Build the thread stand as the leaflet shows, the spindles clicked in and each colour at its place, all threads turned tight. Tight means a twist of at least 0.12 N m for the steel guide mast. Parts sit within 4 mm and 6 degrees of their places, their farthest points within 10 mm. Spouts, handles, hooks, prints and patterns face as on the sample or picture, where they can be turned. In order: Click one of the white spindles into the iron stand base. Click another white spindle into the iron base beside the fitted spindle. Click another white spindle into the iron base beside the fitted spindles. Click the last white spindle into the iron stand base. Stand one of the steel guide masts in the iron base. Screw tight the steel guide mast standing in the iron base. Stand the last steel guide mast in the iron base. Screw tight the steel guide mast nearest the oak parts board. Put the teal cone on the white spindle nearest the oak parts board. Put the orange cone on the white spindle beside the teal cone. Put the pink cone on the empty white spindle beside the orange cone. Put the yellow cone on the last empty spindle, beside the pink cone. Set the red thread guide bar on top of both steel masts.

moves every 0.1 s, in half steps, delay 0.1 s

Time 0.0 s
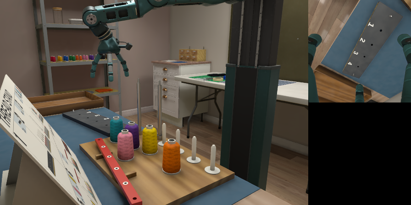C515 R452535504500600500425500434148t500416653i573542653m427542653e501458505

hold
R500502496500498500500t500506500i495497500m505497500
R501508489497494501500t500512500i490494500m510494500
R501516478496488500500t500511500i490494500m510494500
R500520467495482502500t500509500i491495500m509495500
R501524456495476502500t500506500i491495500m509495500
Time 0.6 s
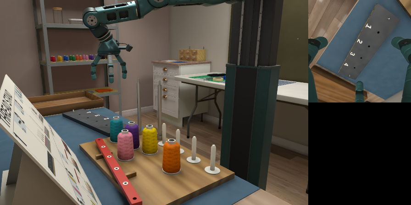C515 R452537501500600498429499429128t500428653i562536653m438536653e501459504

R501524447492470503500t500505500i491495500m509495500
R499524442489466504500t500505500i491495500m509495500
R499518437489464504500t500507500i491495500m509495500
R499514436489462504500t500508500i491495500m509495500
R499508436491462505500t500508500i490494500m510494500
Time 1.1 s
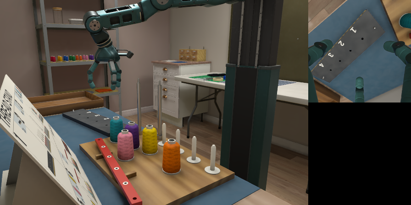C515 R452543484499599489456490411098t500439653i548528653m452528653e504462495

R499504451494472504500t500508500i490494500m510494500
Rt500508500i490494500m510494500
Rt500508500i490494500m510494500
Rt500509500i489494500m511494500
Rt500512500i489494500m511494500
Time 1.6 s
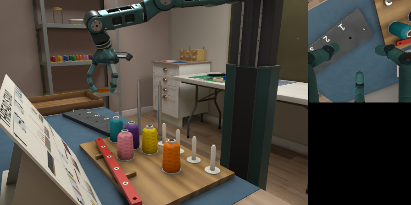C515 R452544478499599486467487406070t500450653i535520653m465520653e505462492

Rt500512500i489493500m511493500
Rt500513500i489494500m511494500
Rt500513499i494497499m506497499
Rt500513499i495497499m505497499
R500500496500498500500t500502499i496498499m504498499
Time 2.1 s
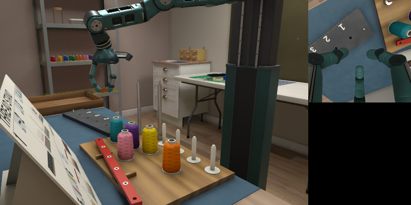C515 R452544478499599486467487407034t500472652i520512652m480512652e505462492

R498500486499492502500t500509496i485491493m515491493
R497502468498484504500t500503500i499500500m501500500
R497502450497474505500t500502501
R500500434497466507500t500500502e522530468
R504498420498458510500t500502499i497498499m503498499e525538461
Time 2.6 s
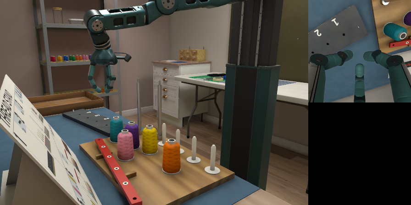C515 R452544469498599484485484403026t500476652i517510652m483510652e508468487

R512498413498454510500t500514494i482490490m518490490e535548459
R519496412499452511500t500502501i502501501m498501501e541556460
R527492415499452511500t500498502
R532492422501454512500
R533492434502458510500
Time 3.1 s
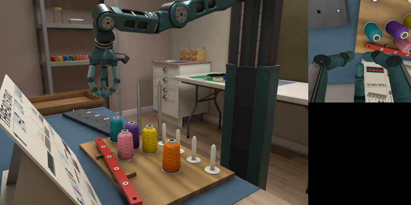C515 R457542446496598483528484405023t500479652i517510652m483510652e519481477

R532492446503464508500
R528492460501472507500
R521494474500482504500
R510498487
R502498496500498500500
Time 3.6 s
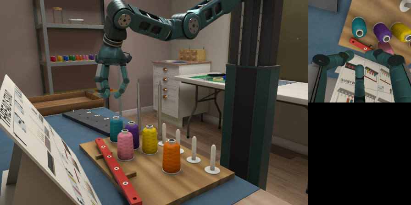C515 R463541437495598483548488413026t500479652i518511653m482511653e526488473

hold
hold
hold
R504496495499496502500
R509494491501490503500
R517496482504484502500
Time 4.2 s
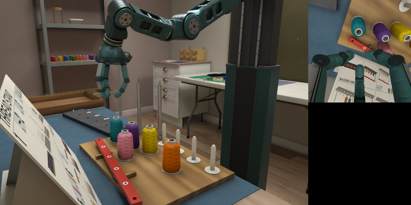C515 R464540436495598483552488415026t500479652i518511653m482511653e526489473

R525502474504480502500
R535508468505474504500
R544512463505468504500
R552516460505464503500
R553518459505464503500
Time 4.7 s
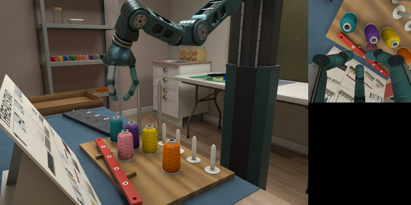C515 R474542428496599486571493430026t500479652i518511653m482511653e534495470

R557520458505464503500
R557520458505462504500
R559520459505462503500
R561520460505462503500
R564520462505462503500
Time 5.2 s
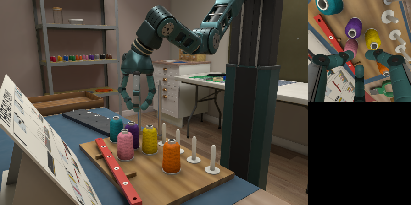C515 R489547417497599490591498458026t500479652i518511653m482511653e545502468

R564520462505462503500
R564518462504462502500
R567518461504462500500
R570518460504462500500
R572516459504462500500
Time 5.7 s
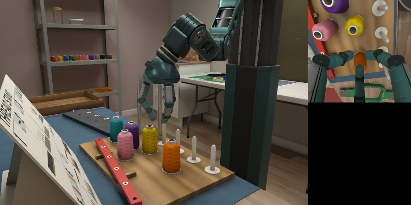C515 R506552407499600494600501492026t500479652i518511653m482511653e555507466

R574514460504464500500
R573512457504464500500
R572512459504464500500
R568510459503466499500
R556508465503472499500
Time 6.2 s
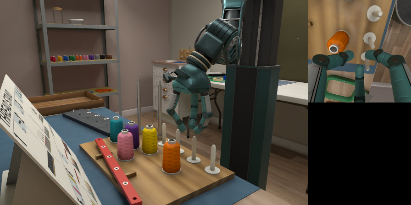C515 R525556396500600498597501524026t500479652i518511653m482511653e564508463

R545506470503478499500
R531508477501484498500
R518510486501490498500
R509508495500494500500
hold
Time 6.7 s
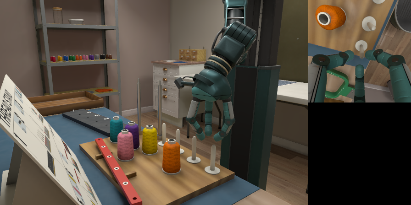C515 R533558391500600500593500537026t500479652i518511653m482511653e567506461

R500500500
hold
hold
R504510500
R507522499
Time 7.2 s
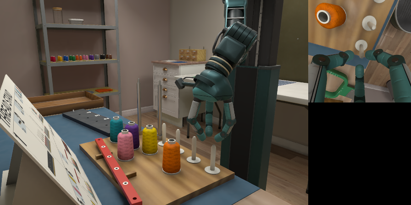C515 R533558391500600500593500537026t500479652i518511653m482511653e567507461

R512532499
R512536497500502500500t500502500i498499500m502499500
R510546498t500502499i496498498m504498498
R503552499t500501500i499499500m502499500
R500550500t500502499i496498498m504498498
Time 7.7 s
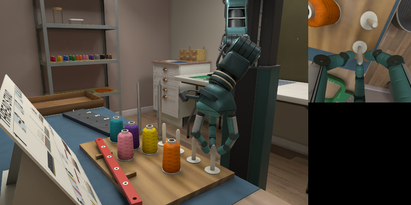C515 R536568391500600500593500536021t500480652i516509652m484509652e568507461

R500542500t500506498i492495497m508495497
R500530500t500503501i497498501m503498501
R500520500
R500510500t500501502i504502502m496502502
Rt500504500
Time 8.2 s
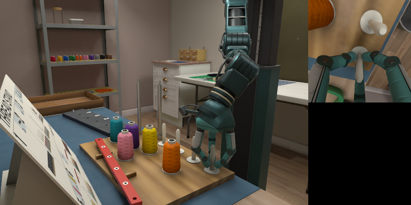C515 R536577391500600500593500536014t500484653i513508653m487507653e568506460

Rt500505500
Rt500505500
Rt500505500
Rt500501500i499500500m501500500
Rt500504497i494496497m506496497
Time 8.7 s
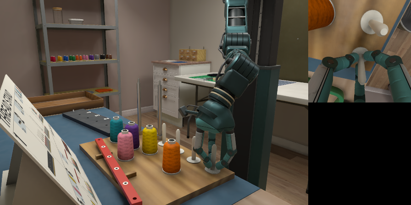C515 R535576391500600500593500536013t500490653i515509653m485509653e568506460

Rt500508495i488493494m512493494
Rt500511494i486492492m514492492
Rt500507496i490494494m510494494
Rt500507496i490494494
hold
Rt500505497i492496496m507496496
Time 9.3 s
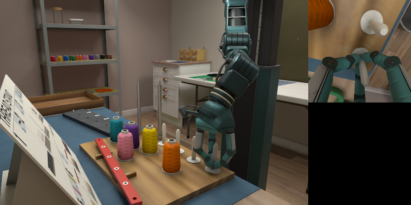C515 R536577391500600500593500536009t500491651i513507651m488507651e568506460

Rt500502499i498499499m502499499
Rt500499500i501500500m499500500
Rt500499500i501501500m499501500
Rt500498500i502501500m498501500
Rt500498500i502501500m498501500
Rt500491500i505503500m495503500
Rt500491501i505503501m495503501
Rt500492501i503502501m497502501
hold
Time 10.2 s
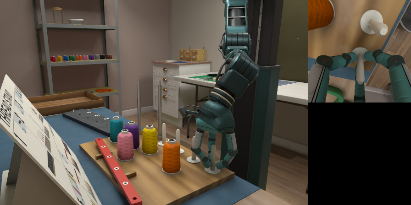C515 R536577391500600500593500536023t500482652i518510652m483510652e568506460

hold
hold
Rt500501500i498499500m501499500
R501500503t500503499i496498498m504498498
Rt500501500i499499500m501499500
Rt500503499i496498498m504498498
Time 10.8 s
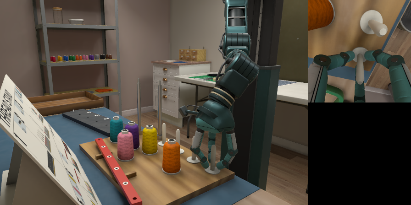C515 R536577391500600500593500536021t500481652i516509651m484509651e568506460

Rt500500501i501500501m499501501
Rt500502499i497498499m502499499
Rt500500501i501500502m499501502
Rt500504500i497499501m502499501
Rt500503501m502499501
Rt500504500i496497500m504498500
Rt500505500i495497500m504498500
Rt500505500i495497500m504498500
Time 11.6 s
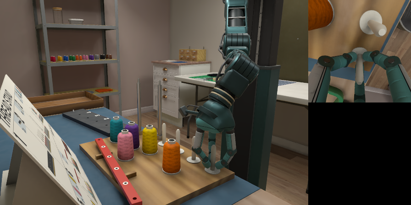C515 R536577391500600500593500536012t500486652i512507653m487507652e568506460

Rt500501500i495497500m502499500
Rt500503498i494497497m506497497
R500500500t500508495i489494492m511493493
hold
hold
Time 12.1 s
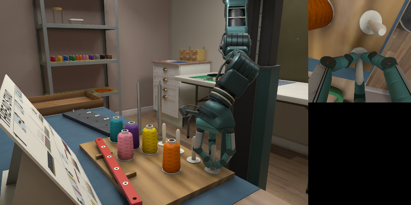C515 R536577391500600500593500536007t500488652i510506652m489506652e568506460

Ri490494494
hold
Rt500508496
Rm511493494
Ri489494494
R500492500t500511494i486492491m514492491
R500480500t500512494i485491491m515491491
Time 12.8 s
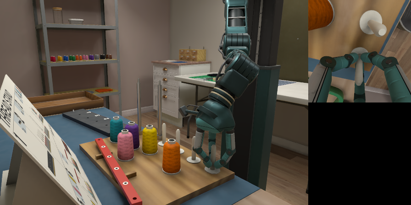C515 R536577391500600500593500536007t500488652i510506652m489506652e568506460

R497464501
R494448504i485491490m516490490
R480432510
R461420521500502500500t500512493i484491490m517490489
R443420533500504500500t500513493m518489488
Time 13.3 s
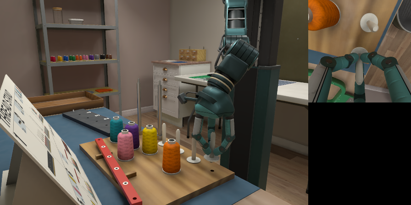C515 R533564392500600500593500536006t500489652i509505651m489506652e567508463

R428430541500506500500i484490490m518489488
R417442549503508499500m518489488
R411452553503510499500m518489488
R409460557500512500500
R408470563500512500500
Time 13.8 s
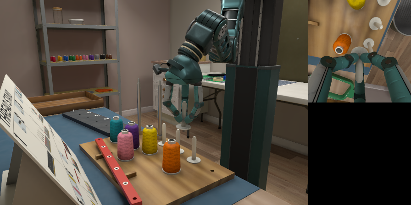C515 R513547404500600500595500530006t500489652i509505652m489506652e556508467

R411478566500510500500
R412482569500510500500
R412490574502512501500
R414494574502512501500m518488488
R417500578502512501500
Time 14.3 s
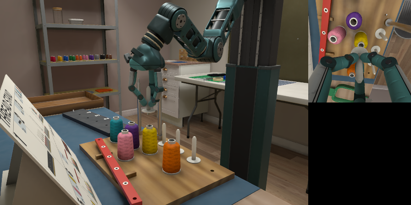C515 R489543422500600500598500520006t500489652i509505652m489506652e544508475

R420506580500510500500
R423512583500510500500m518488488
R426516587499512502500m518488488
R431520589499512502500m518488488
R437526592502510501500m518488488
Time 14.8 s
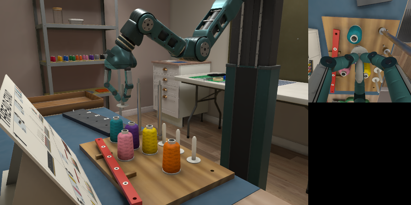C515 R471545442500600500599500511006t500489652i509505652m489506652e537508483

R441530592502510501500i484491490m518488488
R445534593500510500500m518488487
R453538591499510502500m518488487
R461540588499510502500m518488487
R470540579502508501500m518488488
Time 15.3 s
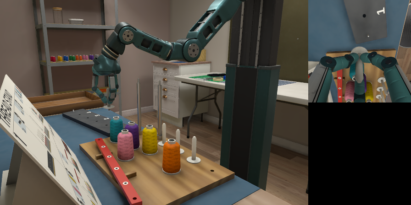C515 R455554468500600500600500501006t500489652i509505652m489506652e530510497

R476538564502506501500m518488488
R485532546500506500500m518488488
R493526528m518488487
R498518514m518487487
Rm518487487
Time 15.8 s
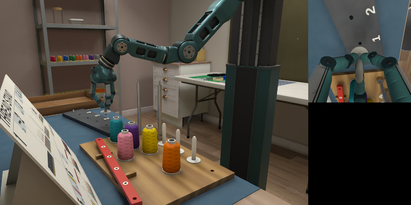C515 R450562481501600500600499495006t500489652i509505652m489506652e529511502

Rm518487488
Rt499513493m518487488
R500500500m518487487
R500504500t499513493m518487487
R500508500t499513493i484492490m518487487
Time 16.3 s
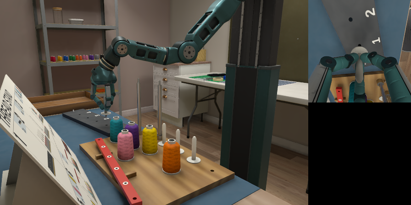C515 R450563481500600500600500496006t500489652i509505652m489506652e530511502

R500518500t499513493m518487487
R499528502t499513493m518487487
R499532502t499513493m518487487
R500534500t499513493i484492490m518487487
R500532500t499513493m518487487
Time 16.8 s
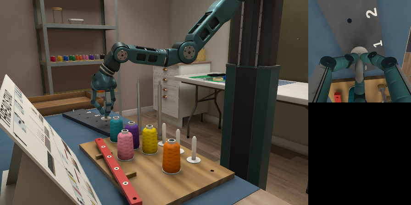C515 R450570482501600500600499496006t500489652i509505652m489506652e530512503

R500526500t499513493m518487487
R500518500t499513493m518487487
R500512500t499513493m518487487
R500508500t499513493i484492491m518487487
Rt499513493i484492491m518486487
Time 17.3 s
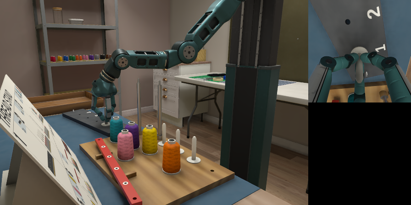C515 R450575482501600500600499496006t500489652i509505652m489506652e529511502

Rt499513493i484492491m518487487
Rt499513493i484492490m518487487
Rt499513493i484492490m518487487
R500510500t499513493i484492490m518486487
R500522500t499513493i484492490m518486487
R500534500t499513493i484492490m518486487
R500546500t499513493i484492491m518486487
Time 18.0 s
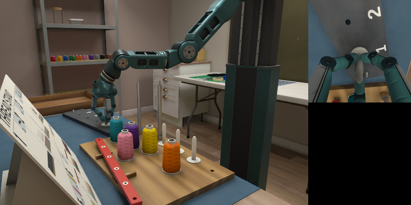C515 R450576482499600499600500496006t500490651i509505651m489506651e529511502

R502550501i483490489m518490489
R502548501
R501538498
R503518499
R503504499
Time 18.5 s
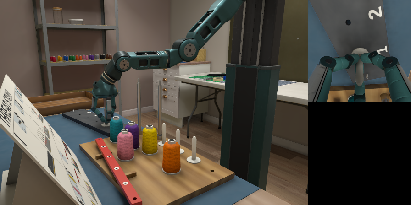C515 R450576482499600499600501496006t500490650i509505650m489506651e529511502

R500494500
R501490498
hold
hold
hold
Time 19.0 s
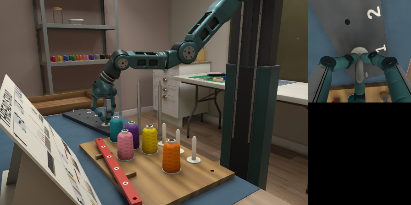C515 R450575482501600500600499496006t500489651i509505651m489506652e530512502

R500496500t500507497i491495495m510494495
Rt500499500i499500500m501500500
R500498500i501500500m499500500
Rt500499499i501501499m499501499
Rt500498499i501501499m499501499
Rt500497499i502501499m498501499
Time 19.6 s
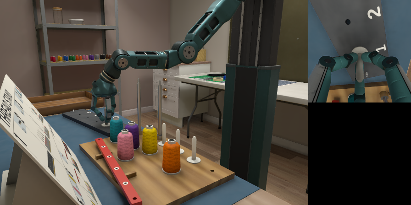C515 R450575482500600500600500496011t500487651i511507652m487508652e529511502

Rt500491501i509505500m493504500
R502496501t500490502i510506501m492505501
R502484501t500492501
R500468500
R500452500t500498500
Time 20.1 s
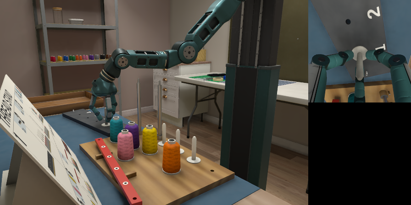C515 R450573482500600500600500496031t500476652i521512652m479512652e530512503

R502442501
R504444500500498500500
R513450500t500503500i497498500m503498500
R533458500500496500500t500503499i496498498m504497498
R555464500t500501500i499500500m501500500
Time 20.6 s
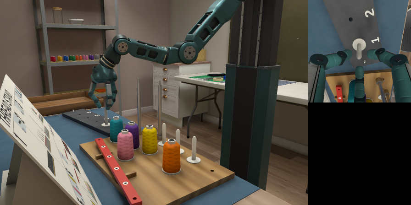C515 R452559482500600500600500497031t500477652i521512652m480512653e532514503

R580472496501494498500t500502499i498499499m502499499
R597480491501494498500t500507498i491495497m509495497
R607490484501494498500t500501501i499499501m500500501
R610498479501494498500t500503499i496497498m505497498
R609506474501492498500t500497501i504502502m496502502
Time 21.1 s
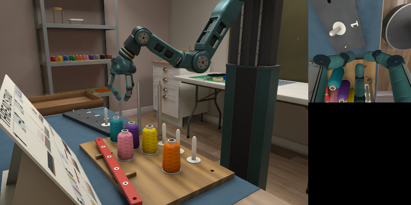C515 R475553479499600500600501502020t500481652i515509651m485509651e549525505

R609510472501492498500t500498501
R608514469499494497500
R607516466498494499500
R604518463500494500500
R603518460501494498500
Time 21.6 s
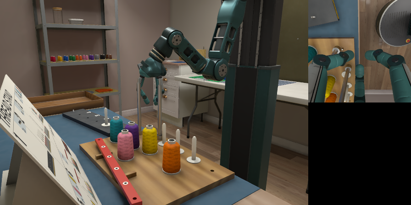C515 R503556471499600499600501508025t500479653i518510652m482510652e568531508

R603520460501494498500
R601522459499492497500
R602522457499492497500
R600520457501494498500
R601522455500494500500
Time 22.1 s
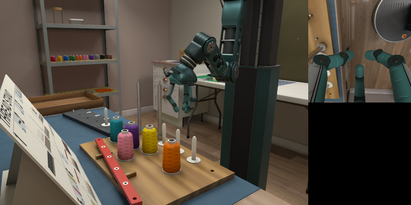C515 R530561461500600500599500514025t500479653i518510652m482510652e580533513

R601522455498494499500
R601522455499494497500
R599520454501494498500
R599520454501494498500
R601520455499494497500
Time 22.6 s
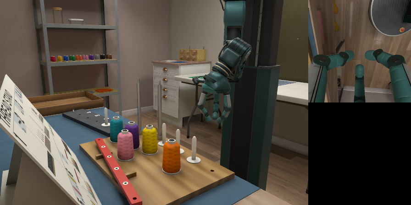C515 R556567449499600500598501519025t500479653i518510652m482510652e583533512

R600518457499494497500
R600516457499494497500
R602516457501494498500
R604516458501494498500
R603514460500494500500
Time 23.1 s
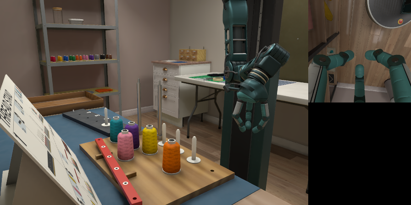C515 R583572437499600500597500525025t500479653i518510652m482510652e589532503

R602510462498494499500
R599508467499494497500
R592506475499494497500
R576506480
R560506486501496498500
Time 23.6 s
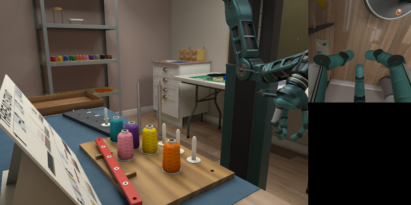C515 R608574429499600500595501530025t500479653i518510652m482510652e598528492

R541506493
R526506497
R512504499
hold
hold
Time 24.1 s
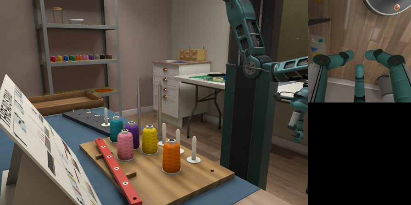C515 R616575427500600500595500531025t500479653i518510652m482510652e602526490

hold
R498496499
R500482500e499482502
R500464500e499464502
R500450500e500454500
R499446502e500456500
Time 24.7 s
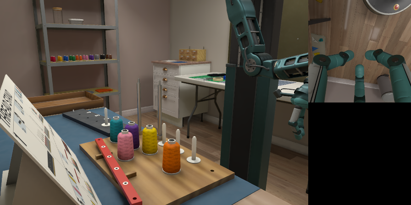C515 R616570427500600500595500531025t500479653i518510652m482510652e601520490

R500450500e500456500
R500456500e500456500
R500458500e500456500
R500458500e500458500
R500460500e499458502
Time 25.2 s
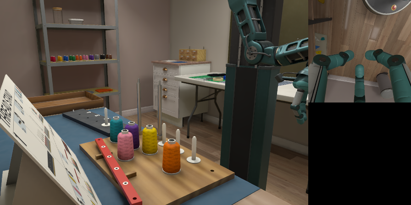C515 R616558427500600500595500531025t500479653i518510652m482510652e602509490

R500468500e499458502
Re499472502
hold
hold
R500498500
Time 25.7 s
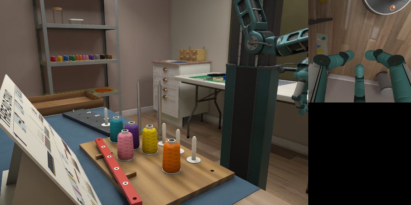C515 R616553427500600500595500531025t500479653i518510652m482510652e601503490

hold
hold
B506500493
B517500479
R496500498 B531499461
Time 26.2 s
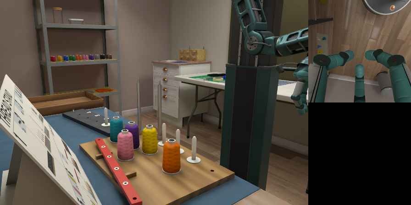C515 R613552426500600500596500529025t500479653i518510652m482510652e598503488

R490502493 B543498447
B553497436
B559496430
B560496428
R499498504 B558496431
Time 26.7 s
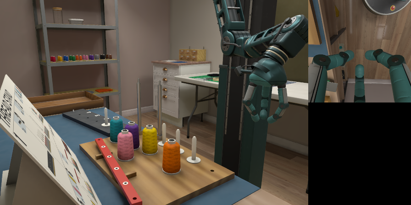C515 R564553409500600501600500506025t500479653i518510652m482510652e566503474

B554497436
B546497445
B535498458
B522499474
R508498502
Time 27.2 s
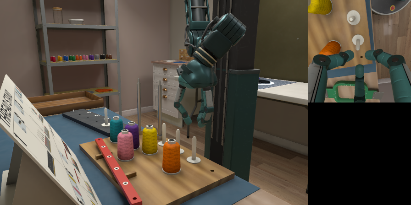C515 R523553405501600500599499488025t500479653i518510652m482510652e538503468

R512496502
hold
hold
hold
R492502498500500500500
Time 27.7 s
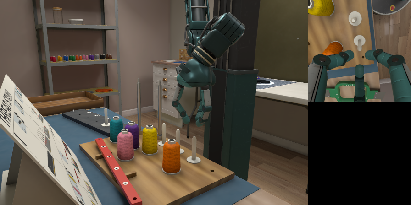C515 R525552405500600500599500488025t500479653i518510652m482510652e538503468

hold
hold
hold
R504510502
R504522500
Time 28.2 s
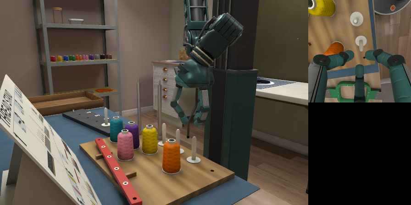C515 R525553405500600500599500488025t500479653i518510652m482510652e538503468

R504528500500498500500
R504524500
R504516502
hold
hold
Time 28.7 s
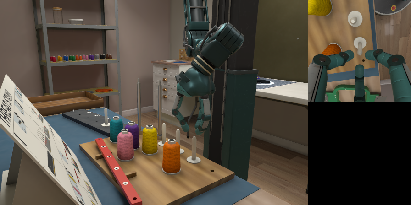C515 R526558405500600500599500489025t500479653i518510652m482510652e538503469

hold
R498508500
R498520500
R500536500
R500546502t500502500i499499500m501499500
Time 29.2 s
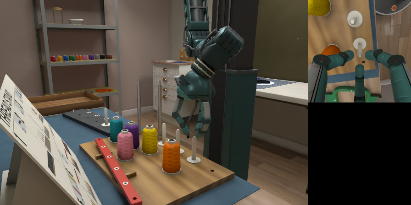C515 R526562405500600500599500489025t500479653i518510652m482510652e538503469

R500550500t500504498i496498498m504497498
R500550500t500501500i499499500m501499500
R500546500
R500538500t500501501i500500501m501500501
R500526500t500505500i497498500m504498500
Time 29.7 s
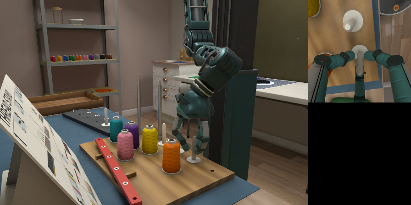C515 R526574405500600500599500489022t500481653i517510652m484509652e538503468

R500516500i496498500
Rt500505500i496498500m504497500
R500502500t500505500i496498500m504498500
Rt500505500i496498500m504498500
Rt500501500i496498500m502499500
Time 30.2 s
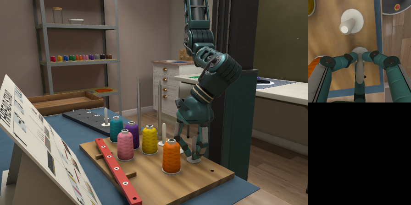C515 R526577405500600500599500489010t500488653i512507653m489507653e538503467

R500498500t500503498i496498498m504497498
R500488500t500509495i489494493m511493493
R500474500t500514492i484491489m517490488
R494454502t500511494i488493492m514492491
R486436504500498498500t500510495m513493492
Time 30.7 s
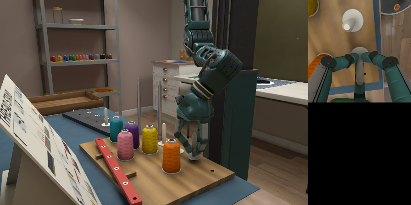C515 R526573405500600500599500489007t500489652i510506652m490506652e538503468

R466424510
R446420518t500511494i486492491m514492491
R424428526t500513493i484491490m516491490
R412438531t500514493i483490489m518490489
R404450539
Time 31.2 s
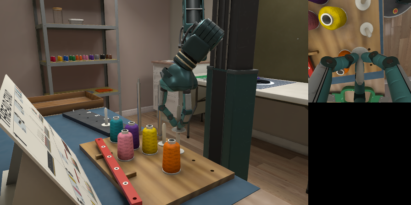C515 R510552410501600500599499490006t500489652i511506652m490506652e533505474

R402460545
R402472553m518490488
R402480557500502502500
R404488561
R408492565502502502500
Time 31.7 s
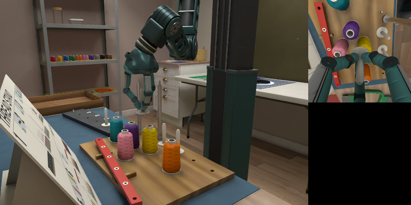C515 R484545424501600500599499489006t500489652i511506652m490506652e526507481

R410498571502504502500
R414504578
R418508582500504502500
R424510584500504502500
R429516588500506500500
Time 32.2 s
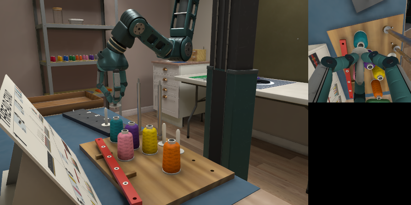C515 R462546445501600500599499486006t500489652i511506652m490506652e522508489

R431518592500506500500
R437522594500506502500
R441524596500504502500
R447528600502506502500
R453528600502506502500
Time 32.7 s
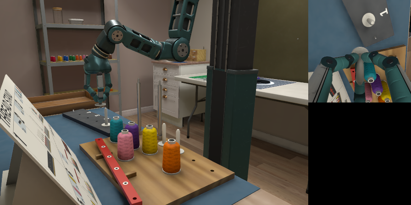C515 R447551467501600499598499481006t500489652i511506652m490506652e520509495

R461530598500506502500
R467532592500506500500
R476532578
R482528560502504502500
R490526538
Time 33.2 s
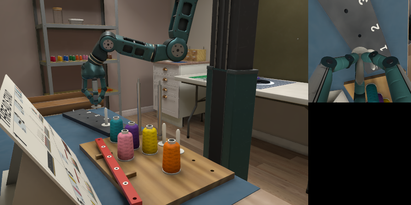C515 R438560491501600500597499476006t500489652i511506652m490506652e519509501

R496522522
R498512510500502500500
R500504504
hold
hold
R500506498
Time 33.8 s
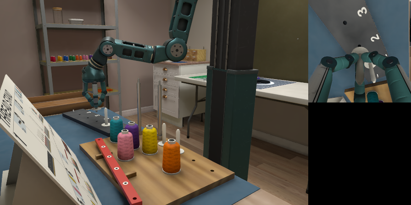C515 R437563494501600500597499475006t500489652i511506652m490506652e519509501

R500514498500500502500
R498524498
R498534498500500502500
R498536498
R500536498500500502500
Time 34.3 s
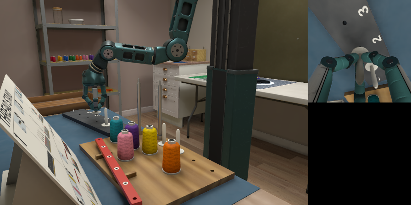C515 R437569494499600500597501475006t500489652i511506652m490506652e519509501

R500530500
R500524500
R500518500
R500512500
R500506500
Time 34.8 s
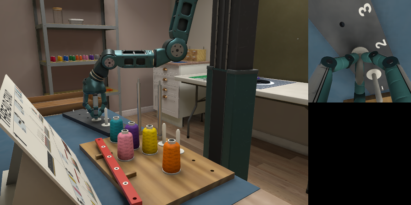C515 R437576494499600500597501475006t500489652i511506652m490506652e519509501

hold
hold
R500514500
R500526500
R500534500
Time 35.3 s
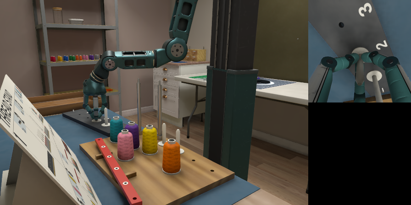C515 R437577494498600500597502475006t500490652i511506651m490506651e519509501

R500540500
R502542500
R500536500
R500522500
R500506500
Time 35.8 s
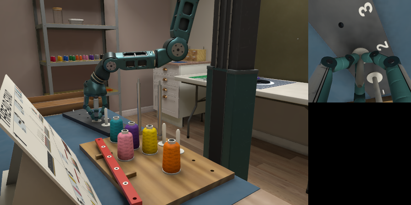C515 R437577494497600500597503475006t500490651i511506650m491505650e519509501

R500496500
R500490500
R500490500
hold
hold
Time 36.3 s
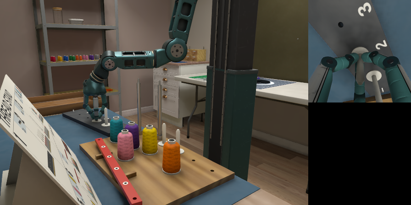C515 R437576494499600500597501475006t500489652i511506651m490506651e519510501

R498494500t500507496i491495495m509495495
R498496500t500501500i499500500m501500500
Rt500499500i501500500m499500500
Rt500498500i501501500m499501500
R500500500t500498499i501501499m499501499
Rt500497500i501501499m498501499
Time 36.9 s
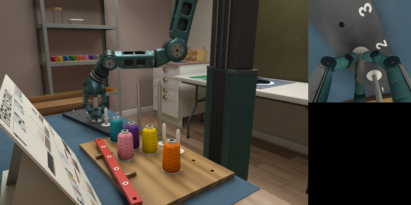C515 R437576494498600500597502475011t500488652i514508653m488507652e519509501

Rt500490500i507504499m493504500
Rt500489500i509505500m491505500
Rt500491500m492505501
R504502500i503502501
hold
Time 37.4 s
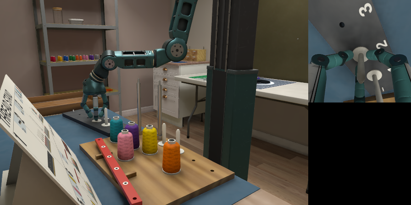C515 R437576494498600500597501475031t500476652i521512652m481511652e519509501

hold
hold
R500486500
R500470500
R500454500
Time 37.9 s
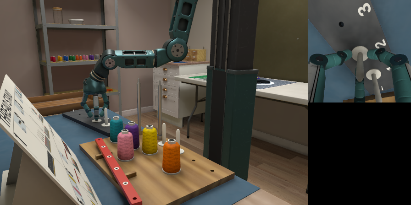C515 R437573494498600500597501475033t500475652i522513652m479512652e520509501

R500446500500498500500
R500446498500494500500
R504452494500490498500
R512458482500486498500
R520462464500482500500t500502500i498499500m502499500
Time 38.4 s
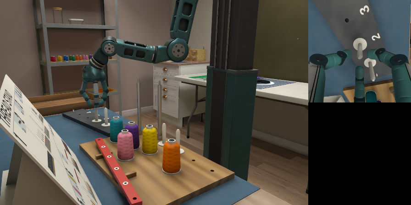C515 R438560492499600500598501481033t500475652i522513652m479512652e521510501

R534468442500478500500t500502499i497498499m503498499
R544472424500474500500t500507497i491495496m509495496
R549478412500472498500t500501500i499499500m501500500
R553484406500472498500t500504499i494497498m506497498
R553488404500474498500t500498502i502501502m497501502
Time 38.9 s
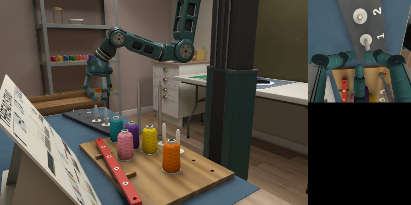C515 R449553473499600500600501504023t500479651i517510651m483510651e526510500

R555492406500474500500t500501500i498499500m502499500
R559494408500476500500t500507497i492495496m508495496
R563498410498476498500t500500501i502501501m498501501
R565500412498478498500
R568502414498478498500
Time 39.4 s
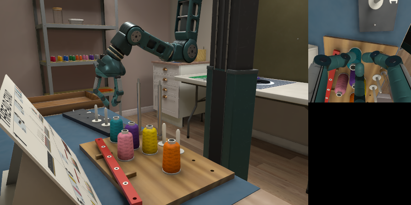C515 R465552449499600500597501526020t500481652i515509651m485509651e529510498

R572502418500478498500
R578502422500480498500t500499500
R582504428500482498500
R588506435498482500500
R594508445498484500500
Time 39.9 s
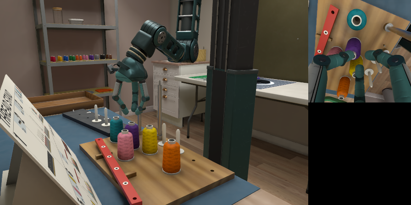C515 R486553429499600500590501543025t500479653i518510652m482510652e531510494

R596508455500486498500
R594508465500486498500
R590510473498488498500
R576514484500490498500
R560514490500492498500
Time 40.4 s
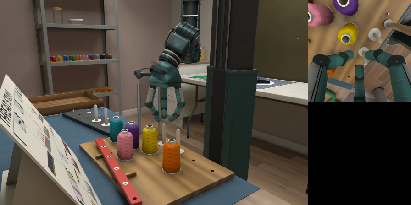C515 R510556420499600500585501553025t500479653i518510652m482510652e534510494

R542514496
R526514500500498498500
R512508500
hold
hold
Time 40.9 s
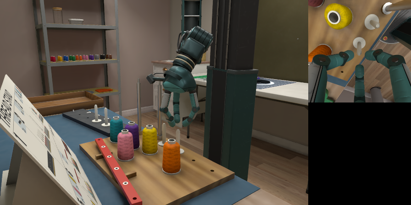C515 R516558420500600501583500555025t500479653i518510652m482510652e535510494

R498500500
hold
hold
hold
R498498500
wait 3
R500510500
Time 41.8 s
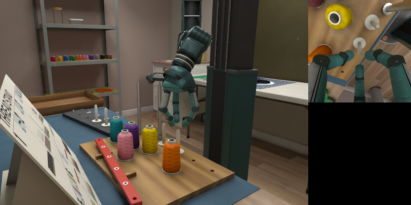C515 R516558420500600501583500555025t500479653i518510652m482510652e535510494

R500522500
R500536500
R500546500498498500500t500502500i499499500m501499500
R500552500t500504499i496498499m504498499
R500552502t500502500i499499500m501499500
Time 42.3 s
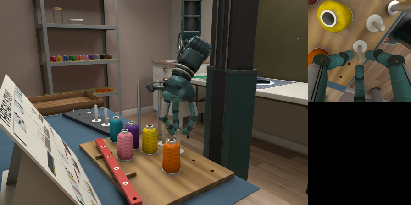C515 R516568420500600500583500556022t500480652i517510652m483510652e535510495

R500544500t500504498i496497498m504498498
R500536500t500502501i499499501m501500501
R500526500t500504501i497498501m503499501
R500518500t500503501
Rt500505500i496498500m504498500
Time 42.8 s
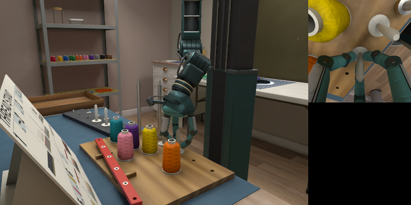C515 R516577420500600500583500556014t500485653i513508653m486508653e535510495

Rt500506500i495497500m505497500
Rt500505500i495497500
Rt500502499i497498499m503498499
Rt500506496i491495494m509495494
R500490500t500512493i485491490m515491490
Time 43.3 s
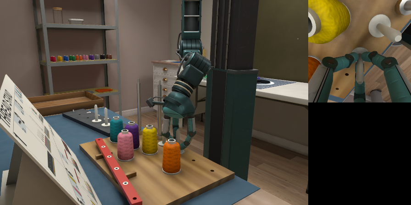C515 R516577420500600500583500556008t500488653i511506653m489507653e535510495

R500474500500502500500t500515491i481489487m519489487
R498454500500510500500
R492438502500518500500
R478422502500524500500
R460414504502526500500
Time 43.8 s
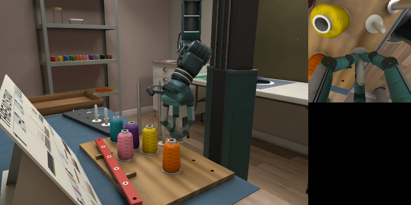C515 R514564420500600499589500546006t500490652i510506652m489506652e534510494

R440416510502528500500
R426424516502528500500
R414436526500528500500
R408448533500526500500
R406462545502526502500
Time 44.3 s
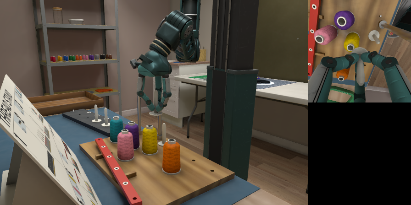C515 R497546424500600499597500525006t500490652i510506652m489506652e532510489

R406472551502524502500
R408482559502522502500
R410488565500522500500
R414494572500520500500
R418498576500518502500
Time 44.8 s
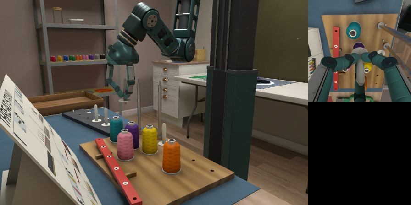C515 R470540441501600500600499503006t500490652i510506652m489506652e524509490

R424502582502518502500
R428508586502518502500
R431512588500516502500
R433514588500514502500
R437516590502514502500
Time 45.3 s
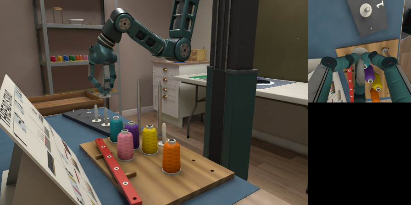C515 R451543463500600499599500488006t500490652i510506652m489506652e520509494

R439520592502514500500
R441524592500514500500
R441526594500512502500
R445530594502510502500
R447532592502510502500
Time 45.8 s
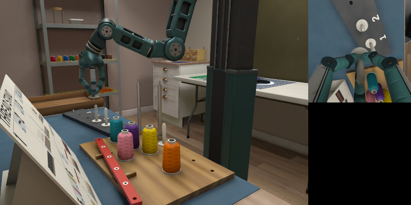C515 R436549488500600500597500476006t500490652i510506652m489506652e515508499

R452536584500510502500
R456542576500508502500
R464544560502506500500
R474542542502504500500
R484534522500504502500
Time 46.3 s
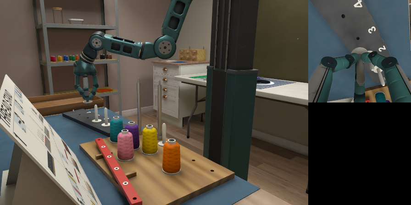C515 R425560505501600500595499470006t500490652i510506652m489506652e508506503

R494526510t500513493i481490487
R498514504
hold
hold
hold
R500506498
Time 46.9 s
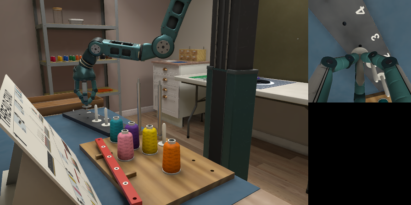C515 R424563507500600500595500469006t500490652i510506652m489506652e507506503

R500514498
R500526500500500498500
R500534500
R500536502
R500534500
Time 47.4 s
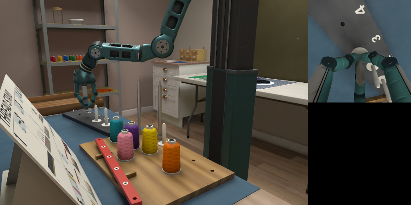C515 R424569507501600500595499469006t500490652i510506652m489506652e506506503

R500530500
R500524500
R500518500
R500512500
hold
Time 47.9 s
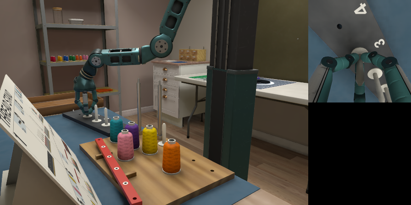C515 R424575507501600500595499469006t500490652i510506652m489506652e505506503

R500502500
hold
hold
R500514500i481491487
R500526500i481491487
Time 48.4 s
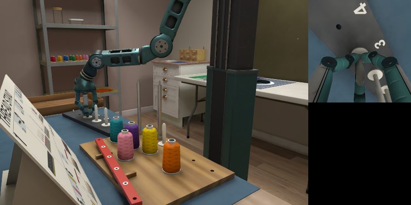C515 R424576507500600500595499469006t500490652i510506652m489506652e505505503

R502536500t500512494i481491488
R502542500t500513493
R502544500
R500538500
R502522500
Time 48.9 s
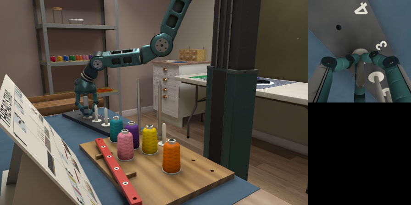C515 R424578507498600500595501469005t500492650i510506651m489506651e504505503

R502506500
R502496500
R502490500
R502490500
R502490500
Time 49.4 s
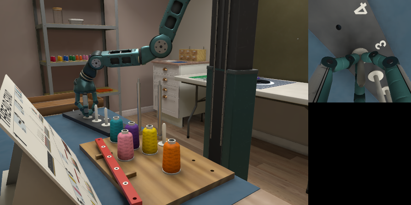C515 R424577507501600500595499469006t500491651i511506652m489506652e506506503

hold
hold
R500494498t500507497i490494495m510494495
Rt500499500i499500500m501500500
R502496500i501500500m499500500
Rt500498499i501501499m499501499
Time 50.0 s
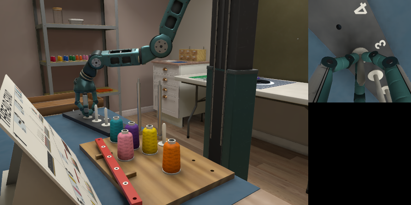C515 R424576507501600500595499469010t500489652i512507653m488507653e505506503

Rt500498499i501501499m498501499
R500500500t500498499i502501499m498501499
Rt500491501i507504500m493504500
R500498500t500488501i509505500m492505500
R502486500m493504501
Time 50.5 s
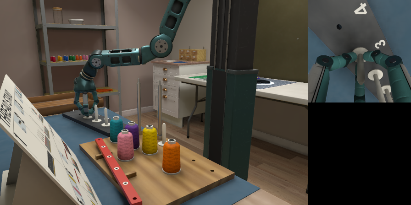C515 R424576507501600500595499469024t500480652i518510652m482510652e505506503

R502472500
R500454500
R500444500
R502440498500504498500
R506444494500508498500t500502501i499499501m503498500
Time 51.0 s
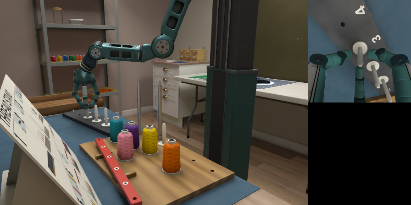C515 R425564507501600500595499468033t500475652i522513652m478512653e507506503

R514442480502510500500t500501500i499499500m502499499
R524440464502508500500t500506498i492495497m509495496
R526440440502508500500t500501500i499500500m501500500
R524444418502506500500t500506498i494496498m506496498
R519454402502504500500t500500501i501501502m498501502
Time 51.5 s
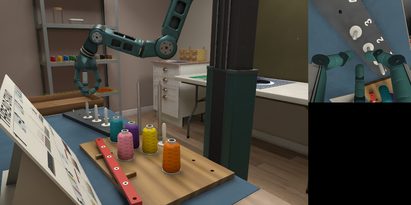C515 R430549495500600501592501461024t500479652i518510651m483510651e509507499

R513464394502502498500t500503499i496497499m504498499
R509472392502502498500t500498501i502501501m497502501
R507478390502500498500m497502501
R507484390502498500500t500498501
R507486390502496500500
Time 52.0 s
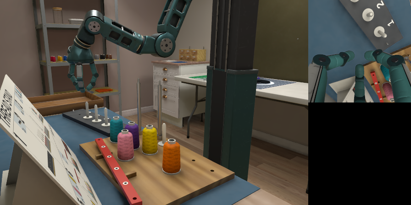C515 R432542467500600504592501460025t500479652i518510652m482510652e504503487

R509488388502496500500
R511490388502496500500
R515492388502494500500
R521490390502492500500
R533490394502492500500
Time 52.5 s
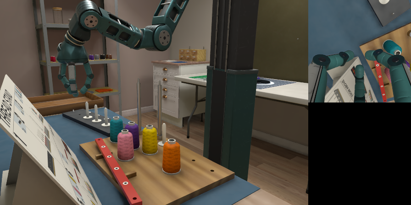C515 R435539441500600506593502464026t500479652i518510652m481511652e501498475

R545490400500490500500
R560488414500488498500
R574486430500488498500
R588484453502488500500
R600486473502488500500
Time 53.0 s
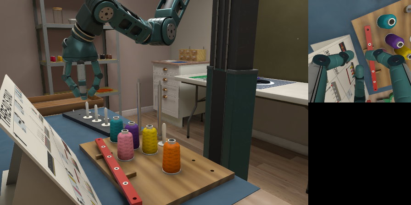C515 R453536417499600508597503474026t500479652i518510652m481511652e506494461

R606488495502486498500
R610492513502486498500
R610498527502486498500
R606506535502484498500
R602516543504484496500
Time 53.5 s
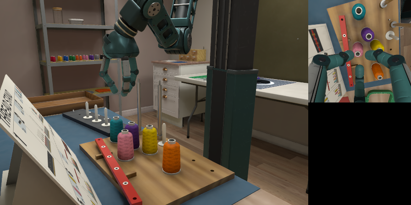C515 R481534420498600509599503487026t500479652i518510652m481511652e522503470

R596524547504484496500
R584534544502484498500
R570544540502484498500
R556554534502486496500
R542562526502486496500
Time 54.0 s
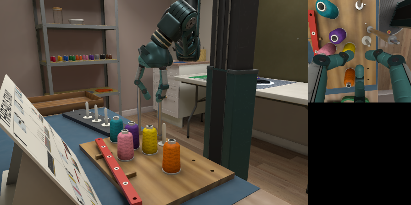C515 R502544431498599511600502501026t500479652i518510652m481511652e532509486

R528564518502488498500
R518560510502490498500
R508548506
R502532502500496500500
R500516500
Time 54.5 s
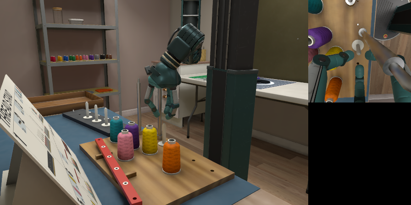C515 R506558434499599513600500509026t500479652i518510652m481511652e534510493

hold
R500500500
hold
R500502500
R500510500
R500520500
R500534500
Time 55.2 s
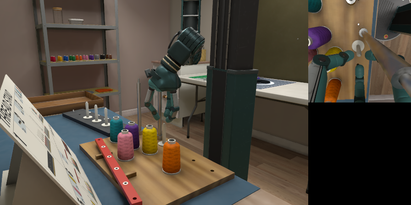C515 R506560434498599512600500510026t500479652i518510652m481511652e534510493

R500544500t500502500i499499500m502499500
R500552500t500503499i497498499m504498499
R500552500t500501500i499499500m501499500
R500546500t500503499i497498499m504498499
R500536500t500506497i492496496m508496496
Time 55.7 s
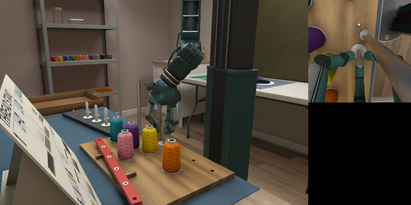C515 R506572434498599513600500510021t500481652i516509652m484509652e534510493

R500524500t500503501i497499501m503498501
R500516500t500502502m501499502
R500508500t500501502i500500502m500500502
Rt500504500i497498500m504498500
R500500500t500506500i496498500m505497500
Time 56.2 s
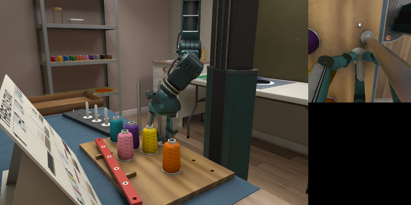C515 R506577434498599512600500510012t500486653i513507652m488507652e534510493

R500500500500498498500i496498500
Rt500503498i496498498m504498497
R500502502500500500500t500507495i490494494m510495493
Rt500511493i485492490m515492490
hold
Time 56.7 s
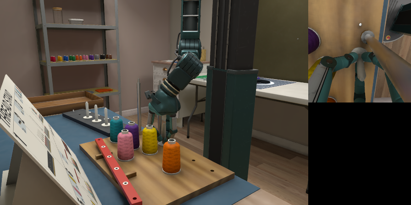C515 R506577434499599512599500510007t500488652i511506652m490506652e534510493

R500498500t500512493i485491490m516491490
R500486500t500511494i486492491m515492491
R500472500500502500500t500509495i489494493m512493493
R498460498500508500500
R496452498500514502500
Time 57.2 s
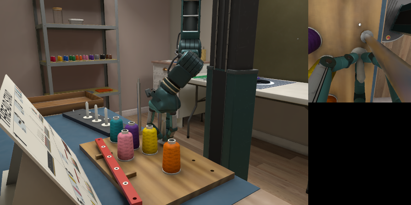C515 R506573434499599512600500509007t500488652i510506652m490506652e534510493

R490446494498518502500i488493493
R486444492498518502500
R476442488500520502500
R464438484500522502500
R448436478498524502500
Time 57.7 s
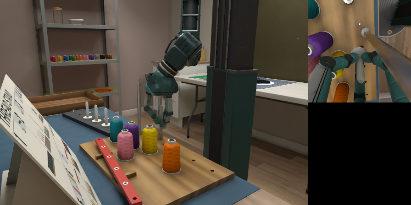C515 R502559432499599511600502492007t500488652i510506651m490506652e532509487

R434434472498526502500
R418438470498526502500
R406444471498526504500
R398454477498526504500
R392462483498524502500
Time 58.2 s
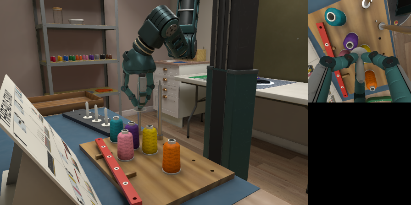C515 R482543425499600509595504469007t500488652i510506651m490506652e521503472

R388470495498520502500
R388478509498518502500
R392488527498516502500t500510495m513492492
R396496543498516502500t500511494i486492491m515491490
R408504563498514502500t500513493i484491490m517490489
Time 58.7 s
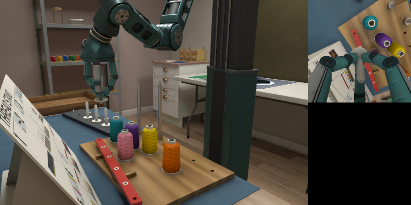C515 R453537427500600508588503453007t500488652i510506651m490506652e505496466

R420510578498510502500i483490489m518490488
R433516592498508502500
R443518598498508502500
R453520604498506502500
R461520606498502502500
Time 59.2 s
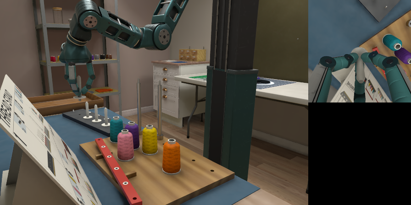C515 R434540449500600505583503445006t500488652i510506651m490506652e500498477

R467522608
R471522610498500500500
R475524612498498500500
R475524610498496500500
R477526610498494500500
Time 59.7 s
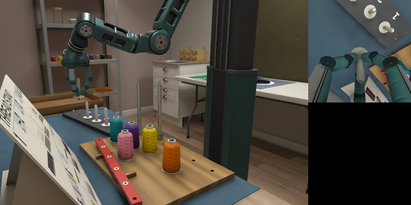C515 R426546477500600503584501446006t500488652i510506651m490506652e501503491

R477526610498492500500
R475528608498490502500
R473530604500488502500
R469532596500488500500
R468532584498488500500
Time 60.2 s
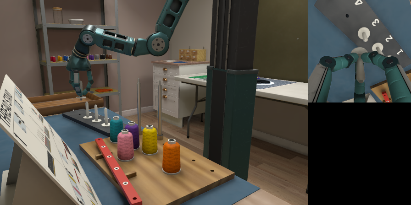C515 R420554505500600501588500453006t500488652i510506651m490506652e500503502

R468534568498488502500
R470534550500490502500
R476528528500492500500
R486522514500494500500
R494514504
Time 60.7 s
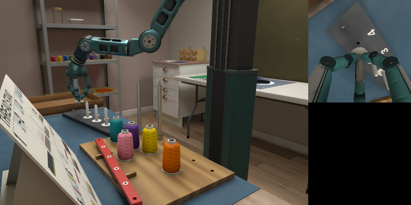C515 R413562519501600500592499461006t500488652i510506651m490506652e494500507

hold
hold
hold
R500506500502500500500
R500514500504500500500
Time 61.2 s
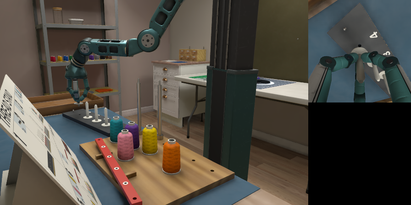C515 R412564519500600500592500462006t500488652i510506651m490506652e493500507

R500522498508500498500
R498526498510500498500
R498530496508500498500
R500534498
R500532500502500500500
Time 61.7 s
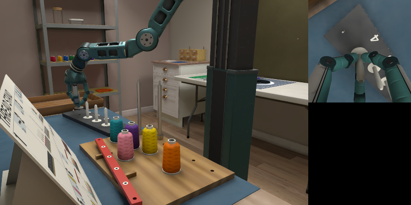C515 R412570519502600506592501462006t500488652i510506651m490506652e491499506

R500528502
R500520500
R500514500
hold
R500502500
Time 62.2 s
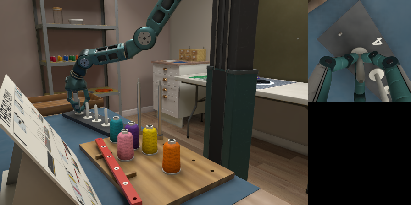C515 R412576519502600507592501462006t500488652i510506651m490506652e489498506

hold
R500500500
R500502500
R500514500
R500526500
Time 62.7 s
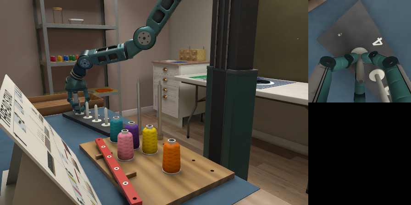C515 R412576519502600507592501462006t500489652i510506651m490506651e489497506

R500536500
R500544500
R502544500
R502538500
R502520502t500512494m516491491
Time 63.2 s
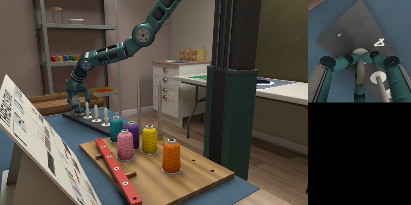C515 R412578519500600507592503462005t500490650i511506650m491505650e486495506

R502502502
R502492502500500496500
R502486502
R502486500
R500488500
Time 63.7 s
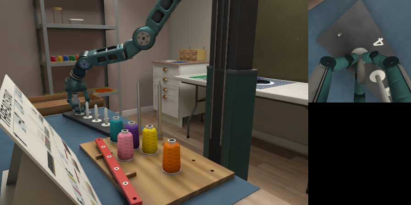C515 R412577519503600507593500462006t500489652i511506652m491505651e490498506

hold
hold
R500492500t500507497i491495495m509495495
Rt500499500i499500500m501500500
R500494500i501500500m499500500
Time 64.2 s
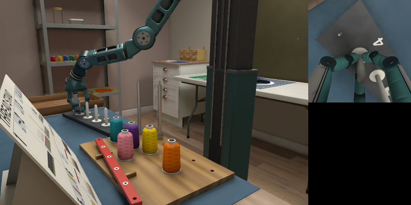C515 R412577519502600507593500462008t500488652i512507653m490506652e489498506

Rt500498499i501501499m499501499
Rt500498500i501501499m499501499
R502502500t500497500i502501499m498501499
Rt500491501i507504500m492505500
R502500500t500490501i508505501m491505501
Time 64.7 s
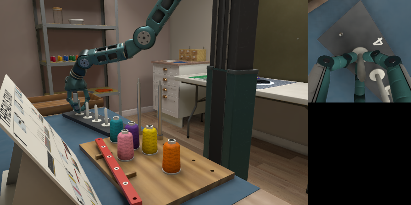C515 R412576519502600507593501462014t500485652i514508652m487507651e489497506

R502486500t500492500
R502470500t500496500
R502452500t500498500m498501500
R502440500
R504432496500498500500
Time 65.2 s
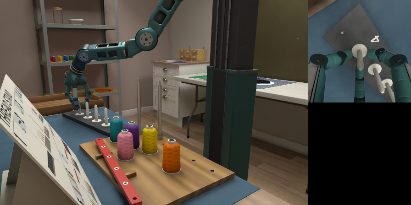C515 R412567519502600507593501462033t500475652i522512653m479512652e492499506

R510426490498496500500t500503500i497498500m502499500
R526422476498494500500t500502499i496498498m502499499
R542420460498492498500t500507498i490494496m509495497
R556424446498490498500t500500501i499500500m500500501
R562430436498488498500t500504499i495497498m505497498
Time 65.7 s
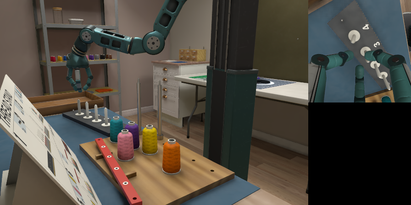C515 R420547512501600506595501468021t500480651i515509650m484509651e500503503

R568440430498486498500t500499501i503502502m498501502
R570446428496486498500
R572454426496484498500
R574460424498484498500
R576466422498484498500
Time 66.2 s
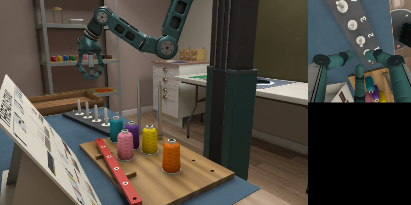C515 R438533493500600504598500481025t500479652i518510652m482510653e512507499

R578470420498482498500
R580474420498480498500
R580478420498480498500
R582482422498480498500
R584484424496478498500
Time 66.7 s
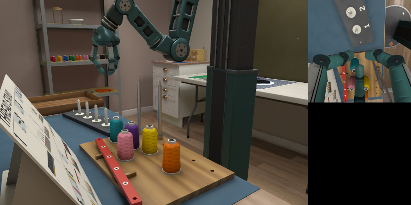C515 R459526473500600503600500498025t500479652i518510652m482510653e522509496

R588488427496478498500
R590490429498476498500
R592492431498476500500
R592492435498474500500
R592496443498474498500
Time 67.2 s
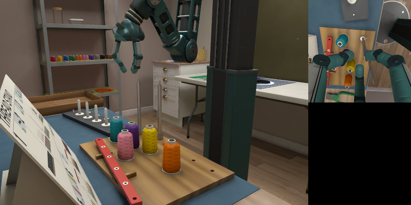C515 R481523457499600502598501517025t500479652i518510652m482510653e528510496

R588498449498476498500
R576502458498480498500
R562504470498484498500
R544510482498490498500
R526512490500494498500
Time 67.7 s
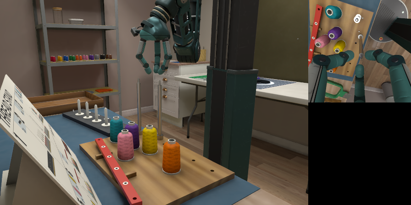C515 R501524446499600500593500536025t500479652i518510652m482510653e533511498

R512510496500496500500
R504504498
hold
hold
hold
R500512500
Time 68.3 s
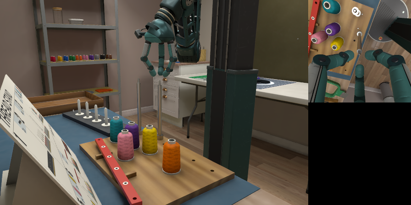C515 R503525445499600500593500537025t500479652i518510652m482510653e534511499

R500526500
R500544500
R500556500t500502500i499499500m501499500
R500564500t500503499i496498498m505497498
R500564500t500501500i499499500m501499500
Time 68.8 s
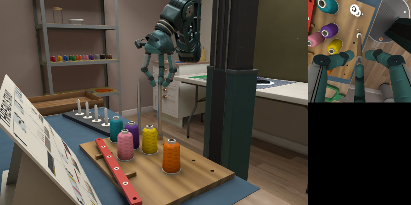C515 R503536445500600501593500537022t500480652i517510652m483510652e536511507

R500556500
R500546500t500501501i500500501m501500501
R500532500t500504500i497498500m504498500
R500520500t500505500i496498500
R500510500t500505500i496498500m505497500
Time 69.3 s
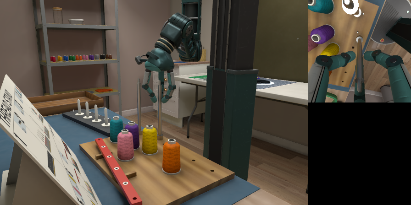C515 R503547445499600500593500537015t500484652i514508652m487508652e537511511

Rt500505500i496498500m504498500
Rt500505500i496498500m504498500
Rt500501499i499499499m502499499
R500498500t500505497i493496496m508496496
R500488500t500513493i484491490m517490489
R498474500t500520488i475486482m525485481
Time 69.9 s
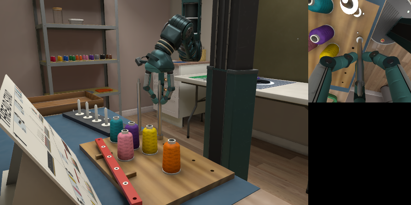C515 R503547445499600500593500537009t500487652i512507652m489506653e537511511

R496454500500502498500t500522486i473484479m528484478
R492438498500504498500
R474428496500510500500t500521487
R454428496500516500500
R428436498500524500500
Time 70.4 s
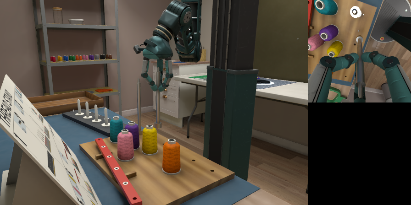C515 R499533445500600500595500532006t500489651i511506652m491505652e534511501

R408446501500528500500
R396458507502530500500
R392470513502532500500
R392480521502530502500
R394486529500528502500
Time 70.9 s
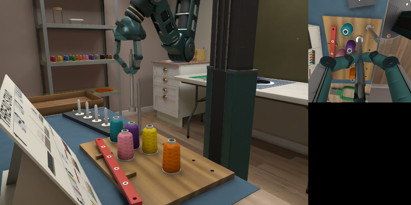C515 R477522446501600500600499510006t500489651i511506652m491505652e523508487

R394490537500528502500
R396494543500526502500
R400498551500524502500
R404500557500524502500
R410502565500522502500
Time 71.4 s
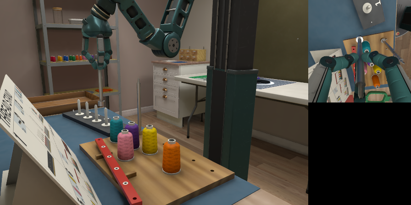C515 R447520457501600500599499483006t500489651i511506652m491505652e505503484

R414502572500520502500
R420502578502520502500
R424502582502520502500
R430504586500518502500
R435506590500516502500
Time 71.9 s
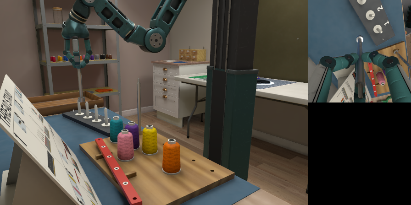C515 R425521477501600500594499465006t500489651i511506652m491505652e493499490

R441506596500516500500
R445508598500514500500
R449510600502512502500
R453512602502512502500
R459518602500512502500
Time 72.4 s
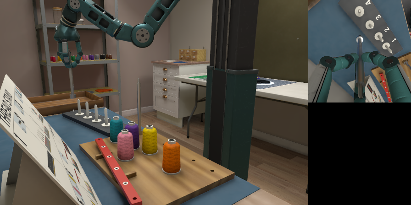C515 R411524503501600500589500454006t500489651i511506652m491505652e484494501

R463526600500510502500
R469536594
R476544582502504500500
R484550558
R490550536500498502500
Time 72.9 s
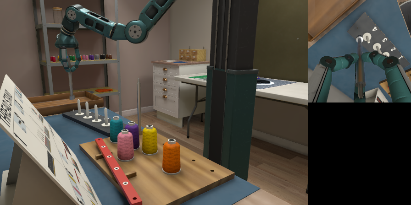C515 R402533527501600500585499447006t500489651i511506652m491505652e480491511

R496544516500496502500
R500532506
R502516500
hold
hold
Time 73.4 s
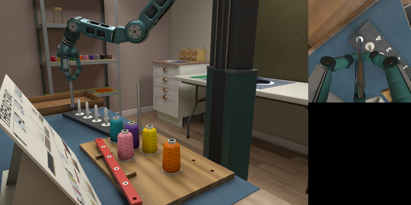C515 R401541530500600500586500449006t500489651i511506652m491505652e481491512

R500498500500498500500
hold
Rt500520488m527486479
R500500500
R500504500m527486479
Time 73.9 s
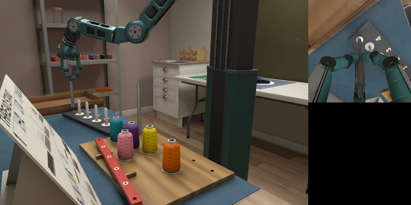C515 R401541530500600500586500450006t500489651i511506652m491505652e481491512

R500510500m527486479
R500518500498500500500m527486479
R500522500m527486479
R502518500m527486479
R500512500m527486479
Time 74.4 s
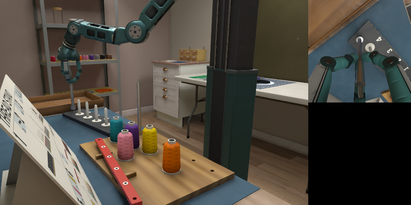C515 R401545530500600499586499450006t500489651i511506652m491505652e481491512

Rm527486479
Rm527486479
Rm527486479
Rm527486479
R502498500500502500500t500519489i475486481m526487481
R502500500500512500500t500517491i477487484m523488484
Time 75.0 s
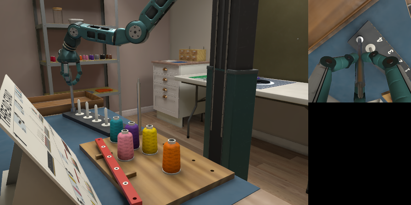C515 R401546530500600499586499450006t500489652i511506652m491505652e482492512

R500504502500526500500t500515492i479488486m521490486
R500504502500548498500t500514493i481489487m520490487
R502504500500566498500t500513493i482490488m519491488
R500504502500582498500t500513493m518491488
R500504502500590500500t500512493i483490489m518492489
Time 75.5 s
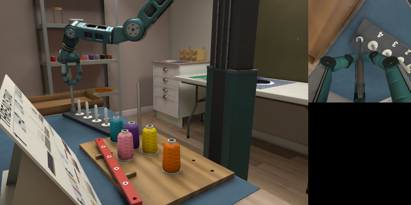C515 R401546530500600499566499425007t500488652i511506652m490506652e478489510

R502504502500588500500t500512494m517492490
R502504502500578500500t500511494m517492489
R502504502500560498500i484491490m517492490
R502502502500540498500m517492490
R502502502500520498500m517493490
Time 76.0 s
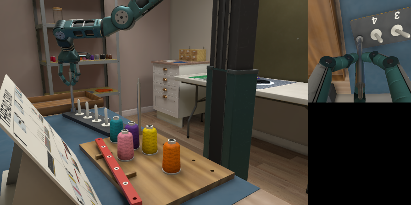C515 R401546530499600499498499400007t500488652i511506652m490506652e465475509

Rm517493490
Rm517493490
Rt500511495m517493490
R502504502t500508496i488493493m513494493
R502506502496492498500t500503499i496498498m505498498
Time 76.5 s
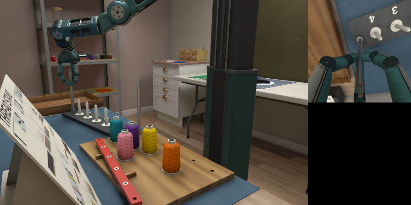C515 R401546530499600499493499400007t500488652i511506652m490506652e464473509

R502506502492482496500t500499500i501500500m499500500
R502508502488466496500t500499500
R502512502484452494500t500498500i501501500m499501500
R500512502480442496500t500498500i502501500m499501500
R500510502480436496500t500494500i505503500m495503499
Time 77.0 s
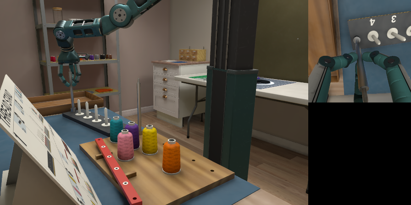C515 R401548530505599489524488404013t500486652i513508652m487507653e467476512

R500508502482434498500i504502500m494503499
R498506502484436500500t500496500
R498504500488436502500t500498500m498501500
R498504500494436502500t500502500i498499500m502499500
R498502500500440500500t500504500i497498500
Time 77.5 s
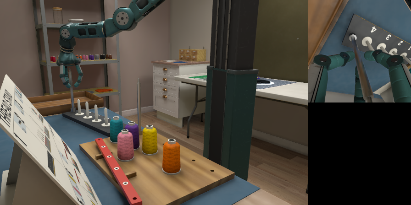C515 R402550531516597483573477435022t500481652i516510652m483510652e469479517

R498500498502448500500m503498500
R498500498502460500500t500504500i496498500m503498500
R500500500502476500500t500504500i496498500m503498500
R500500500500502500500t500504500i496498500m503498500
R502500500498530500500t500499500i496498500m503498500
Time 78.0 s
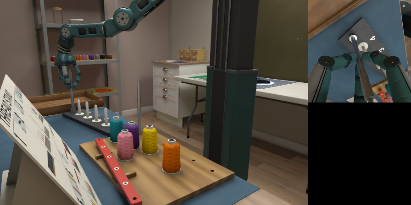C515 R401550530520597489588478457012t500486653i511507652m487508652e469478517

R504500502496560502500i498499500m504498500
R504500502494586502500t500504498i496498498m503498498
R504500502492606502500t500510496i491495495m508495495
R504500502492618502500t500514494i486492491m514492491
R504500502492622502500t500514493i485491490m515491490
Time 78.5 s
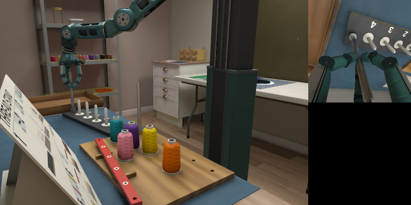C515 R402550530503596474532474409009t500487652i509505652m488507652e470479517

R504500500492624502500
R504498500492624502500
R504498498492624502500t500512494
R502498498492622502500
R502498498490622502500
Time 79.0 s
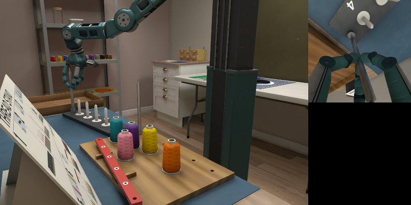C515 R402550530475595480442469425008t500488652i509505652m488507652e470480517

R502498498490622502500
R502498498490622502500
R500498498490622504500
R500498498490622504500
R500498498490622504500
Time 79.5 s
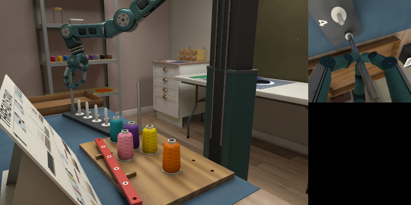C515 R402550530466593511411464529008t500488652i510506652m488507652e470479516

R498498498490622504500i484492490m515492491
R498498500490624504500i484492490m515492491
R498498500490624504500i484493490m515493491
R498498502490624504500i484493489m515493491
R498498502492624504500i483493489m515493491
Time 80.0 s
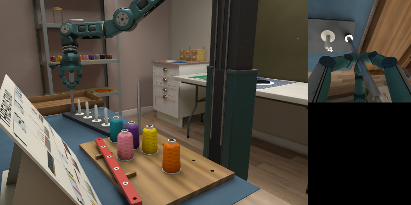C515 R401550530490595531487468594008t500487652i510506652m489506651e469479516

R498498502492624504500i483493490m514493492
R498496504492624504500i483493490m514494492
R500496504492624506500i483493490m514494492
R500498504492624506500t500513494i484493490m514494492
R500498504492614504500i484493490m514494492
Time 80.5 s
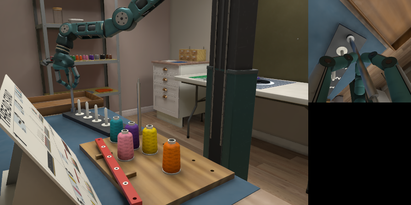C515 R401550530518597519580474555008t500487652i510506652m489506651e469478517

R500498504494600504500i484493490m514494492
R500498502496576504500t500513493i484493490m514494492
R500498502498550504500i484493490m514494492
R500498500500526502500i484493490m514494492
Ri484494490m514494492
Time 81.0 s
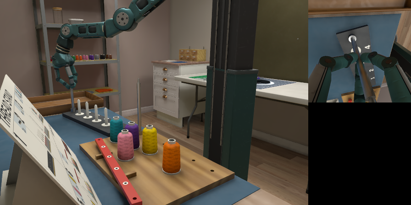C515 R401550530523597502597477501008t500487652i509505652m489506651e469479517

Ri484494490m515494492
Ri484494490m515494492
R500496500500496500500t500510495i488495493m511496494
R502496498502484500500t500503498i496498498m504498498
R502498498502466500500t500499500i501500500m499500500
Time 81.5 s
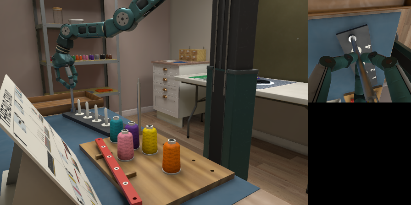C515 R401550530523597503597477504009t500487652i510506652m488507651e469479517

R502498496504438498500t500499500i501501500
R502498496506414498500t500499500i501501500m498501500
R502498496508394498500t500498500i502501500m498501500
R504500496508384498500t500496499i505503499m496502500
R504500496508378498500t500495499i505503500
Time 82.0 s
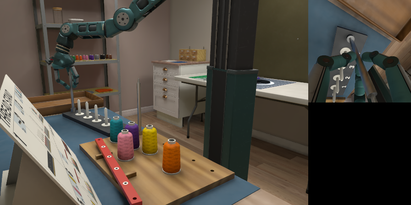C515 R402550530513596524566473570016t500483652i513507652m486508652e470479516

R504500498508376498500t500497500m497502501
R504500500508376496500i503502501
R504502500508378496500
R504500502508378496500
R504500502508378496500
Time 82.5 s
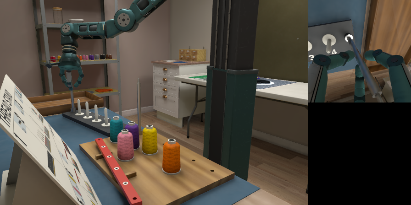C515 R402550530483594530467466588024t500480652i517510652m483510653e470480516

R502500502508378498500
R502500502508378498500
R502500504508378496500
R500498504508378496500
R500498504508378496500
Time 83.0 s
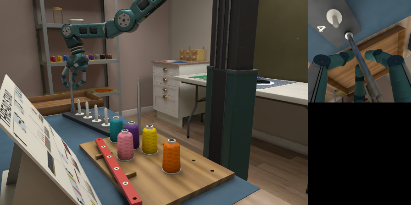C515 R402550530464593504407464508024t500480652i518510652m483510653e470479517

R500500504508378498500
R498500502508378498500
R498500502510378498500
R496498502510378498500
R496500500510378498500
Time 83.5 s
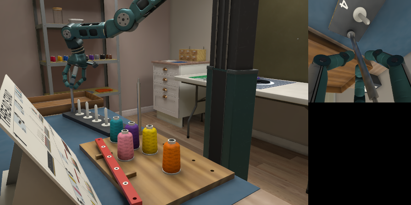C515 R402550531478595477451469418024t500480652i518510652m483510653e470479517

R496500500508378498500
R496500498508376496500
R496498498510376498500
R496498498510378500500t500503500i498499500m503499500
R498502498508388498500t500505500i496498500m504497500
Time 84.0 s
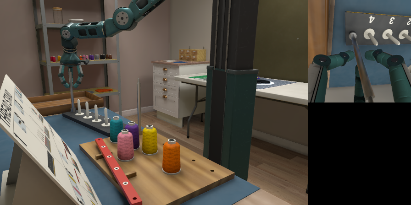C515 R401550530506597475543475413024t500480652i518510652m483510653e469478517

R496500498506400498500t500505500m505497500
R498500498504426500500t500505500i496497500m505497500
R500500500504452500500t500505500i496497500m505497500
R502500502502490500500t500505500i496497500m505497500
R502500502498524500500t500499500i495497500m501499499
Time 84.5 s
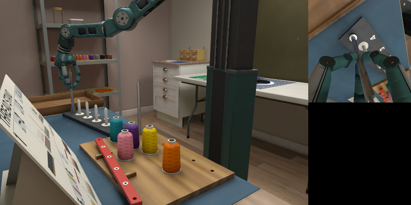C515 R401550530520597489587477457011t500487653i512507653m488507654e469478517

R504502502494560502500t500503498i497498498m505497497
R506502502494586502500t500509495i491495494m512493493
R504500504494606502500t500512495i489494493m514492492
R506500502492618500500t500512494i488493492m515491491
R506500502492624502500t500513494i487492492m517490490
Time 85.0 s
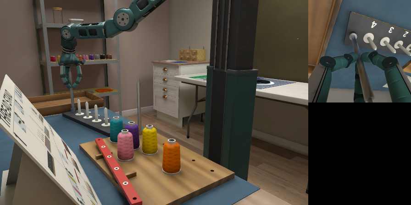C515 R402550530503596474533474409008t500487652i510506652m489506653e470479517

R506500500492624502500t500514493i485491491m518489489
R506498500492624502500
R504498498492622502500t500513493m518489488
R504498498492622502500m518489488
R504498496490622502500
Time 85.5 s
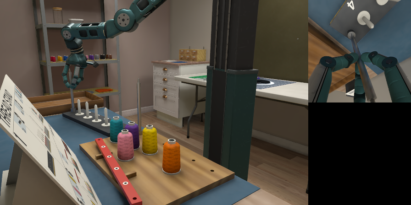C515 R402550530475595479442468425008t500488652i510506652m489506653e470480517

R502498496490622502500
R500498496490622502500
R500498496492622502500
R498498496492622504500
R498498498492622504500
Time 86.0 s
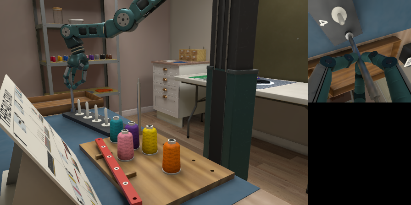C515 R402550530466593511411464529008t500488652i511506652m489506653e470479516

R498498498490622504500
R496498500490624504500
R496498500492624504500t500512494i484491489m518489488
R496498502492624504500
R496498502492624506500
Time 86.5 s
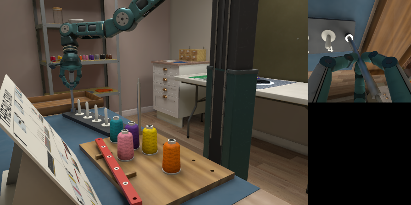C515 R402550530490595531487468594008t500488652i511506653m490506653e469478516

R496498504492624506500
R496498504492624504500m517489489
R498498506492624504500
R498498506494622504500
R500498506496614504500
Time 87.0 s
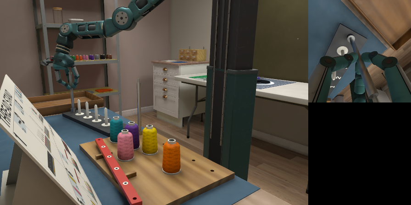C515 R401550530517597520573474563008t500487652i510506652m490506652e469478517

R500498504496600504500
R500498504498576504500
R500498504498550502500m516489490
R500498502500526502500
hold
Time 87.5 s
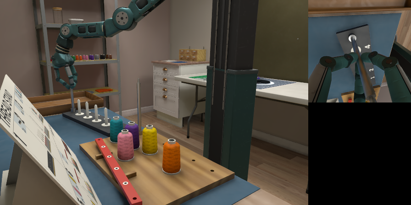C515 R401550530523597501597477501008t500487652i510506652m490506653e469478517

Ri485491490m517489489
Rt500509496i490494494m512492493
R500498500502496500500t500508497i491495495m510493495
R502498500502484500500t500503499i497498498m503498498
R502498500504466500500t500500499i500500499m500500499
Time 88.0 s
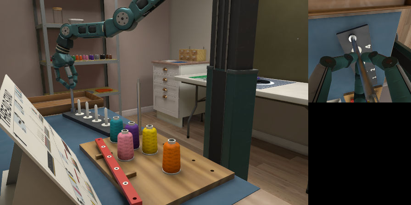C515 R401550530523597503597477504009t500487653i511506652m489506653e469478517

R502498498504440498500t500499500i501500500m499500500
R502498496506414498500t500499500i501501500m499501500
R504500496508394498500t500498500i502501500m498501500
R504500496508384498500t500495499i505503500m495503500
R504500498508378496500t500494499i505503500
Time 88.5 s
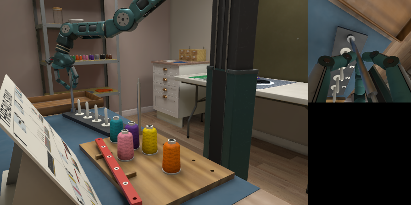C515 R402550530513596524566473570016t500483653i513508652m486508653e470479516

R504500500508376498500
R504500500508376498500t500499500
R504500500508378496500m499501499
R504500502508378496500
R504500502508378496500
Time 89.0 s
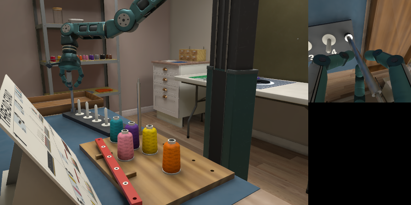C515 R402550530486594531477467591024t500479652i517510652m483510653e470480516

R504500502508378498500
R502500502508378498500
R502500504508378496500
R500498504508380496500
R498498504508380496500
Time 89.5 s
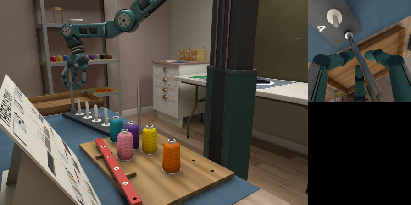C515 R402550531464593504407464508024t500480652i517510652m482510652e470480517

R498500502508378498500
R498500502508376498500
R498500502510378498500
R498500502510378498500
R496500500510378498500
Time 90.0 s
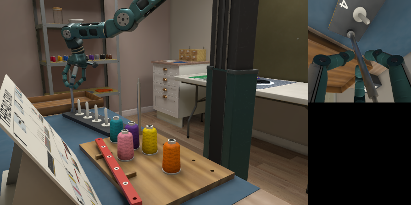C515 R402550531478595477451469419024t500480652i517510652m482510652e470479517

R496500500508376498500
R496500500508376498500
R496500500510376498500
R496498498510380498500t500502500i498499500m502499500
R496498496508388498500t500505500i496498500m504498500
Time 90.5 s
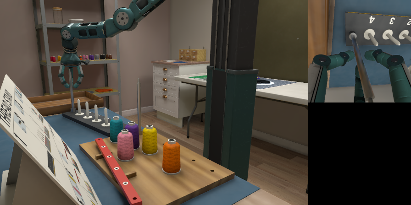C515 R401550530509597477552475418023t500480652i517510652m482510652e469478517

R498500498506400498500
R498500498506424500500t500505500i496498500m504498500
R500500500504452500500t500505500i496498500m504498500
R502502500500490500500t500505500i496498500m504498500
R502500502498526500500t500499500i496497500m504498500
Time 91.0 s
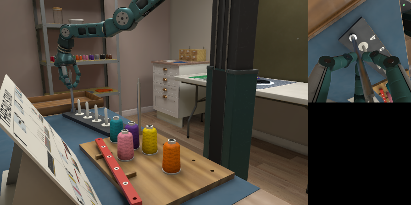C515 R401550530520597489587477457011t500487653i512507653m487507653e469478517

R504500502496560502500t500501499i499499499m501499499
R504502502494586502500t500507497i493496496m507496496
R504502502492606502500t500513494i488493492m513493492
R504500502492618502500t500515493i485491490m516490490
R506500502492624502500
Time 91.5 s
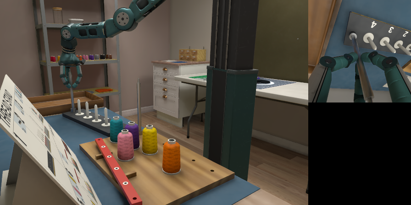C515 R402550531503596474533474409008t500488652i510506652m488507652e470479517

R506500500492624502500t500513493
R506498498492622502500
R504498498492622502500m516490490
R504498498490624502500
R502498498490622502500
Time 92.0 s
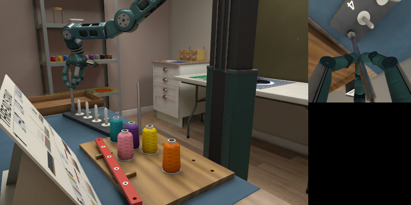C515 R402550530473594481434467432008t500488652i510506652m488507652e470480517

R502498496490622502500
R500498496492622502500
R500498496490622502500
R498498498490622504500
R498498498490622504500
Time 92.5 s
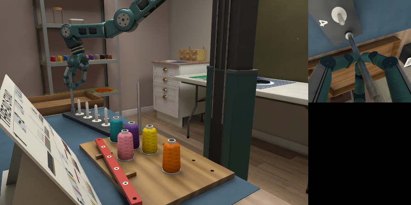C515 R402550530466593511411464529008t500488652i511506652m489506652e470479516

R496498498492622504500
R496498500492624504500
R496498500492624504500
R496498502490624506500
R496498502490624506500
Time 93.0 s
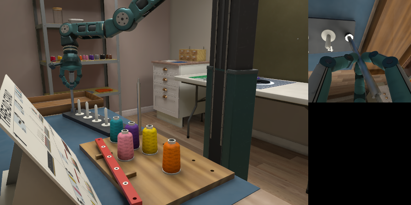C515 R402550530490595531487468594008t500488652i511506652m489506652e469479516

R496498504492624506500
R496498506492624504500
R498498506492624504500
R498498506494622504500
R500498506494614504500
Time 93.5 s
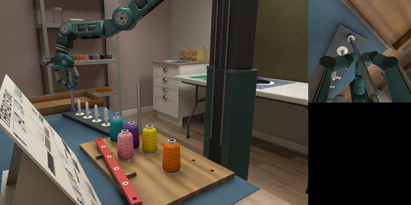C515 R401550530519597518579474555008t500488652i511506652m490506652e469478517

R500498506496602504500
R502498504498576504500
R502498504498550504500
R502498502500526502500
hold
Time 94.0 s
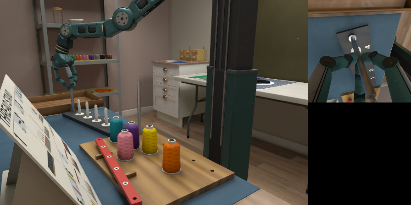C515 R401550530523597501597477501008t500488652i510506652m489506652e469478517

hold
hold
R502496500502484500500t500506497i492495496m508495496
R502496500504464500500t500501500i499500500m501500500
R502498498504436500500t500499500i501500500m499500500
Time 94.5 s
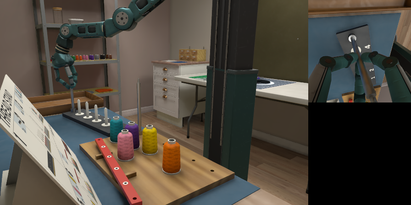C515 R401550530523597505597476511009t500487652i511506652m489506652e469478517

R504498498506412500500t500499500i501501500m499501500
R504500498508394498500t500499499i502501499m498501499
R502500496508382498500t500499499m498501500
R502500496508376498500t500496499i505503500m495503500
R504500498508376498500t500495499
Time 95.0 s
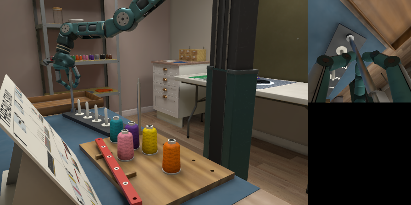C515 R402550530508596528548472583016t500483652i514508652m486508652e470479516

R504500500508378498500t500497500
R504500500506378498500
R504500502508378496500
R504500502508378496500
R502500502508378496500
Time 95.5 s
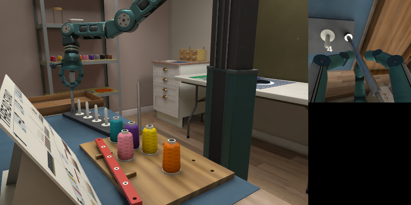C515 R402550530477594526448465578023t500480652i517510652m483510652e470480516

R502500504508378498500
R502498504508378498500
R502500504508378496500
R500498504508378496500
R498500502508378498500
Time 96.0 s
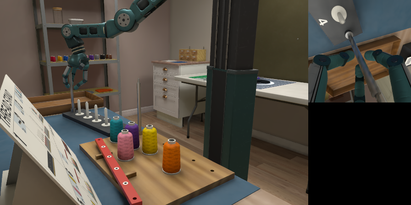C515 R402550531465594497407465487023t500480652i517510652m483510652e470479517

R498500502510378498500
R498500502510378498500
R496500502508378498500
R496500502508378498500
R496500500510378498500
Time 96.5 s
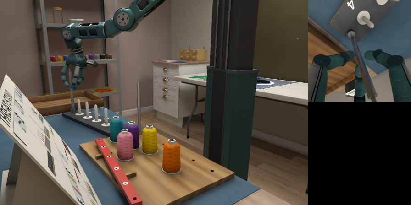C515 R402550531484595473470470409023t500480652i517510652m483510652e469478517

R496498498510376498500
R496498498510376498500
R496500498508378498500t500502500i498499500m502499500
R496500498508388498500t500504500i496498500m504498500
R496500498508400500500t500504500
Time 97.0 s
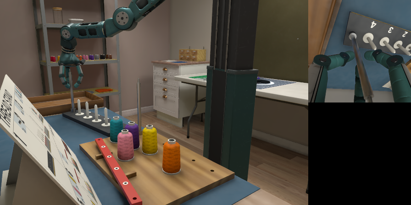C515 R401550530514597480567476429020t500482652i516509652m484509652e469478517

R500500498506426500500t500504500i496498500m504498500
R500500498502452500500t500504500i496498500m504498500
R500500500500490500500t500504500i496498500m504498500
R502500502498526500500t500502500i496498500m504498500
R504500502496560500500t500502499i497498498m503498498
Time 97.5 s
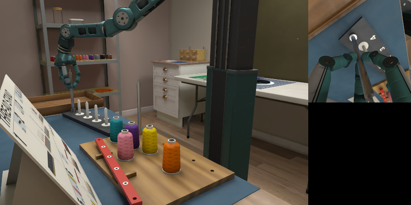C515 R401550530519597487584477451011t500486653i511507653m488507653e469478517

R504502504494586502500t500507496i491495494m510494494
R504502504492606502500t500512493i486492490m515491490
R506500502492618502500t500513494i485491491m516491490
R506498502492622502500t500512494
R506498500492624502500
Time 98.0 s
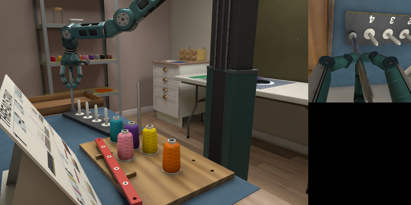C515 R402550530496596472512473404008t500488652i510506652m489506652e470479517

R506498500492624502500t500511494
R504498498492622502500
R504498498492622502500
R504498498490622502500
R502498496490622502500
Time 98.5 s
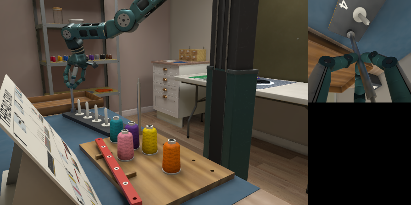C515 R402550530469594486421466448008t500488651i510506652m489506652e470480516

R500498496490622502500
R500498496490622502500
R500498498490622504500
R498498498492622504500
R498498498492622504500
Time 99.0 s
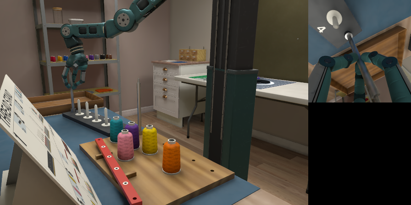C515 R402550530467593514415464539008t500488651i510506652m489506652e470479516

R496498500490624504500
R496498500490624504500
R496498500490624504500
R496498502492624504500i484491490
R496498502492624504500
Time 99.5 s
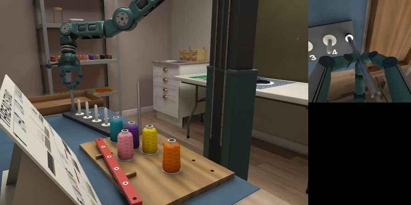C515 R401550530497595531508469595008t500487651i510506652m490506652e469478516

R496498504492624506500
R498498504492624506500
R498498506494622504500
R498498506494614504500
R500498504496600504500
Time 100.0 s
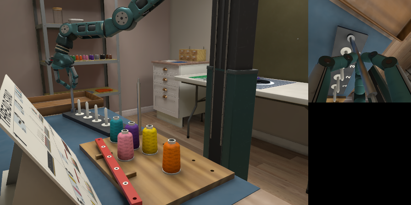C515 R401550530522597513589475538008t500487652i510506652m490506652e469478517

R500498504498576504500
R500498504498550504500
R500496502500526502500
hold
hold
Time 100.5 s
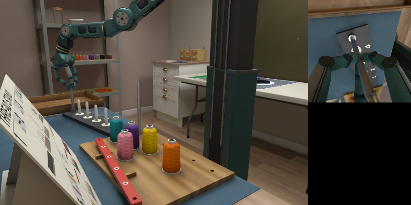C515 R401550530523597502597477500008t500487652i510506652m490506652e469478517

hold
R500498500502484502500t500506498i492496496m508495496
R500498500502466500500t500499500i499500500m501500500
R502498498504440500500i501500500m499500500
R502498498506416498500t500499499i501501499m499501499
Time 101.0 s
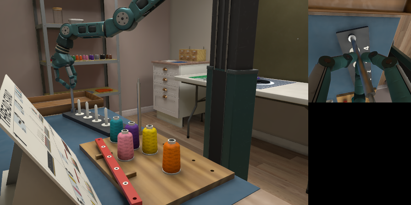C515 R401550530522597509595477522011t500485652i511506653m488507653e469478517

R502500496508396498500t500499499i502501499m499501499
R502500496508384498500t500498500i503501500m498501500
R504500496508380498500t500495500i506503500m495503500
R504500498508380498500
R504500500508380496500t500498500i504502500
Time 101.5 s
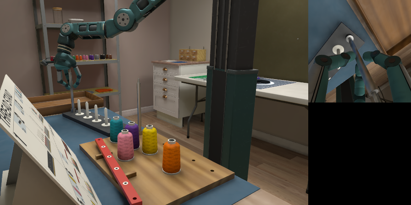C515 R402550530502595530532471590021t500480652i516509652m484509652e470479516

R504500500508380496500m498501501
R504500502506380496500
R504500502506380496500
R504500502508380498500
R504500502508382498500
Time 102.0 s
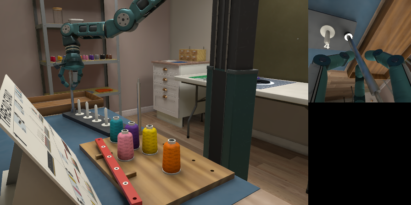C515 R402550530473594523436465568024t500480652i517510652m482510653e470480517

R502500504508382498500
R500498504508382498500
R500500504508380496500
R500500502508382496500t500502501i498499501m503498500
R498500502508390498500t500504501i497498501m505497500
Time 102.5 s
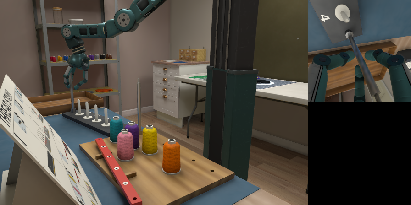C515 R402550531466594493410465474023t500480652i517510652m483510653e470479517

R498500502508404498500t500504500i496498500
R500500502506428498500t500506500i495497500m505497500
R500498500504454498500t500505500i495497500m505497500
R500500498502490500500t500505500i495497500m505497500
R500500498498522502500t500505500i499499499m501499499
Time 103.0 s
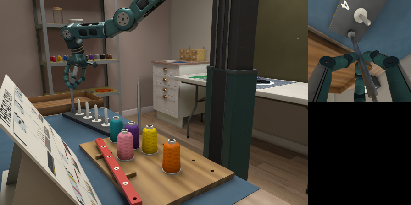C515 R402550531474595481436468430011t500487653i513507654m488507654e470479517

R502500496496554502500t500505498i493496496m507496496
R502502496494576502500t500512493i483490489m518490489
R500500494494594502500t500519488i473485481m527485481
R500500494492604502500t500520487i472484480m528484479
R498498494492610502500
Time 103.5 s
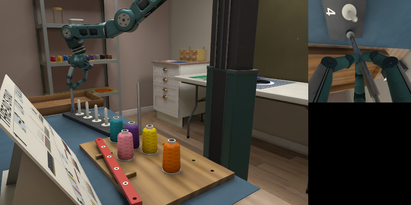C515 R402550530465594499407465489007t500490652i511507653m490506653e470480517

R496498496492610502500
R494498496492610502500m527485480
R494498498492610504500
R494498498492612504500
R494498500492612504500
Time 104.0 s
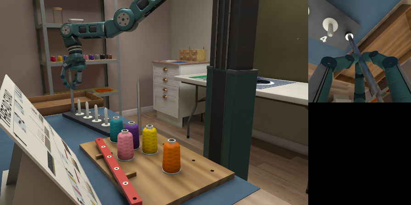C515 R402550529476594525441466573007t500490651i512507653m490506653e470479516

R492498502492612504500
R494498504492610504500
R494498504494602504500
R496498506494590504500
R496498506496568504500
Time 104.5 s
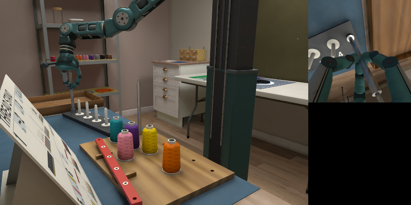C515 R401550529501595530524471593006t500491651i512507653m489506653e469478516

R500498508498546504500t500517490m528485479
R502498508500526502500t500516491i472485480m528485479
Ri473485480m529485478
Ri472485480m529485478
Ri472485479m529485478
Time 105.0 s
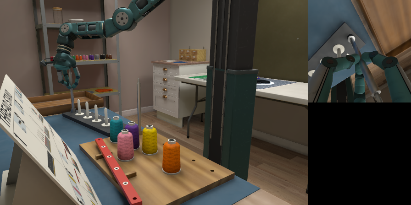C515 R401550529507596527544473586006t500492651i511507653m489506653e469478516

R504498506502504502500t500517489i470484477m531484476
R502498506500516500500t500518489i469484476m532484475
R502498508500530500500i469484476m532484474
R502498508500540500500i469484476m532484474
R502498508500542502500i469484476m533484474
R504498508498536502500i469484476m533484474
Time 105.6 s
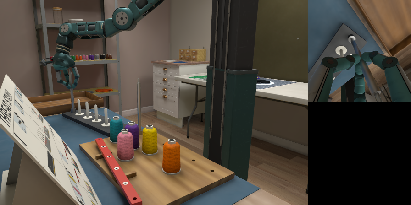C515 R401550529511596525558473577006t500493650i511507653m489506653e469478516

R506498508500526502500t500516490i469485476m533484474
R508498508502514500500i469485476m534484473
R508498508502506500500i468485476m534484473
Rt500515491i468485476m535484472
Ri468486476m534484473
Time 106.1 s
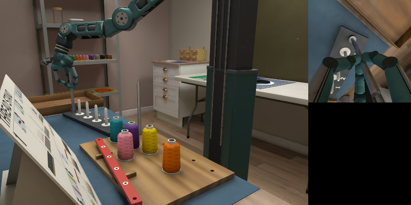C515 R400550529515597521571475565005t500494650i511506652m489507653e469478516

Rt500511493i475489483m527488481
R508496506t500504498i491496495m510496495
Rt500499500i501500500m499500500
R508496506t500499500
Rt500499500i501500500m499501500
Rt500499499i501500499m498501499
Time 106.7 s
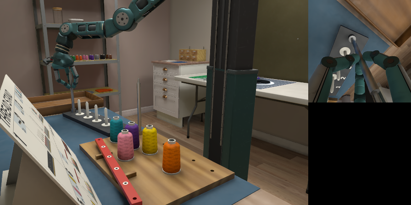C515 R401549529515597521572475565011t500490651i514508653m487507654e469479516

Rt500496499i504502499m495503500
Rt500488500i509505499m491505500
R500498504t500483501i509505500m491505500
R500486502t500487501
R500472500t500495501i502501500
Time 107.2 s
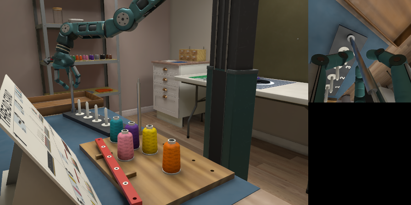C515 R401548530515596522572474565036t500473652i522513653m478513653e470479517

R500454500t500501500
R500438500
R500428500498500500500t500501500
R502426500496498500500
R502432496492494502500
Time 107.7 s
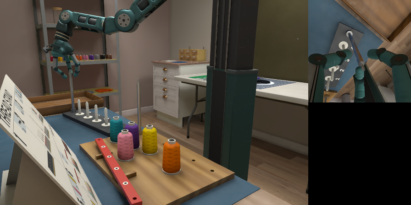C515 R401533530514597521572476565036t500474652i523513652m477513653e470480517

R504442488490490504500t500502500i497498500m504498499
R512450466486486506500t500504500i496498500m505497499
R520456442486482506500t500504500
R532466416484480506500t500506498i492495497m508495497
R543480402484478506500t500501500i499499500m501500500
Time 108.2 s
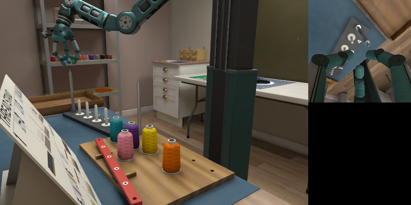C515 R405520518506599510563488577025t500479652i518510652m482510652e474484515

R549492396486478506500t500506498i492495497m507496497
R551498398488482506500t500511496i486492493m514492493
R551500404490486504500t500499501i503502501m497502501
R547500412494488502500
R536498426496492502500t500492503m490506505
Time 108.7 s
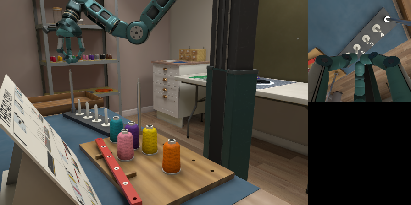C515 R417519495501600502551498586011t500484650i511506649m489507649e482492507

R528500442496496500500
R518504460
R510506476498498500500
R504506490
R500502498500500500500
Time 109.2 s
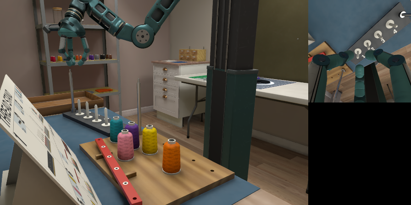C515 R422520483500600500548500588026t500479652i518511652m482511653e487496501

hold
hold
B499500499
B491500494
B477500484
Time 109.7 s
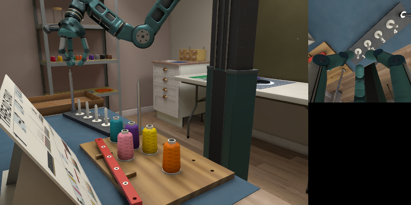C515 R422520483500600500548500588026t500479652i518511652m482511653e487496501

R506498502 B461501469
R512494506 B449503455
R514492510 B442504450
B440504452
B444504457
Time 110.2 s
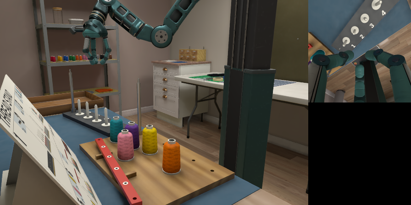C515 R447519506500600500558500581026t500478652i518511652m482511653e513496516

B453503464
B467503473
R491504495 B482502485
R491504498 B494502500
B498502518
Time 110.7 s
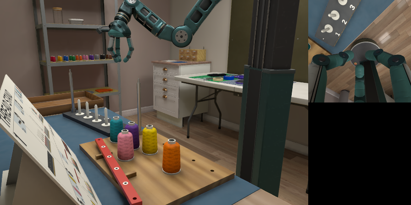C515 R462519518499600500565500576026t500478652i519511652m482511653e528496523

R493504497 B497502534
R501500494 B494502549
B492502561
R508496497 B491502570
B490501575
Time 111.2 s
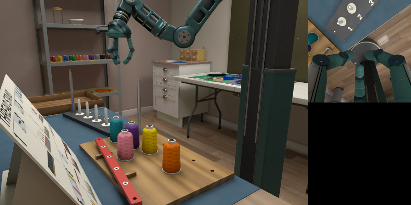C515 R465520498500600500553500585026t500478652i519511652m482511653e530496515

R498502500 B489501577
R496502500 B490501575
B491501570
B492502562
B493502550
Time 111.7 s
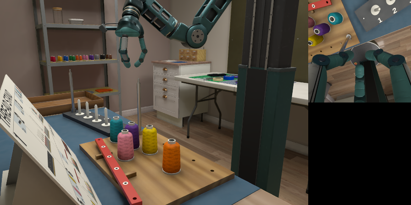C515 R480520464500600500527500596026t500478652i519511652m482511653e539496497

B495502535
R497500503 B497502518
hold
R497500503
hold
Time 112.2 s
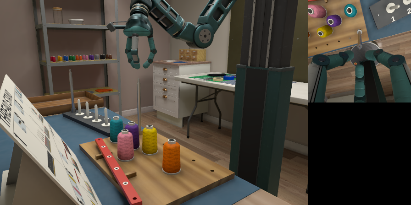C515 R485520457500600500521500598026t500478652i519511652m482511653e542496494

hold
hold
R500500500
hold
hold
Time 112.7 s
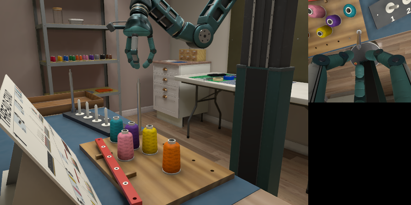C515 R485520458500600500521500598026t500478652i519511652m482511653e542496494

hold
hold
R501510498 B500500500
R501520498
R501526498
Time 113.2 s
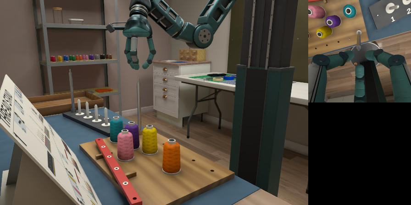C515 R485522457500600500521500598026t500478652i519511652m482511653e543497494

R499524498
hold
R500506500
hold
hold
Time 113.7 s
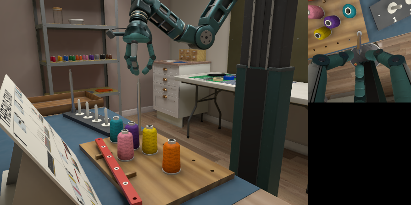C515 R485525457500600500521500598026t500478652i519511652m482511653e544497494

R500510500
R500524500
R501544498
R499556498t500502500i498499500m502499500
R500564500t500503499i497498499m504498498
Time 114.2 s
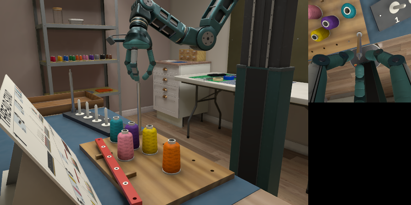C515 R485533457500600500521500598026t500479652i518511652m482510653e546499495

R500564500t500502500i499499500m501499500
R500558500t500502499i497498499m503498499
R500548500t500505498i494496497m507496497
R500532500t500503501i497498501m503498501
R500520500m502499501
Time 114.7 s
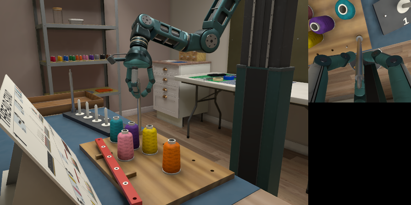C515 R485547457500600500521500598013t500484651i513507650m488507651e550501496

R500510500t500502502i499500502m501499502
Rt500505500i496498500m504498500
Rt500506500i495497500m504498500
Rt500501500i498499500m501500500
R500498500t500505497i494496496m507496496
R500490500t500513492i484491489m516491489
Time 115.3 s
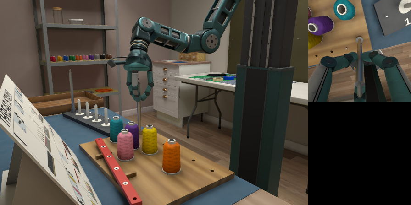C515 R485548457500600500521500598010t500486654i512507653m489507653e550501496

R500480500t500517490i480488486m521488485
R500472500500496500500
R497470503500492500500
R486468510500488500500
R473470521500484500500t500518490i478487484m522487484
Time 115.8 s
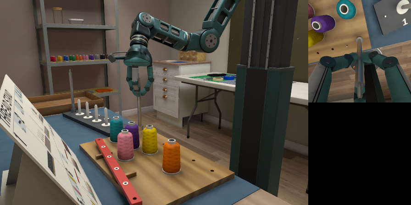C515 R485542457500600500517500598007t500488652i510506652m490506652e547500496

R453480531501478498500t500520488i475486482m525486482
R436492539501474498500t500522486i473485479m527484479
R429500539498474499500
R433504536498476499500t500522487
R443506530500482500500
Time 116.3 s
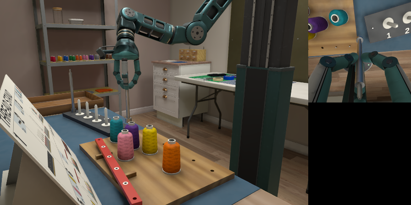C515 R470539466501600500497500600007t500488652i510506652m490506652e532489498

R453504523501486502500
R470506516501490502500
R482506511500494500500
R492504506
hold
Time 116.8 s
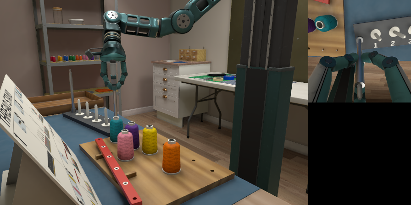C515 R461541471501600500487500599007t500488652i510506652m490506652e523481499

R500500500
hold
hold
R500506500499500502500
R500512500
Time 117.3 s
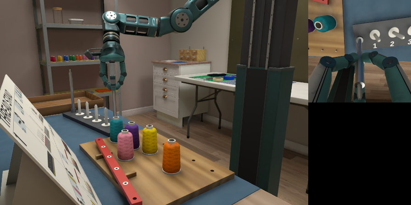C515 R461541471500600500487500599007t500488652i510506652m490506652e524481500

R502520501
R500522500
R500520500
R500512500
hold
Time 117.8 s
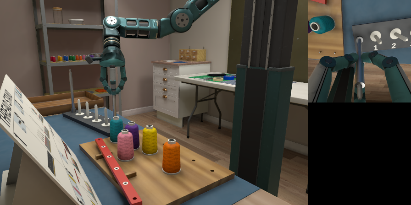C515 R461546471500600500487500599007t500488652i510506652m490506652e523481500

hold
R500500500
hold
hold
R500502500500514500500t500520488i475486481m525486481
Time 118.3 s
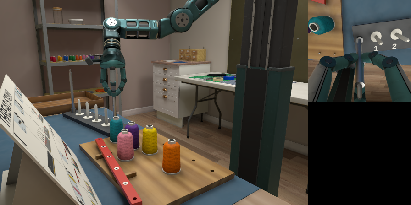C515 R461547471500600500487500599007t500488652i510506652m490505652e523481499

R500504500500530500500t500518490i477488484m522487484
R500504500502554501500t500516491i479489486m520488486
R500506500502576501500t500515492i481490488m519489488
R500506500500594500500t500514492i482490488m518490488
R502506501500602500500t500514493i483491489m517490489
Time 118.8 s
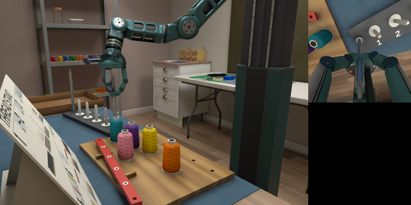C515 R461547471500600500539500592007t500488652i510506652m490506652e532490499

R500506500500600500500t500513493i483491489
R500504500499590502500i484491490m516491490
R500504500499568502500i484491490
R500504500500546500500i484492490
R500504500502524501500i484492490
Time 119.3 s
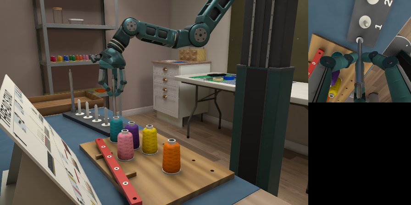C515 R461547471499600500587501549007t500488652i510506652m490506652e540495497

Ri484492490
R500504500t500512494
hold
R500506500501498498500t500509495i488494493m512493493
R498506499503486497500t500503499i496498498m504498498
R498508501507468498500t500499500i501500500m499500500
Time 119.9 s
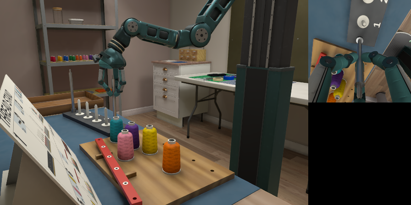C515 R461547471499600501590500544008t500488652i511506652m490506652e540495496

R500510500511442497500t500499500
R500512500516420496500t500498500i501501500m499501500
R501510498518402495500t500498500i502501500m498501500
R501508498516392495500t500495500i505503500m495503500
R501506498514386496500t500494500m494503500
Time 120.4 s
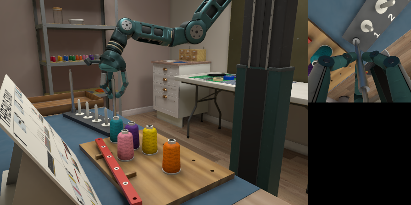C515 R461549471498599513544489589014t500484652i513508652m487507652e533490496

R500504500511384497500t500496500
R500502500509384499500m498501500
R502502501506384500500
R501502502505386504500
R501500502505386506500
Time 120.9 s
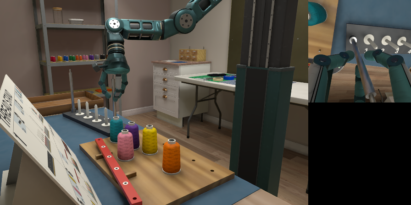C515 R461550471484598513446480582024t500480652i517510652m483510652e524481494

R501500502504384507500
R502500501504384507500
R502500501505386506500
R499498502505386506500
R499500502505384506500
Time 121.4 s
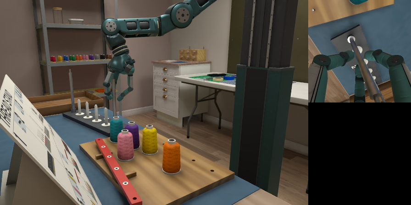C515 R461550471474596493404473496024t500480652i517510652m483510652e521477492

R499500502504386507500
R498500501504386507500
R498500501504386507500
R498500499506386506500
R498500499506386506500
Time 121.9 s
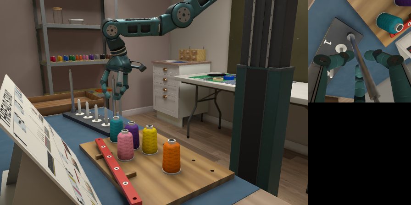C515 R461550471484595475448470420024t500480652i517510652m483510652e523478491

R498500499504384507500
R498500499504384507500
R498500499504386507500
R498500499504386507500
R498500499504386507500
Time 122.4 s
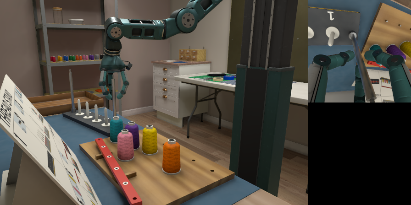C515 R460550471509596475553474419024t500480652i517510652m483510652e528484491

R499500498504386507500t500503500i498499500m502499500
R499500498504396507500t500505500i496498500m504498500
R501500498504408507500t500505500
R501500498503430505500t500505500i496498500m504498500
R500500500501456502500t500505500i496498500m504498500
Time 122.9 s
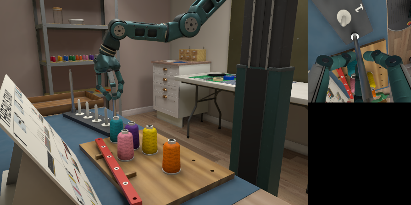C515 R460550471519598493598481493016t500484652i514508652m486508652e530487493

R499500502500492500500t500505500i496498500m504498500
R501500502498526499500t500500499i496498500m504498500
R501500502497560497500t500503498i496498498m504497498
R503500503497584495500t500509496i490494494m510494494
R501500502496604493500t500514493i485492490m516491489
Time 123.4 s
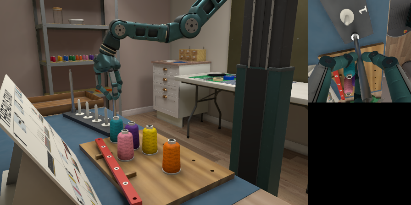C515 R460550471518598488595480477010t500487652i511506653m488507653e530486493

R501500502496616493500
R504500501496622493500
R504498501496624493500
R504498499496624493500m516491490
R502498499496622493500
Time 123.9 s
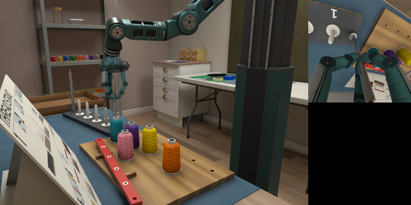C515 R461550471502596472526473407008t500488652i510506652m489507652e526482491

R502498499494622492500
R502498499494622492500
R501498498494622492500
R501498498494622492500
R499498498494622492500
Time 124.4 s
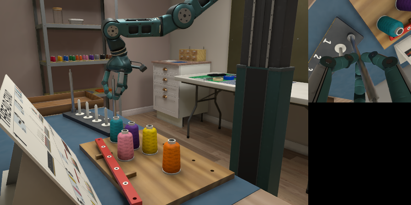C515 R461550471480596479429471436008t500488652i510506652m489506652e522477491

R499498498494622492500
R499498498494622494500
R497498497495624494500
R497498497494624494500
R496498499494624494500
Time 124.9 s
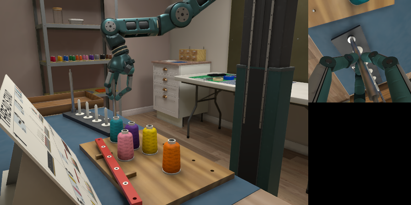C515 R461550471476597503410477536008t500488652i510506652m489506652e522478493

R496498499494624494500
R496498501495626494500
R496498501495624496500
R496498501495622496500
R497498503495600496500
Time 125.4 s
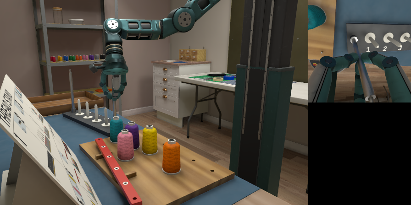C515 R461550470493598517481482597008t500488652i510506652m489506652e525482494

R498498501496578499500
R498498501498566499500
R499498502498566499500
R499498504499576498500
R499498504499584498500
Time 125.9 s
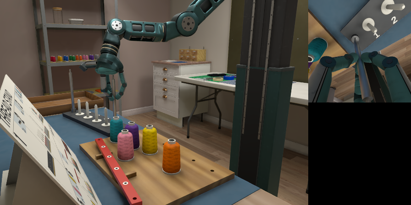C515 R461550471510599512556484581008t500488652i510506652m489506652e529486495

R499498504499572498500
R499496502500550500500
R499496502499526502500
hold
hold
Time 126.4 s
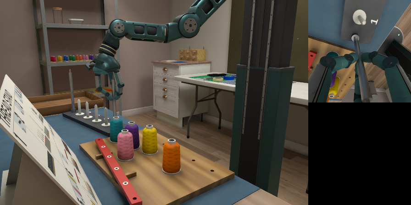C515 R460550471517598505586483548008t500488652i510506652m489506652e530487494

R500496500501484502500t500509496i489493493m511492493
R500498500503466503500t500503499i496498498m504497498
R502498499503438503500t500499500i501500500m499500500
R502498499503418505500t500499500i501501500
R502498499503420505500t500499500i501501500m499501500
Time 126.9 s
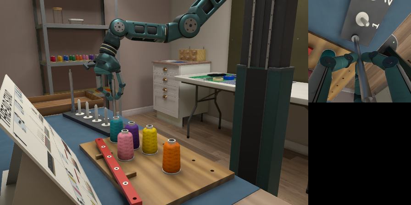C515 R461550471512599511568484572011t500486653i512507652m488507652e529486495

R502498501503430505500t500498499i502501499m498501499
R502500501501436502500t500495500i504502500m495503500
R502500501501434502500t500494499i505503500
R502500501503414505500t500496500
R502500501504392507500
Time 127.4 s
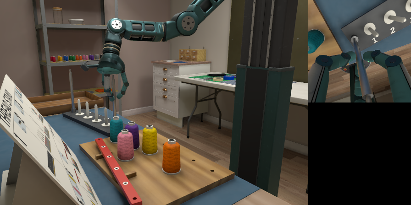C515 R461550471499599516511484598021t500481652i516509652m483510652e527484495

R504500501504380507500
R504500501504378507500
R501500502506376508500
R501500502506376506500
R501500502505378506500
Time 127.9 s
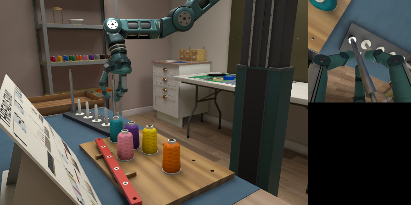C515 R461550471477597507420477555024t500480652i517510652m483510652e523479493

R501500502505378506500
R499500502504378507500
R500498500504378507500
R500500500504378507500
R498500501506378508500
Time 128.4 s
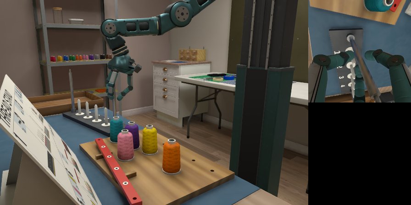C515 R461550471477596483416471454024t500480652i517510652m483510652e522477491

R498500501506378508500
R498500501506378506500
R498500499506376508500
R498500499504378507500
R498500499504378507500
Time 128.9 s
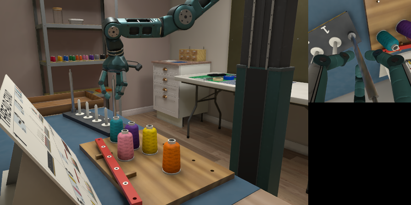C515 R460550471495596471495471404024t500480652i517510652m483510652e525480490

R498498499506378508500
R499500498506378508500
R499500496504378507500t500502500i498499500m502499500
R499500498504388507500t500504500i496498500m504498500
R500500500504402507500t500504500
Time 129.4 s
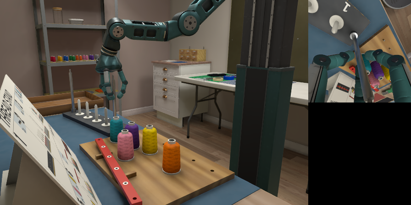C515 R460550471518597485590478461022t500481652i517510652m483510652e529486492

R500500500503426505500t500504500i496498500m504498500
R500500500501452502500t500504500i496498500m504497500
R500500500499490502500t500504500i496498500m504498500
R499500502498526499500t500504500i496498500m505497500
R501500502497560495500t500501499i498499499m503498498
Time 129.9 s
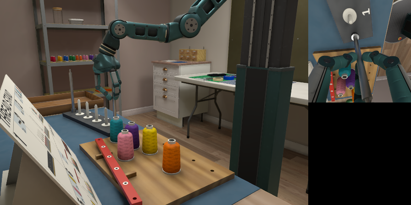C515 R460550471518598494598482501011t500487652i512507653m488507653e530487493

R503502503498584493500t500506497i492495495m510494494
R503502503496604493500t500511494i486492491m515491490
R503500503496616493500t500513493i485491490m516490489
R503500503496622493500m516491490
R503498503496624493500i486492491
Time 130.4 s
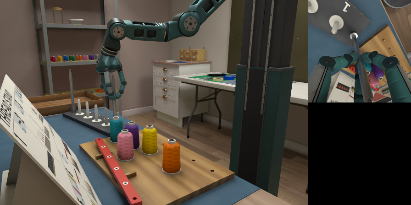C515 R461550471512597477564475428008t500488652i510506652m489506652e528484491

R504498501496624493500t500511494
R504498501496622493500
R502498499496622493500
R502498499496622493500
R502498499494622492500
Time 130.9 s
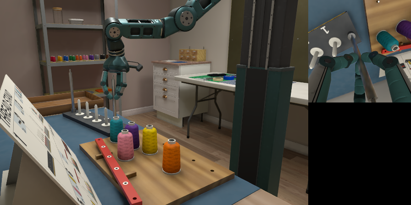C515 R461550471487596474463471412008t500488651i511506652m489506652e524479490

R501498498494622492500
R501498498494622492500
R501498498494622492500
R499498498494622492500
R499498498496622493500
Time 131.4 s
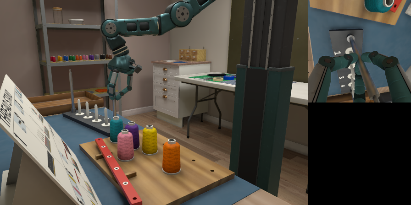C515 R461550471474596493404474495008t500488651i511506652m490506652e521477492

R499498498496624493500
R497498497494624494500
R496498499494624494500
R496496499494624494500
R496498501495624494500
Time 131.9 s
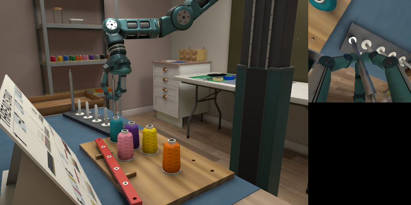C515 R461550471486598514452481585008t500488651i511506652m490506652e524481494

R496498501495618494500
R498496501495598494500
R498498501497576497500
R498498501499564498500
R498496501499564498500
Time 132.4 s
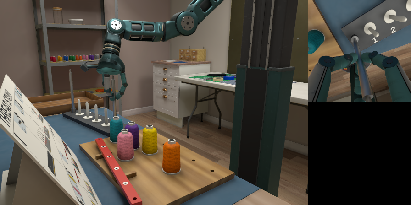C515 R461550471505599515536484592008t500488651i510506651m490506652e528485495

R498498501497576497500
R497498503497584497500
R499496502497572497500
R499496502499550498500
R498496501501526498500
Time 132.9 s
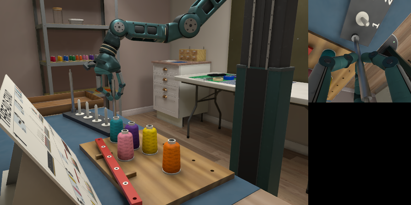C515 R461550471515599506583484553008t500487651i510506651m490506652e530487494

hold
R500496500
hold
R500496500499496502500t500509496i489493494m511493493
R500496500499484502500t500503499i496498498m504497498
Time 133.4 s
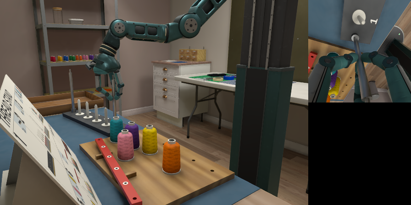C515 R460550471516599505587483547008t500488651i510506651m489506652e530487494

R500498500501466502500t500499500i501500500m499500500
R502498501503440503500t500499500
R502498499503418503500t500498499i501501499m499501499
R502500499503418503500t500498499i502501499m499501499
R502500499501430502500t500495500i504503500m495503500
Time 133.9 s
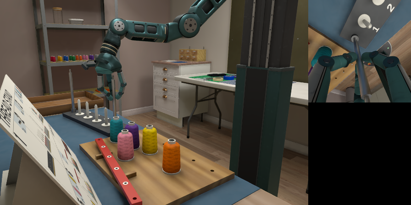C515 R460550471509599513556484581012t500485652i512507651m487507652e529486495

R502502499501438502500i505503501m495503500
R502502501501434504500
R504500501503414505500
R504498501505392506500
R504500501504378507500
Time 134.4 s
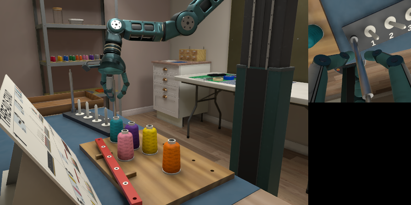C515 R461550471497599517502483599023t500480652i517510652m482510652e527484495

R504502501504376507500
R501500502504376507500
R501500502505378506500
R501498502505378506500
R501500502506378508500
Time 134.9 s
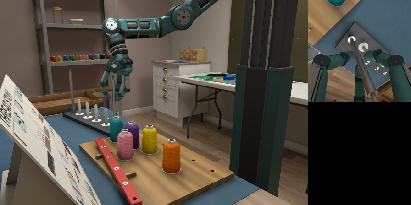C515 R461550471476597502410477537024t500480652i517510652m482510652e522478493

R499500502504376507500
R500500500505378506500
R498498499504378507500
R498500501506378508500
R499500502506378508500
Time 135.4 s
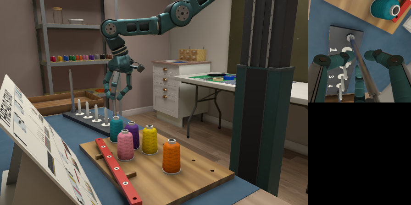C515 R461550471478596480422471445024t500480652i517510652m482510652e522477491

R498500499506378508500
R498500499504378507500
R498500499506378508500
R498500499506378508500
R499500498506376508500
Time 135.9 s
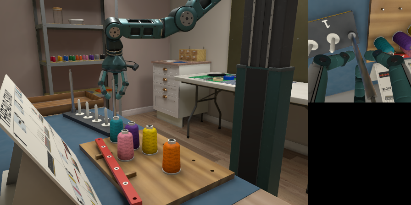C515 R460550471502596472527473408024t500480652i517510652m482510652e527483491

R498500499504378507500
R498500499504380507500t500502500i498499500m502499500
R498500499504388507500t500504500i496498500m503498500
R499500498504400507500
R501500498503426505500t500504500i496498500m504498500
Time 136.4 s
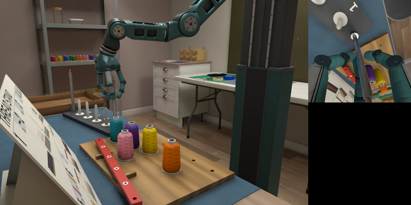C515 R460550471519598489595479478019t500483652i515509652m484509652e530486493

R501500498501454502500t500504500i496498500m504498500
R500500500500490500500t500504500i496498500m504498500
R499500502498524499500t500504500i496498500m504498500
R501500502497560497500t500499500i501500500m502499500
R503500503497586495500t500504498i494496497m506496497
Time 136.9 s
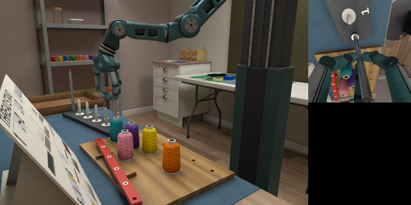C515 R460550471519598492598481492011t500487653i512507653m487507653e530487493

R503500503498606493500t500509495i488493492m512493492
R501500502496616493500t500514493i483490490m516491490
R501500502496622493500i485491490
R503498503496622493500t500512494
R504498501496622493500
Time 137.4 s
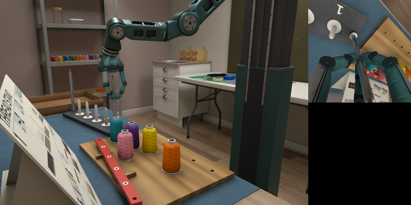C515 R461550471507596474546474415008t500488652i510506652m489507652e527483491

R502498501496622493500
R502498499494624492500
R502498499494624492500
R501498498494622492500
R501498498494622492500
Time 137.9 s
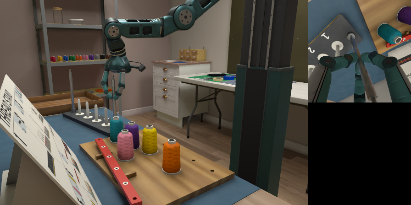C515 R461550471483596476444471422008t500488652i510506652m489506652e523478490

R501498498494622492500
R499498498494622492500
R499498498494622494500
R499498498494624494500
R496498499494624494500
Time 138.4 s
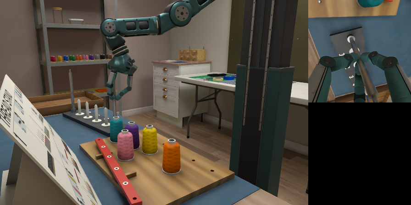C515 R461550471474597498404475516008t500488652i510506652m489506652e522477492

R496498499494624494500
R496498499494624494500
R496498501493624496500
R496498501493626496500
R496498501495622496500
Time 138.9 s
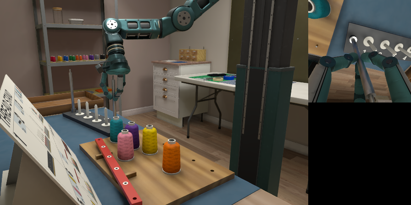C515 R461550471490598516471482594008t500488652i510506652m489506652e525482494

R498498501495600496500
R498498501496578499500
R498498501496566499500
R498498501498564499500i486490491m513491492
R497498503499576498500
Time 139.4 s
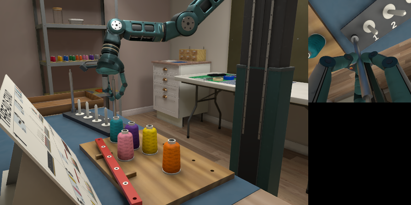C515 R461550471508599514545484588008t500488652i510506652m489506652e528485495

R497498503499586498500i486490491m513491491
R499498502498572499500i486490491m513491491
R499496502498550499500i486490491m513491491
R499496502498526499500i486490491m513491491
Ri487490491m513491491
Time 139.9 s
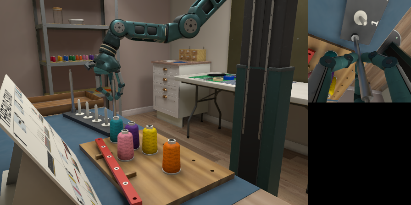C515 R460550471517598505586483548008t500488652i510506652m489506652e530487494

Ri487490491m513491491
Rt500509496i492493495m509493495
Ri492493495m509493495
Ri492493495m509493495
Ri491493494m509493494
R502494501t500509495i491493494m509493494
Ri491493494m509492494
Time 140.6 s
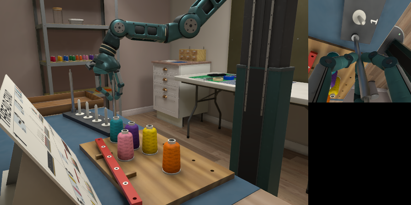C515 R460550471516599505586483547008t500487652i510506652m489507652e530487494

Rt500510495i491492494m510492494
Rt500511494i489491493m511491492
Rt500512493i488490491m513490491
R502494501502492501500t500506497i494495496m507495496
R502494501501478502500t500500501i500500501m500500501
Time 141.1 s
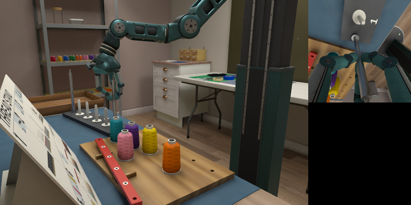C515 R460550471516599505586483549008t500487652i510506652m489506652e530487494

R502494501501454502500t500499500i501501500m499501500
R502496501503426505500t500498500i501501500m498501500
R502500499503416505500t500498499i502501499m498501499
R502500499501424504500t500498499i503502499m498501499
R502500499501434502500t500495499i505503500m496502500
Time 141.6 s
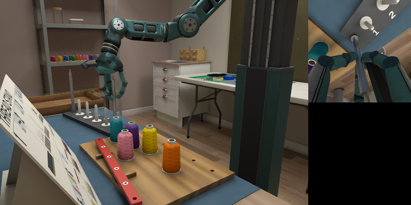C515 R461549471506599514545485588015t500484652i513507652m486508652e529486495

R502500501503438503500t500496500
R502500501503426505500
R504500501505402506500i502501500
R504500501505384506500
R502500501504378507500
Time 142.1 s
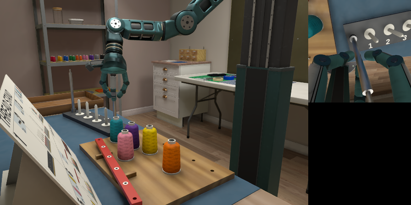C515 R461549471489598516471482594023t500480652i517510652m483510652e526483495

R501502502504378507500
R501500502505376506500
R501498502505376506500
R501498502504378507500
R502500501504378507500
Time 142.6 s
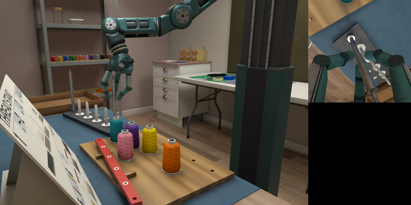C515 R461550472474596497405475516024t500480652i517510652m483510652e522478493

R500500500504378507500
R498500501506378506500
R499500502506378506500
R498500501504376507500
R498500501504378507500
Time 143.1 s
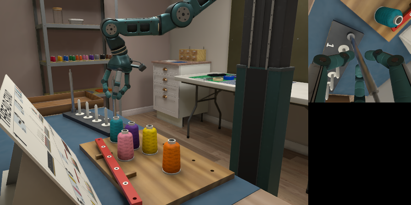C515 R461550471484596475445470422024t500480652i518510652m483510652e523478491

R498500499506378508500
R498500499506378508500
R498500499506378508500
R498498499504378507500
R499500498504378507500
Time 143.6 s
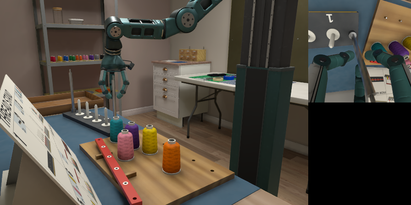C515 R460549471505596473537473411024t500480652i518510652m483510652e526482491

R499500498504378507500
R499500498506382508500t500505500i496498500m504498500
R498500499504392507500
R500500500502414507500t500505500m504498500
R500500500501438504500t500505500i496498500m504498500
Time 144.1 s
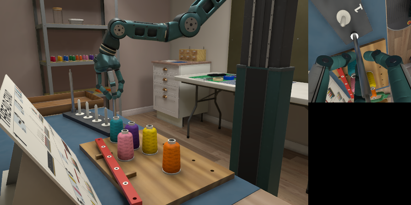C515 R460549471519598492598480492015t500485652i514508652m486508652e530486493

R500500500501472502500t500504500i496498500m504498500
R502500501500508500500t500505500i496498500m502499500
R503502503499542498500t500499500i496498500m500500499
R503502503497572495500t500503499i497498499m505497498
R503502503496596493500t500508496i492495495m511494494
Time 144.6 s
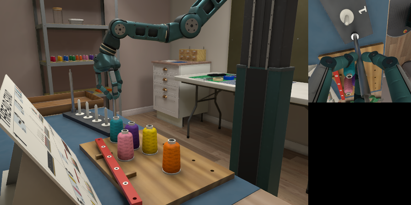C515 R461550471518598489595480477011t500486653i510506653m487508653e530487493

R501500502496612493500t500513493i488493492m516491491
R501500502496620493500t500515492i486492490m518490489
R504500501496624493500t500514493
R504498501496624493500t500513493
R502498501496622493500
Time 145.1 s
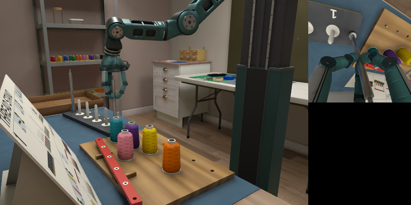C515 R461550471502596472526473407008t500488652i510506652m488507652e527483491

R502498501496622493500
R502498501496622493500
R501498498494622492500
R500498500494622492500
R500498500494622492500
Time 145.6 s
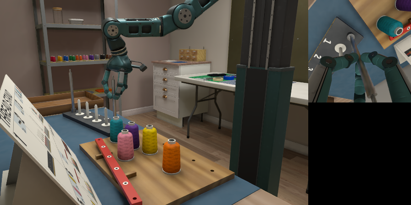C515 R461550471480596480429471436008t500488652i510506652m488507652e523478491

R498498499494622492500
R498498499494624494500m516490491
R498498499494624494500
R498498499494624494500
R498498501494624494500m515490491
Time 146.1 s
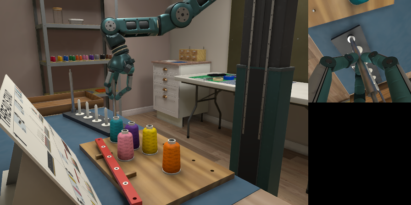C515 R461550470476597503410476536008t500488652i510506652m489506652e522478492

R498498501494624494500m515490491
R498498501494626494500m515490491
R497498503493626496500m515490491
R497498503493626496500m515490491
R497498503495612496500i486491491m515490491
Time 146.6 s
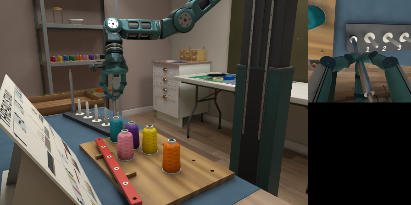C515 R461550470495598517492482598008t500488652i510506652m489506652e526483494

R499498504495588496500i486491491m514490491
R499498504496570499500i486491491m514490491
R499498504498564499500i486491491m514490491
R499498504498570499500i486491491m514490491
R501498504497584497500i487491491m514490491
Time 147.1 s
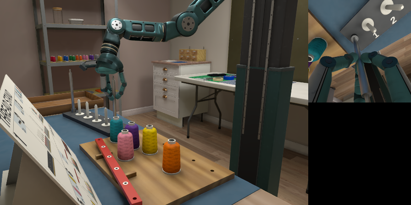C515 R460550471510599513556484581008t500488652i510506652m489506652e528486495

R499498504497580497500i487491491m514489491
R499498502498562499500i487491491m514489491
R501496502499538502500t500514493i487491492m514489491
Ri487491492m514489491
Ri487491492m514489491
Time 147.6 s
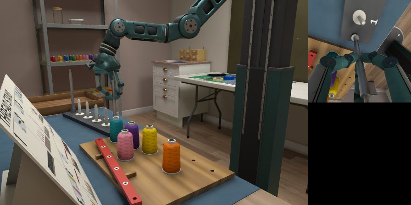C515 R460550471516599505586483547008t500488652i510506651m489506652e530487494

R500498500500500500500i487491492m514489491
Ri487491492m514489491
Ri487491491m514489490
Ri487491491m514488490
R502498501501492502500t500507497i493495496m507494496
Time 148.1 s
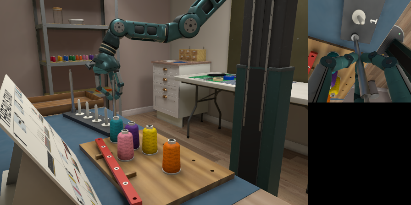C515 R460550471517598505587483547008t500488652i510505652m489507652e530487494

R502496501501478502500t500499500i500500501m501500500
R502498499501454504500i501501500m499500500
R502498499503430505500t500499500i501501500m499501500
R502500499502408507500t500499499i502501499m498501499
R502500499502394507500t500498499i502501499m497501499
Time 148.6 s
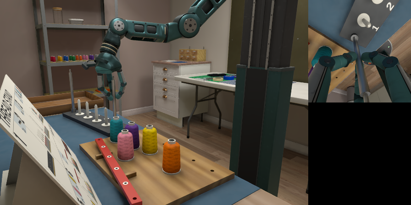C515 R461550471509599513556484581013t500484653i511507652m487507652e529486495

R502500499504388507500t500495499i505503500m495503500
R502498501504386507500t500495499
R502498501504384507500t500497500i504502501
R502500501505384506500
R502500501505384506500
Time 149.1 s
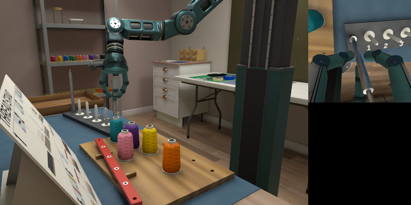C515 R461550471487598515460481590024t500479652i516510652m482510652e525482494

R501500502505384506500i501501500
R501500502505386506500
R499498502505386506500
R499498502504386507500
R499500502502386507500
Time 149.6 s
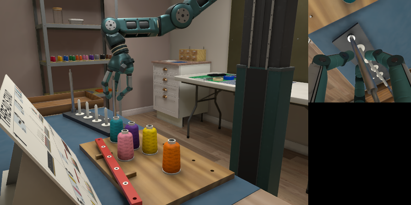C515 R461549471474596497404474512024t500479652i517510652m482510652e522478492

R502502501505386506500
R500500500505384506500
R499500502505384506500
R498498501504386507500
R498500501504386507500
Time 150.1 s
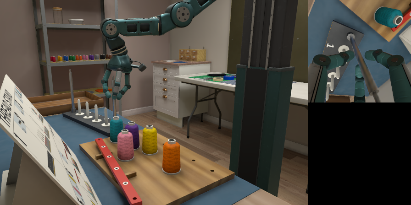C515 R461550471483596476443470424024t500479652i518510652m482510652e523478491

R498500499506386508500
R498500499506386508500
R498500499504386507500
R498500499504386507500
R498500499504386507500
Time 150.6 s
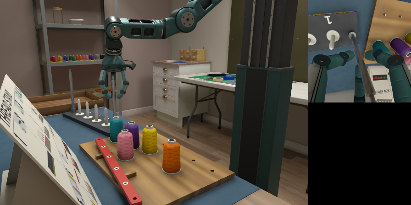C515 R461550471505596473538473412024t500479652i518510652m482510652e527483491

R499500498504386507500
R499500498504386507500
R499500498504392507500t500505500i496498500m504498500
R501500498504400507500
R501500498505418506500t500505500i496498500m504498500
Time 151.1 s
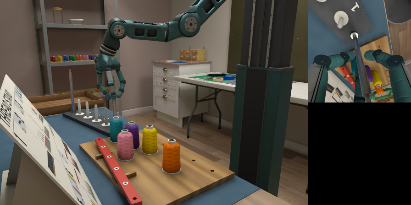C515 R461550471519598490596480483019t500483652i515509652m485509653e530486493

R498500499503442505500t500505500i496497500m504497500
Rt500505500i496498500m504497500
R501500502498508499500t500505500i496497500m504497500
R503500503499542498500t500499500i495497500m500500499
R503500503497570495500t500508496i490494494m510494494
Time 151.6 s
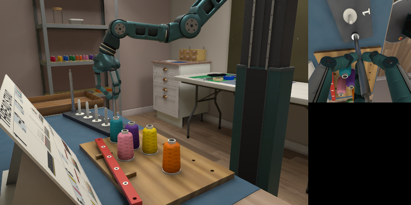C515 R460549471518598493598481496010t500487653i511506653m487507653e530487493

R503502503496592493500t500515491i482490488m520489487
R501500502496606493500t500517490i482490486m522487486
R501498502498614493500t500518489i480489485m523486484
R502498501496616493500t500519489i478487484m525485482
R502498501496618493500t500520488i477487482m526484480
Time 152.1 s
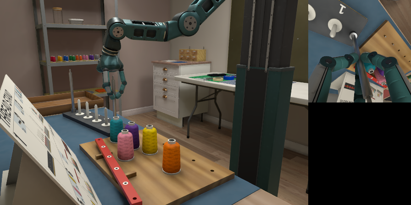C515 R461550471509596475554474420007t500489651i509505652m488507652e528484491

R502498501496618493500m526484481
R502498501496616493500m526484481
R502498501496616493500
R502498501496612493500
R500498500495602494500
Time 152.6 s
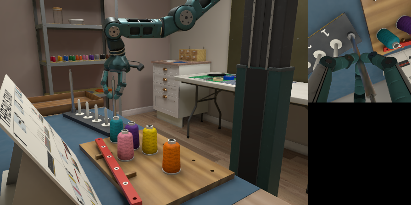C515 R461550471487596475457471414007t500489651i510505652m488507652e524479490

R500496500495584494500
R498496499495560496500t500518490i475486482m526484481
R496496501496536499500
R494496500498516499500t500515491m528483479
R494496500
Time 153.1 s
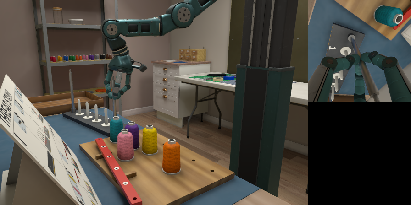C515 R462550471479596482422472443006t500492650i510506652m488507653e522477491

hold
Ri474487481
R494496500498510501500t500516490i472485478m531482475
R494496498498524501500t500517490i471485478
R496496499496536501500i471485477m532482474
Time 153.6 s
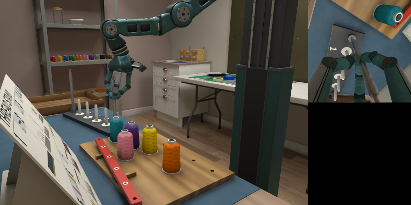C515 R462550471479596483418473449006t500492650i510506652m488507653e522477491

R496496499496542501500i471486477m532482474
R494496500496540499500i471486478m532482475
R494496500498530499500t499515490i471486477m532482474
R491496501498520501500i471486478m532483475
R491496501t499514491i470487477m532483474
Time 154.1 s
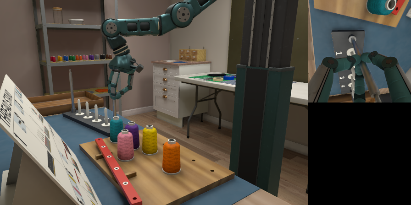C515 R462550471476596489407474474005t500494649i510506652m487507653e522478491

Rt499513492i470487477m533483474
Rt499513492i470487477m533483473
Rt499513492i470488477m533483473
R491496501499494502500t500507496i483493490m519491489
R491496503499480504500t500501500i499500500m501500500
R489496503499460504500t500499500i501500500m499500500
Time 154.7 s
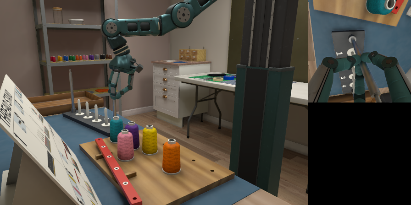C515 R462550471476596487409473469006t500494650i511506652m487508653e522478491

R489498503500436506500t500499500i501501500m499501500
R489498501502416507500t500498499i501500499m499501499
R491500501502400507500t500499499i501501499m498501500
R492500500502392507500t500490500i506504499m494504500
R496500501504390507500t500483501i511507500m492505500
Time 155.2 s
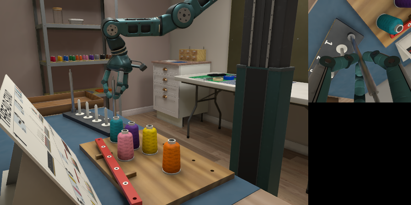C515 R461550472487596474456471415016t500487650i515508652m484509653e523479491

R498500499504392507500t500482501i509505500
R498500499504392507500t500492501
R498500499504398507500t500499501i501501500
R498500499504406507500
R498500499503424505500
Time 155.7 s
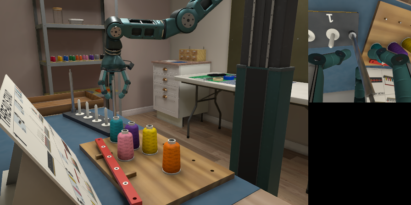C515 R461550471507596474544474414037t500473652i523513652m477513653e527483491

R498500499503446503500
R500502500501468502500
R501500498499486502500
hold
hold
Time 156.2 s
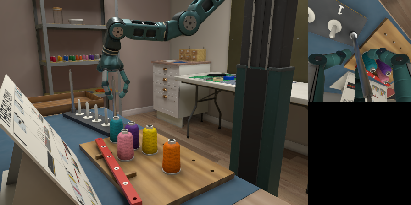C515 R461550471512597478566476429036t500473652i523513652m477513653e528485492

hold
hold
hold
R500502500
R500504500
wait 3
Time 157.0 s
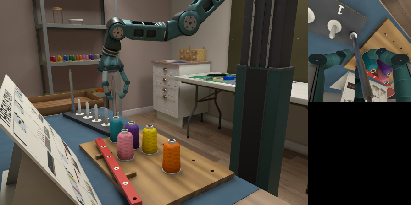C515 R461550471512597477566475429036t500473652i523513652m477513653e528485492

R501486498
R501472498t500497500i503501500m497502499
R502454501t500491500i507504500m493504499
R502438501t500490500i509505500m491505499
R500418500m493504500
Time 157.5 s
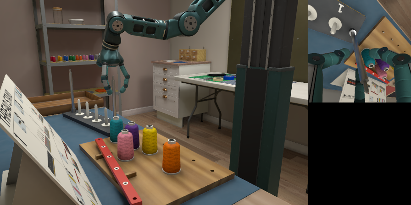C515 R461541471511597477566476429050t500466652i528516652m472516652e529485492

R502404501502502499500
R510404503502504501500
R522416505502504501500
R536438505502502501500
R545458503
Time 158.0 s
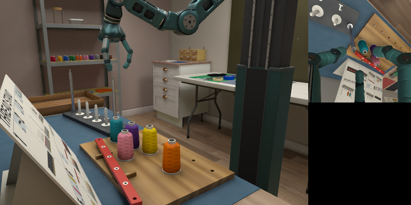C515 R465519472509597479564478427057t500463652i532519652m468518652e529484491

R540482500
R528498498
R515504498
hold
hold
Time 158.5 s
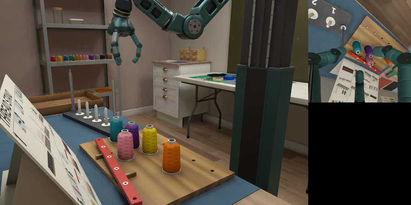C515 R471517472510597479564478427057t500463652i532519652m468518652e532488491

hold
B501500500
B507500500
B519500501
B534500502
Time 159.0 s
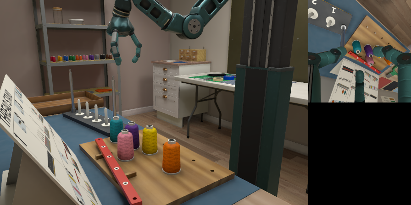C515 R470517471510597479564478427057t500463652i532519652m468518652e531488490

B547500502
R488508492503500499500 B556500503
B562500503
B564500504
B563500503
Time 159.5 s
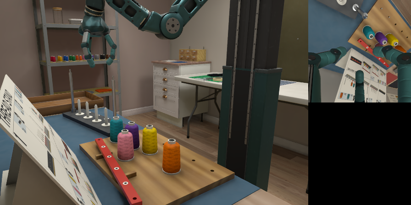C515 R444517453510597480565478427057t500463652i532519652m468518652e506488472

B557500503
B549500502
B539500502
B526500502
B512500501
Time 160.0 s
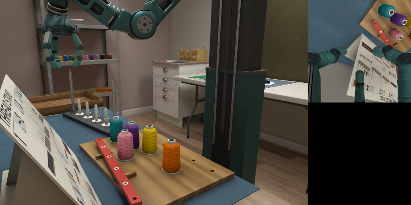C515 R425518438511597480565478428057t500463652i532519652m468518652e486488458

hold
hold
hold
hold
hold
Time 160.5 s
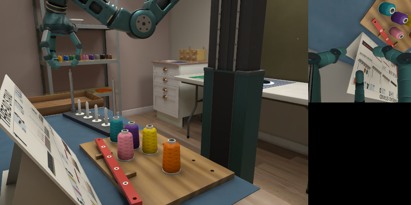C515 R426517439510597479566478428057t500463652i532519652m468518652e486488458

hold
hold
hold
R510504503
R514512502502502501500
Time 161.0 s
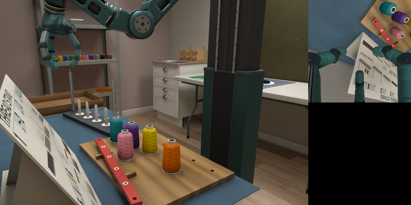C515 R426517439510597480566478428058t500463652i532519652m468518652e486488458

R522528503503504503500
R530540504503506503500
R544554506503506503500
R554562507505506504500
R566568511505508504500
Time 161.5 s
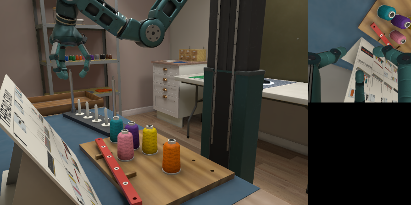C515 R433527440507598482563482425058t500463652i532519652m468518652e494494459

R575570510505508504500
R579570509505506504500
R582564508503504503500
R578556505501504503500
R573550501501504503500
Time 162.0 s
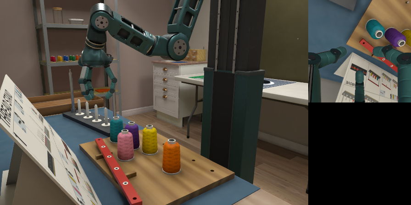C515 R453544442502599485559487420058t500463652i532519652m468518652e515506465

R561542499
R547536498
R530528497
R518522497
R507512498
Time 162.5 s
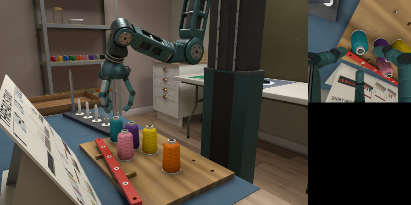C515 R466555442501599486558488420058t500463652i532519652m468518652e529510471

hold
R500500500
hold
R500502500
R500510500
R500522500t500502500i498499500m501499500
R500536500t500503499i497498499m503498499
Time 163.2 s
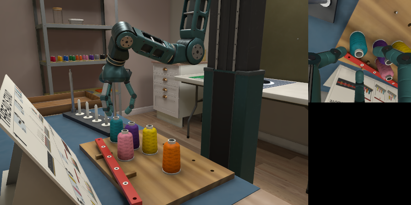C515 R466557442501599486558488420057t500463652i532518652m468518652e530510471

R500546500t500501500i499499500m501499500
R500546500t500502500i497498500m503498500
R500540500t500506499i493496499m507496499
R500528500t500504501i497498501m503498501
R502518501t500504501i497498501m503498501
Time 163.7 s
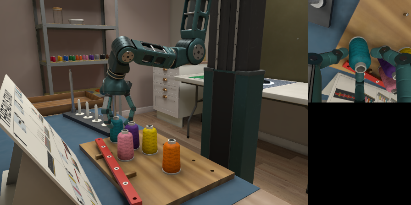C515 R466568442502599486558488420044t500469652i526515652m474515652e531510472

R500510500t500503501i497498501m503499501
Rt500505500i496498500m504498500
R500500500t500506500i495497500m505497500
Rt500503499i496498499m504498499
R500498500t500506497i491495496m509495496
R500488500501502498500t500510496i487493494m513492494
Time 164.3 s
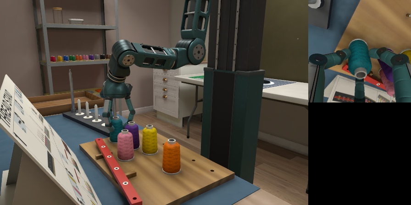C515 R467569442501599486558488420039t500472653i524514653m476514653e531510472

R499474504t500511496i487493494
R498456512500506500500t500510496
R495442522500508500500
R479430533500510500500
R457424541500510500500
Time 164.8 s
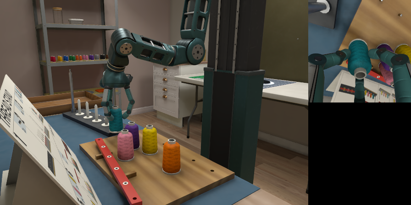C515 R465557446501599486554488416038t500473652i523514652m476514652e530510472

R435426544503512499500
R422434544503512499500
R417442547500510500500
R423450550500508500500
R440460556500506500500
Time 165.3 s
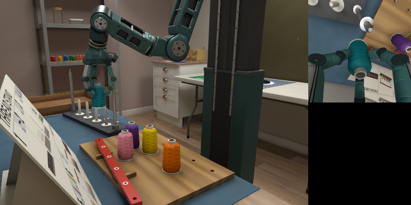C515 R446540458500599486545487412038t500473652i523514652m476514652e512506469

R459468560502506501500
R486482563502506501500
R509492564
R532512563500504500500
R543526560499504502500
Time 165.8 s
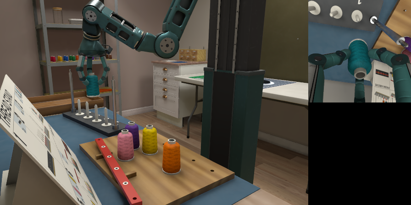C515 R442536473500599486542488410038t500473652i523514652m476514652e508504473

R541540547
R532544530
R518540514502502501500
R507532504
R502518501
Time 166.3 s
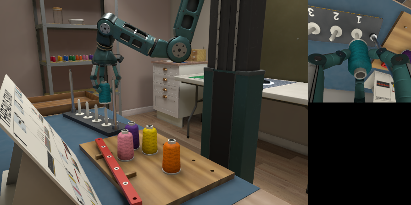C515 R450547482499599487540488409038t500473652i523514652m476514652e521509477

hold
hold
R500498500
hold
hold
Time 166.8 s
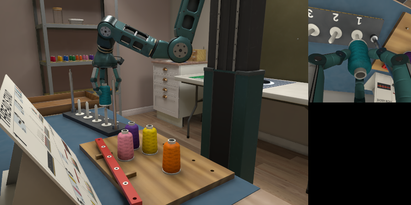C515 R450548482499599487540488409038t500473652i523514652m476514652e521509477

R501506498
R500512500
R500520500
R500528500
R503538499
R501546498
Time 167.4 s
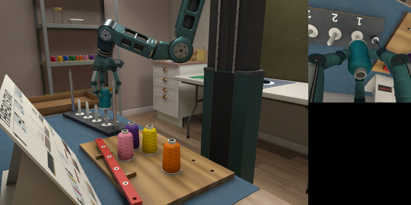C515 R450552482499599487540488409038t500473652i523514652m476514652e522509477

R500550500
R500548500
R500542500
R500534500
R500524500
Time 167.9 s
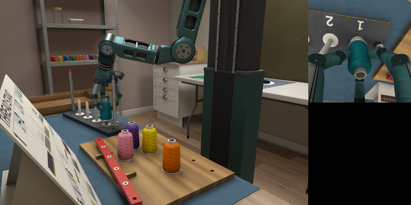C515 R450565481499599487540488409038t500473652i523514652m476514652e524509477

R502516501
R500508500
hold
hold
hold
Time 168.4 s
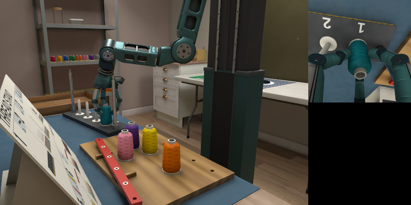C515 R450568481499599487540488409038t500472652i524514652m476514652e524509477

R500498500t500505499i494496498m506496498
Rt500499500i499500500m501500500
R500498500i501500500m499500500
Rt500499500i501501500m499501500
R500498500t500498500i502501500m498501500
Rt500497500i502501500m498501500
Rt500492500i507504500m493504500
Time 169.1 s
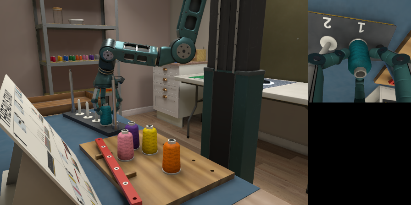C515 R450567481499599487540488409044t500469653i526515653m474515653e524509477

R502498501t500493500i507504500
R502488501
R500478500
R500468500500498500500
R500462500500494500500
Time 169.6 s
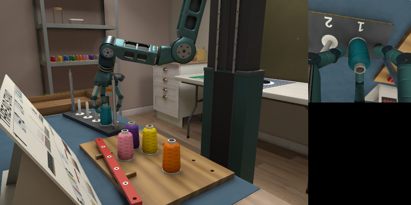C515 R450564482499599487540488409059t500462653i533519653m468519653e524509477

R503460499501488503500
R506460496501482503500i499500500
R513462487503476503500
R520462477503472503500
R527468463504470501500
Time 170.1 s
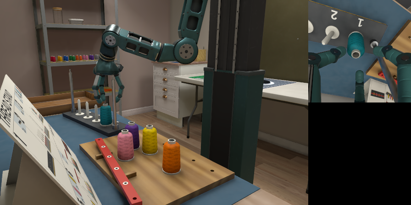C515 R452554480498599488553491416059t500462653i532519653m467519653e526510477

R531474451504470501500
R531482443503470503500
R530488434503468503500
R529492419504466501500
R528496406504466501500
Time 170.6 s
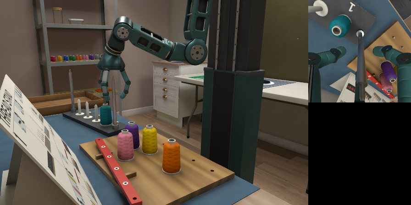C515 R461548463499600492577496436059t500462653i532519653m467519653e534511476

R529500398504468501500
R528502394504468501500
R527502391502470501500
R527502391503474499500
R528502394503478499500
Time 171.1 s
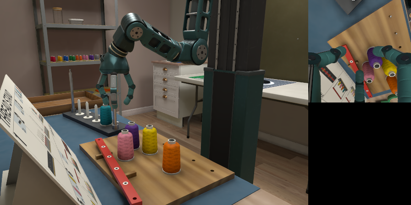C515 R468549436499600496592499460059t500462653i532519653m467519653e533510472

R532502395502480501500
R540500397502482501500
R547500400501486498500
R556500407501488498500
R563500411500488500500
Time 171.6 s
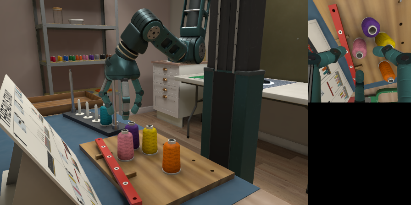C515 R480549409500600499597500474059t500462653i532519653m467519653e529508460

R574500421500490500500
R583500432501492498500
R586504448501494498500
R584508462500496500500
R572516479
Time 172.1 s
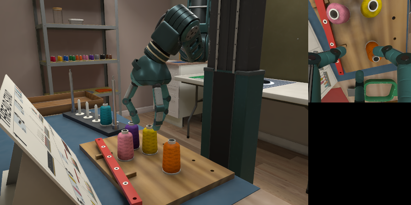C515 R501550393499600500598501481059t500462653i532519653m467519653e534506452

R556522489501498498500
R535524497
R517522499
R504514499
hold
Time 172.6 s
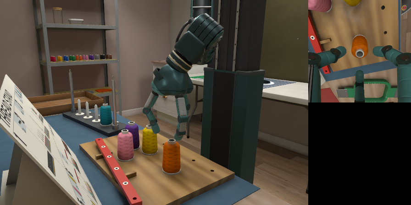C515 R509555391500600501598500481059t500462653i532519653m467519653e537507452

hold
hold
R500510500
R500522500t500501499i499499499m502499499
R500538500500498500500t500505499i494497498m506496498
R500546500t500502500i499499500m502499500
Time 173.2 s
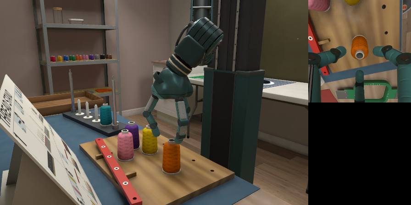C515 R509558391500600501598500482057t500463652i532518652m468518653e537507453

R500546500t500503499i496498499m504498499
R500540500t500501501i499500501m501499501
R500528500t500504500i496498500m504498500
R500518500
R500510500t500505500i496498500m504498500
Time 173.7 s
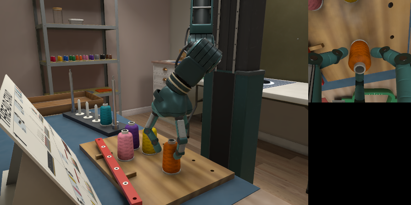C515 R509568391500600501598500482046t500468652i527516652m473515652e537507453

Rt500505500i496498500m504498500
Rt500504500i496498500m504498500
Rt500501500i499500500m501500500
R500498500t500504498i495497498m505497498
R500486500t500508497i491495496m510494496
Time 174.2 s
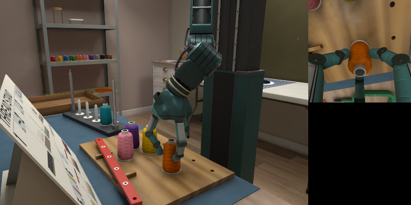C515 R509569391500600500598500482040t500472653i524514652m476514653e537507453

R499472502500498500500t500510496i487493494m513493494
R494454504i488493495
R488438511500498500500
R474426523
R458424537500502500500
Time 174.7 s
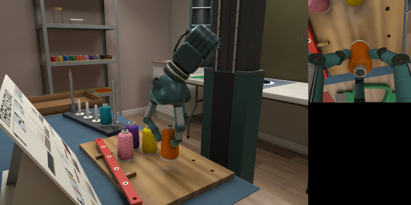C515 R506556393500600500599500484037t500473652i524514652m477513652e536507455

R440432550500508500500
R424442557500512500500
R414460563500514500500
R410474563502516501500
R409486565502516501500
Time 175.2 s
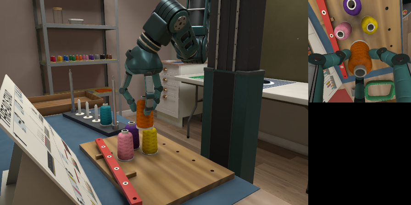C515 R487543408501600500596499473037t500473652i524514652m477513652e531508459

R409492567502516501500
R410500570500514500500
R411504572499512502500
R414508575501510503500
R416510578501510503500
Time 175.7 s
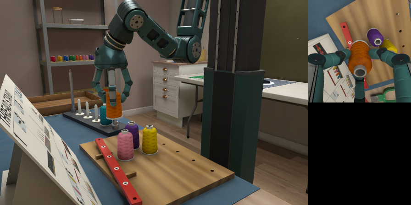C515 R466543425501600499593499463037t500473652i524514652m477513652e526508462

R421512580499510502500
R424512585499508502500
R431512589502506501500
R438512593502504501500
R447510598
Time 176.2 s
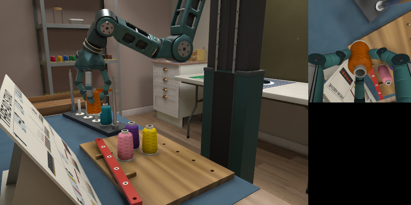C515 R444546449501600500590499456037t500473652i524514652m477513652e517507468

R455506605501502503500
R465504608
R475502610499502502500
R487498605
R495496599
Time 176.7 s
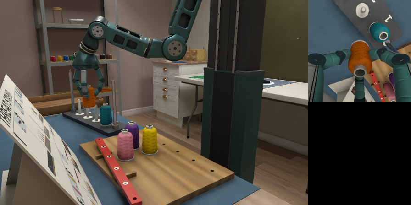C515 R436547477500600499589499455037t500473652i524514652m477513652e515507476

R504496585502500501500
R507498568
R508500547502498501500
R507504530
R504504514
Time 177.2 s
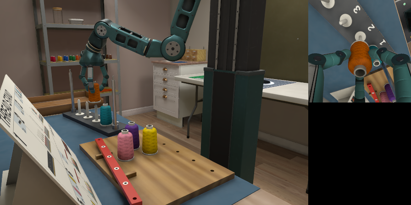C515 R437547494500600500590500456037t500473652i524514652m477513652e516507481

hold
hold
R501504498
R500512500501500498500
R500522500
R500528500
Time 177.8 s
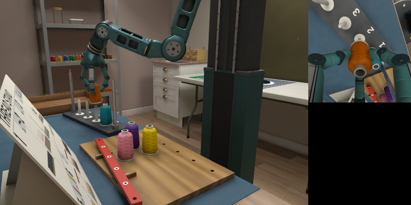C515 R437549494501600500590499456037t500473652i524514652m477513652e517507481

R500538500
R500546500
R500550500
R500550500
R500544500
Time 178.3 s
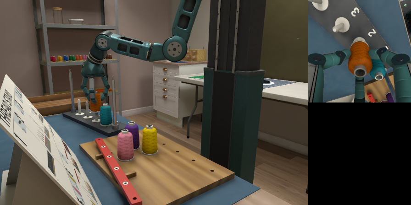C515 R437560494501600500590499456037t500473652i524514652m477513652e518508481

R500534500
R500524500i488493495m512495495
R500516500
hold
hold
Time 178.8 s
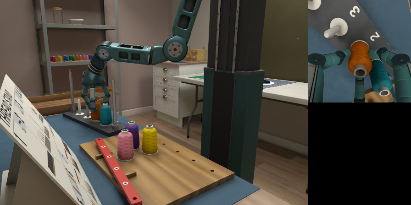C515 R437568494501600500590499456037t500473652i524514652m477513652e518508481

hold
Rt500504499i494496498m506497498
R501498498t500499500i499500500m501500500
Ri501500500m499500500
R500498500t500499500i501501500m499501500
Rt500498500i502501500m498501500
Rt500497500i502501500m498501500
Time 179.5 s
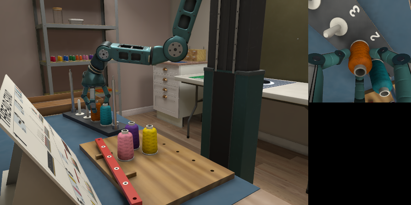C515 R437568494501600500590499456042t500471652i526515652m475514652e518508480

Rt500492500i507504500m492504500
R500498500t500493500
R500490500
R500480500t500498500
R502466501
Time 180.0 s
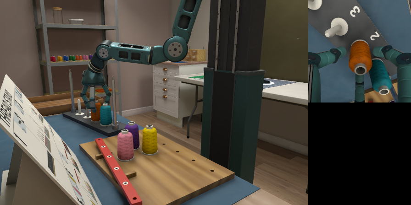C515 R437565494501600500590499456058t500463652i532519652m468519652e518508481

R501454498500498500500t500499500
R498450487501496498500
R494454473503494499500
R491458451504492499500t500501500
R490464427504490499500
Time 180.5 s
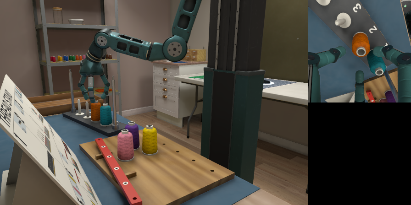C515 R436554489501600502591500459059t500462652i533519652m467519652e517508479

R497472406503488499500
R506484397504488499500
R518494392504490499500
R527500393503490499500
R538506397503490497500
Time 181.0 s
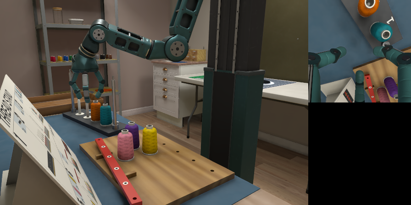C515 R439550463501600506595501469059t500463652i533519652m467519652e517507472

R545512401503492497500
R552516405503492499500
R555514409503492499500
R561512410503492499500
R566512412503494497500
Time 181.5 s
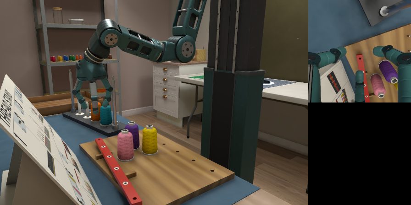C515 R452553438502600510597501476059t500463652i533519652m467519652e522508465

R570510415503494497500
R569506417503494499500
R567502423503494499500
R563500430503496499500
R553498441
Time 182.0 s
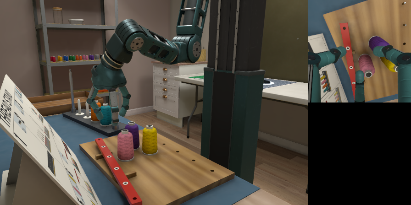C515 R470554417502599513598501481059t500463652i533519652m467519652e526507459

R543498453501498498500
R530502468
R517504480501498498500
R507504492
R501502496
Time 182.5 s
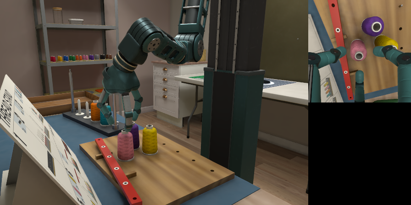C515 R477555409502599514598500482059t500463652i533519652m467519652e527506455

hold
R500500500
hold
R500510500
R500522500t500502500i498499500m502499500
R500536500i497498499m503498499
R501546498t500501500i499499500m501499500
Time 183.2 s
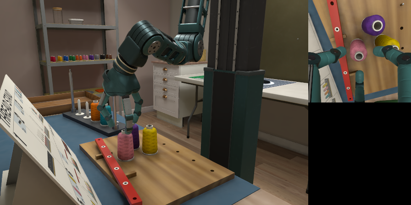C515 R477558409503599514598500482057t500464652i532518652m468518652e527506455

R501548498t500502500i497498500m503498500
R500542500t500506498i493496498m507496498
R500530500t500503500i497498500m503498500
R500520500t500503501i497498501m503498501
R500510500t500502501i498499501m502499501
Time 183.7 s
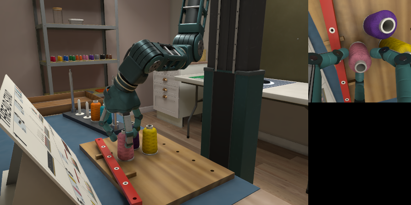C515 R477568409503599514598500482045t500468651i527515651m473515651e527506455

Rt500504501i497498501m503498501
Rt500505500i496498500m504498500
Rt500505500i496497500m504497500
R500498500t500502499i497498499m503498499
R499488502t500506498i492495497m508495497
R497478503t500509496i487493494m512493494
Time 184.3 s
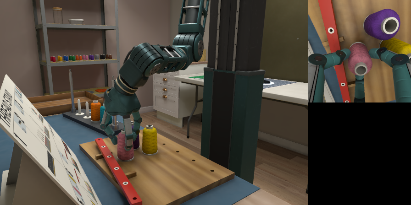C515 R477569409503599514598500482040t500472653i524514653m476514653e527506455

R484466511500502500500t500510496i487492494m513493494
R467460525500504500500
R448458542500506500500i488493495
R435462557500508500500
R427466569500510500500
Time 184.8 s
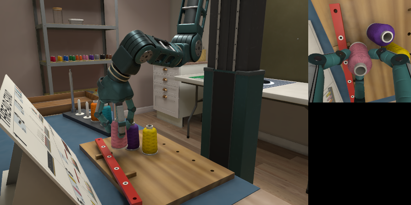C515 R469560415503599513598500479038t500472652i523513652m477513652e524506457

R425468574501510503500
R428470580501512503500
R431474583501512503500
R435476588502512501500
R439478590502514501500
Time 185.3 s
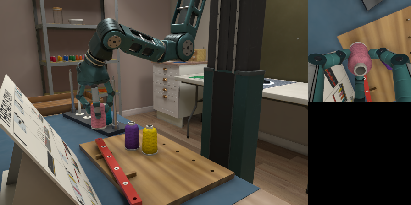C515 R451552436504599513595501469038t500472652i523513652m477513652e517506462

R441478592499514502500
R444480595501514503500
R449480597501514503500
R455482599502512501500
R458484602500512500500
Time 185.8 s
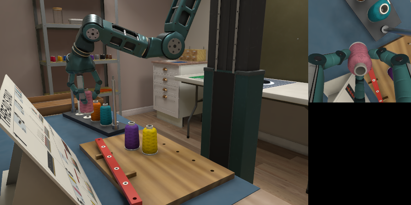C515 R436547461505599513590501457038t500473652i523513652m477513652e509504468

R462488603500510500500
R466490605502508501500
R472494606502508501500
R477496602500506500500
R483500598
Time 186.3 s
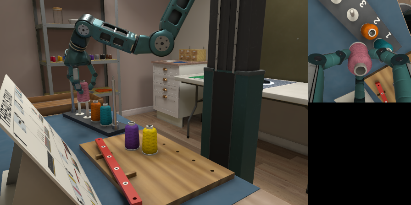C515 R427544488506599512586501450038t500473652i523513652m477513652e503502477

R488504582
R493510565
R496514543
R498514527501500498500
R498508512
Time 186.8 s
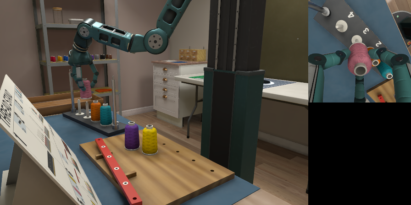C515 R425547506507599512586500449038t500473652i523513652m477513652e500501483

hold
R500500500
hold
R503500499
R501504498499500502500
R501510498
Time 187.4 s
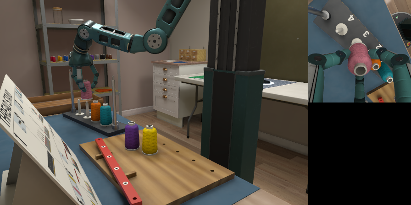C515 R425548507507599512586500449038t500473652i523513652m477513652e501501483

R500520500
R502528501497500501500
R502538501
R503546499
R501550498
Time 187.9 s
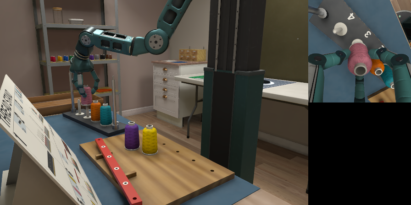C515 R425556507506599511586500449038t500473652i523513652m477513652e502501483

R501548498
R500542500
R500534500
R500524500
R500516500t500510496i489492495m511492495
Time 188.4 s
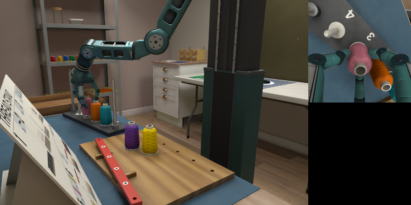C515 R425567507506599511586500449038t500473652i523513652m477513652e502501483

R500508500i489492495m511492495
Ri489492495m511492495
Ri489492495m511492495
Ri489492495m511492495
Rt500508497i491493496m509494496
R500498500t500503499i496497499m503498499
Rt500499500i501500500m499500500
R500498500t500499500
R500498500t500498500i502501500m499501500
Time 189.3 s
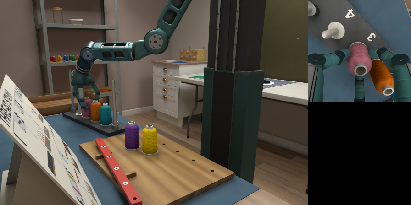C515 R425568507506599511586500449040t500471652i524514653m476514653e501501483

Rt500498500i502501500m498501500
Rt500495500i505503500m495503500
Rt500492500i508504500m492505500
R500498500
R500488500
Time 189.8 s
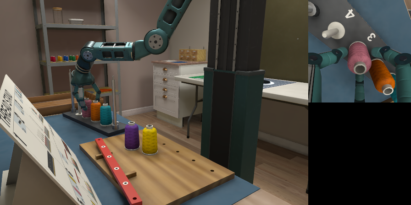C515 R425567507506599511586500449057t500463653i532518653m468518653e501501483

R500476500
R501464498
R501456496
R502454486501500503500
R505460472501498503500t500501500i498499500m502499500
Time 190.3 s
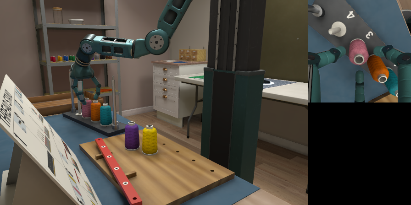C515 R425558506505599511586501449060t500462652i533519653m467519653e503502483

R508466450501496503500i499500500m501500500
R511470428501492503500
R517478409501488503500
R523484398501486503500
R530492394501486503500
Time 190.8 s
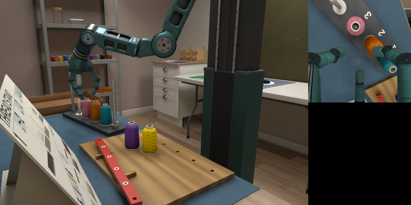C515 R428551486501599513590504457058t500463652i532519653m468519653e509505476

R534496395501484504500
R540502397501484504500
R543506400501482503500
R549508402501482503500
R554510406501482503500
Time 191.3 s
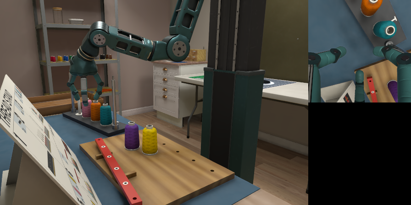C515 R438551462496599514595508470058t500463652i532519653m468519653e517507471

R561510410501480503500
R566510414502480501500
R573510419502480501500
R577510424502478501500
R582508428502476501500
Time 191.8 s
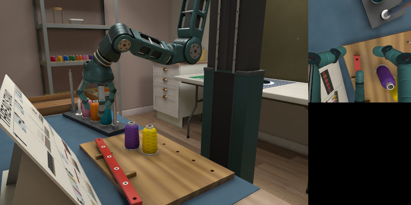C515 R455554439491598516599511487058t500463652i532519653m468519653e527509468

R589506434504476501500
R593502442504476501500
R595500449504476501500
R591498458504476499500
R586498467504478499500
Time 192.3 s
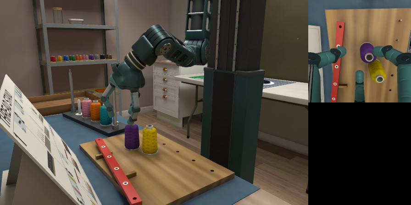C515 R481554423485597517598513512058t500463652i532519653m468519653e537511472

R573498475503482499500
R559500486503484499500
R540502492503488499500
R525506495
R511504497501498498500
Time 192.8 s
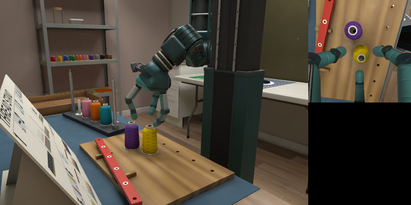C515 R494554419483597518596513524058t500463652i532519653m468519653e540511476

hold
hold
R500502500
R500512500
R502524501t500502500i498499500m502499500
R502538501t500504499i495497499m505497499
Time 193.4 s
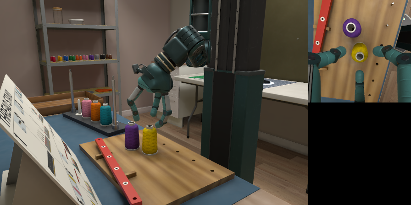C515 R495556419483597518596512525058t500463652i532519653m468519653e540511476

R501546498t500502500i498499500m501499500
R500546500
R500540500t500501500i498499500m502499500
R500530500t500504500i496497500m504498500
R500520500t500505500
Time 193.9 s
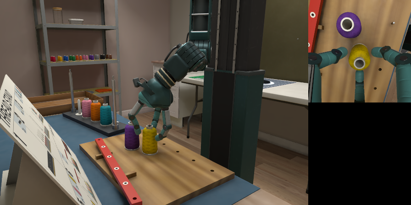C515 R495567419483597518596512525051t500466652i529517653m471517652e540511476

R500510500t500504500i496497500m504498500
Rt500504500i496497500m504498500
Rt500504500i496497500m504498500
Rt500499500i499500500m501500500
R500498500t500503499i495497498m505497498
R500488500t500507497i490494495m510495496
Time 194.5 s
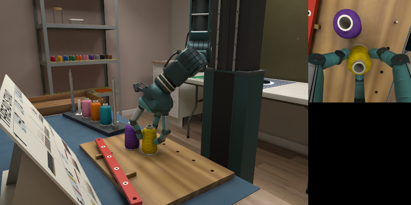C515 R495569419483597518596512525041t500470653i524514653m475514653e540511476

R500472500t500511496i487493494m512493494
R497452501501504498500m511493495
R492436504501506496500
R485418508501508496500t500509497
R477406513501512498500
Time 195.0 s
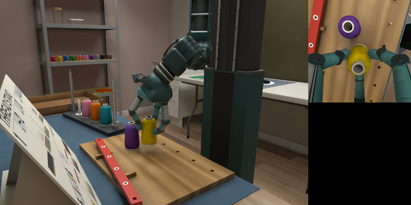C515 R495560419485597518597511522038t500472652i523513652m477513652e540511475

R465402522501514498500
R452408533501516498500
R437420545501518498500
R428432552500522500500
R419446560502522501500
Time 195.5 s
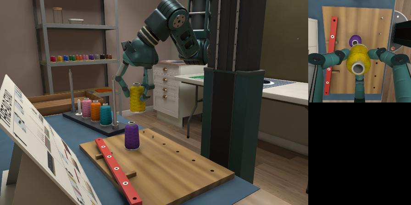C515 R484536426489598519599509510038t500472652i523513652m477513652e536510469

R416462565502522501500
R414476571502520501500
R415488573501520503500
R416498578501518503500
R419506581501516503500i490493496m510493496
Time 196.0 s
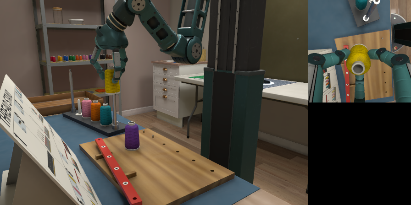C515 R461527445494597521599509489038t500472652i523513652m477513652e524508466

R421512581501514503500
R423518582501514503500
R427522583502512501500i490493496m510493496
R430524586502512501500i490493496m510493496
R432526587501512503500i490493496m510493496
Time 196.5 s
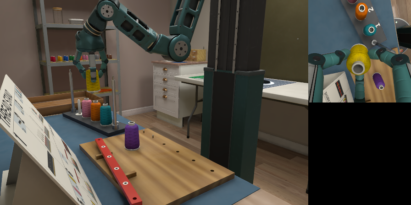C515 R441531467497597523597509476038t500472652i523513652m477514652e514506470

R435528588501510503500i490493496m510493496
R439530591501510503500i490492496m510492496
R441530592501510503500i490492496m510492496
R444530593501510503500i490492496m510492496
R448530595501510504500i490492496m510492496
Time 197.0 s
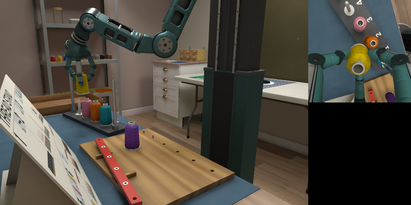C515 R424538492499597524594509467038t500472652i523513652m477513652e504502477

R455528593501510504500i490492496m510492496
R461526588501508503500i490492496m510492496
R469524574499508502500i490492495m510492495
R476520560499506502500i490492495m510492495
R484518541501504503500i490492495m510492495
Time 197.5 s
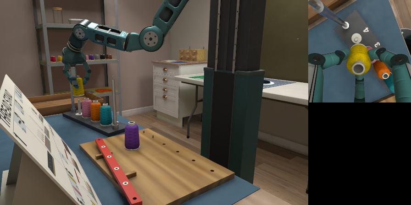C515 R414545515500597524590510459038t500472652i523513652m477513652e495497485

R492514525501502503500i490492496m509492496
R499510510t500510497i491492496m509492496
R499502502i491492496m509492496
Ri490492495m509492495
Ri490492495m509492495
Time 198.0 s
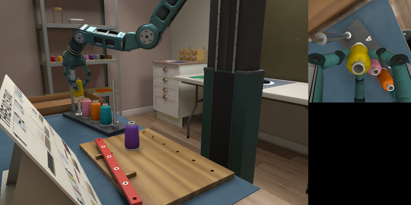C515 R412548519499597524590512457038t500472652i523513652m477513652e494497487

Ri490492495m509491495
Ri491492495m509491495
R500502500i491492496m509491496
R500506500497502501500i491492496m509491496
R502512501496502501500i491491496m509491496
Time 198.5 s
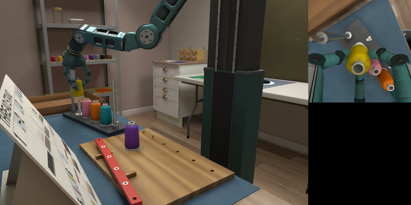C515 R412548519499597524590512458038t500472652i523513652m477513652e494497487

R502518501494500500500i491491496m509491496
R502528501i491491495m509491495
R500538500i491491495m509491495
R501548498i491491495m509491495
R501552498i491491496m509491496
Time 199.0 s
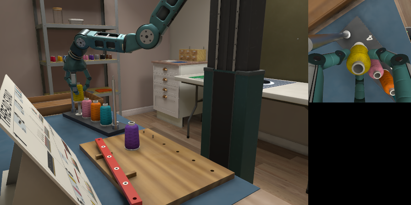C515 R413555519499598521590510457038t500472652i523513652m477513652e494496487

R501550498i491491496m509491496
R500542500t500510496i491491496m509491496
R500532500i491491496m509491496
R500522500i491491496m509491496
R500512500i491491496m509491496
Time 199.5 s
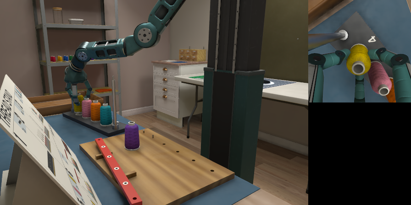C515 R413567519499598521590510457038t500472652i523513652m476514652e492495488

Ri491491496m509491496
Ri491491496m509491496
Ri491491496m509491496
Ri491491496m509491496
Rt500505498i495496498m505495498
R500498500t500499500i499500500m501500500
Ri501500500m499500500
R500498500t500499500i501501500m498501500
Rt500499500i502501500
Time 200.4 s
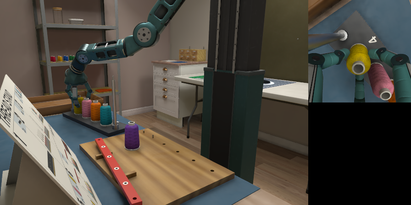C515 R413567519499598521590510457041t500470652i524514653m475514652e492495488

Rt500498500i502501500m498501500
Rt500492500i508505500m493504500
Rt500492500m493504500
R500492500t500495500
R500482500
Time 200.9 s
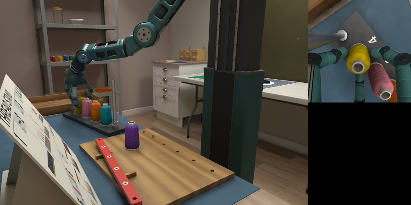C515 R413567519499598521590511457055t500463652i530517653m470517652e492495488

R501466498500502500500
R503452499
R506448489497504501500
R512450475497506501500i499500500
R521456450497510503500t500501500i498499500m502499500
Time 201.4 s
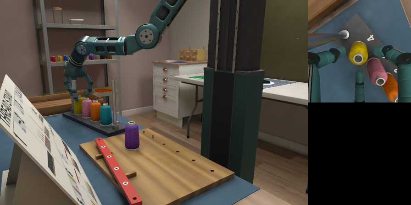C515 R413557518498598520588511455059t500462652i533519653m467519652e495498486

R529466425497512503500t500504499i494496498m506496498
R533478406497514503500t500502500i498499500m502499500
R532490395497516503500t500502500i497498500m503498500
R532502390496518505500t500506499i493496498m506496498
R532512390494518504500t500500501i501501500m499501500
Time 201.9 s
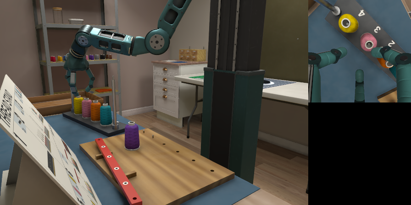C515 R420550499497598518583513445052t500464652i529517652m471517652e502502479

R532516390494520504500t500499501m497502501
R530520390494522504500
R529524392492522504500t500499500
R531526392492524506500
R533526393492526506500
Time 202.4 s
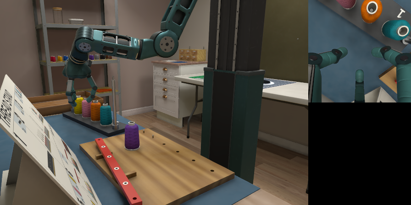C515 R429555467494599513569513429053t500465653i530517652m470518652e507503466

R535526394492526506500
R537526394490526505500
R540526395490528505500
R542524396490530505500
R546524397490530505500
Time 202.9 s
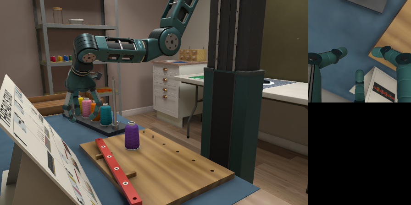C515 R439562439491599508549511413054t500465653i530517652m470518653e507500454

R550522398488532505500
R556520400486532504500
R561516404486534504500
R566512408486534504500
R568506413486534504500
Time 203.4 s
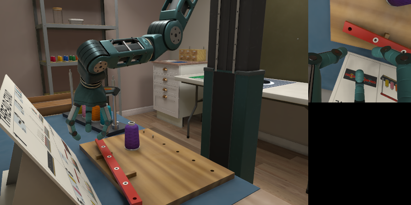C515 R451567415488599502524504403054t500465653i530517652m470518653e507496444

R570502422487534502500
R565500435489530503500
R558500452489524501500
R545500466492518499500
R530502480494514500500
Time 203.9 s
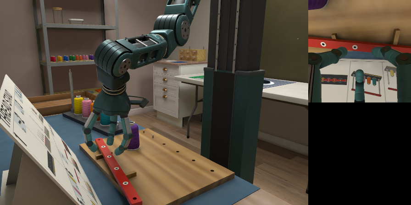C515 R470568395484599494495494400054t500465653i530517652m470518653e513493435

R516504490
R506504496498502499500
hold
hold
R499502502t500501500m501500500
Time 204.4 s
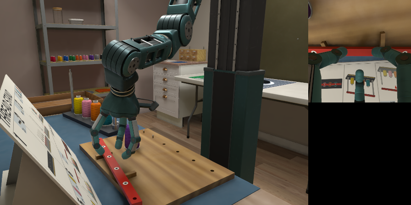C515 R473568393484598493491492401054t500465653i530517652m470518653e514493434

R499510502t500502500i498499500m503498500
R499522502t500507498i493496498m508495497
R498532499t500502500i498499500m503499500
R500536500t500506498i493496498m507496498
R500530500t500502501i499499501m501499501
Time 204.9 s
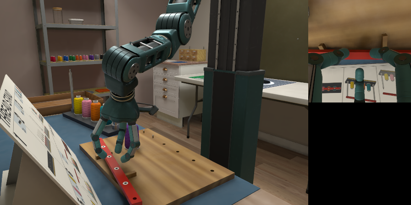C515 R473572393484598493491492401043t500469652i526515651m475515651e513492433

R500520500498500499500t500508501i494497501m506496501
R500510500t500509501i493496501m506496501
Rt500503499i495497499m505497499
Rt500506497i490494496m511494495
Rt500510494i486492492m516491491
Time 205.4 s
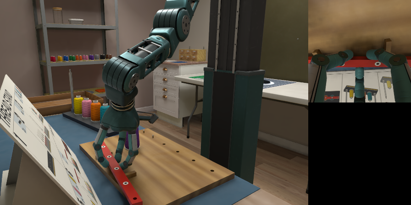C515 R473577393484598493491491401031t500476652i520512652m479512653e511490431

hold
Rt500510496i487492493m517490492
hold
hold
Ri489494495
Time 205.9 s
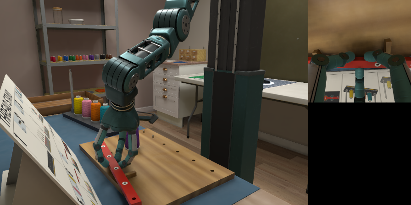C515 R473577393484598493491491401024t500482650i515509650m479512652e511490431

hold
R500498500
R497492501500498500500
R494484504500496500500
R486478517502490501500
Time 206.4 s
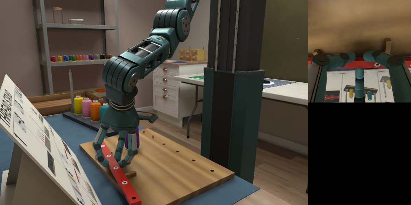C515 R472576393484598492492491401023t500482650i515509650m479512652e512491432

R475476532502486501500
R463472549502482501500
R454466565502478501500
R450460576501476503500
R449456584501476503500
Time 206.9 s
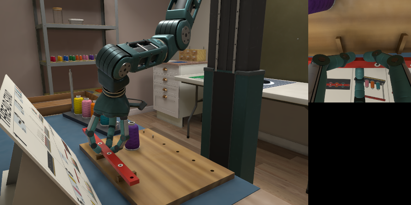C515 R464569405485599491507492401023t500482650i515509650m479512653e514499445

R450452589501476503500
R454450590501478503500
R458448591502482501500
R459448592502486501500
R464446591501488503500
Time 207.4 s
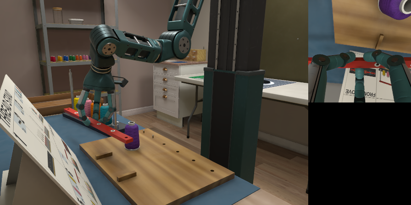C515 R451556428486598489526493404023t500482650i515509650m479512653e515505459

R468446593501490503500
R470446593500492500500
R471448596500494500500
R473448596500496500500
R473448594
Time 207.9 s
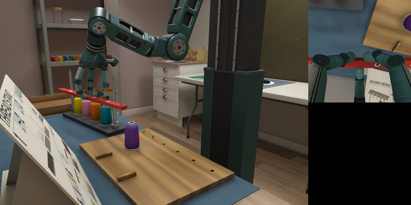C515 R443542453487598488533493406023t500482650i515509650m479512653e514506468

R475448595
R477448598
R478452600500502500500
R480454601498504499500
R483460598498506499500
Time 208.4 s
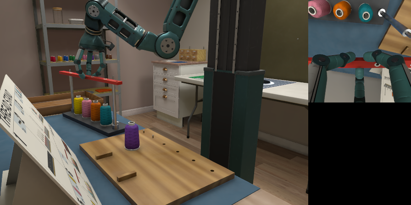C515 R437529479487598487533492406023t500482650i515509650m479512653e506504476

R483466591500508500500
R485476577501508498500
R488486563501506498500
R492498544
R495504528500502500500
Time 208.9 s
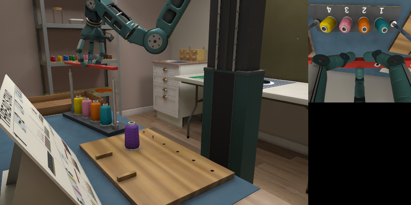C515 R433522500488598487527490404023t500482650i515509650m479512653e500500484

R498504514
hold
hold
hold
R501506498
R501512498
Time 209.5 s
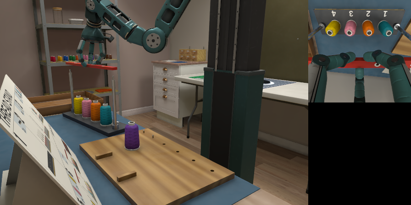C515 R433523502487598487527490404023t500482650i515509650m479512653e500500485

R502518501
R502522501499500502500
R502524501
R500524500
R500518500
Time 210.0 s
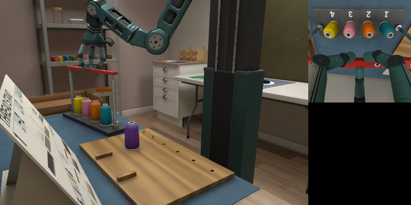C515 R433529502487598486527490404023t500482650i515509650m479512653e503502484

R500512500
hold
hold
hold
R500508500t500512495i483490490m525486486
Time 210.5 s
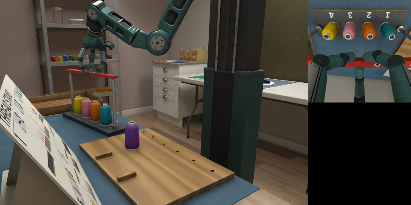C515 R433531502487598486527490404023t500482650i515509650m479512653e503502484

R500518500t500514493i481489488m528484484
R500522500t500514493i480489487m529483483
R503524499
R500528500i483490489
R498528499
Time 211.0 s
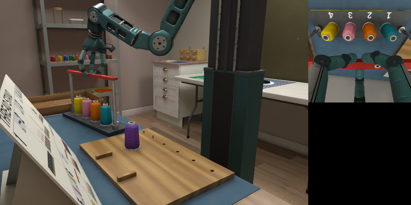C515 R433534502485598486527491404017t500487647i511506647m478513652e505503484

R498526499i485491491
R499524497
hold
hold
hold
R499510497t500504498i490494495m527484485
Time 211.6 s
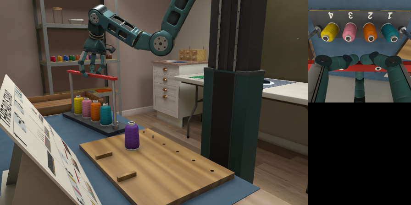C515 R433534502485598486527491404015t500489646i509505646m477513653e505503484

R499502497t500492503i503502502m513492494
R497496497t500479506i518510506m497502499
R499494497t500475506i523513506m491505500
R501494498t500478503i524514505m489506499
R502494501t500491501i513508502m492505500
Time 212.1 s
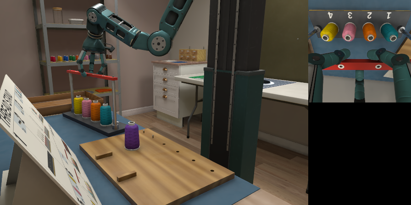C515 R433533502487598486527490404052t500464652i529517652m471517652e505503484

R502494501t500498500i504502500m497502500
hold
Rt500501500
Ri499499500
hold
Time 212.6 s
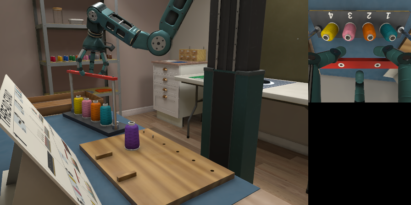C515 R433533502487598486527490404059t500462653i533519652m467519652e504503484

hold
R500490500
R500478500
R503464499501500504500
R507454498501500509500
R518444495503502516500
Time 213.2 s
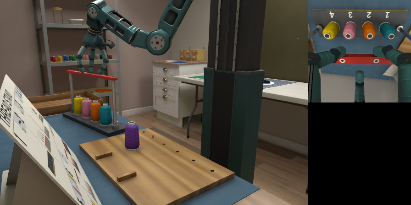C515 R433527502485598487527491404059t500463653i532519652m467519652e503502484

R534438492504502520500
R544436489505502523500
R544440489504502520500
R537448491503502516500
R527458494502500513500
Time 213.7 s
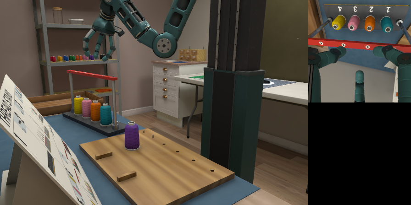C515 R442511500467594491526500403059t500463653i532519652m467519652e510505482

R516470497501500509500
R511480499502500507500
hold
hold
R500500500
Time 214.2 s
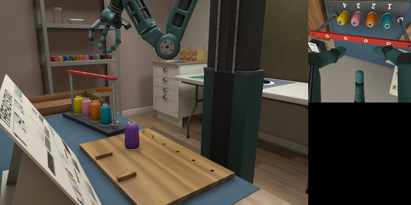C515 R445505500460591493525503403059t500463653i532519652m467519652e512506482

hold
hold
hold
hold
hold
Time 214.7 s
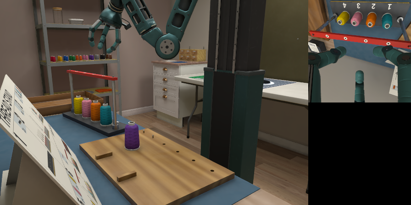C515 R445505500461592492525503403059t500463653i532519652m467519652e512506482

hold
hold
hold
hold
hold
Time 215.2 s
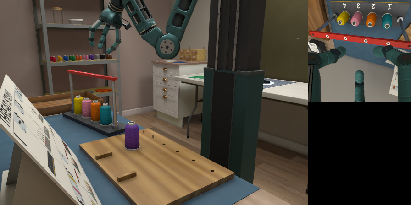C515 R445505500461592492525503403059t500463653i532519652m467519652e512506482

done
